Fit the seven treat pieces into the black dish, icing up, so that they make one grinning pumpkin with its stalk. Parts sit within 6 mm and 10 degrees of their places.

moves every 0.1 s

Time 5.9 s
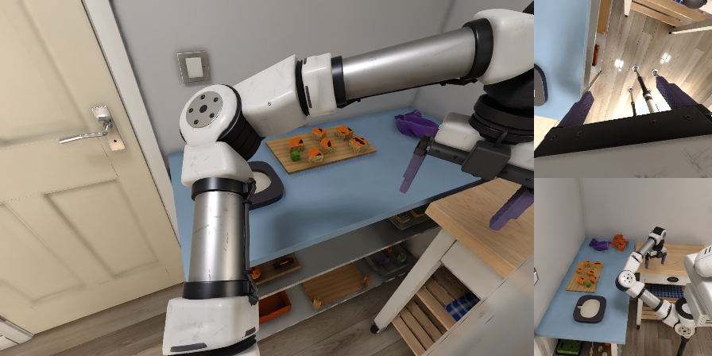C540 R569568315500600501579500439110e485540326 E471540

hold
R500498500
R500492500e500492500
R500483500e500483500
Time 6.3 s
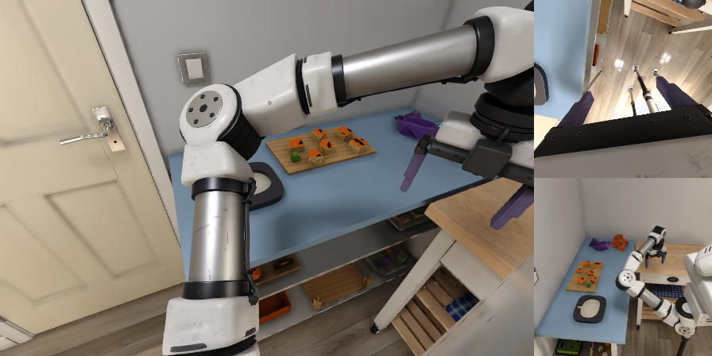C540 R569568315500600501579500439110e485541325 E471540

R500476500e500477500
R500473500e501475499
R500474500e501476499
R500477500e500478499
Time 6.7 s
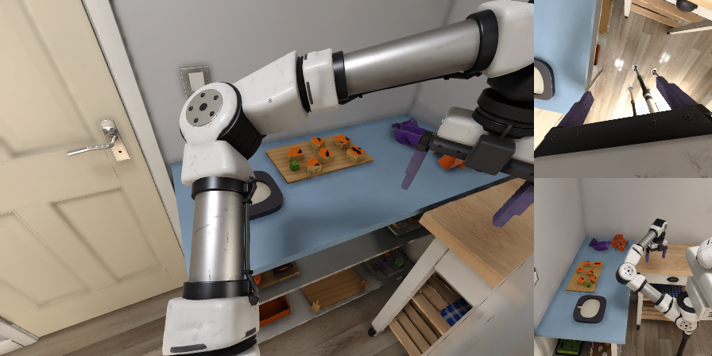C540 R569566315500600501579500439110e485541325 E471540

R500481500e500480500
R500481500e500480500
R500481500e500480501
R500482500e499481501
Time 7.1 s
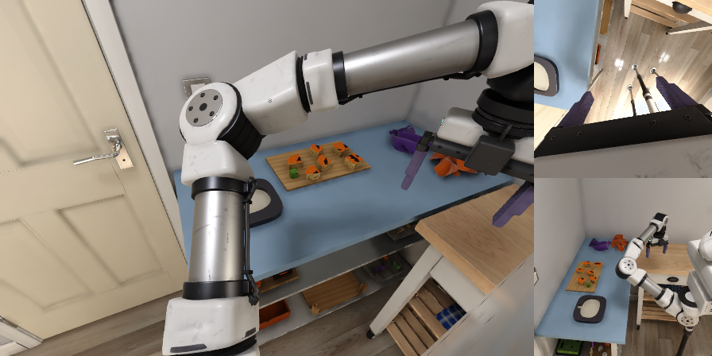C540 R569567315500600501579500439110e485541325 E471540

R500488500e499485502
hold
hold
hold
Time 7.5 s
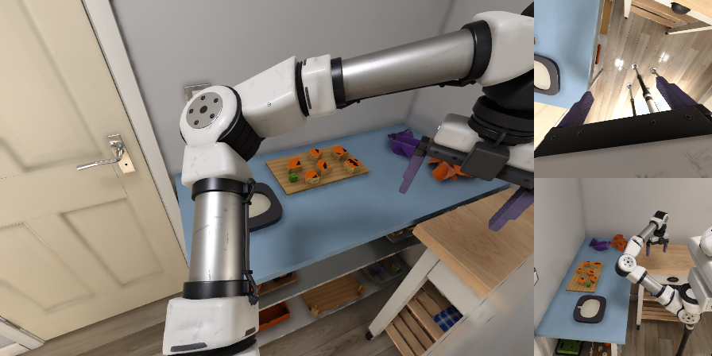C540 R569568315500600501579500439110e485541326 E471540

hold
hold
hold
B503495496
B508488489
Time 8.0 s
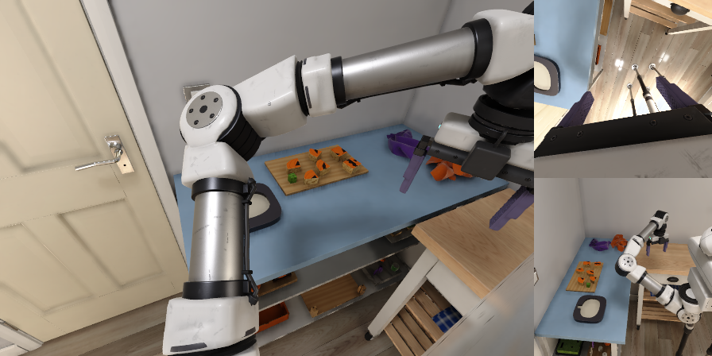C540 R569568315500600501579500439110e485541326 E471540

B514480482
B518474476
B521468471
B524464467
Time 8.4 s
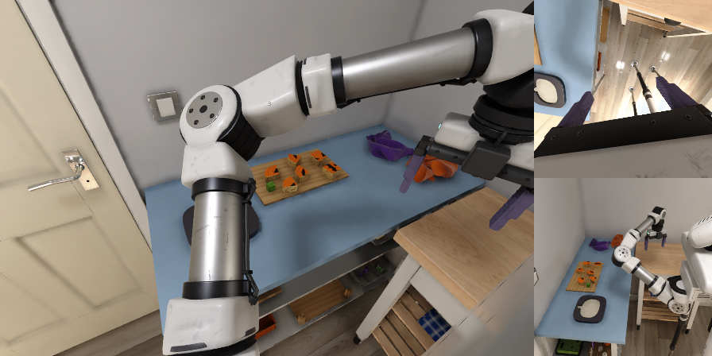C540 R569568315500600501579500439110e483541323 E471540

B526461464
B527459462
B527458462
B527459463
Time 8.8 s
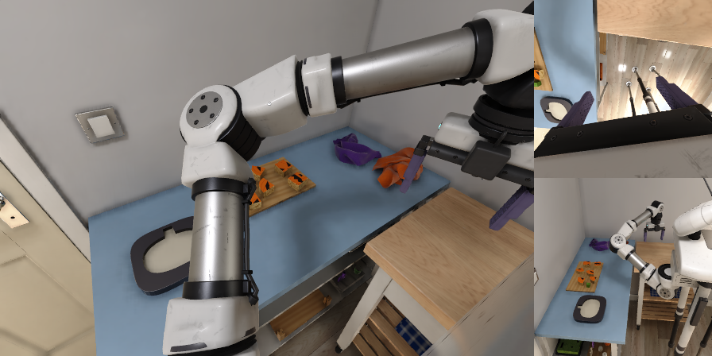C540 R569568315500600501579500439110e482541323 E471540

B525461465
B523465468
B520470473
B516477478
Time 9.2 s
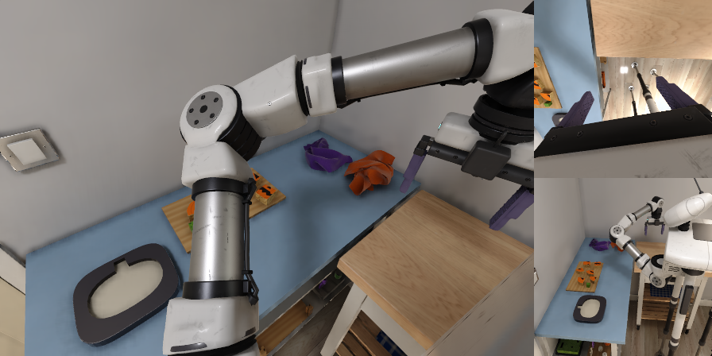C540 R569568315500600501579500439110e483540324 E471540

B511484484
B506491491
hold
hold
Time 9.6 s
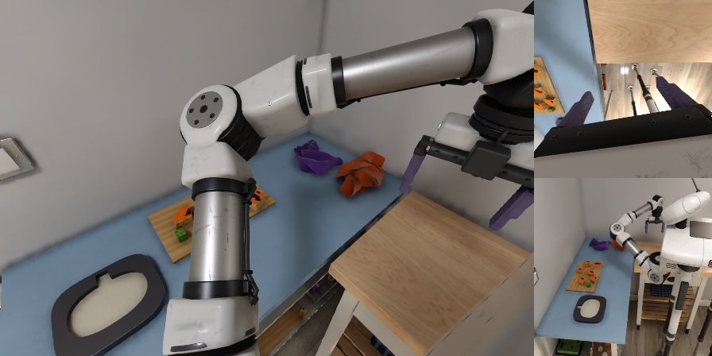C540 R569568315500600501579500439110e485541326 E471540

hold
hold
hold
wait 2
E507501
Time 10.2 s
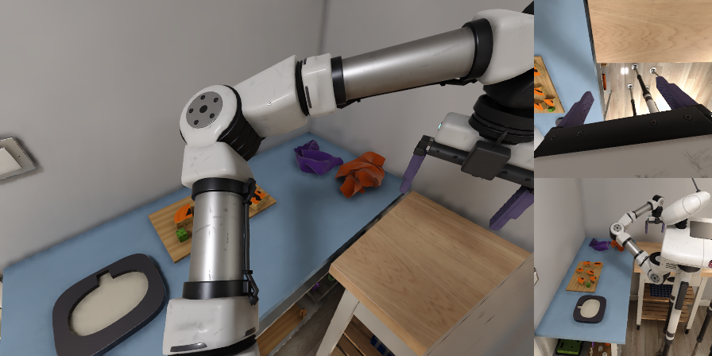C540 R569568315500600501579500439110e485541326 E471540

E529505
E561511
E592516
E608519
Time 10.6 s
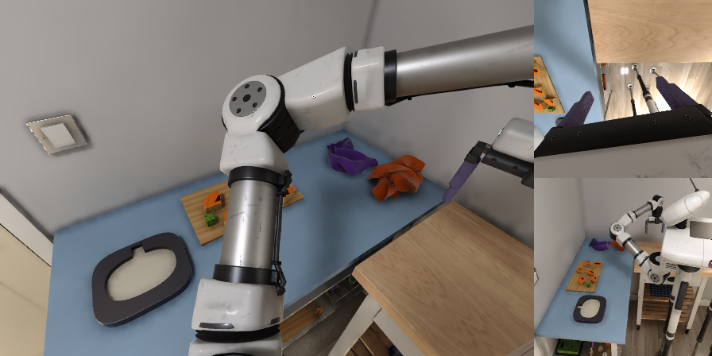C542 R581568305500600501570500428110e499540327 E479541

E604518
E579514
hold
hold
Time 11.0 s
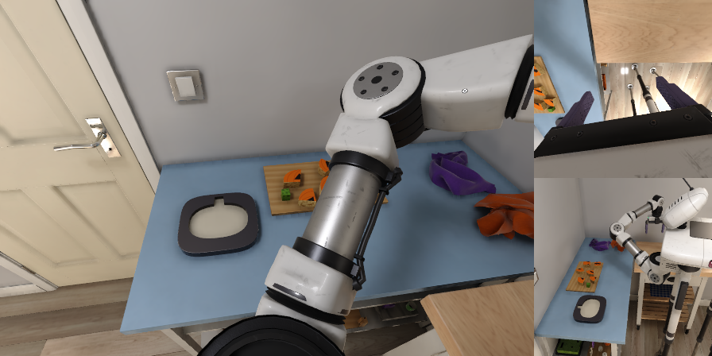C546 R604566268501600500535500406110e538539320 E502545

hold
hold
hold
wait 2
R497504507500497499460
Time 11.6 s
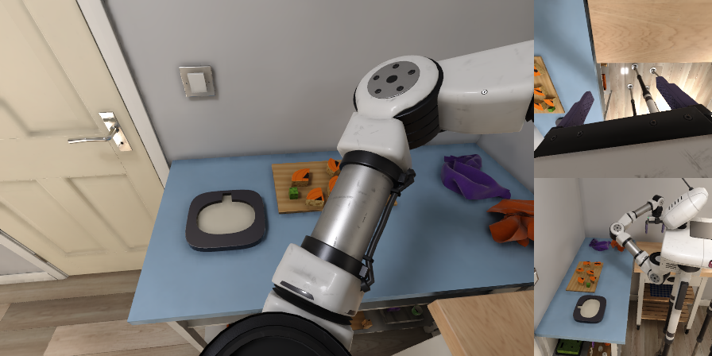C546 R605566263501600500531500405110e541539319 E505546

R493509516501494497460
R487514528502491495460
R483518535502488494500
R479522543503485494500
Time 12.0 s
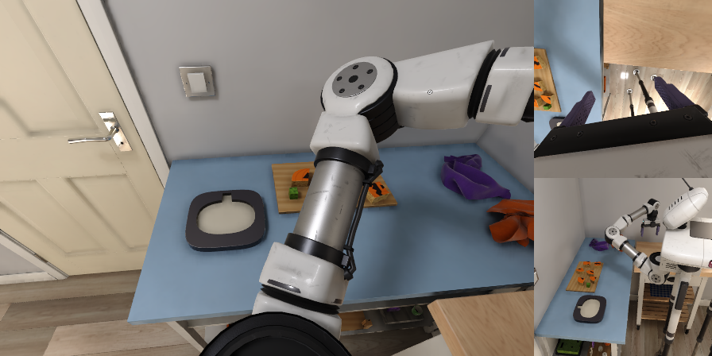C546 R601570272506600503541500409105e530541326 E505546

R476524547504484494460e451517521
R474525549504483494463
R472524549505483494500
R471523549506484494500
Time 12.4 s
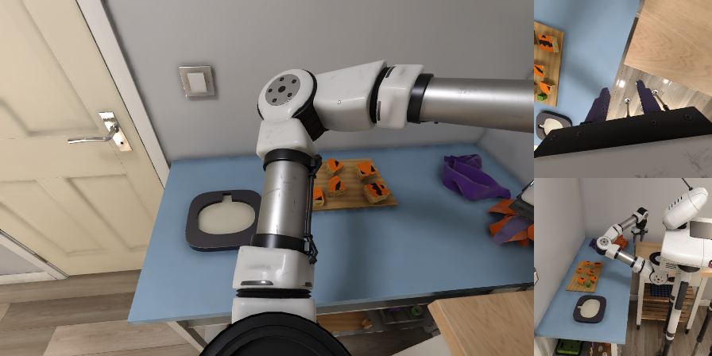C546 R590582294514598512564500423046e508548333 E505546

R469523549506485494500
R468523548506484495500e445521503
R466523547506484495500e448521498
R465523546506484496500e448519494
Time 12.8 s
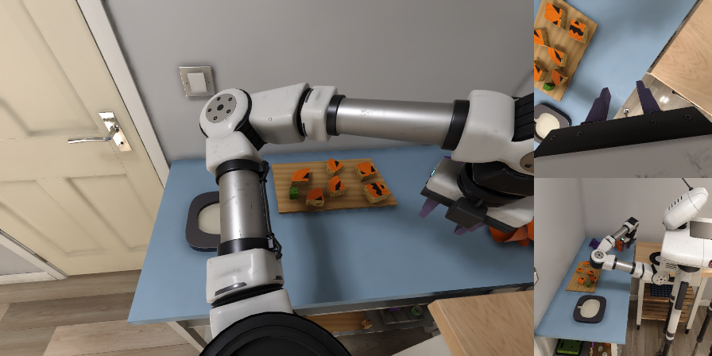C546 R578591312518596522578500437046e485557334 E505546

R464523546507484496500e450518490
R463523545507484496500e452519487
R461523544507484497500e454519485
R460523542507484497500
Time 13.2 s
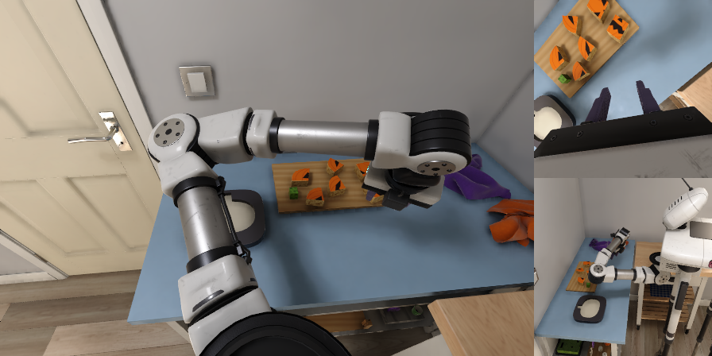C546 R560602333516592537592500460046e464565329 E505546

R460524541508484498500
R459525540508484498500
R458526539508484498500
R457526537508484499500
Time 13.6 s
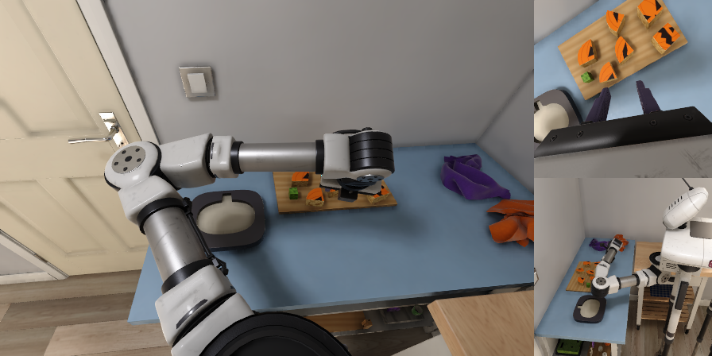C546 R542613351509586550598500482046e448573320 E505546

R458527535508483499500
R462527531508485500500
R467526527507487500500
R476522519505490500500
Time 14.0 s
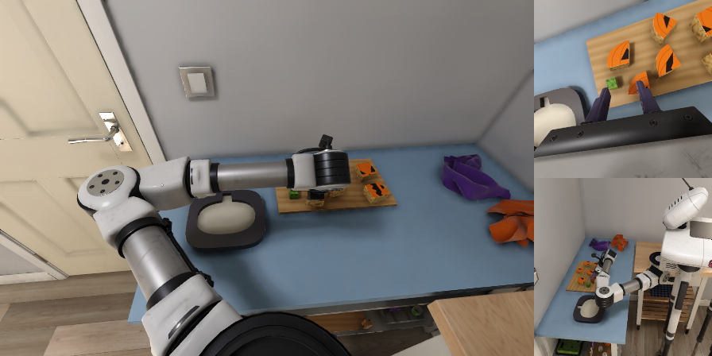C546 R528623362499581559600500502046e439579313 E505546

R485517511503493501500
R493510505502497501500
R497506502
hold
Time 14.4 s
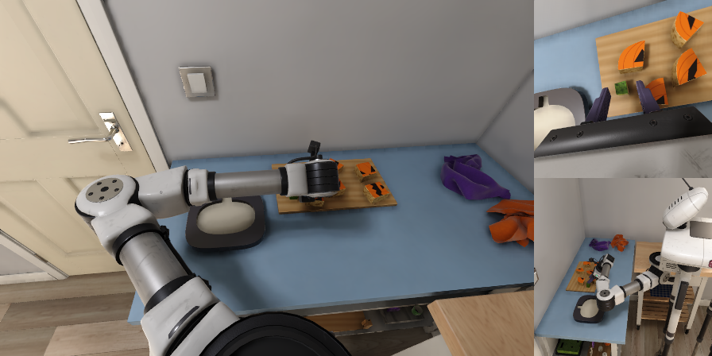C546 R522629367493578562599500510046e437582312 E505546

hold
hold
R498505504
R496511507
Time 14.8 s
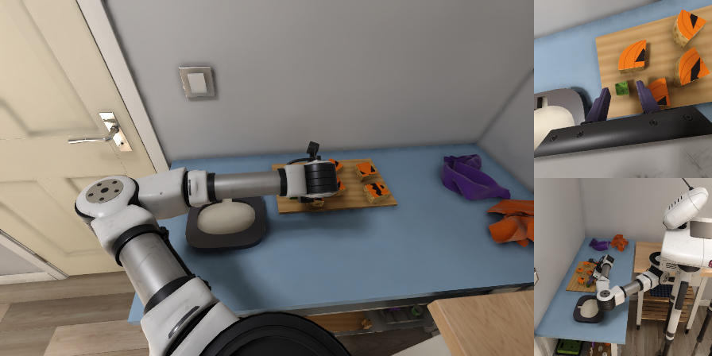C546 R521630367493578562599500510046e437582312 E505546

R496516509
R497518508
R498516506
R499512503500499500474
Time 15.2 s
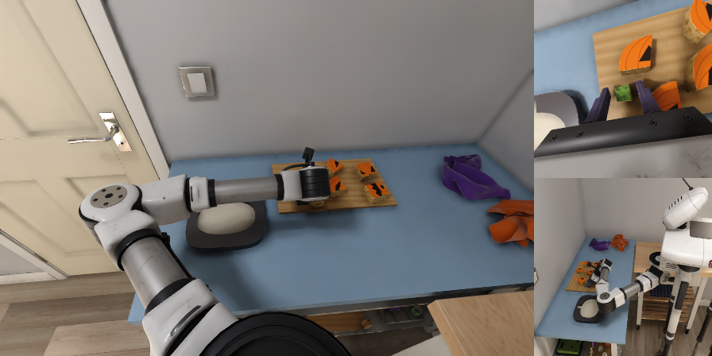C546 R520638371493578562599501510046e437585311 E505546

R500506501
hold
R500500500
hold
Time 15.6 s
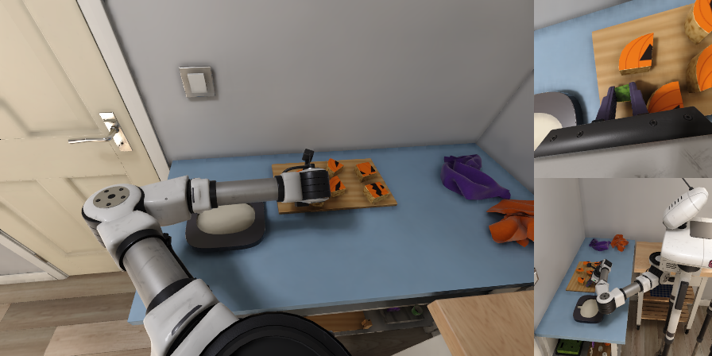C546 R520639371493578562599500511023e437586311 E505546

hold
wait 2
R500492500
R499483500500501500500
R495474500500505500500
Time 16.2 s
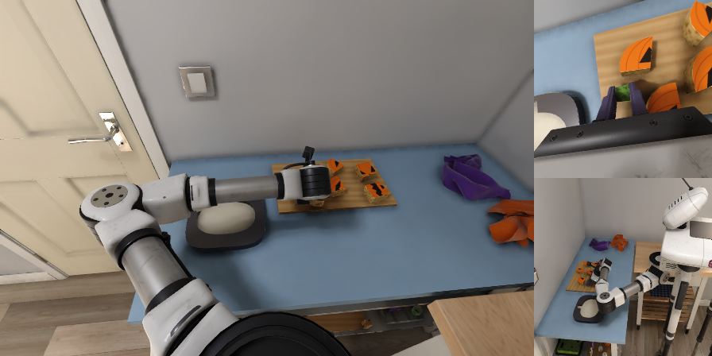C546 R520635371493578562599500510022e437585311 E505546

R489471499500511500500
R480474499500519500500
R474481498500525500500
R471488497500528500500
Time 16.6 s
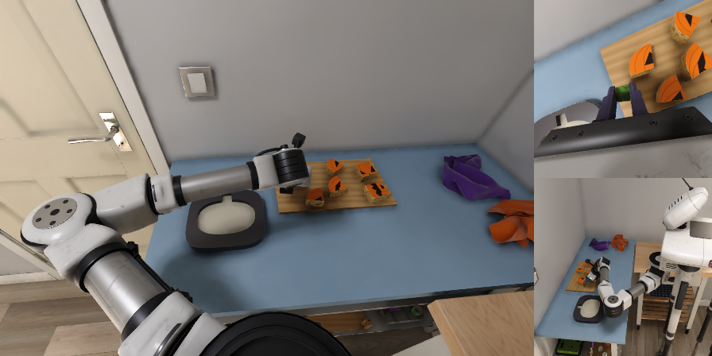C546 R512625370508579561599501485022e426579297 E505546

R470493497500529499500
R470496497500530500500
R470498496500530500500
R469499495500530500500e489508465
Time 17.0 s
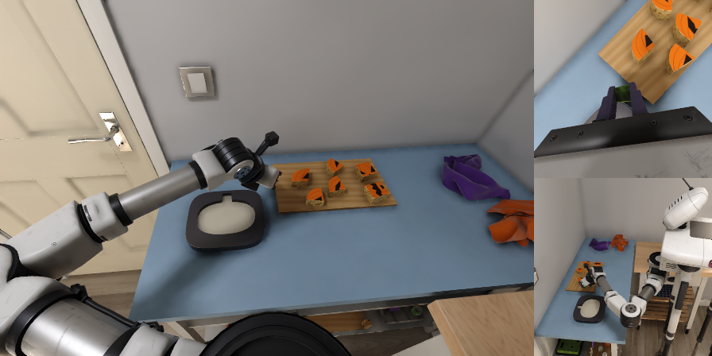C546 R500623369533578552584500446022e416578275 E505546

R469500495500530500500e493519474
R469501495500530500500
R469503495500530500500
R469506494500530500500
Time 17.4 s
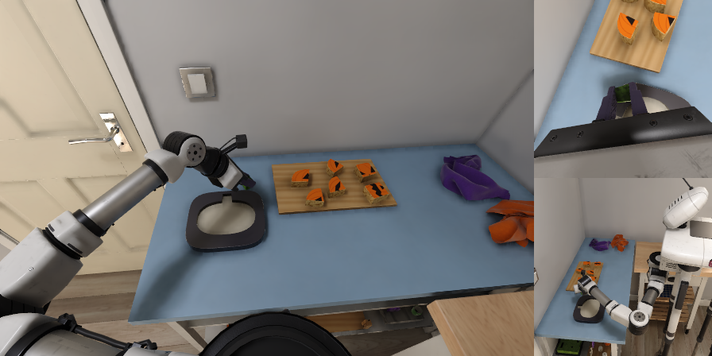C546 R486623367552578534554500416022e414587267 E505546

R469507493500530500500
R471511494500527500500
R475514495500523501500
R483517496500517501500
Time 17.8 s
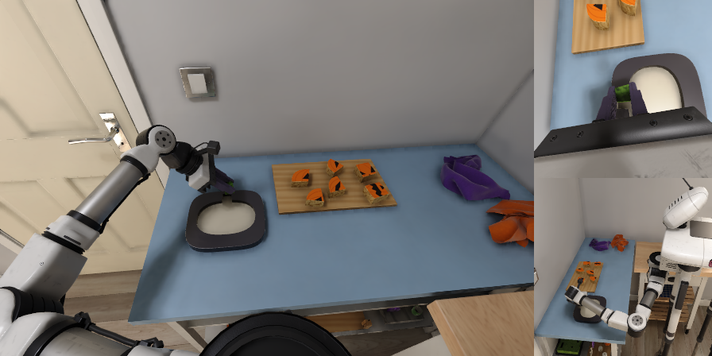C546 R474628364562578512518501402022e415593270 E505546

R489517498499511501500
R495513499
R498507500
hold
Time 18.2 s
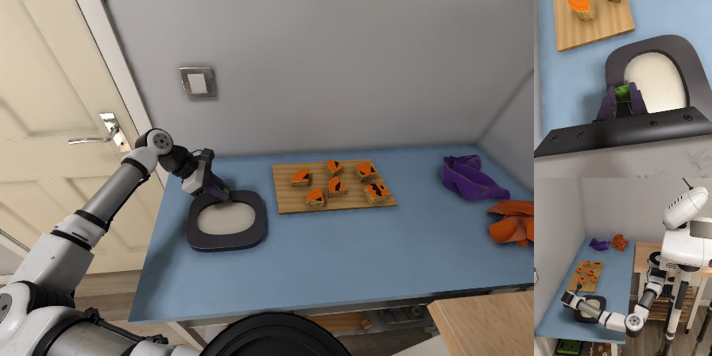C546 R471633363562578505509500400022e416595272 E505546

R500501500
hold
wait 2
R501501500
R502502500
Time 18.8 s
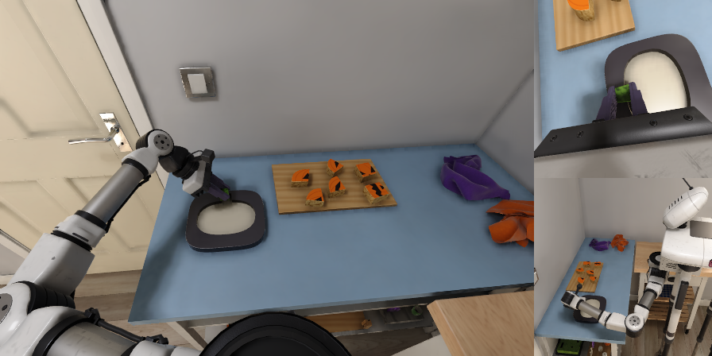C546 R471634363562578506509500400022e416595272 E505546

R503504499
R504504499
R503504500
R502505500
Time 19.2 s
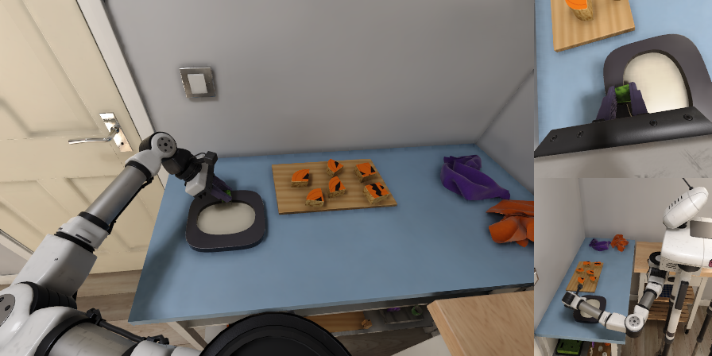C546 R473635363562578505509500400022e416596272 E505546

R500506500
R500506500
R500504501
R500501503
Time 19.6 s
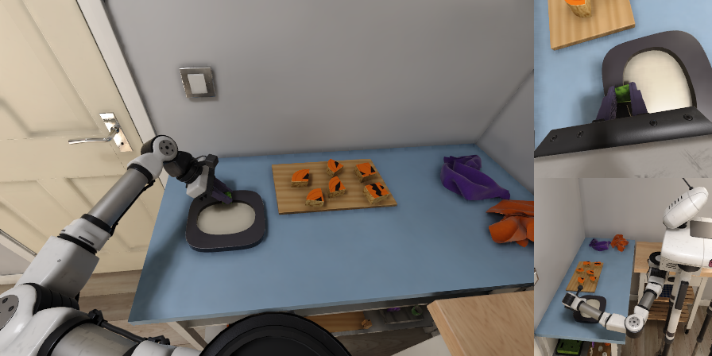C546 R473637364562578506509500400022e417597272 E505546

R500500504
R499500505
R499501506
R500501506
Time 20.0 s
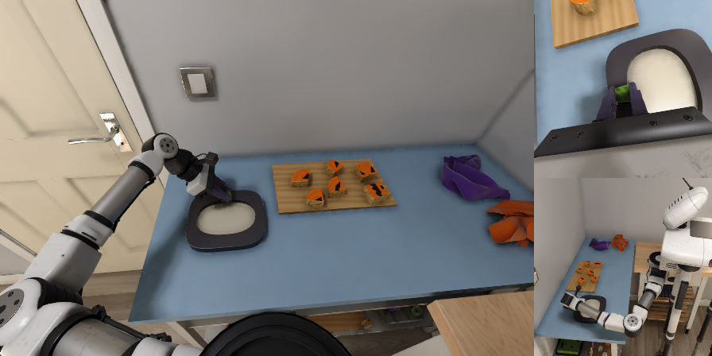C546 R472637366562578505509500400022e417597274 E505546

R500502504
R500500500
R500499499
hold
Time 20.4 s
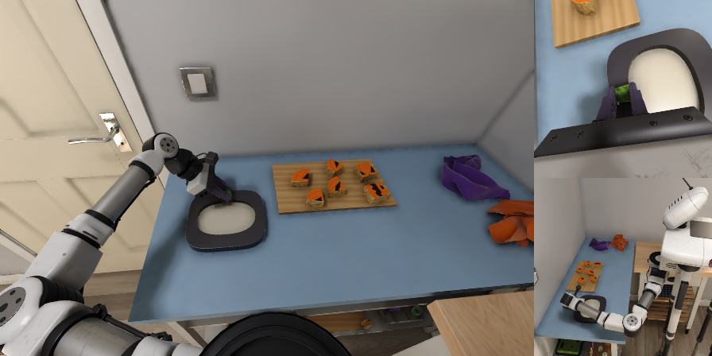C546 R472637366562578506509500400022e417597275 E505546

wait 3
R500500501500500500509
hold
R500500501
hold
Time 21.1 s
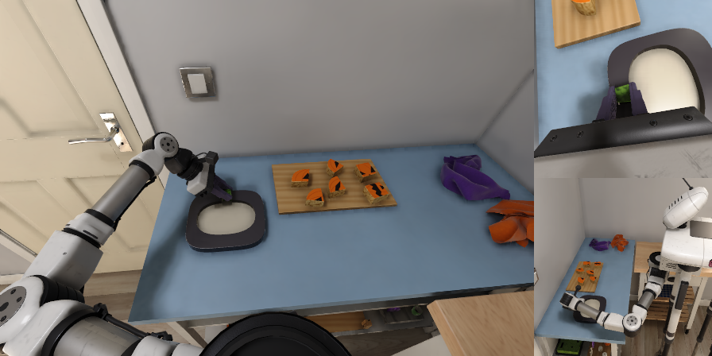C546 R472637366562578505509500400022e417597275 E505546

hold
hold
R500499500
R500493500
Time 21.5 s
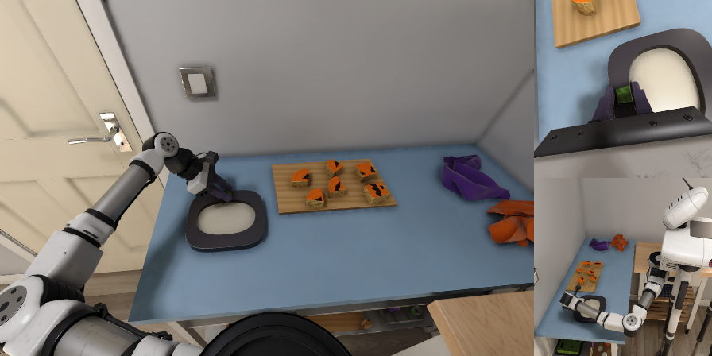C546 R472637366562578505509500400031e417597275 E505546

R501484500501499500540
R509474502501496500540
R520468504500491500528
R536472508500485499500
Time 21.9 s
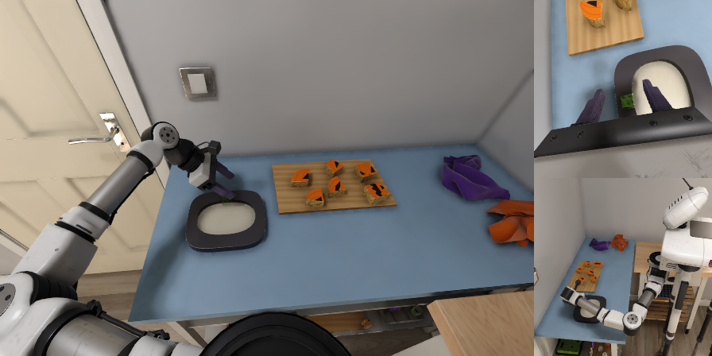C546 R476628367561578510515501401073e417592275 E505546

R548480511500481499500
R554489513500478499500
R555494514500477499500
R556497514501476499500
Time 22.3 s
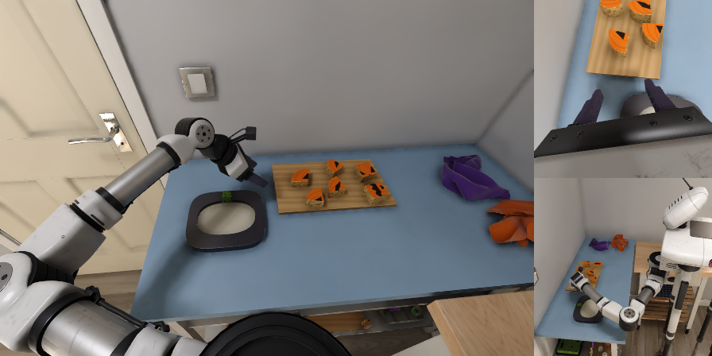C546 R498622373556578528544500410073e418585280 E505546

R556499513501476499500
R555500513501477499500
R555500513501477499500e525475543
R555499513501476500500e531482548
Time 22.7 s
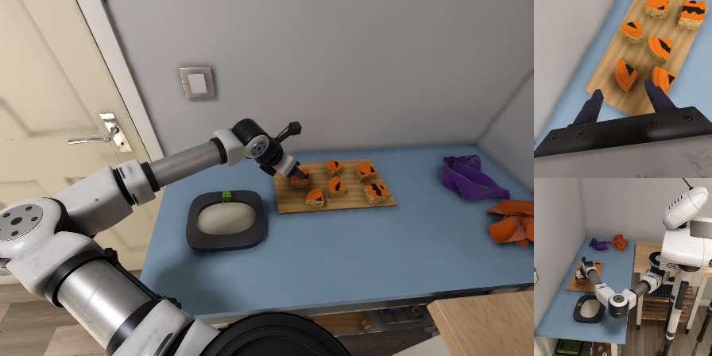C546 R521621378544577545572500430073e425573295 E505546

R555499513501476500500e539488552
R554500513501476499500
R554500512501476499500
R554499512501476500500
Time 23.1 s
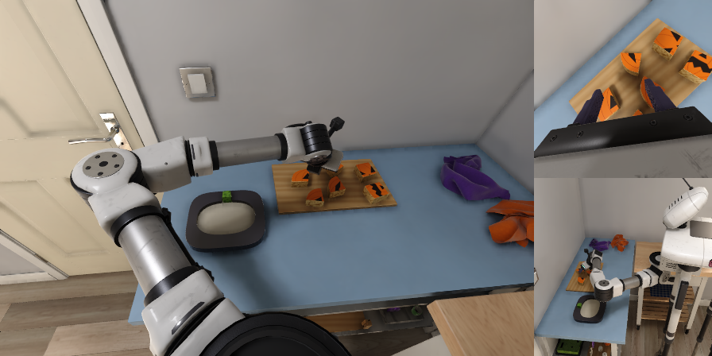C546 R544621384527577558591500458073e444570317 E505546

R554499512501476500500
R553500512501476500500
R553502511501476500500
R549505509501478500500
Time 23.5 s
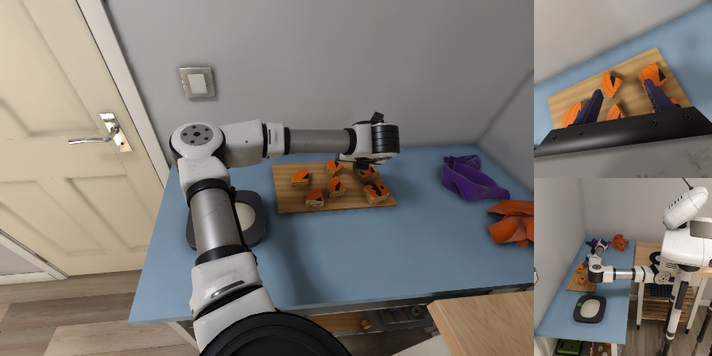C546 R566621389505577564600500492073e475570334 E505546

R544508507500481500500
R532510506500486500500
R521511504500491500500
R510510502501495500500
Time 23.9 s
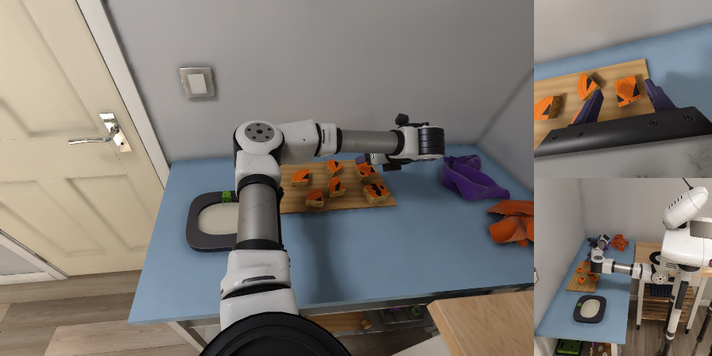C546 R580625391492577564599500512073e497573338 E505546

R504506501
R500503501
hold
hold
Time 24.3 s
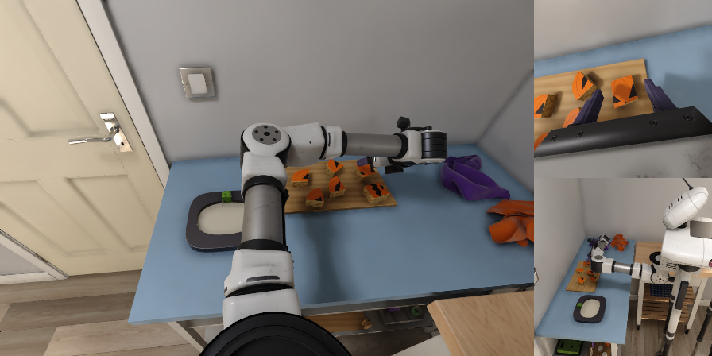C546 R582627392490576564599500515073e499574339 E505546

hold
R499507501499500500500
R498514502
R498520504
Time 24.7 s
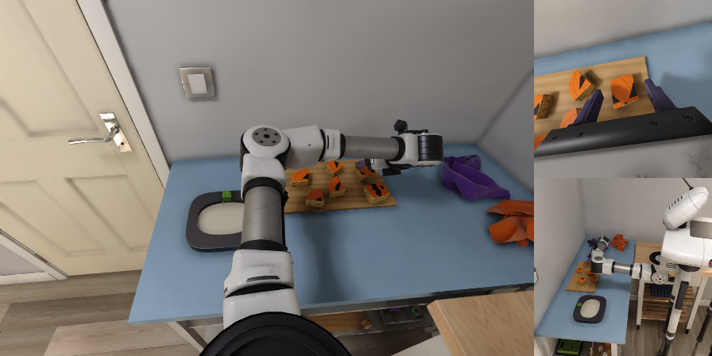C546 R581631392490577564599500515073e499575339 E505546

R498521505
R499517504
R500512503499500499472
R500506502
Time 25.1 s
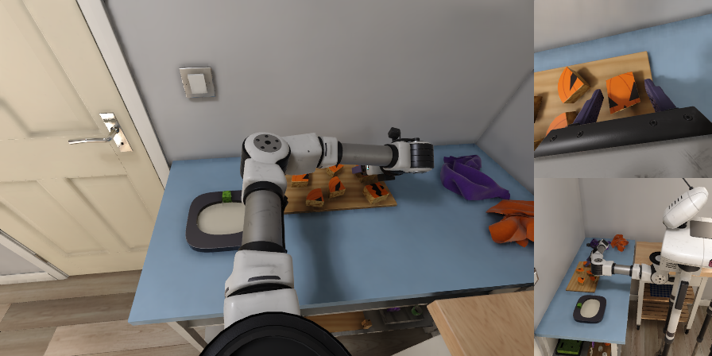C546 R581638394491577563599499515073e499579339 E505546

R500502501500500500500
R500500500
hold
hold
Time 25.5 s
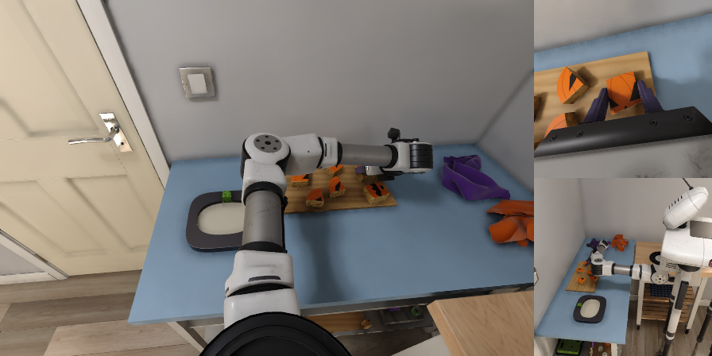C546 R581638394490577563599500515049e499579339 E505546

hold
hold
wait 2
R500492500
R499484500
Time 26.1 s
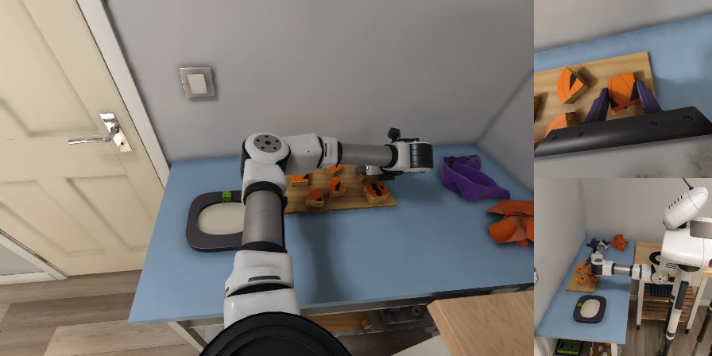C546 R581637394490577563599500515048e499579339 E505546

R496473502
R490468505e488479498
R474470510500502500500
R458478513500504500500
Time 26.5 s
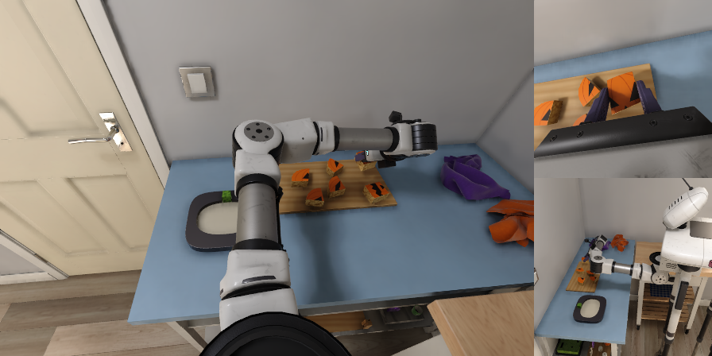C546 R578626395491577563599500515048e494571338 E505546

R446487511500504500500
R443495507500503500500
R442499501500503500500
R441500497500503500500
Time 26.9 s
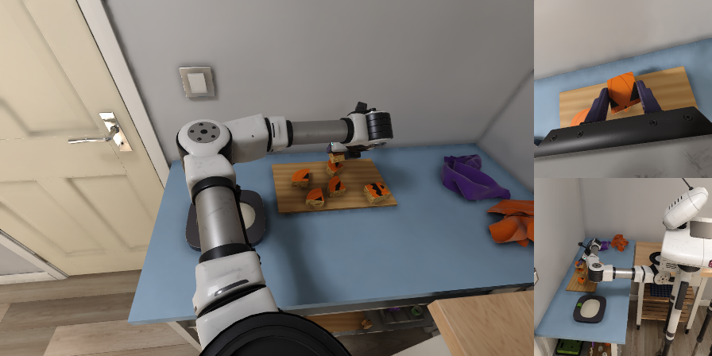C546 R552621399495577564600499509048e470569332 E505546

R441500493500503500500
R442501490500503500500
R443501486
R444501483500502501500
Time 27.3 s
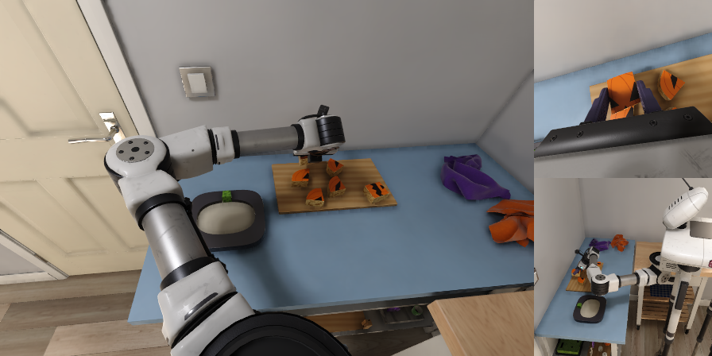C546 R528621394498576564600499505048e447569320 E505546

R445500480499502501500
R446500478499502500500e457496454
R447500474500502500500e458496448
R448501471500502500500e462497444
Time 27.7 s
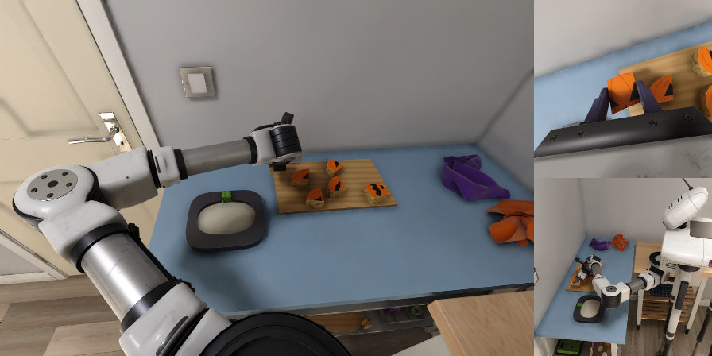C546 R505621385499576565600500501048e429568300 E505546

R451501468500502500500
R453502465499502500500
R456504462499502500500
R459506460500502500500
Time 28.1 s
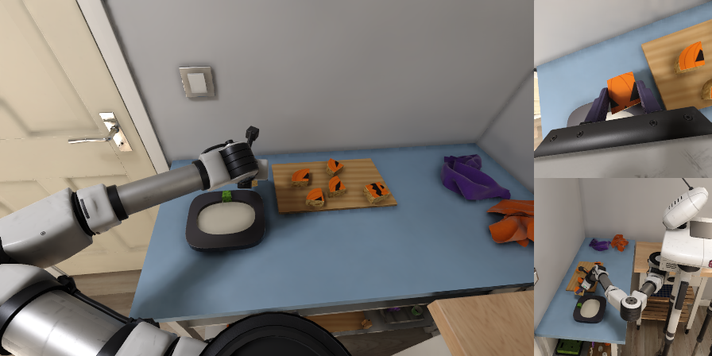C546 R485622370502577564600499498048e416568274 E505546

R466509462500502500500
R474511467500502500500e494502449
R484513477
R491513486
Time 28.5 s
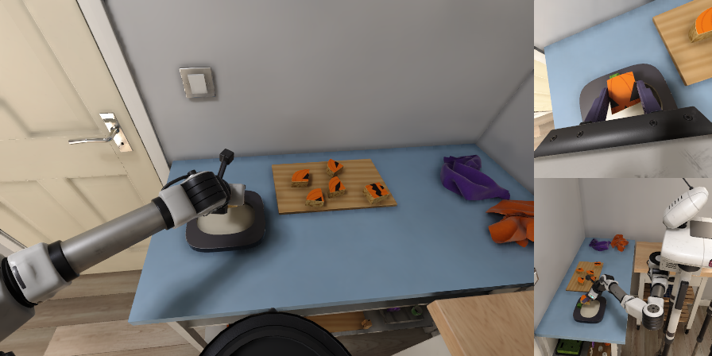C546 R473626356503576565600499496048e412570251 E505546

R496510494
R498506498499500500500
hold
hold
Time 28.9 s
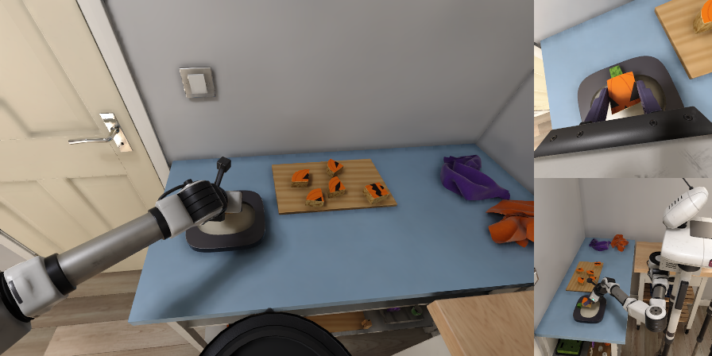C546 R472629355503577564600499496048e412572249 E505546

hold
R499501501
R499502502500501500500
R499503503
R499504503
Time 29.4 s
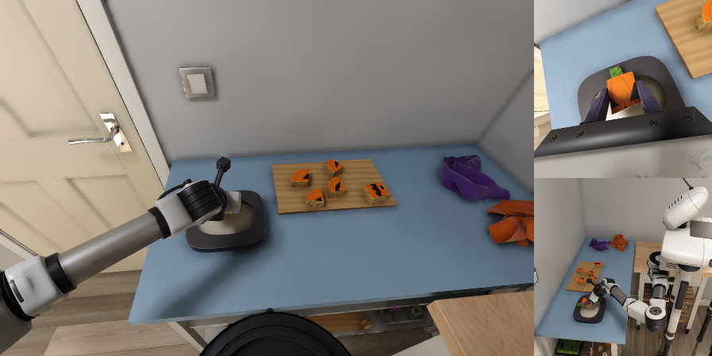C546 R472630355504577564600499495048e412572250 E505546

R499504502
R499505500
R500505500
R500505500
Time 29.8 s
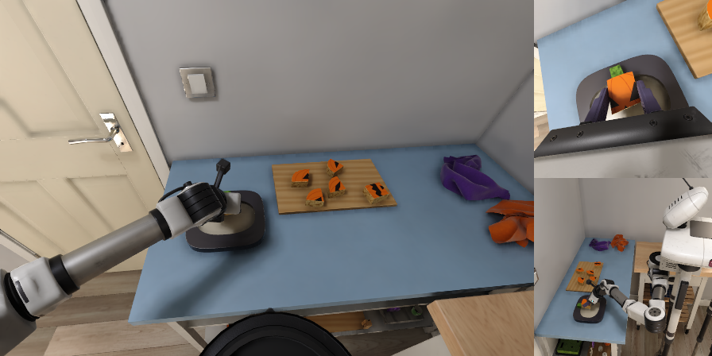C546 R472632356504577564600499495048e412574250 E505546

R500505500
R500505501
R500505501
R500506500
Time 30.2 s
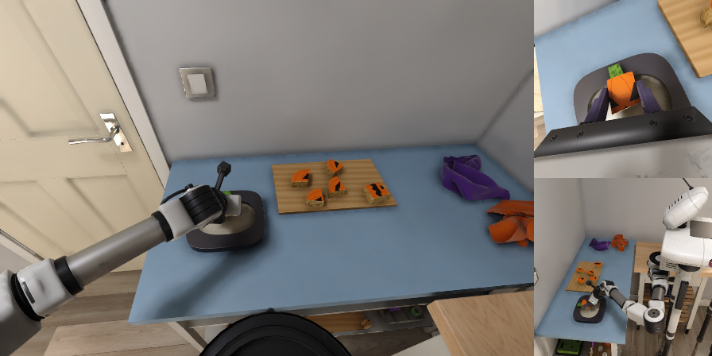C546 R472634356504577564600499495048e412576250 E505546

R500506500
R500505501
R500504502
R500504502
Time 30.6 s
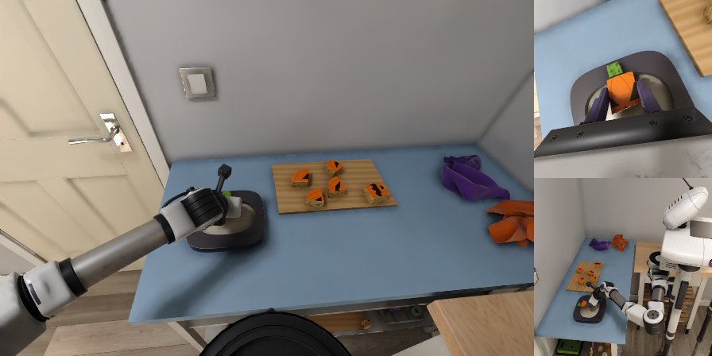C546 R472637356504577564600499495048e412577251 E505546

R500505502
R500505501
R500505501
R500500500
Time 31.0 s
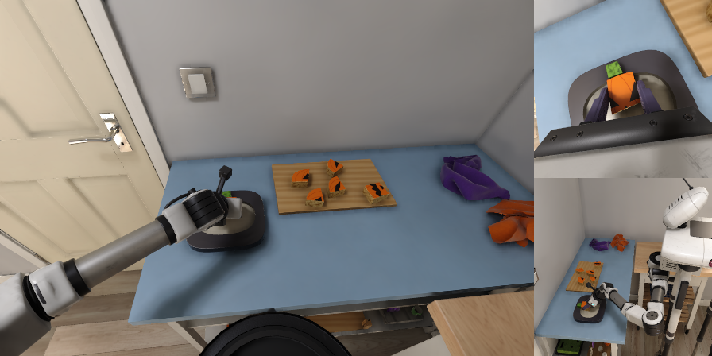C546 R472638357504576564600499495048e412579252 E505546

hold
hold
hold
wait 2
R500500500500500500510
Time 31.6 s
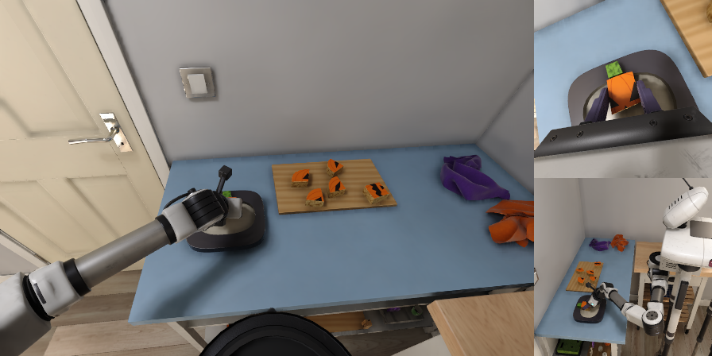C546 R472638357504577564600499495048e412579251 E505546

hold
hold
hold
R499499500
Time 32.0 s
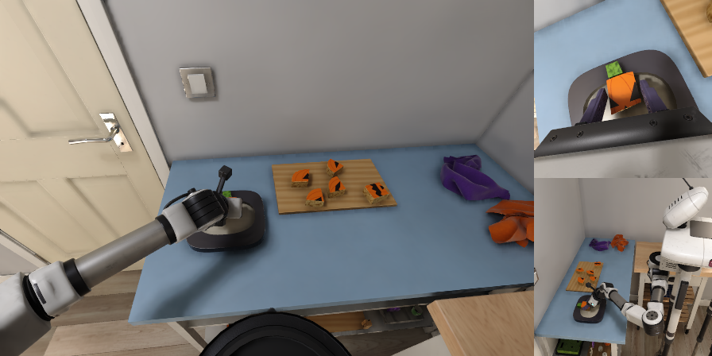C546 R472638357504577564600499495058e412579251 E505546

R500493500
R500485501500501500519
R505477504500505500500
R511471510499510501500
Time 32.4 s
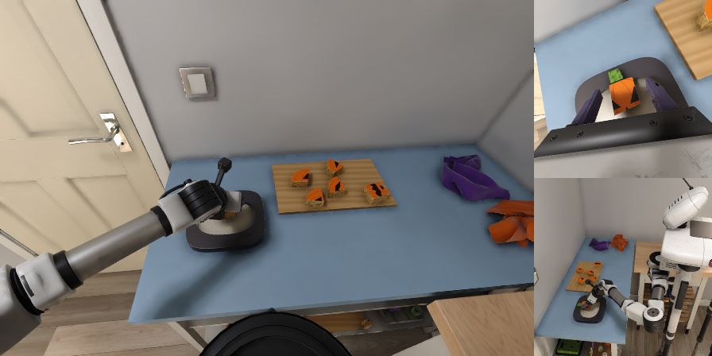C546 R473631358507577564599499490077e412574251 E505546

R520474517499516501500
R528480522498523500500
R533486524498526500500
R534490524499527500500
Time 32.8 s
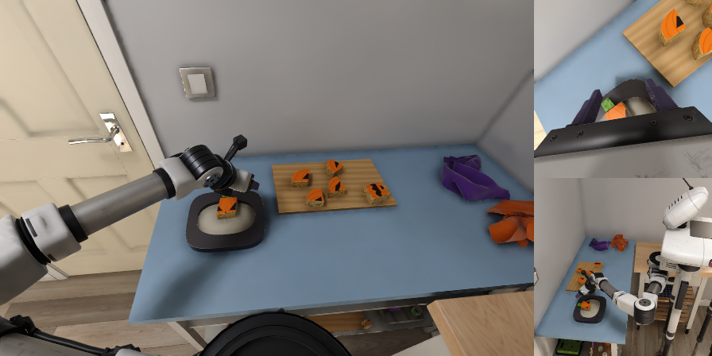C546 R485623367526578556591500458077e414565262 E505546

R535495522499528501500
R534497521498528501500
R535499520498528501500
R535500518499528501500
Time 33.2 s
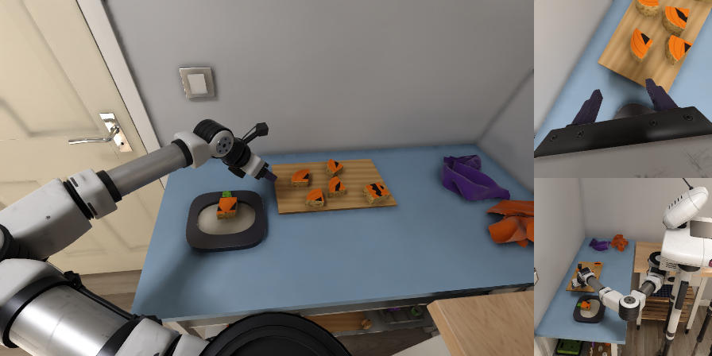C546 R499622376545580540567499426077e418568279 E505546

R536501516499528501500
R535502514499528502500
R535503513500528502500
R534504512500527501500
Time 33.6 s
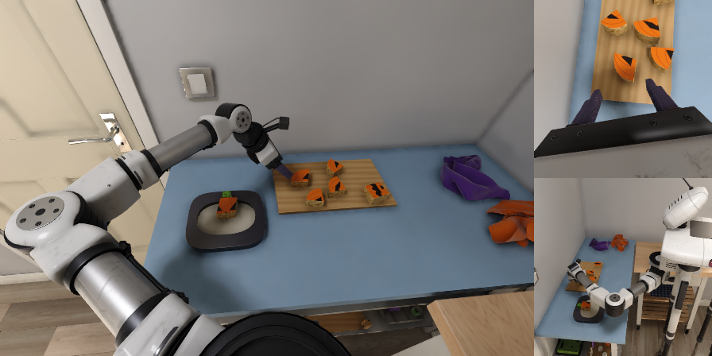C546 R514623382555582518532499405077e426576298 E505546

R530506510500525501500
R526508508500522502500
R519509505500516502500
R512510503500510501500
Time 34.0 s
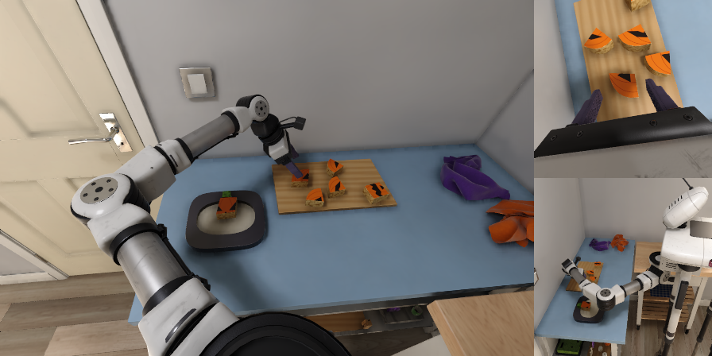C546 R524626385556583501504499400077e437580311 E505546

R506508501500505500500
R502505501
hold
R500501500
hold
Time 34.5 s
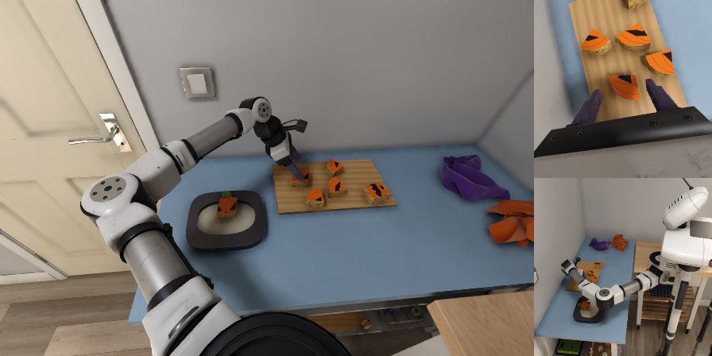C546 R525628385556583500501499400077e439582313 E505546

hold
R502507499
R505514498500499500500
R506519498
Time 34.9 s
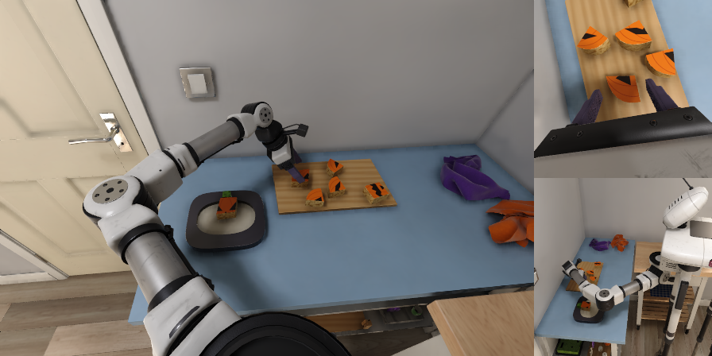C546 R527632385556583500502499400077e439583313 E505546

R506519499500499500500
R505517500
R504513500500499500473
R501507500
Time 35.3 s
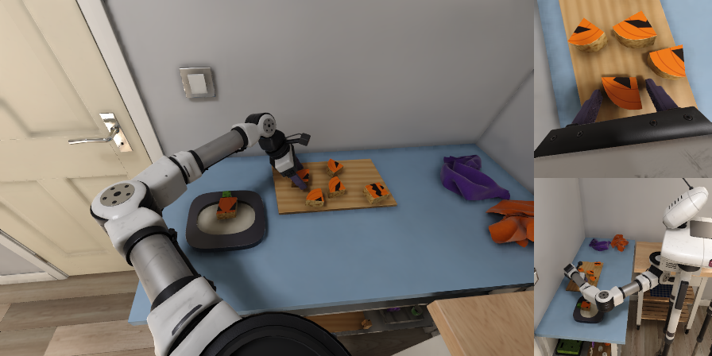C546 R528638385556583501503499400077e440587313 E505546

hold
hold
hold
hold
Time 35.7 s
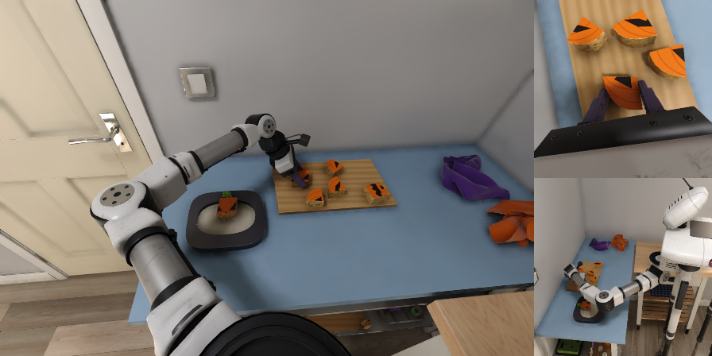C546 R528639385556583501503499400052e440587313 E505546

hold
hold
R500492500
R499484500
R494474498
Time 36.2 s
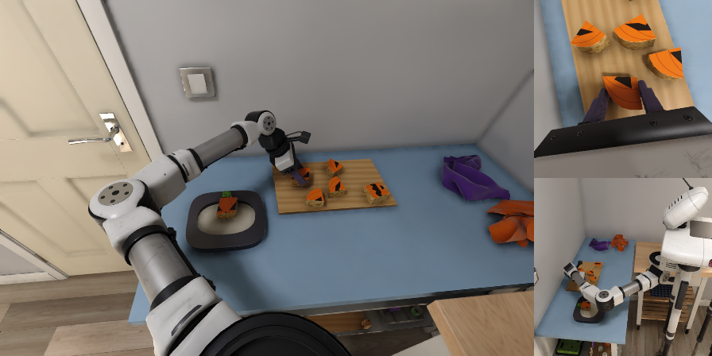C546 R528635385556583501503499400052e439585313 E505546

R486470494
R471472487500499500500
R457479481500497500500
R449486477500497499500
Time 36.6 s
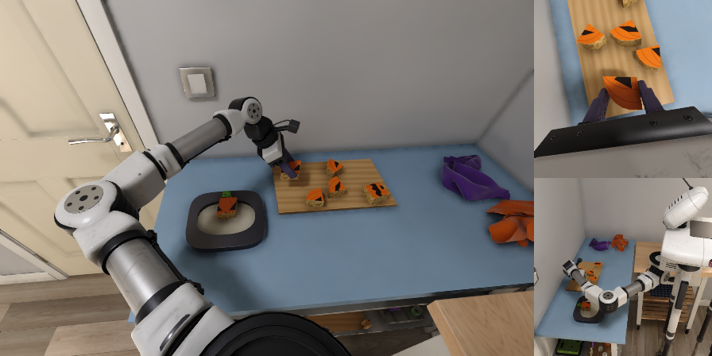C546 R517624380556583503505500400052e432580305 E505546

R446493476500497499500
R446498477500497500500
R446500476499498500500
R446501476499498500500
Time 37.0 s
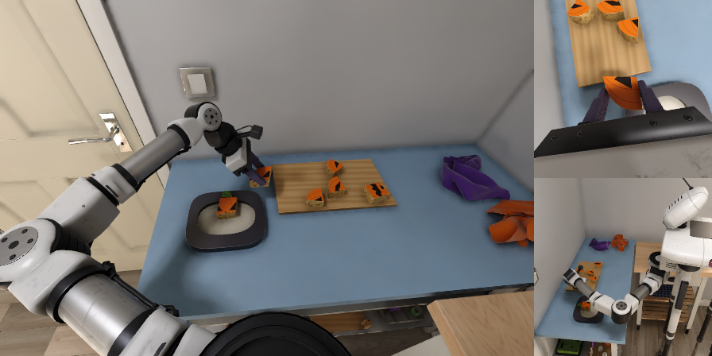C546 R494622370556582505509500400052e420581287 E505546

R445502477499497500500
R446503477500497500500
R447505477500497500500
R453509479499497500500
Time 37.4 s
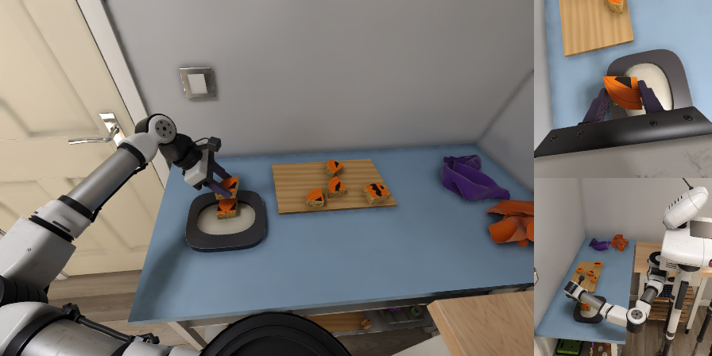C546 R474623361556582508513500401052e414584269 E505546

R461513483499498500500
R474515489
R485514494
R494510498
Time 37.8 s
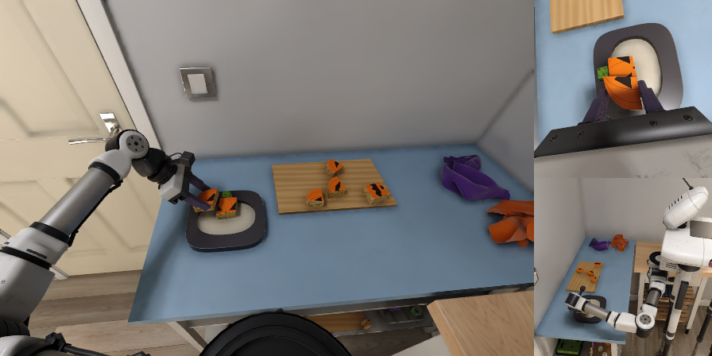C546 R459629354556582508516499401052e413587260 E505546

R498506499
R500503500
hold
hold
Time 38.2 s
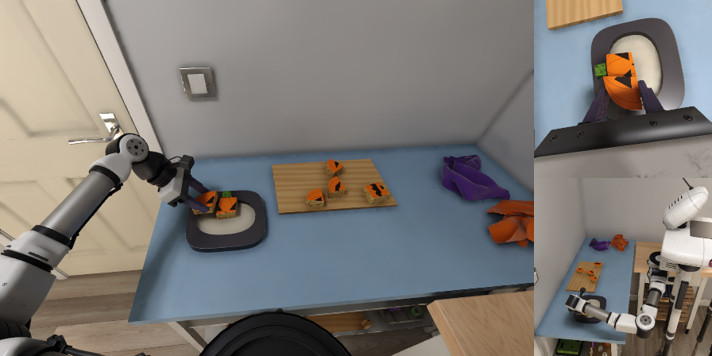C546 R459631354556582508516499401052e413588260 E505546

hold
R500500499500498500500
R501501498500496500500
R501503498
R501504499
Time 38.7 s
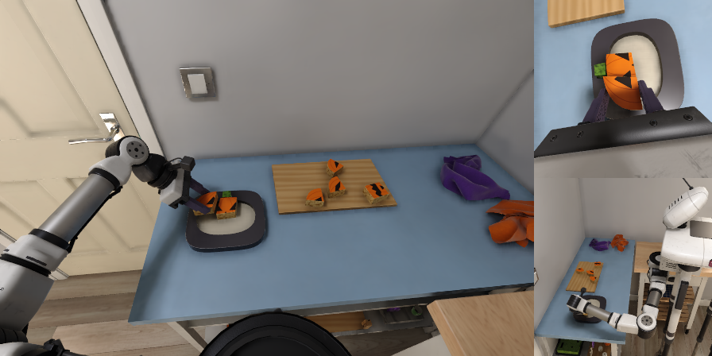C546 R459631354556582510519499402052e413588259 E505546

R500505500500499500500
R501505500
R502505500
R502505500
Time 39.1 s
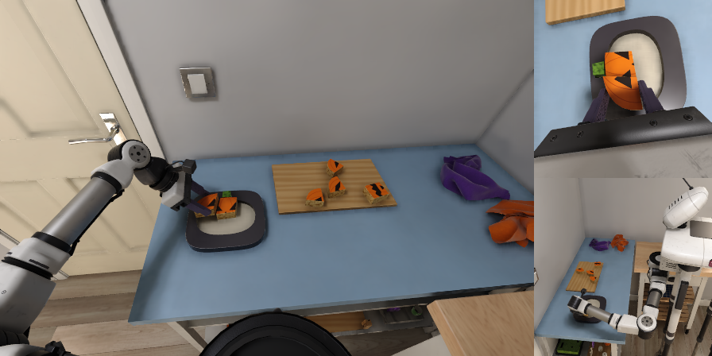C546 R459633354556582511520499402052e413589258 E505546

R502505500
R502505499
R501505499
R500506500
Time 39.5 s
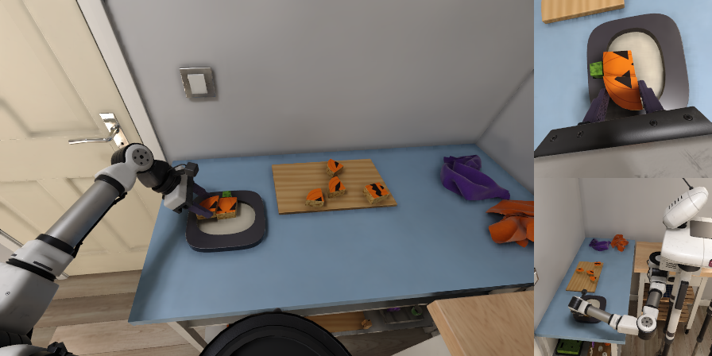C546 R460636353556582511520499402052e413590258 E505546

R500506501
R500505501
R499505501
R499505501
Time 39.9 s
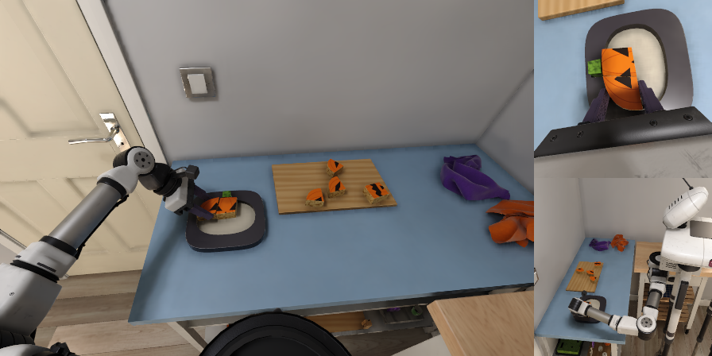C546 R460638354556582511520499402052e413591258 E505546

R499506500
R499506500
R500500500
hold
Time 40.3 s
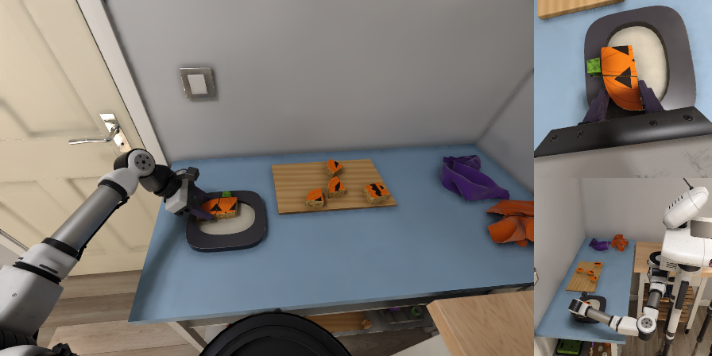C546 R460639354556582511520500402052e413592259 E505546

hold
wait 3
R499500500500500500509
hold
hold
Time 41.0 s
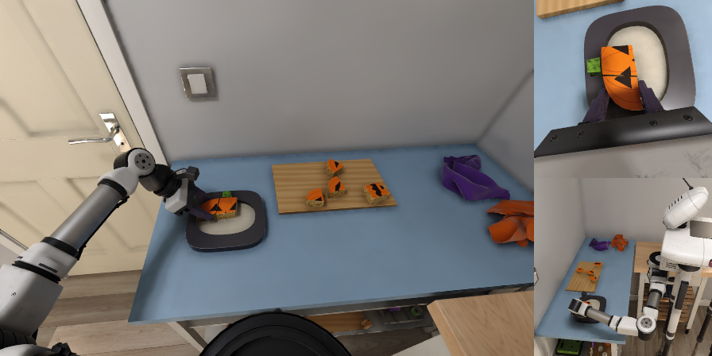C546 R460639354556582511520499402057e413592258 E505546

hold
R500499500
R500492500
R502482500500500500516
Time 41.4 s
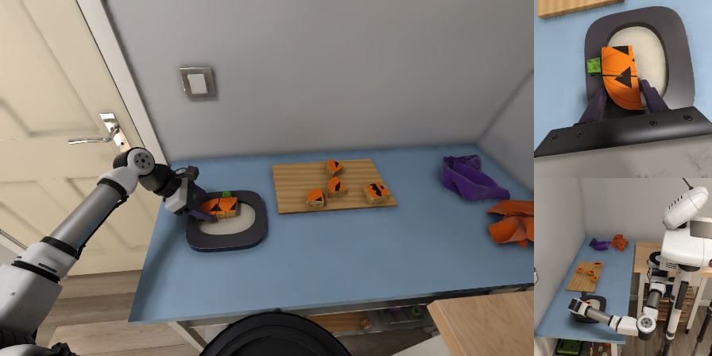C546 R460638354556582511520499402061e413591258 E505546

R510472502500500502500
R521467505499500504500
R536471509498499507500
R549480512498498509500
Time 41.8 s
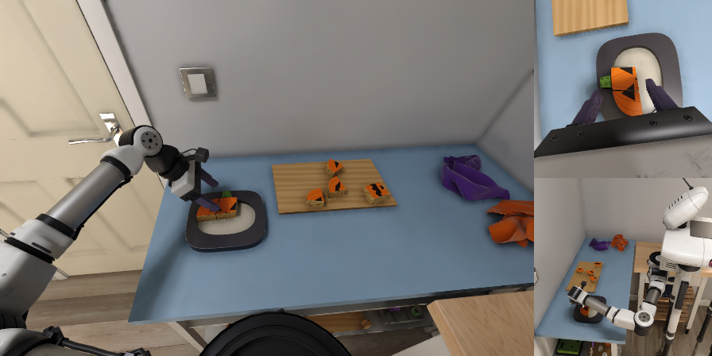C546 R466627355552585510520499402077e413582264 E505546

R557489513498498510500
R559495513498498510500
R559499514498498510500
R559500515498498510500
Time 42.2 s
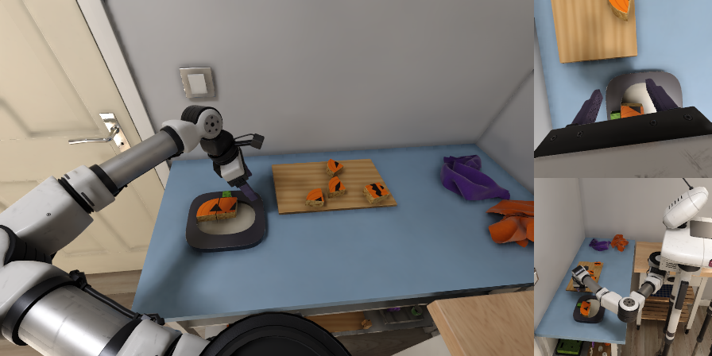C546 R493622362537593508524499403077e419570283 E505546

R559501514498499511500
R559501514498499511500
R559500514498498510500
R559500514498498510500
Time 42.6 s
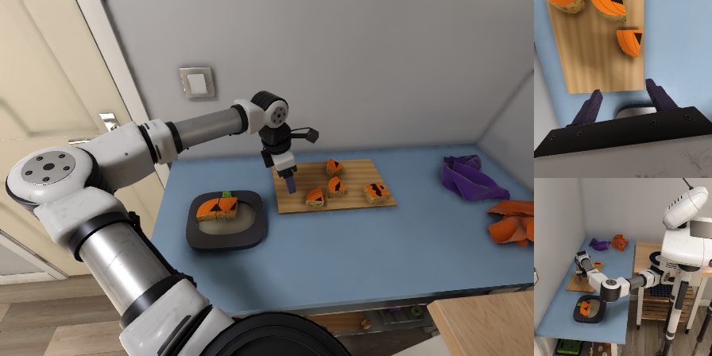C546 R518623368522597505526499403077e436560307 E505546

R558501514498498510500
R558503514497498510500
R554506512497498510500
R548508511498498509500
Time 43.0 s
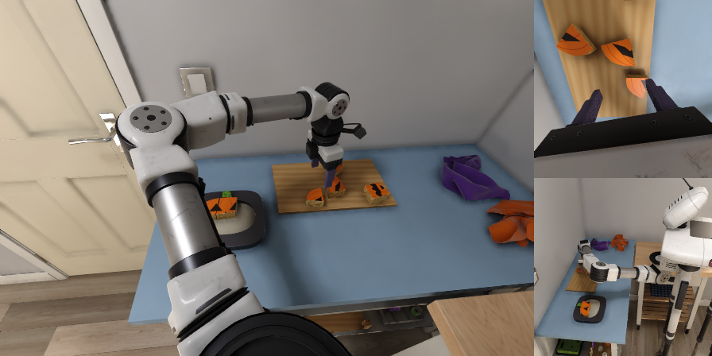C546 R542624374507600501529499404077e462555326 E505546

R535510508499499506500
R522511505500500503500
R509509502500500502500
R503506501
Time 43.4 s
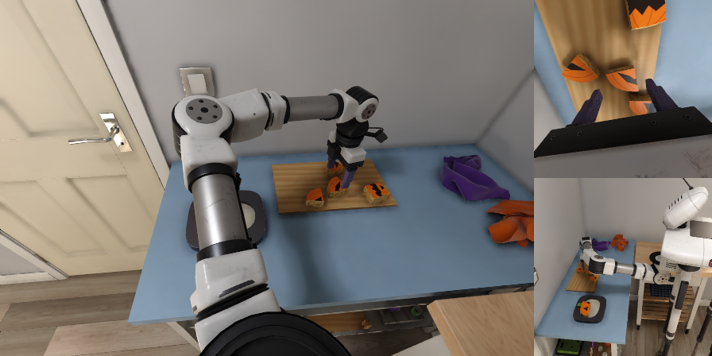C546 R553628376500600499530499405077e475557332 E505546

hold
R500501500
hold
hold
R500506499
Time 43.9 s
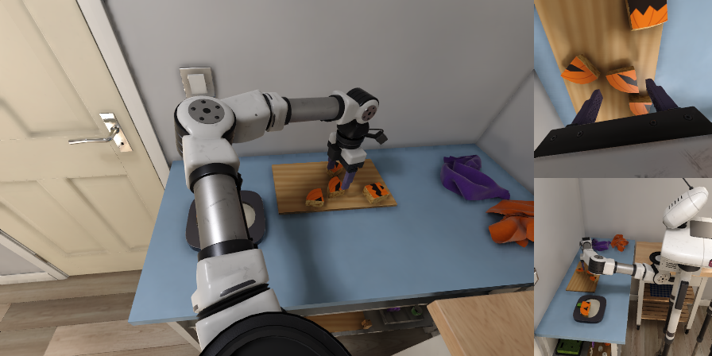C546 R553629376500600499530499405077e475557332 E505546

R501513499500499499500
R501518499
R500519499500499500500
R500516499
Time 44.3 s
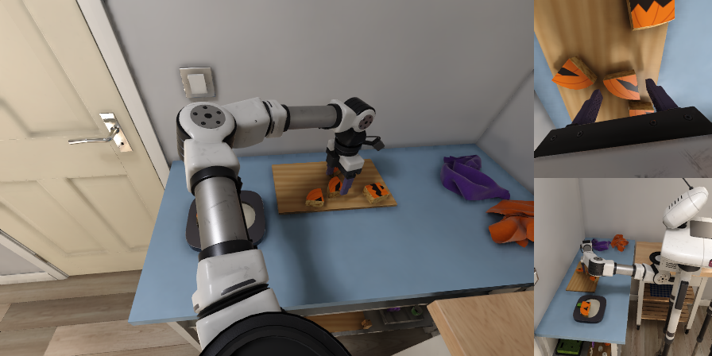C546 R553636376500600499531499405077e475561333 E505546

R500511500500500500473
R500506500
R500502500
hold
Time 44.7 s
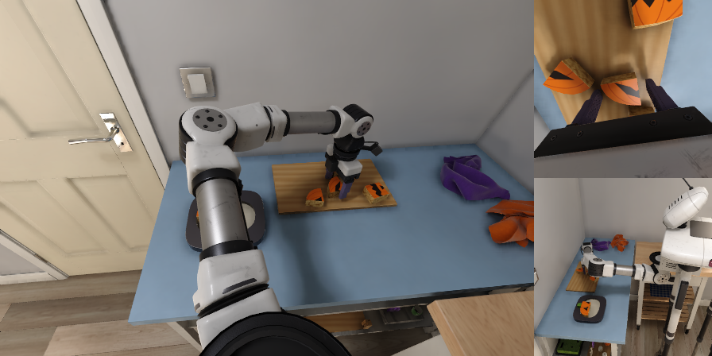C546 R553639376500600499531499405077e475562333 E505546

hold
hold
hold
hold
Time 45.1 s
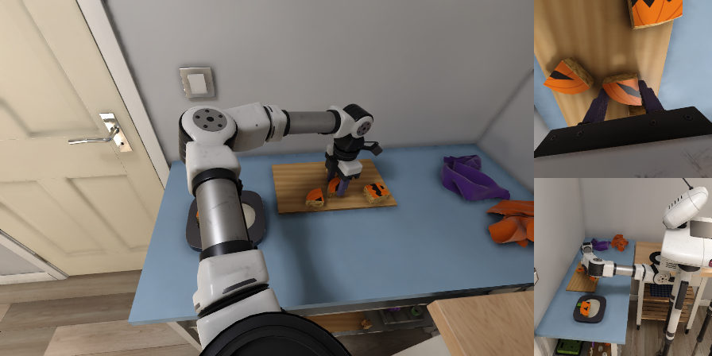C546 R553639376500600499531499405052e475562333 E505546

hold
hold
R500492500
R499483500500499500500
R493473497500496500500
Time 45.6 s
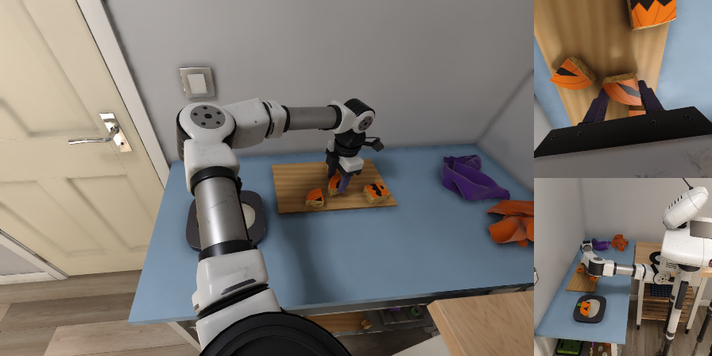C546 R552634375501600499532499405052e475560333 E505546

R483468493500492500500
R468471488500486500500
R456480483500481500500
R449489480500478500500
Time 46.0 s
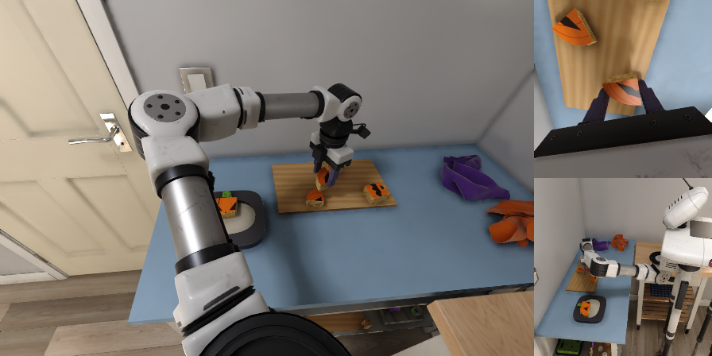C546 R538624370501600500552500415052e463552325 E505546

R448495479500476500500e453499471
R448498479499476500500e454503469
R447500480499476500500e458499466
R447500480500476500500e461496462
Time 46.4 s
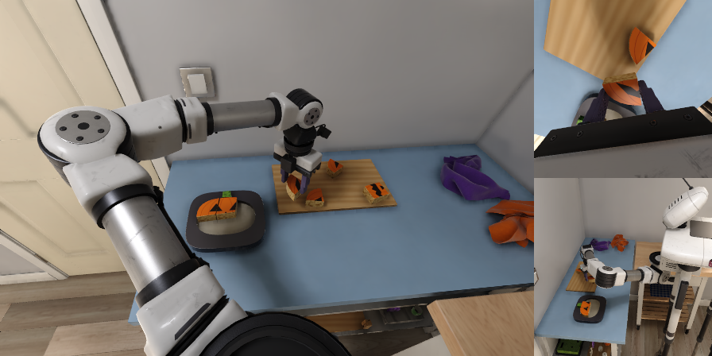C546 R516623361501600500579499438052e444551312 E505546

R448500479500476500500e460508461
R448500480499476500500e464510460
R448500480499476500500e469503457
R448500479499477501500e473497454
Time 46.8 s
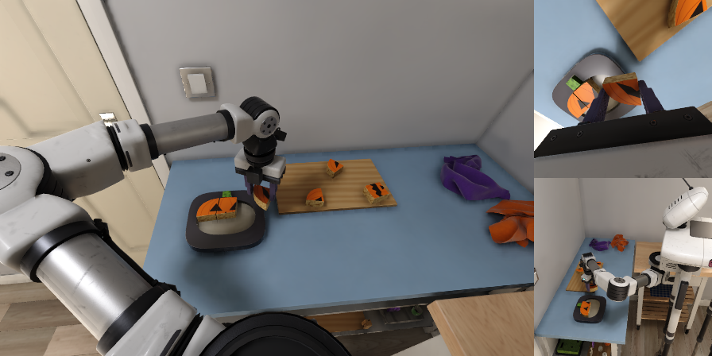C546 R494623352501600500595499469052e429553294 E505546

R448501479500477501500
R448503480500476500500
R448504481499477500500
R453508482499479500500
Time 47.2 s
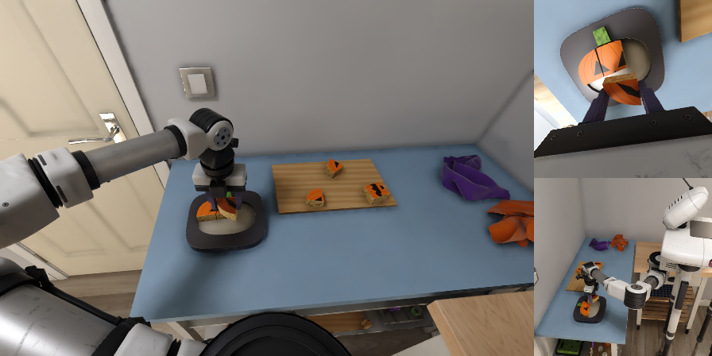C546 R472624344501600500600499503052e420551273 E505546

R460511484500482500500
R472513489500487500500
R483513494500492501500
R492511497
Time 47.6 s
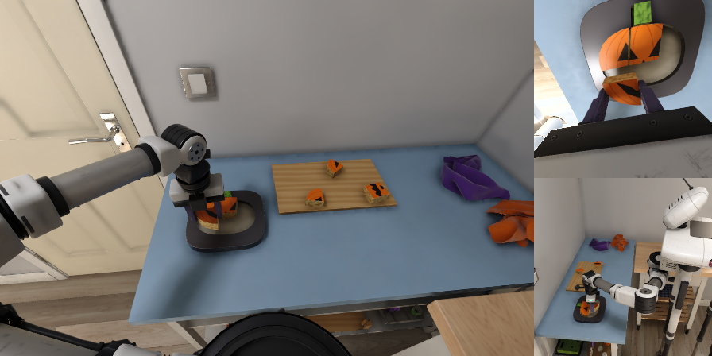C546 R461629339501600501598499520052e417553263 E505546

R497507499500499500500
hold
hold
hold
R500501501
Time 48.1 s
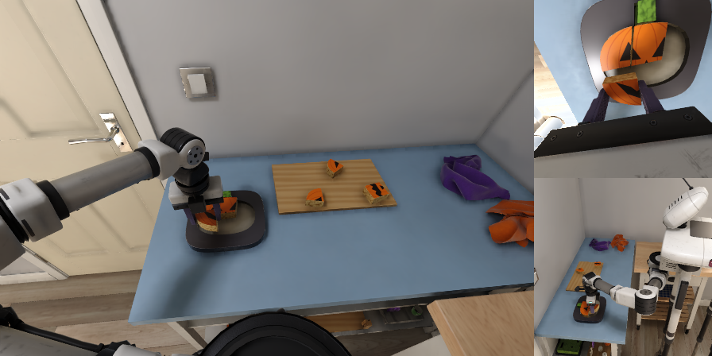C546 R461630339501600501598499520052e416554262 E505546

R501502502500499500500
R501503503
R501504502
R500505501
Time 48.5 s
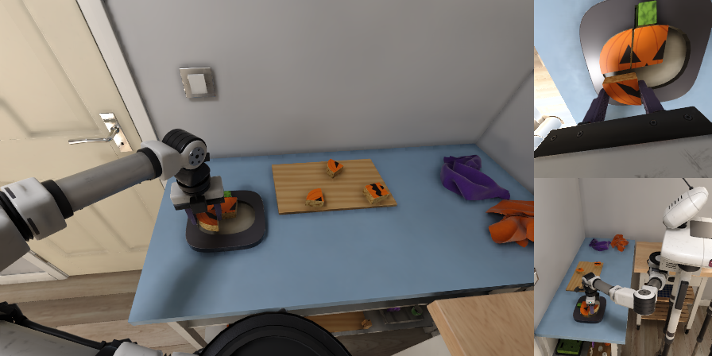C546 R461632340501600501598499521052e416554263 E505546

R500505500
R500505501
R500505502
R500505503
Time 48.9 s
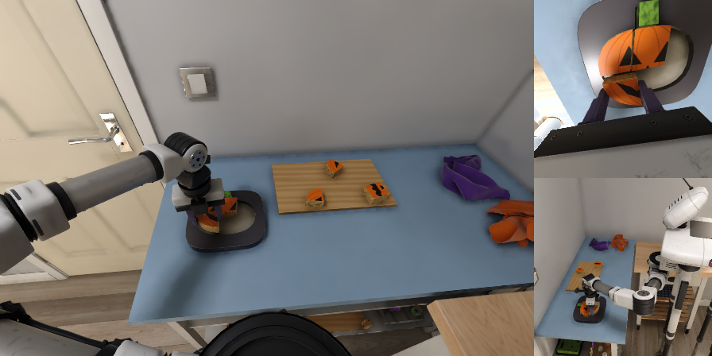C546 R461634341501600501598499521052e416555264 E505546

R499505503
R499505502
R500505501
R500505500
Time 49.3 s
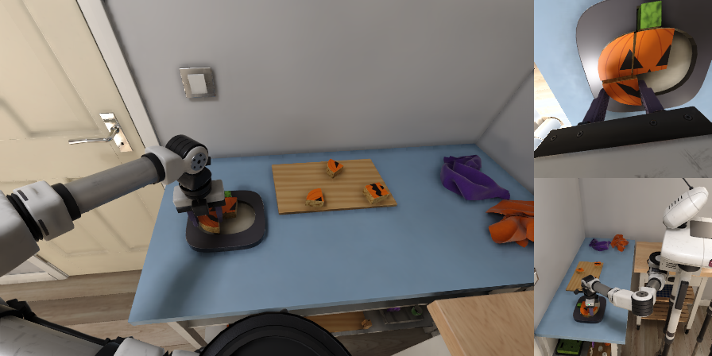C546 R461636342501600501598499521052e416557265 E505546

R499504500
R498504499
R497505499
R498505499
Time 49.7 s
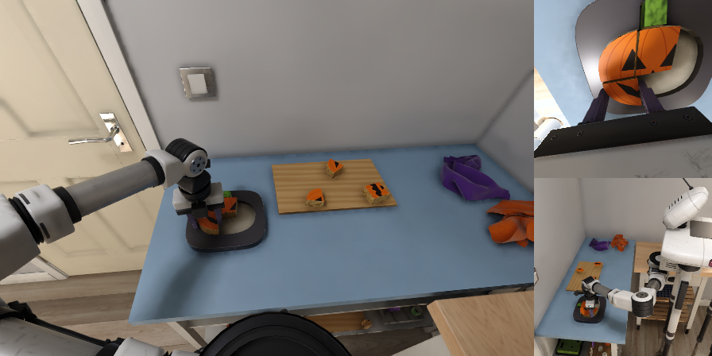C546 R460638341501600501598499521052e416557265 E505546

R499505500
R500505500
R500505500
R500500500
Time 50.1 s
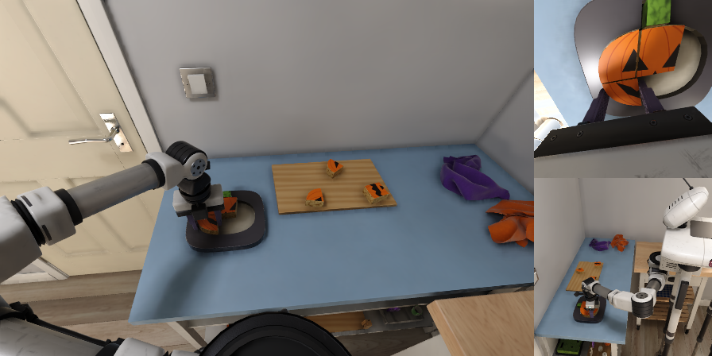C546 R460640341501600501598499521052e416558265 E505546

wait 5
R500500500500500500510
hold
hold
hold
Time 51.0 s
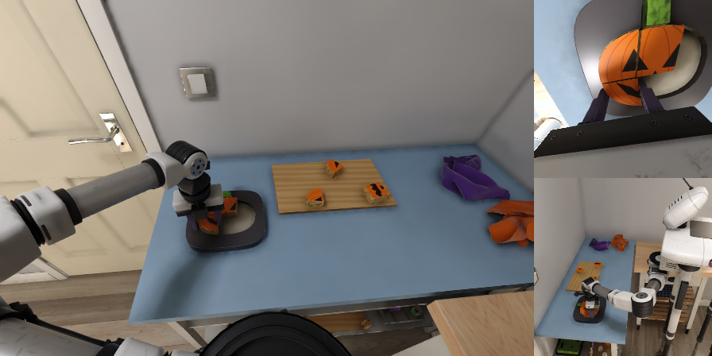C546 R460639341501600501598499521052e416558265 E505546

hold
hold
R500498500
R500491500
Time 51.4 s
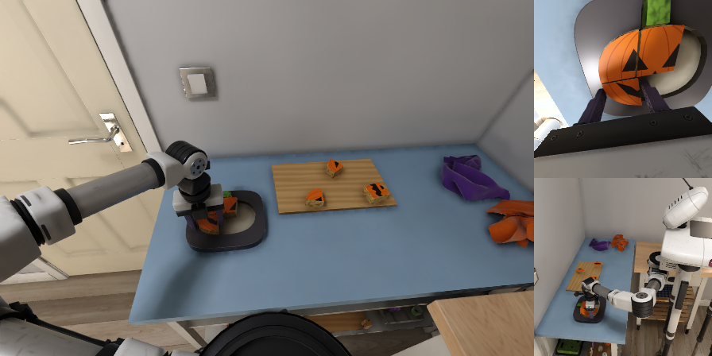C546 R460639341501600501598499521062e416558265 E505546

R502482500500500500510
R509473503502501501500
R520469506505501501500
R535474510509502502500
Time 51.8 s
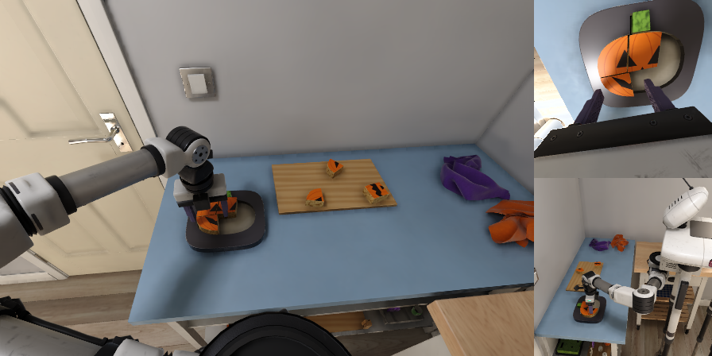C546 R463631342500600503598499520072e417553265 E505546

R547481513511504502500e508491521
R555488516513504502500e505507530
R557493517514504502500e508510537
R557497517515504502500
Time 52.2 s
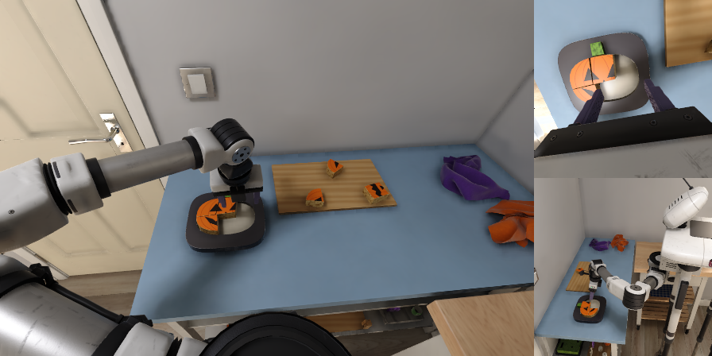C546 R486623349497597522599499515072e420553277 E505546

R557498517515504501500
R557499516514504501500
R557500516514505501500
R557501516514505501500
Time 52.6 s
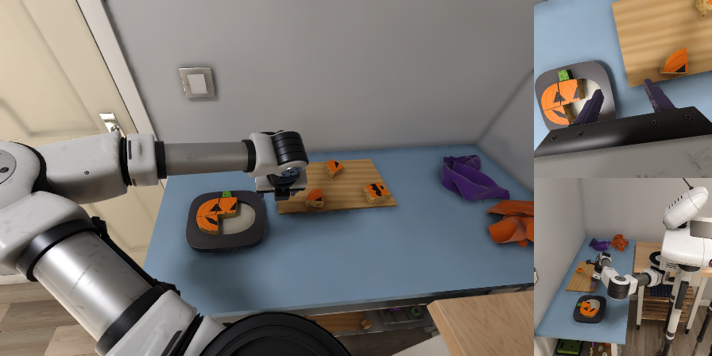C546 R510623356497591542600499508072e431550296 E505546

R555502516514504500500
R549504514513503500500
R540507511511503500500
R528509508507502500500
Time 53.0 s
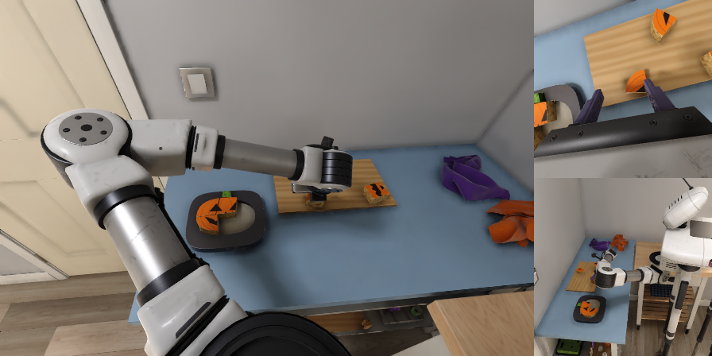C546 R531625362499582558600499503072e446552314 E505546

R516510504504501500500
R507508502502501500500
R502505501
hold
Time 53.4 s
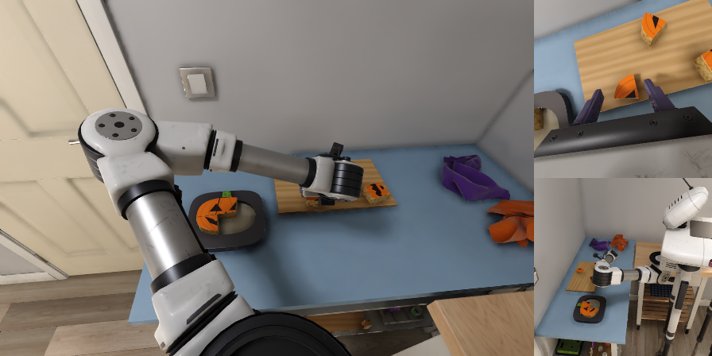C546 R535628363499579561600499502072e450555318 E505546

hold
R500501500
R501506501
R501513504500499500500
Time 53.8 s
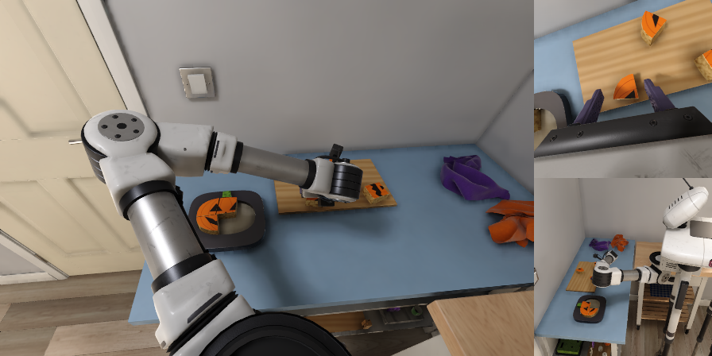C546 R535629363500579561600499502072e450555318 E505546

R501518505
R501519506
R500515504
R500511503500500500473
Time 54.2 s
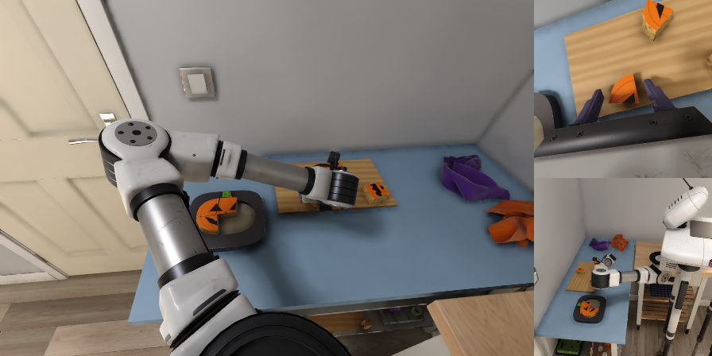C546 R535637366499579561600499503072e451560321 E505546

R500506502
hold
hold
hold
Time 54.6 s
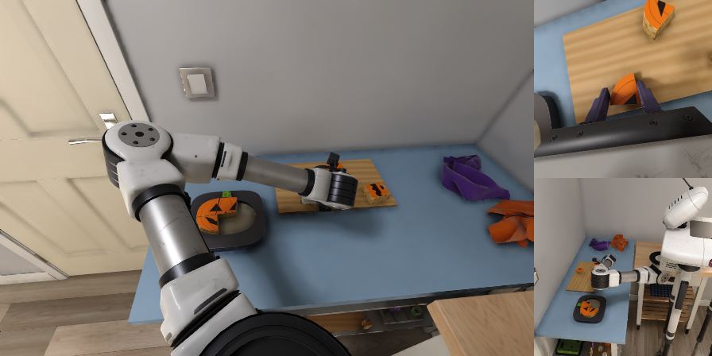C546 R536638366499579561600499503047e451561321 E505546

hold
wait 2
R500492500
R499483500e498486495
R493473499500505500500
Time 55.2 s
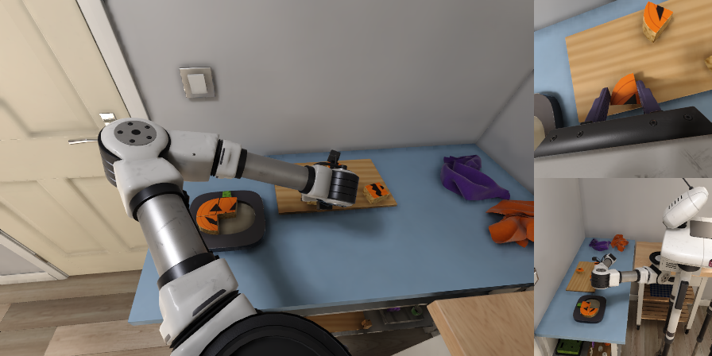C546 R535634366499579561600499503047e451559320 E505546

R487469498500511500500
R477473497500519500500
R470482496500526500500e449497445
R466489495500530500500e447510438
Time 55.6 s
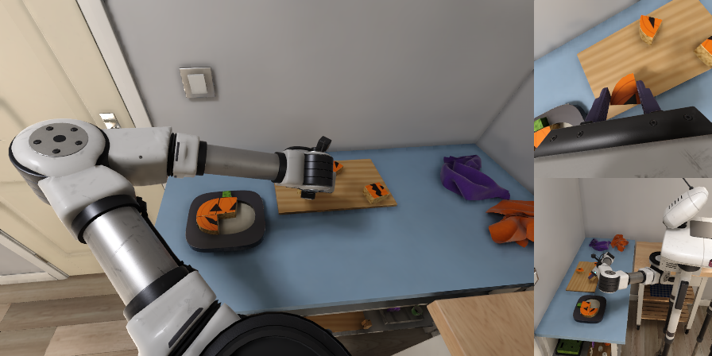C546 R527624365514579559597500477047e436552304 E505546

R465494495500530500500
R467497495500529500500
R468499495500527500500
R469500495500526500500e481513462
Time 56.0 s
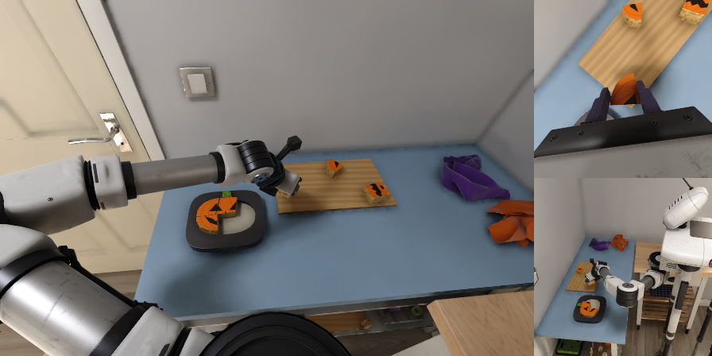C546 R512621362537579548580500440047e422553280 E505546

R470501495500526500500e479541470
R469502494500527500500e482553476
R467504493500528500500e489550483
R466506492500529500500
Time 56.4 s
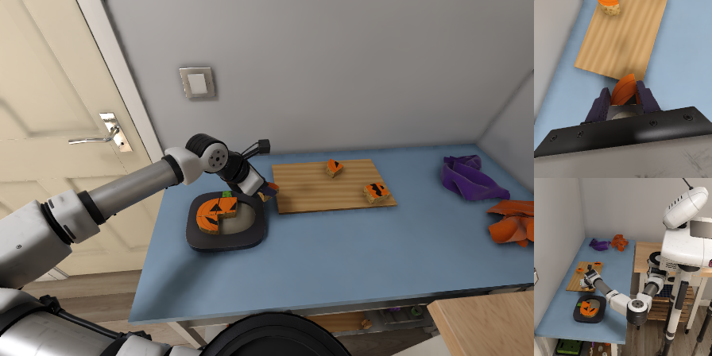C546 R499622360553579532552500414047e414571269 E505546

R468509492500528500500
R473512494500523500500
R481514496499516501500
R489514497499510501500
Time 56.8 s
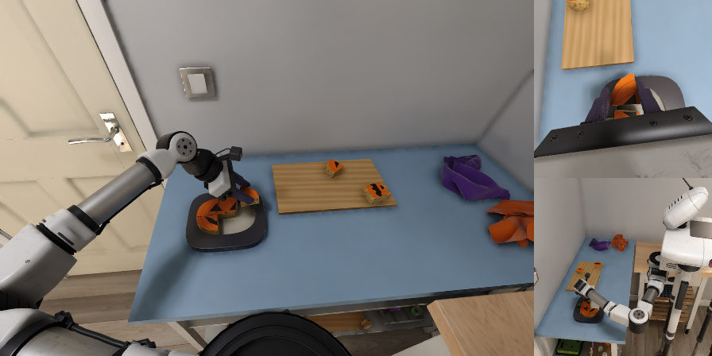C546 R487627357561579513521500402047e414583268 E505546

R495510498500505501500
R498506500
hold
hold
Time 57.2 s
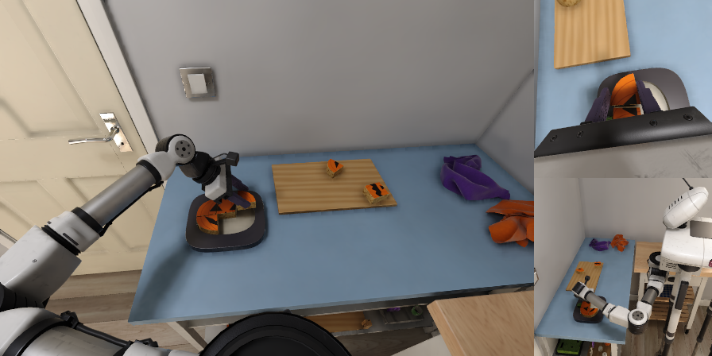C546 R486630357560579510517500401047e414584269 E505546

hold
R500500499500501500500
R499502498500503500500
R498504498500504500500
R499505499
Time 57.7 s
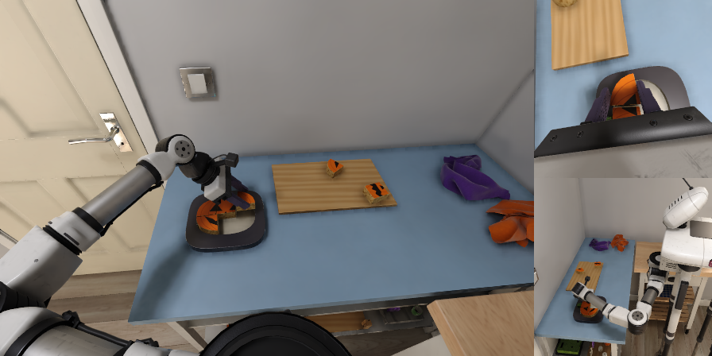C546 R486630357561579508514500401047e414585269 E505546

R500505500
R499506500
R498506500
R498505500
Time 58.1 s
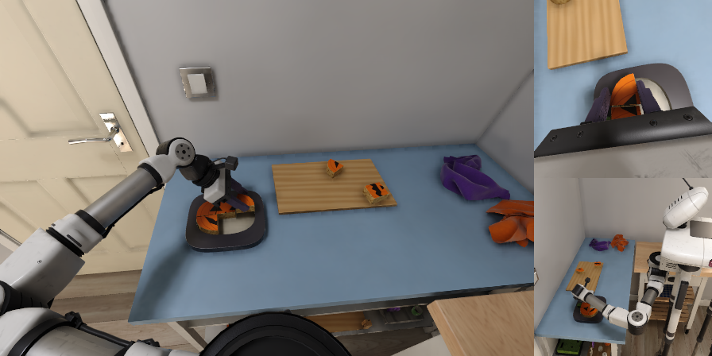C546 R485633356561579508513500401047e414586269 E505546

R498504500
R498505500
R498506500
R499506500
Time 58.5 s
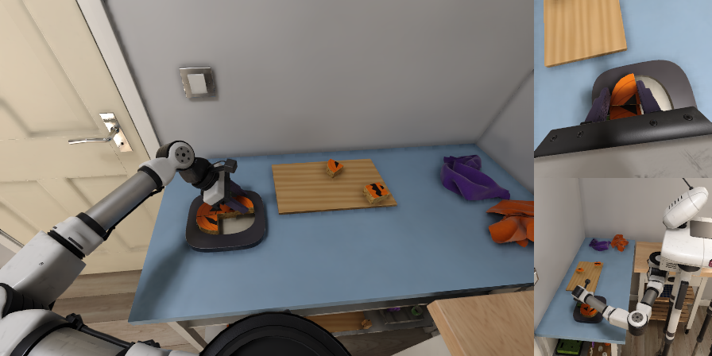C546 R485635356561579508513500401047e414588269 E505546

R500505501
R501505502
R502505502
R501505502
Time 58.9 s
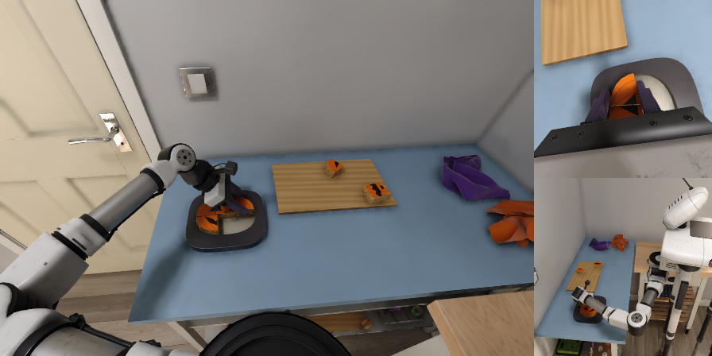C546 R485637357561579508513500401047e414589269 E505546

R500505501
R500505500
R500500500
hold
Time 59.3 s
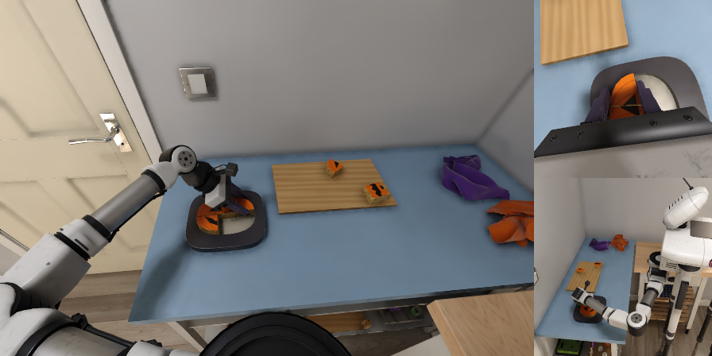C546 R485638357561579508513500401047e415589270 E505546

hold
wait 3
R500500500500500500509
hold
hold
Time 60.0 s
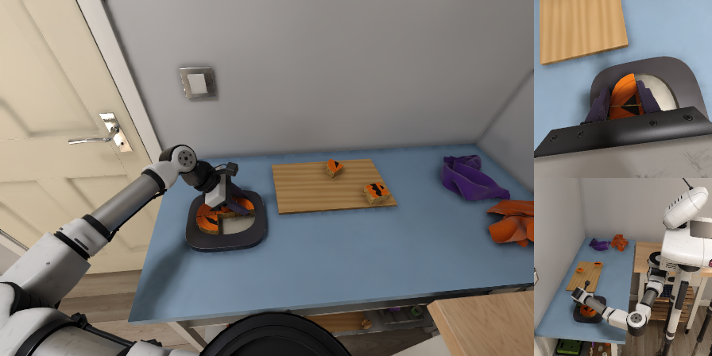C546 R485638357561579508513500401051e415589269 E505546

hold
R500499500
R500492500
R501484500500500500517
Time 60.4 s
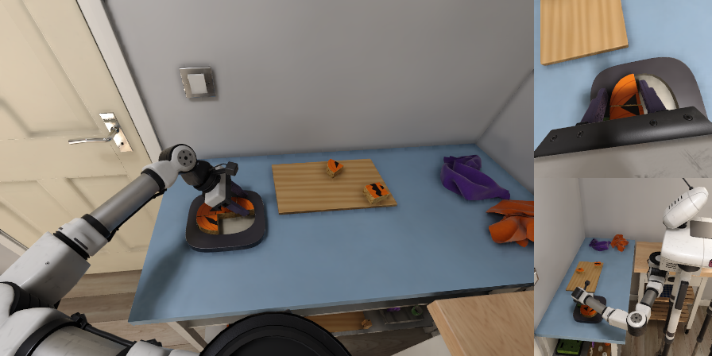C546 R485637357561579508513500401056e415588269 E505546

R507475503500502502500
R516470507499505504500
R528472513499510507500
R539480519500514510500
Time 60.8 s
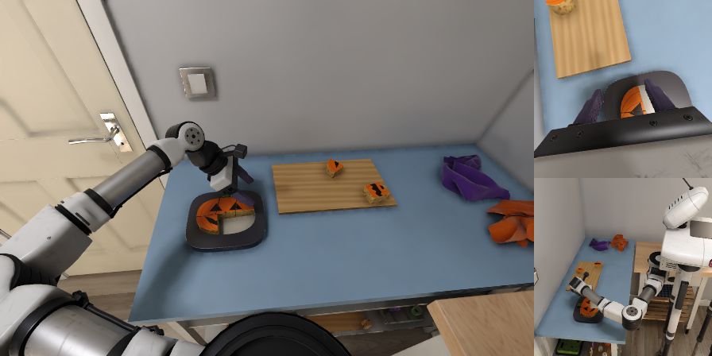C546 R491626360557582503506500400073e417580279 E505546

R545488522500516512500
R546494523501517512500
R546498523502517512500
R547500524503517512500
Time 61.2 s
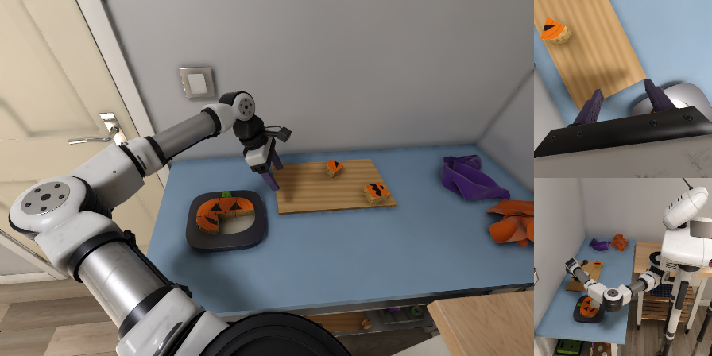C546 R510622370541591492481499402073e431570304 E505546

R547501524504517512500
R547502524504517511500
R546501525505516511500
R546501526506516511500
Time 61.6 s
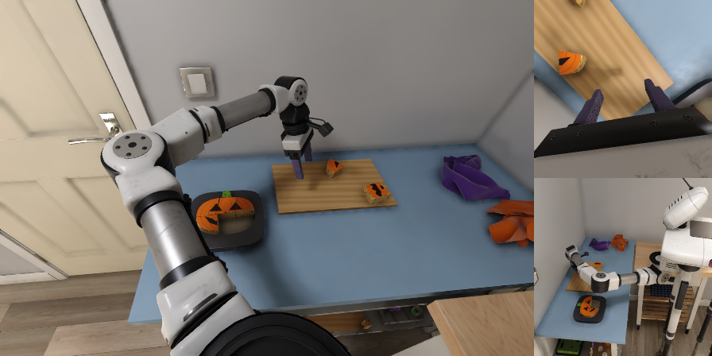C546 R530623380522597489458499409073e453565323 E505546

R547502526507517511500
R546504526507517510500
R542506523507515509500
R535509520507512507500
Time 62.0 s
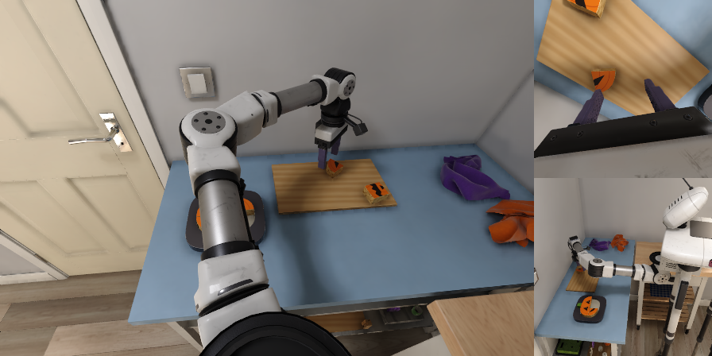C546 R549624391505600494437499422073e479563334 E505546

R525511515506509505500
R514512510504505503500
R506509505502502501500
R502505502501501500500
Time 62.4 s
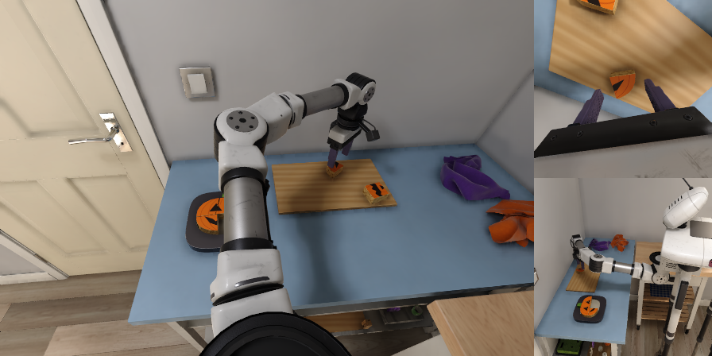C546 R557628395500600499431499428073e489565337 E505546

R500503500
R500501500
hold
hold
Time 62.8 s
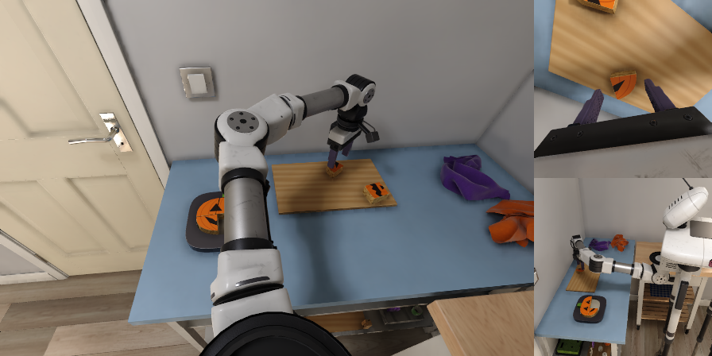C546 R557629396500600500430500428073e489565337 E505546

R499506498
R498513497
R497518498500499500500
R498518499
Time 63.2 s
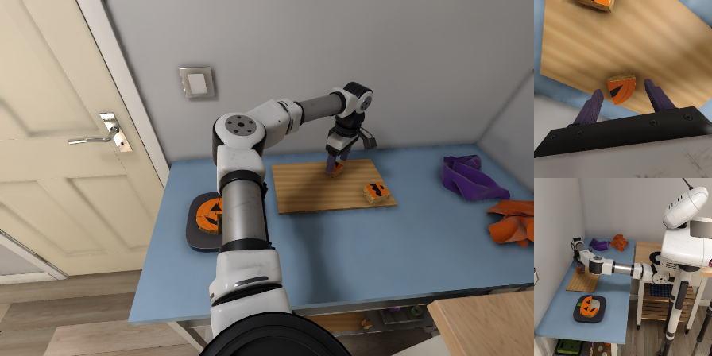C546 R556635395500600500431500428073e488567337 E505546

R499516499
R500511499500500500473
R500506500
hold
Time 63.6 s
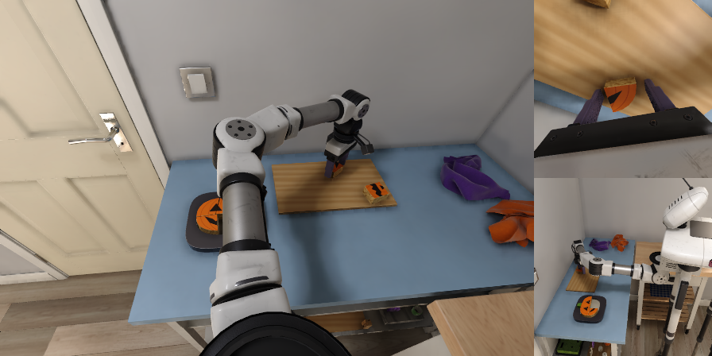C546 R556639394500600500431500428066e487570337 E505546

hold
hold
hold
hold
hold
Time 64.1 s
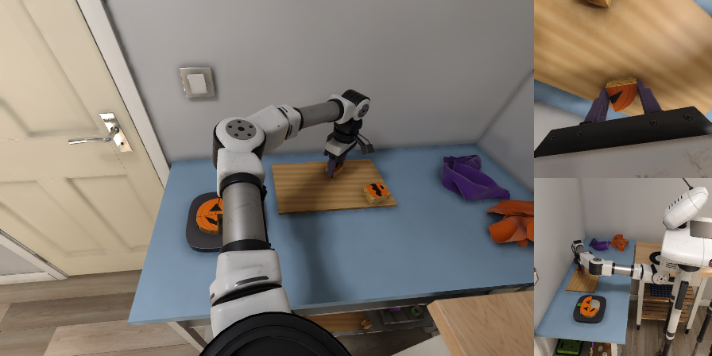C546 R556639394500600500431500428048e487570337 E505546

R500492500
R499483499500499500500
R494474496500494500500
R488470492500488500500
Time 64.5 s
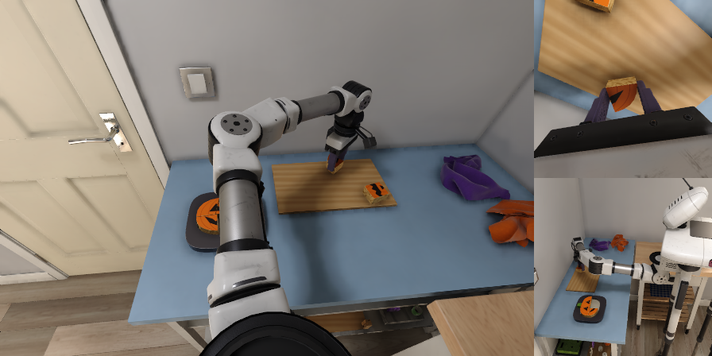C546 R554631393500600500435500424048e486566336 E505546

R481474487500480500500
R475482483500474500500
R471489481499470500500
R471492480499470500500e469483485
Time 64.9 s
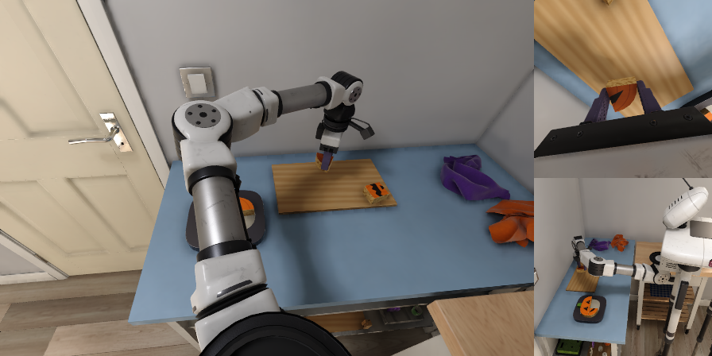C546 R544624386500600500469500405048e474559332 E505546

R471495480500470500500
R471497480500470500500
R471499481499469500500
R471500481499469500500
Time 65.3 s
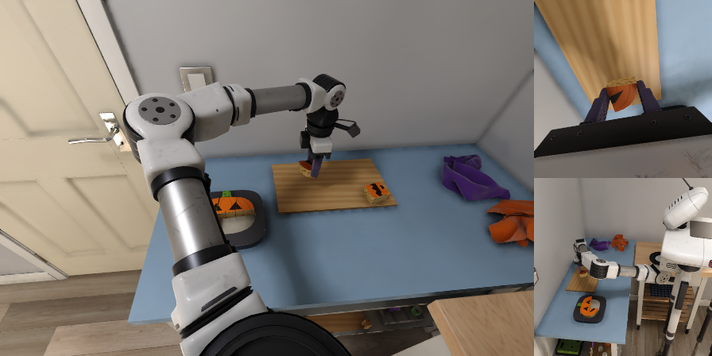C546 R532622378500600500513500401048e462553325 E505546

R471500480500470500500
R471500480500470501500e470501481
R471499480500470500500e471504481
R471500481499469500500e473498479
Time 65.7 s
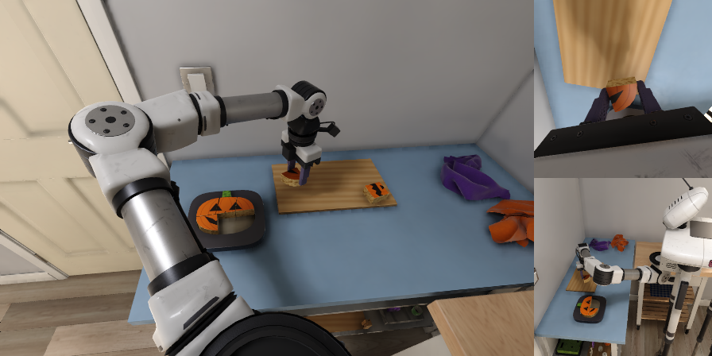C546 R519622369500600500554500416048e449551316 E505546

R471500481499469500500e476493477
R471500480500470500500e474503477
R471500480500470500500e474506476
R471501480500470500500
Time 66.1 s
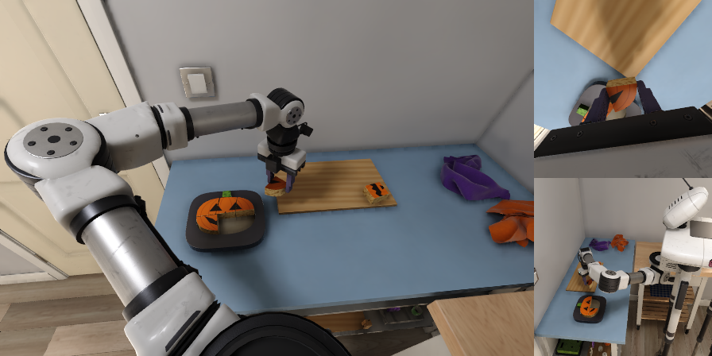C546 R507622361501600500585499448048e439551306 E505546

R471502480499470501500
R471502480499470501500e477507474
R471504481500470500500e477511473
R471506481500470500500e480504471
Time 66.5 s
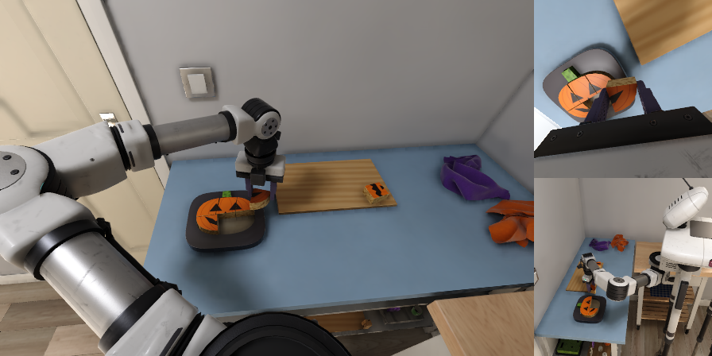C546 R497624353500600500599500484048e429553295 E505546

R474508482500472500500
R477510484500476500500
R483512489500482500500
R489513492499488500500
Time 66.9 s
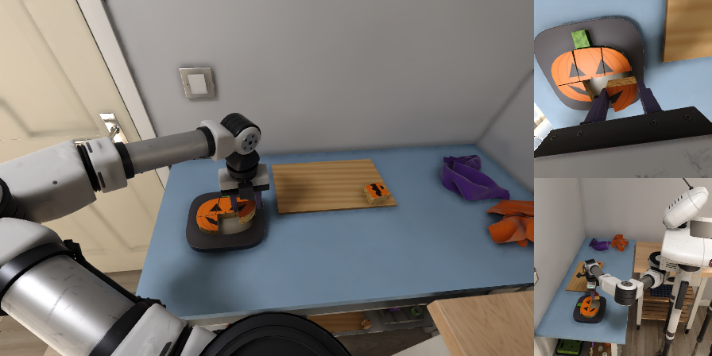C546 R486628347501600500598499521048e424552284 E505546

R495510496
R498506499500499501500
R499502500500500501500
hold
R500500500
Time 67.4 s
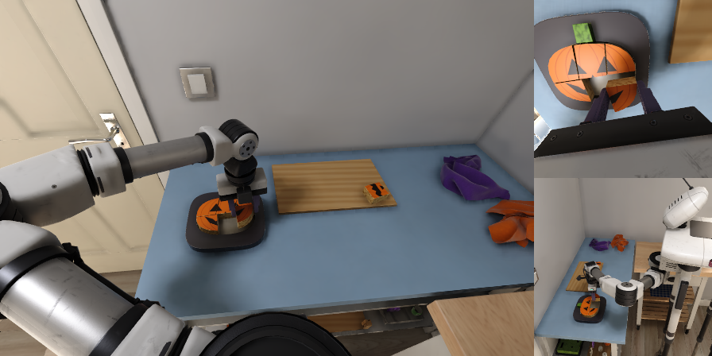C546 R485631346500600500597500524048e423553284 E505546

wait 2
R501502500
R501504501
R501506501
R500506500
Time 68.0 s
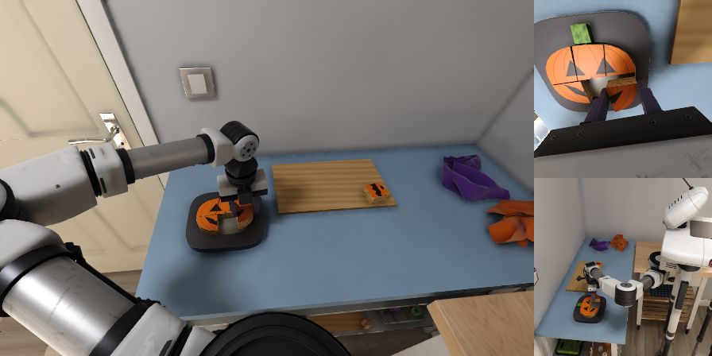C546 R486632346500600499597500524048e423554285 E505546

R500505501
R499504502
R499505503
R499505503
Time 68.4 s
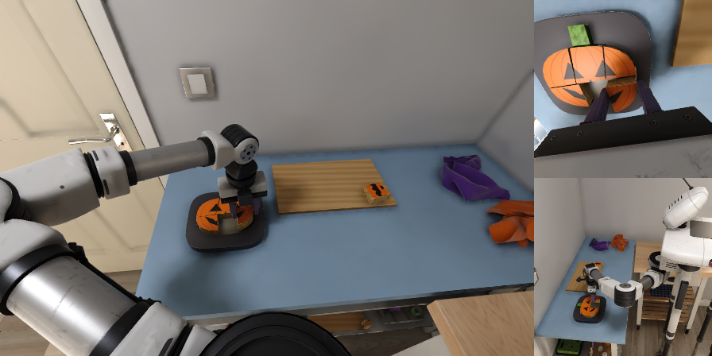C546 R485634347500600499597500524048e423555285 E505546

R500505502
R500505501
R500505501
R500505501
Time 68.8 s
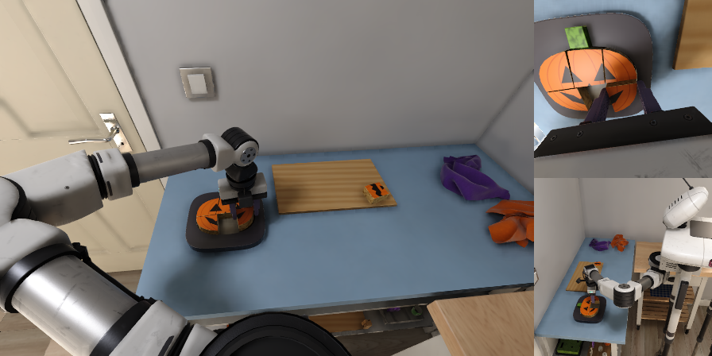C546 R485637347500600499597500524048e423556286 E505546

R501505500
R502505500
R502505500
R501505500
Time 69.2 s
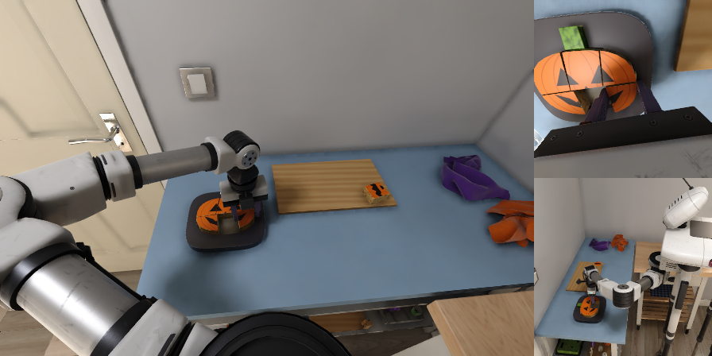C546 R486639348500600499597500524048e423557287 E505546

R501506500
R500500500
hold
hold
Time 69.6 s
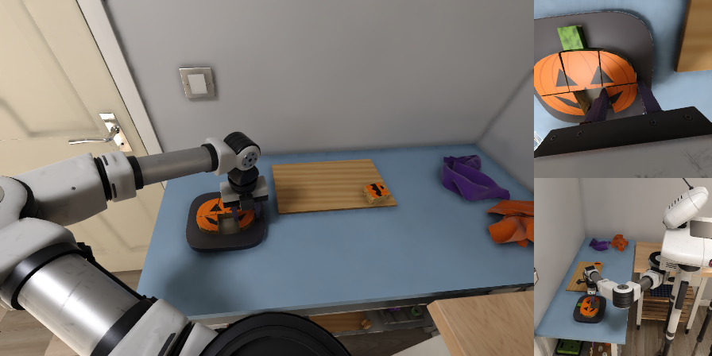C546 R486639347500600500597500524048e423557287 E505546

hold
hold
hold
R500500500500500500510
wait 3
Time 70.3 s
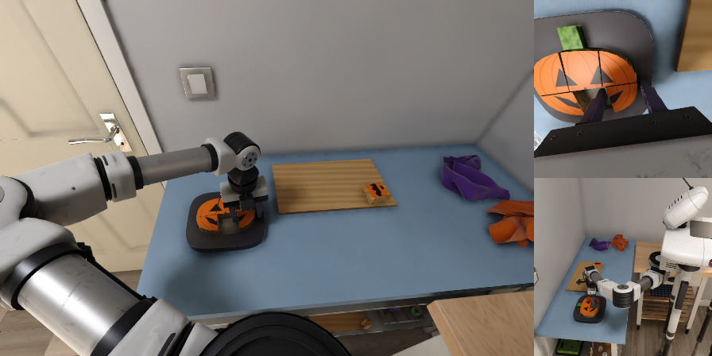C546 R486639348500600499597500524058e423557287 E505546

R500499500
R500492500
R501483500500500500515
R509474502500504500500
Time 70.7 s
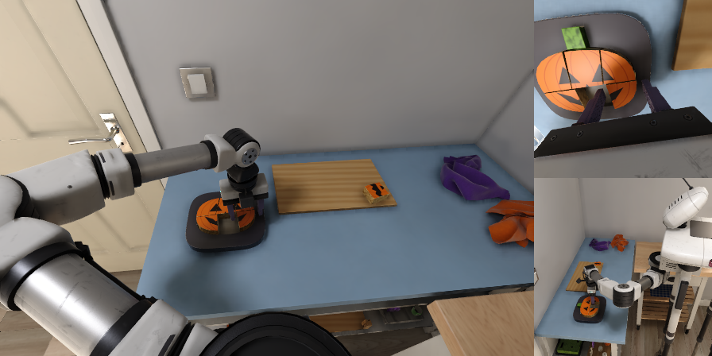C546 R486636348500600500597500524072e424555287 E505546

R520469504500509500500
R535472508500515500500
R546480511500519500500
R553489512500522500500
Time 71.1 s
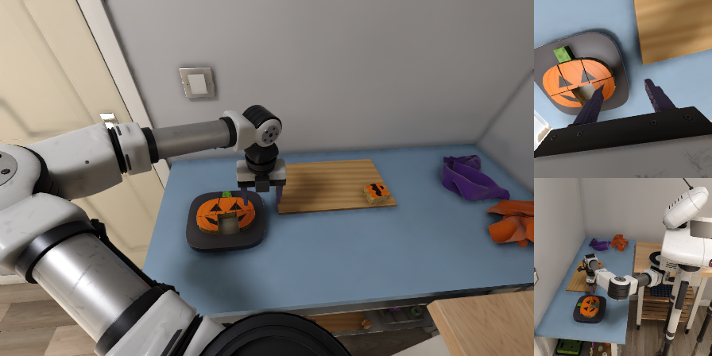C546 R499625351500600500600500504073e430551295 E505546

R554494513500523500500
R555497512500523500500
R554499512500523499500
R554500512500524499500
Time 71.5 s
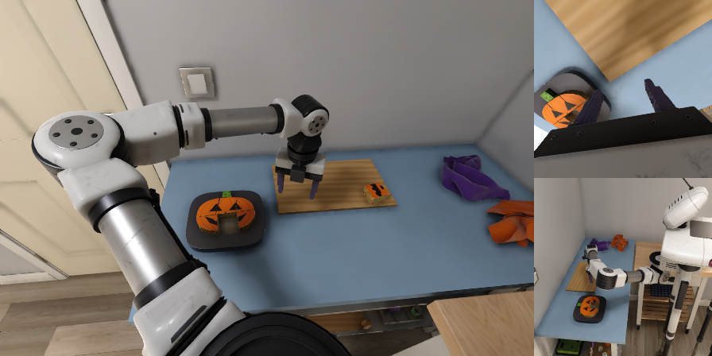C546 R522623356500600500596500471073e444552313 E505546

R554500513501523500500
R555499513501523500500
R555500513501523500500
R554500512500523499500
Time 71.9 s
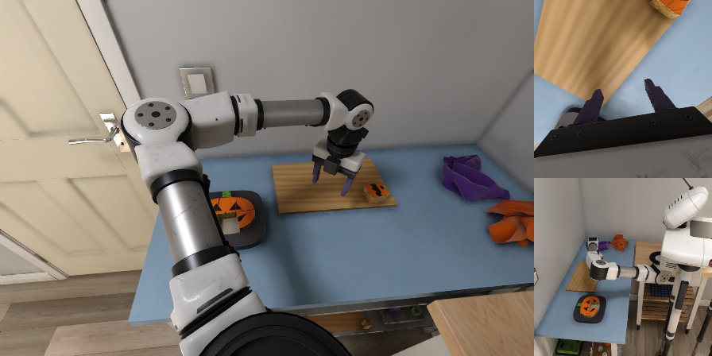C546 R546623361499600500580501440073e463555326 E505546

R554500512500523499500
R554501513501523500500
R554503513501523500500
R550506511500521499500
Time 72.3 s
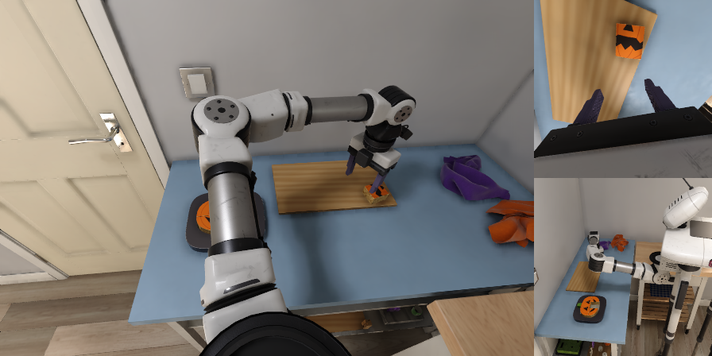C546 R568623367500600500555500417073e485559335 E505546

R543508510500518499500
R530510508501513500500
R519511505501508500500
R509509502501504499500
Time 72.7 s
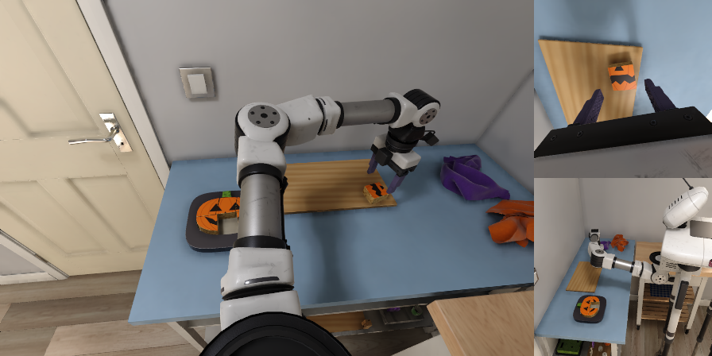C546 R582627370500600500537500407073e499563337 E505546

R503506501
hold
R500501501500500500500
R500500500
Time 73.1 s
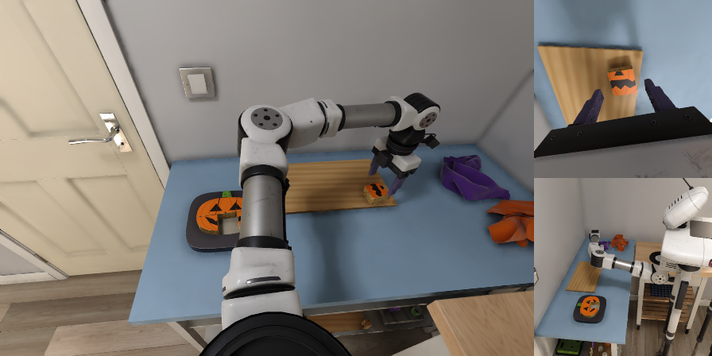C546 R583629370500600501536500407073e499564338 E505546

hold
hold
R499504500
R498510499
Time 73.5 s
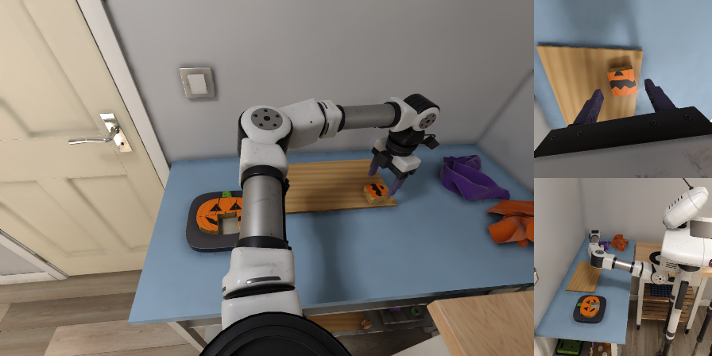C546 R583630370500600501536500407073e499564338 E505546

R498515499500499501500
R499515500
R500513500
R500510500500500500473
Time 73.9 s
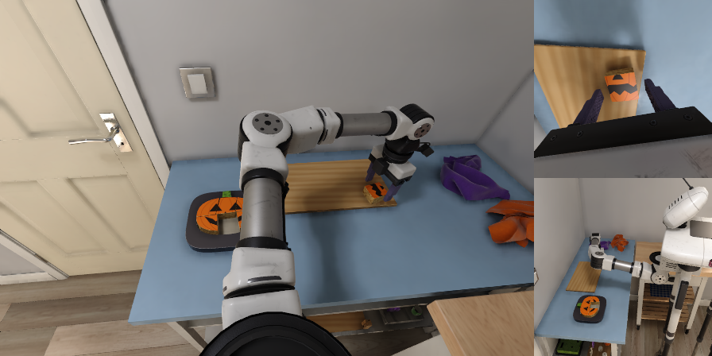C546 R583636370499600501537501407073e499567338 E505546

R500505500
hold
hold
R500500500
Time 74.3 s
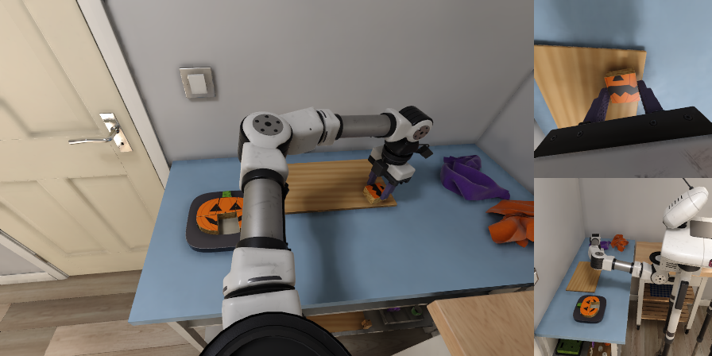C546 R583637370499600501537501407050e499568338 E505546

hold
hold
hold
R500492500
R499483500
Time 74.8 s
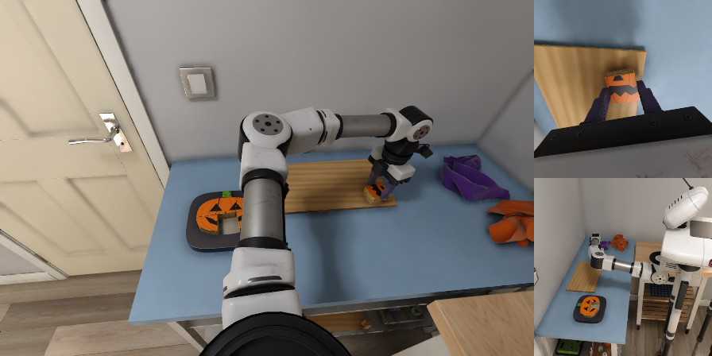C546 R583637370499600501537501407048e499567338 E505546

R492473498500497500500
R483469495500493500500
R468472492500488500500
R454480488499483500500
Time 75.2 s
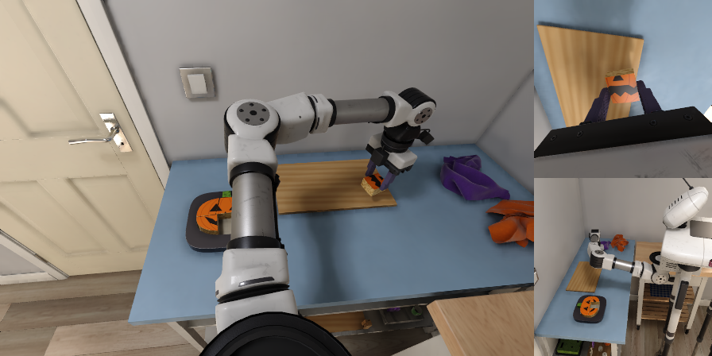C546 R578625369500600501543501410048e491560336 E505546

R446488486499480500500
R444494486500478500500e445492483
R444498485500478500500
R444500485499479500500
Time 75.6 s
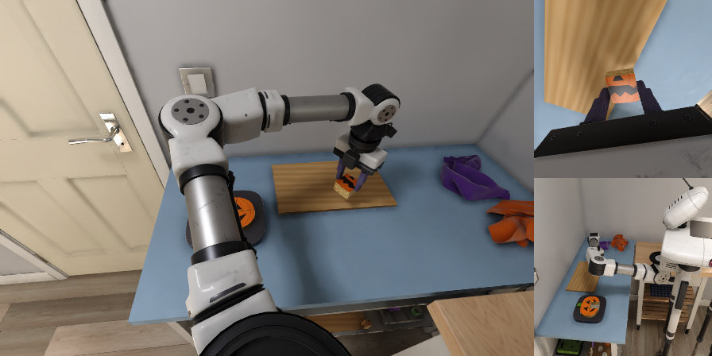C546 R555621363500600501567501426048e469556329 E505546

R444500485499479500500
R444500485499478501500
R444501485499478501500
R444501485500479500500
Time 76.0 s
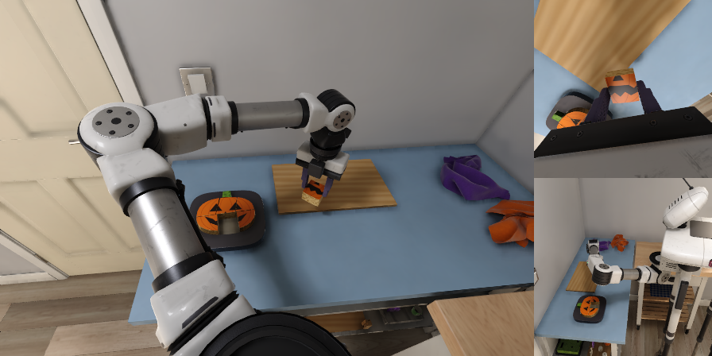C546 R529621356500600500589500454048e449552316 E505546

R444500485500479500500
R444500485499479500500
R445500486499479500500
R445501486500479501500
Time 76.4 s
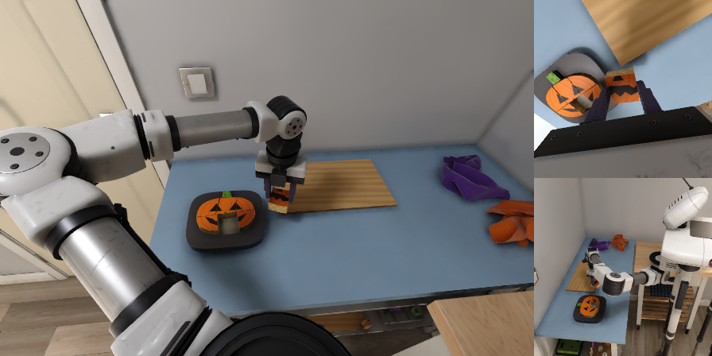C546 R508621350500600500598500480048e432550298 E505546

R444502486500478501500
R445505486499479501500
R451509487499481500500
R458512489500484500500
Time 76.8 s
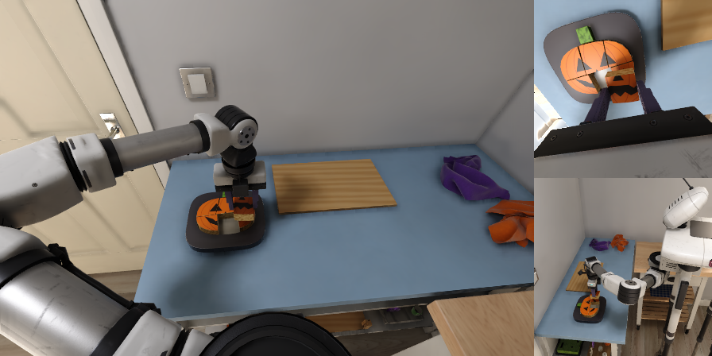C546 R483623343500600499599500514048e422550279 E505546

R471514492500489500500
R483514495500494501500
R493510498500497501500
R497506500
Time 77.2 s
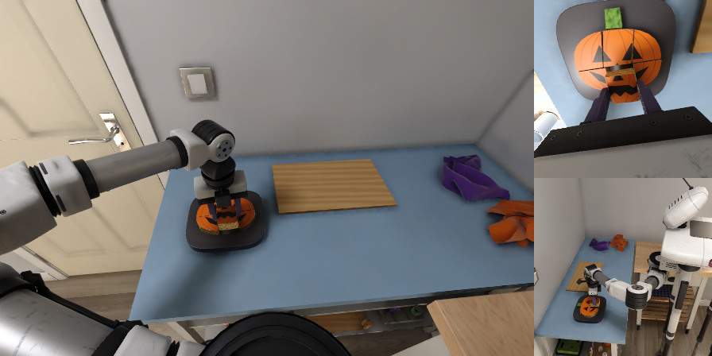C546 R474628341499600500597501525048e419552272 E505546

hold
hold
R501500500
hold
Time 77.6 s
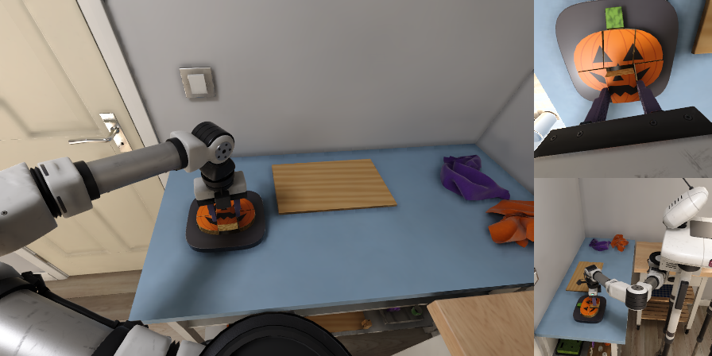C546 R474629341499600500597501525048e419552272 E505546

hold
hold
R500501500500501500500
R501502500500502500500
R501504500500502500500e498506501
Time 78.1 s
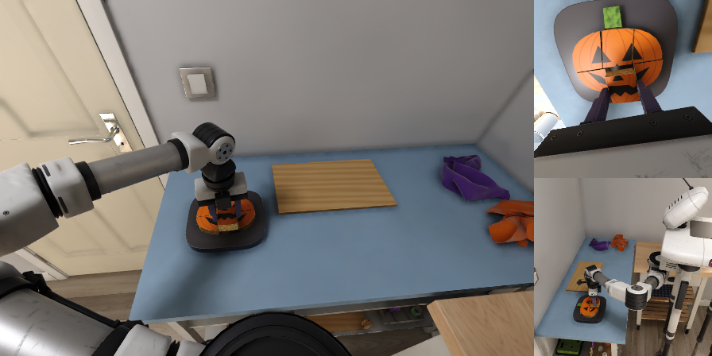C546 R474629341499600500597501524048e419552272 E505546

R500505500
R500506500
R500505501
R499504503
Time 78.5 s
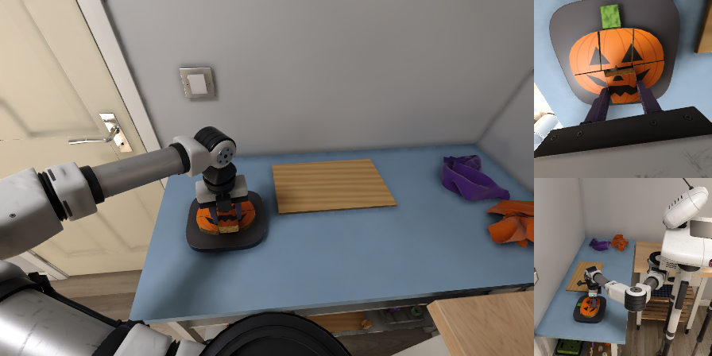C546 R474632341499600500597501523048e419554273 E505546

R498504504
R499505503
R499505501
R500505501
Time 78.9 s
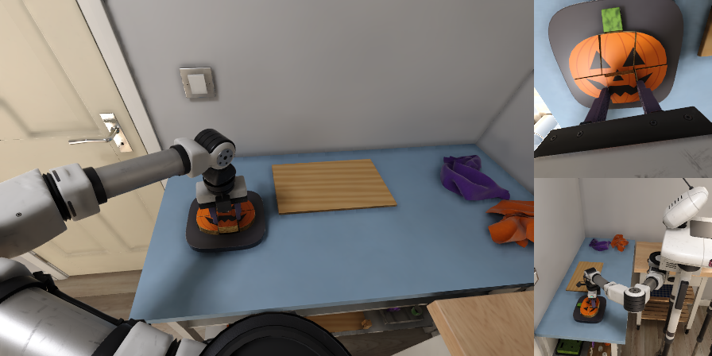C546 R474634342499600500597501523048e419555274 E505546

R500505500
R500506500
R500506500
R500505500
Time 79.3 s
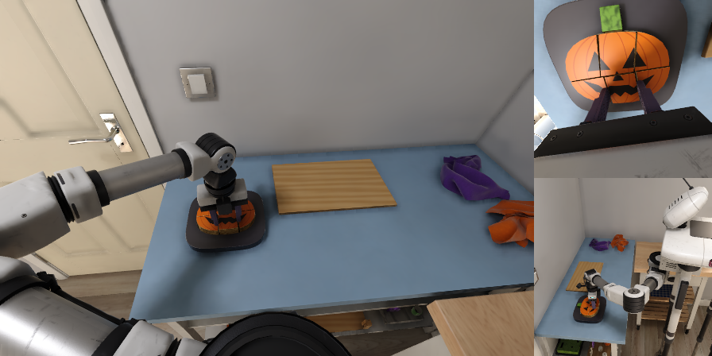C546 R474636342499600500597501523048e418557275 E505546

R500505500
R500500500
hold
hold
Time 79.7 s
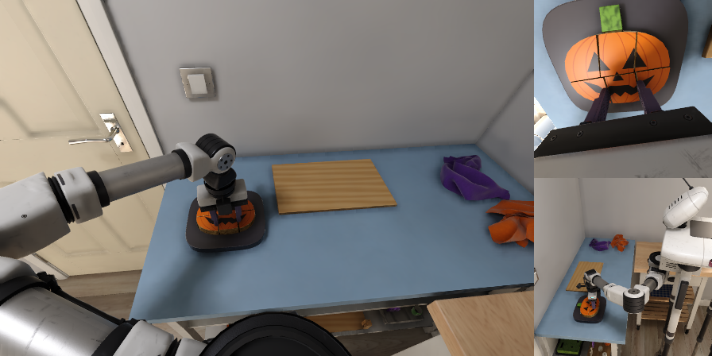C546 R474636342499600500597501523048e418557274 E505546

hold
hold
hold
R500500500500500500506
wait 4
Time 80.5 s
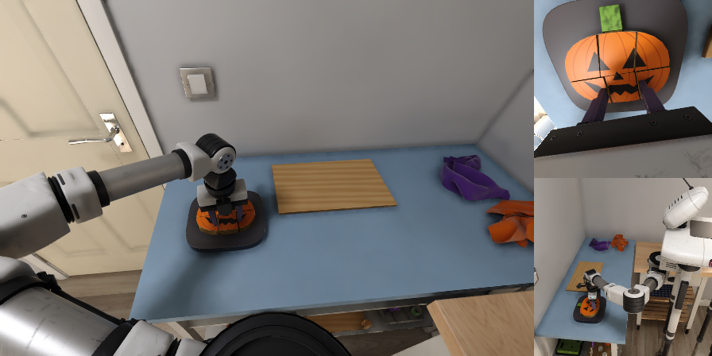C546 R474636342499600500597501523054e418557274 E505546

hold
R500499500
R500491500
R500482500500500500540
R499471501503500501540
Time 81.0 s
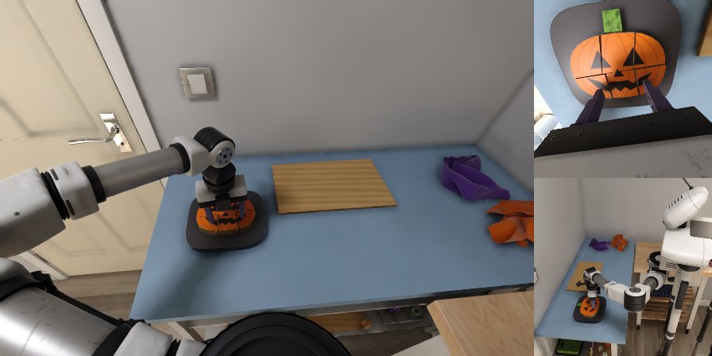C546 R474631342499600500597501523075e419555274 E505546

R499462503507499502540
R499459506513498503528e497493480
R498460509519498504500e494502476
R497464510523498506500e495499474
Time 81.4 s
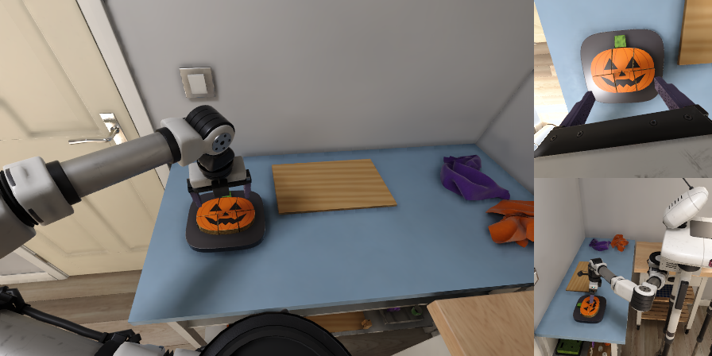C546 R473614345494597522597500526110e418551266 E505546

R497468510524497506500e499491474
R498476508519498505500e500493481
R498484506513498504500e500495488
R499492504507499502500
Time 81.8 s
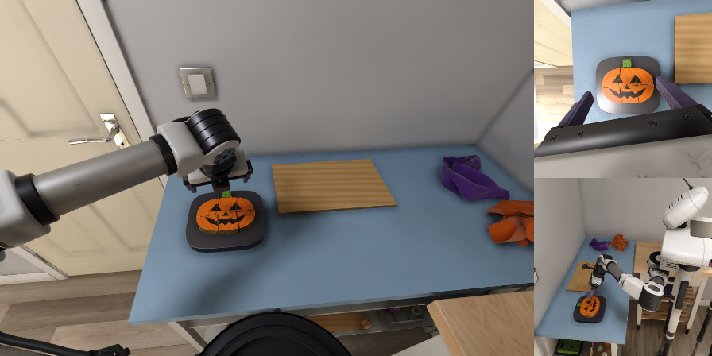C546 R472605348486588545596501529110e418548258 E505546

R500496502504500501500
hold
hold
hold
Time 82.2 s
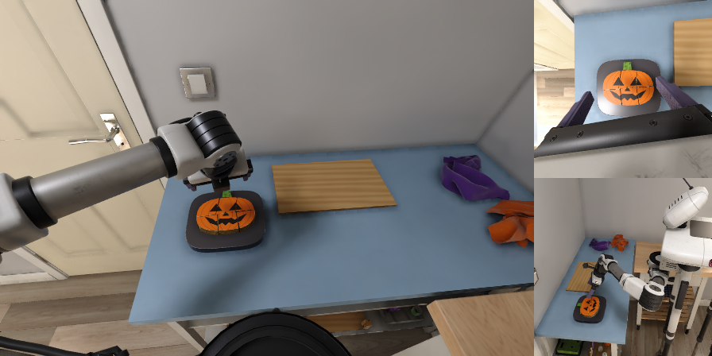C546 R472604348486587547596500529110e418548257 E505546

hold
hold
hold
hold
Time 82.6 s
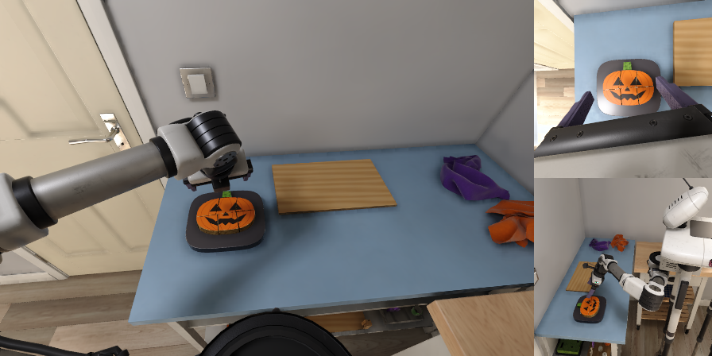C546 R472604348486587547596500529110e418548257 E505546

hold
hold
hold
hold
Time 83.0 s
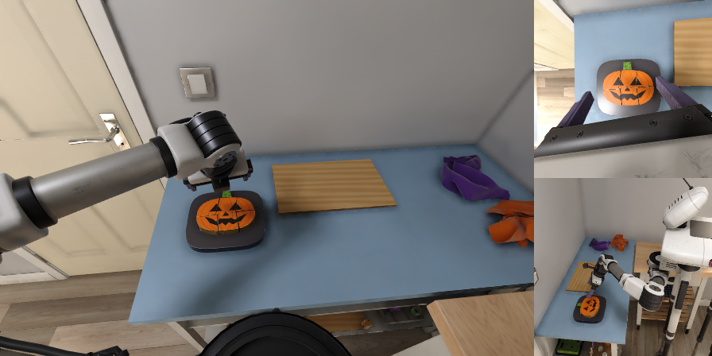C546 R472604348486587547596500529110e418548257 E505546

done
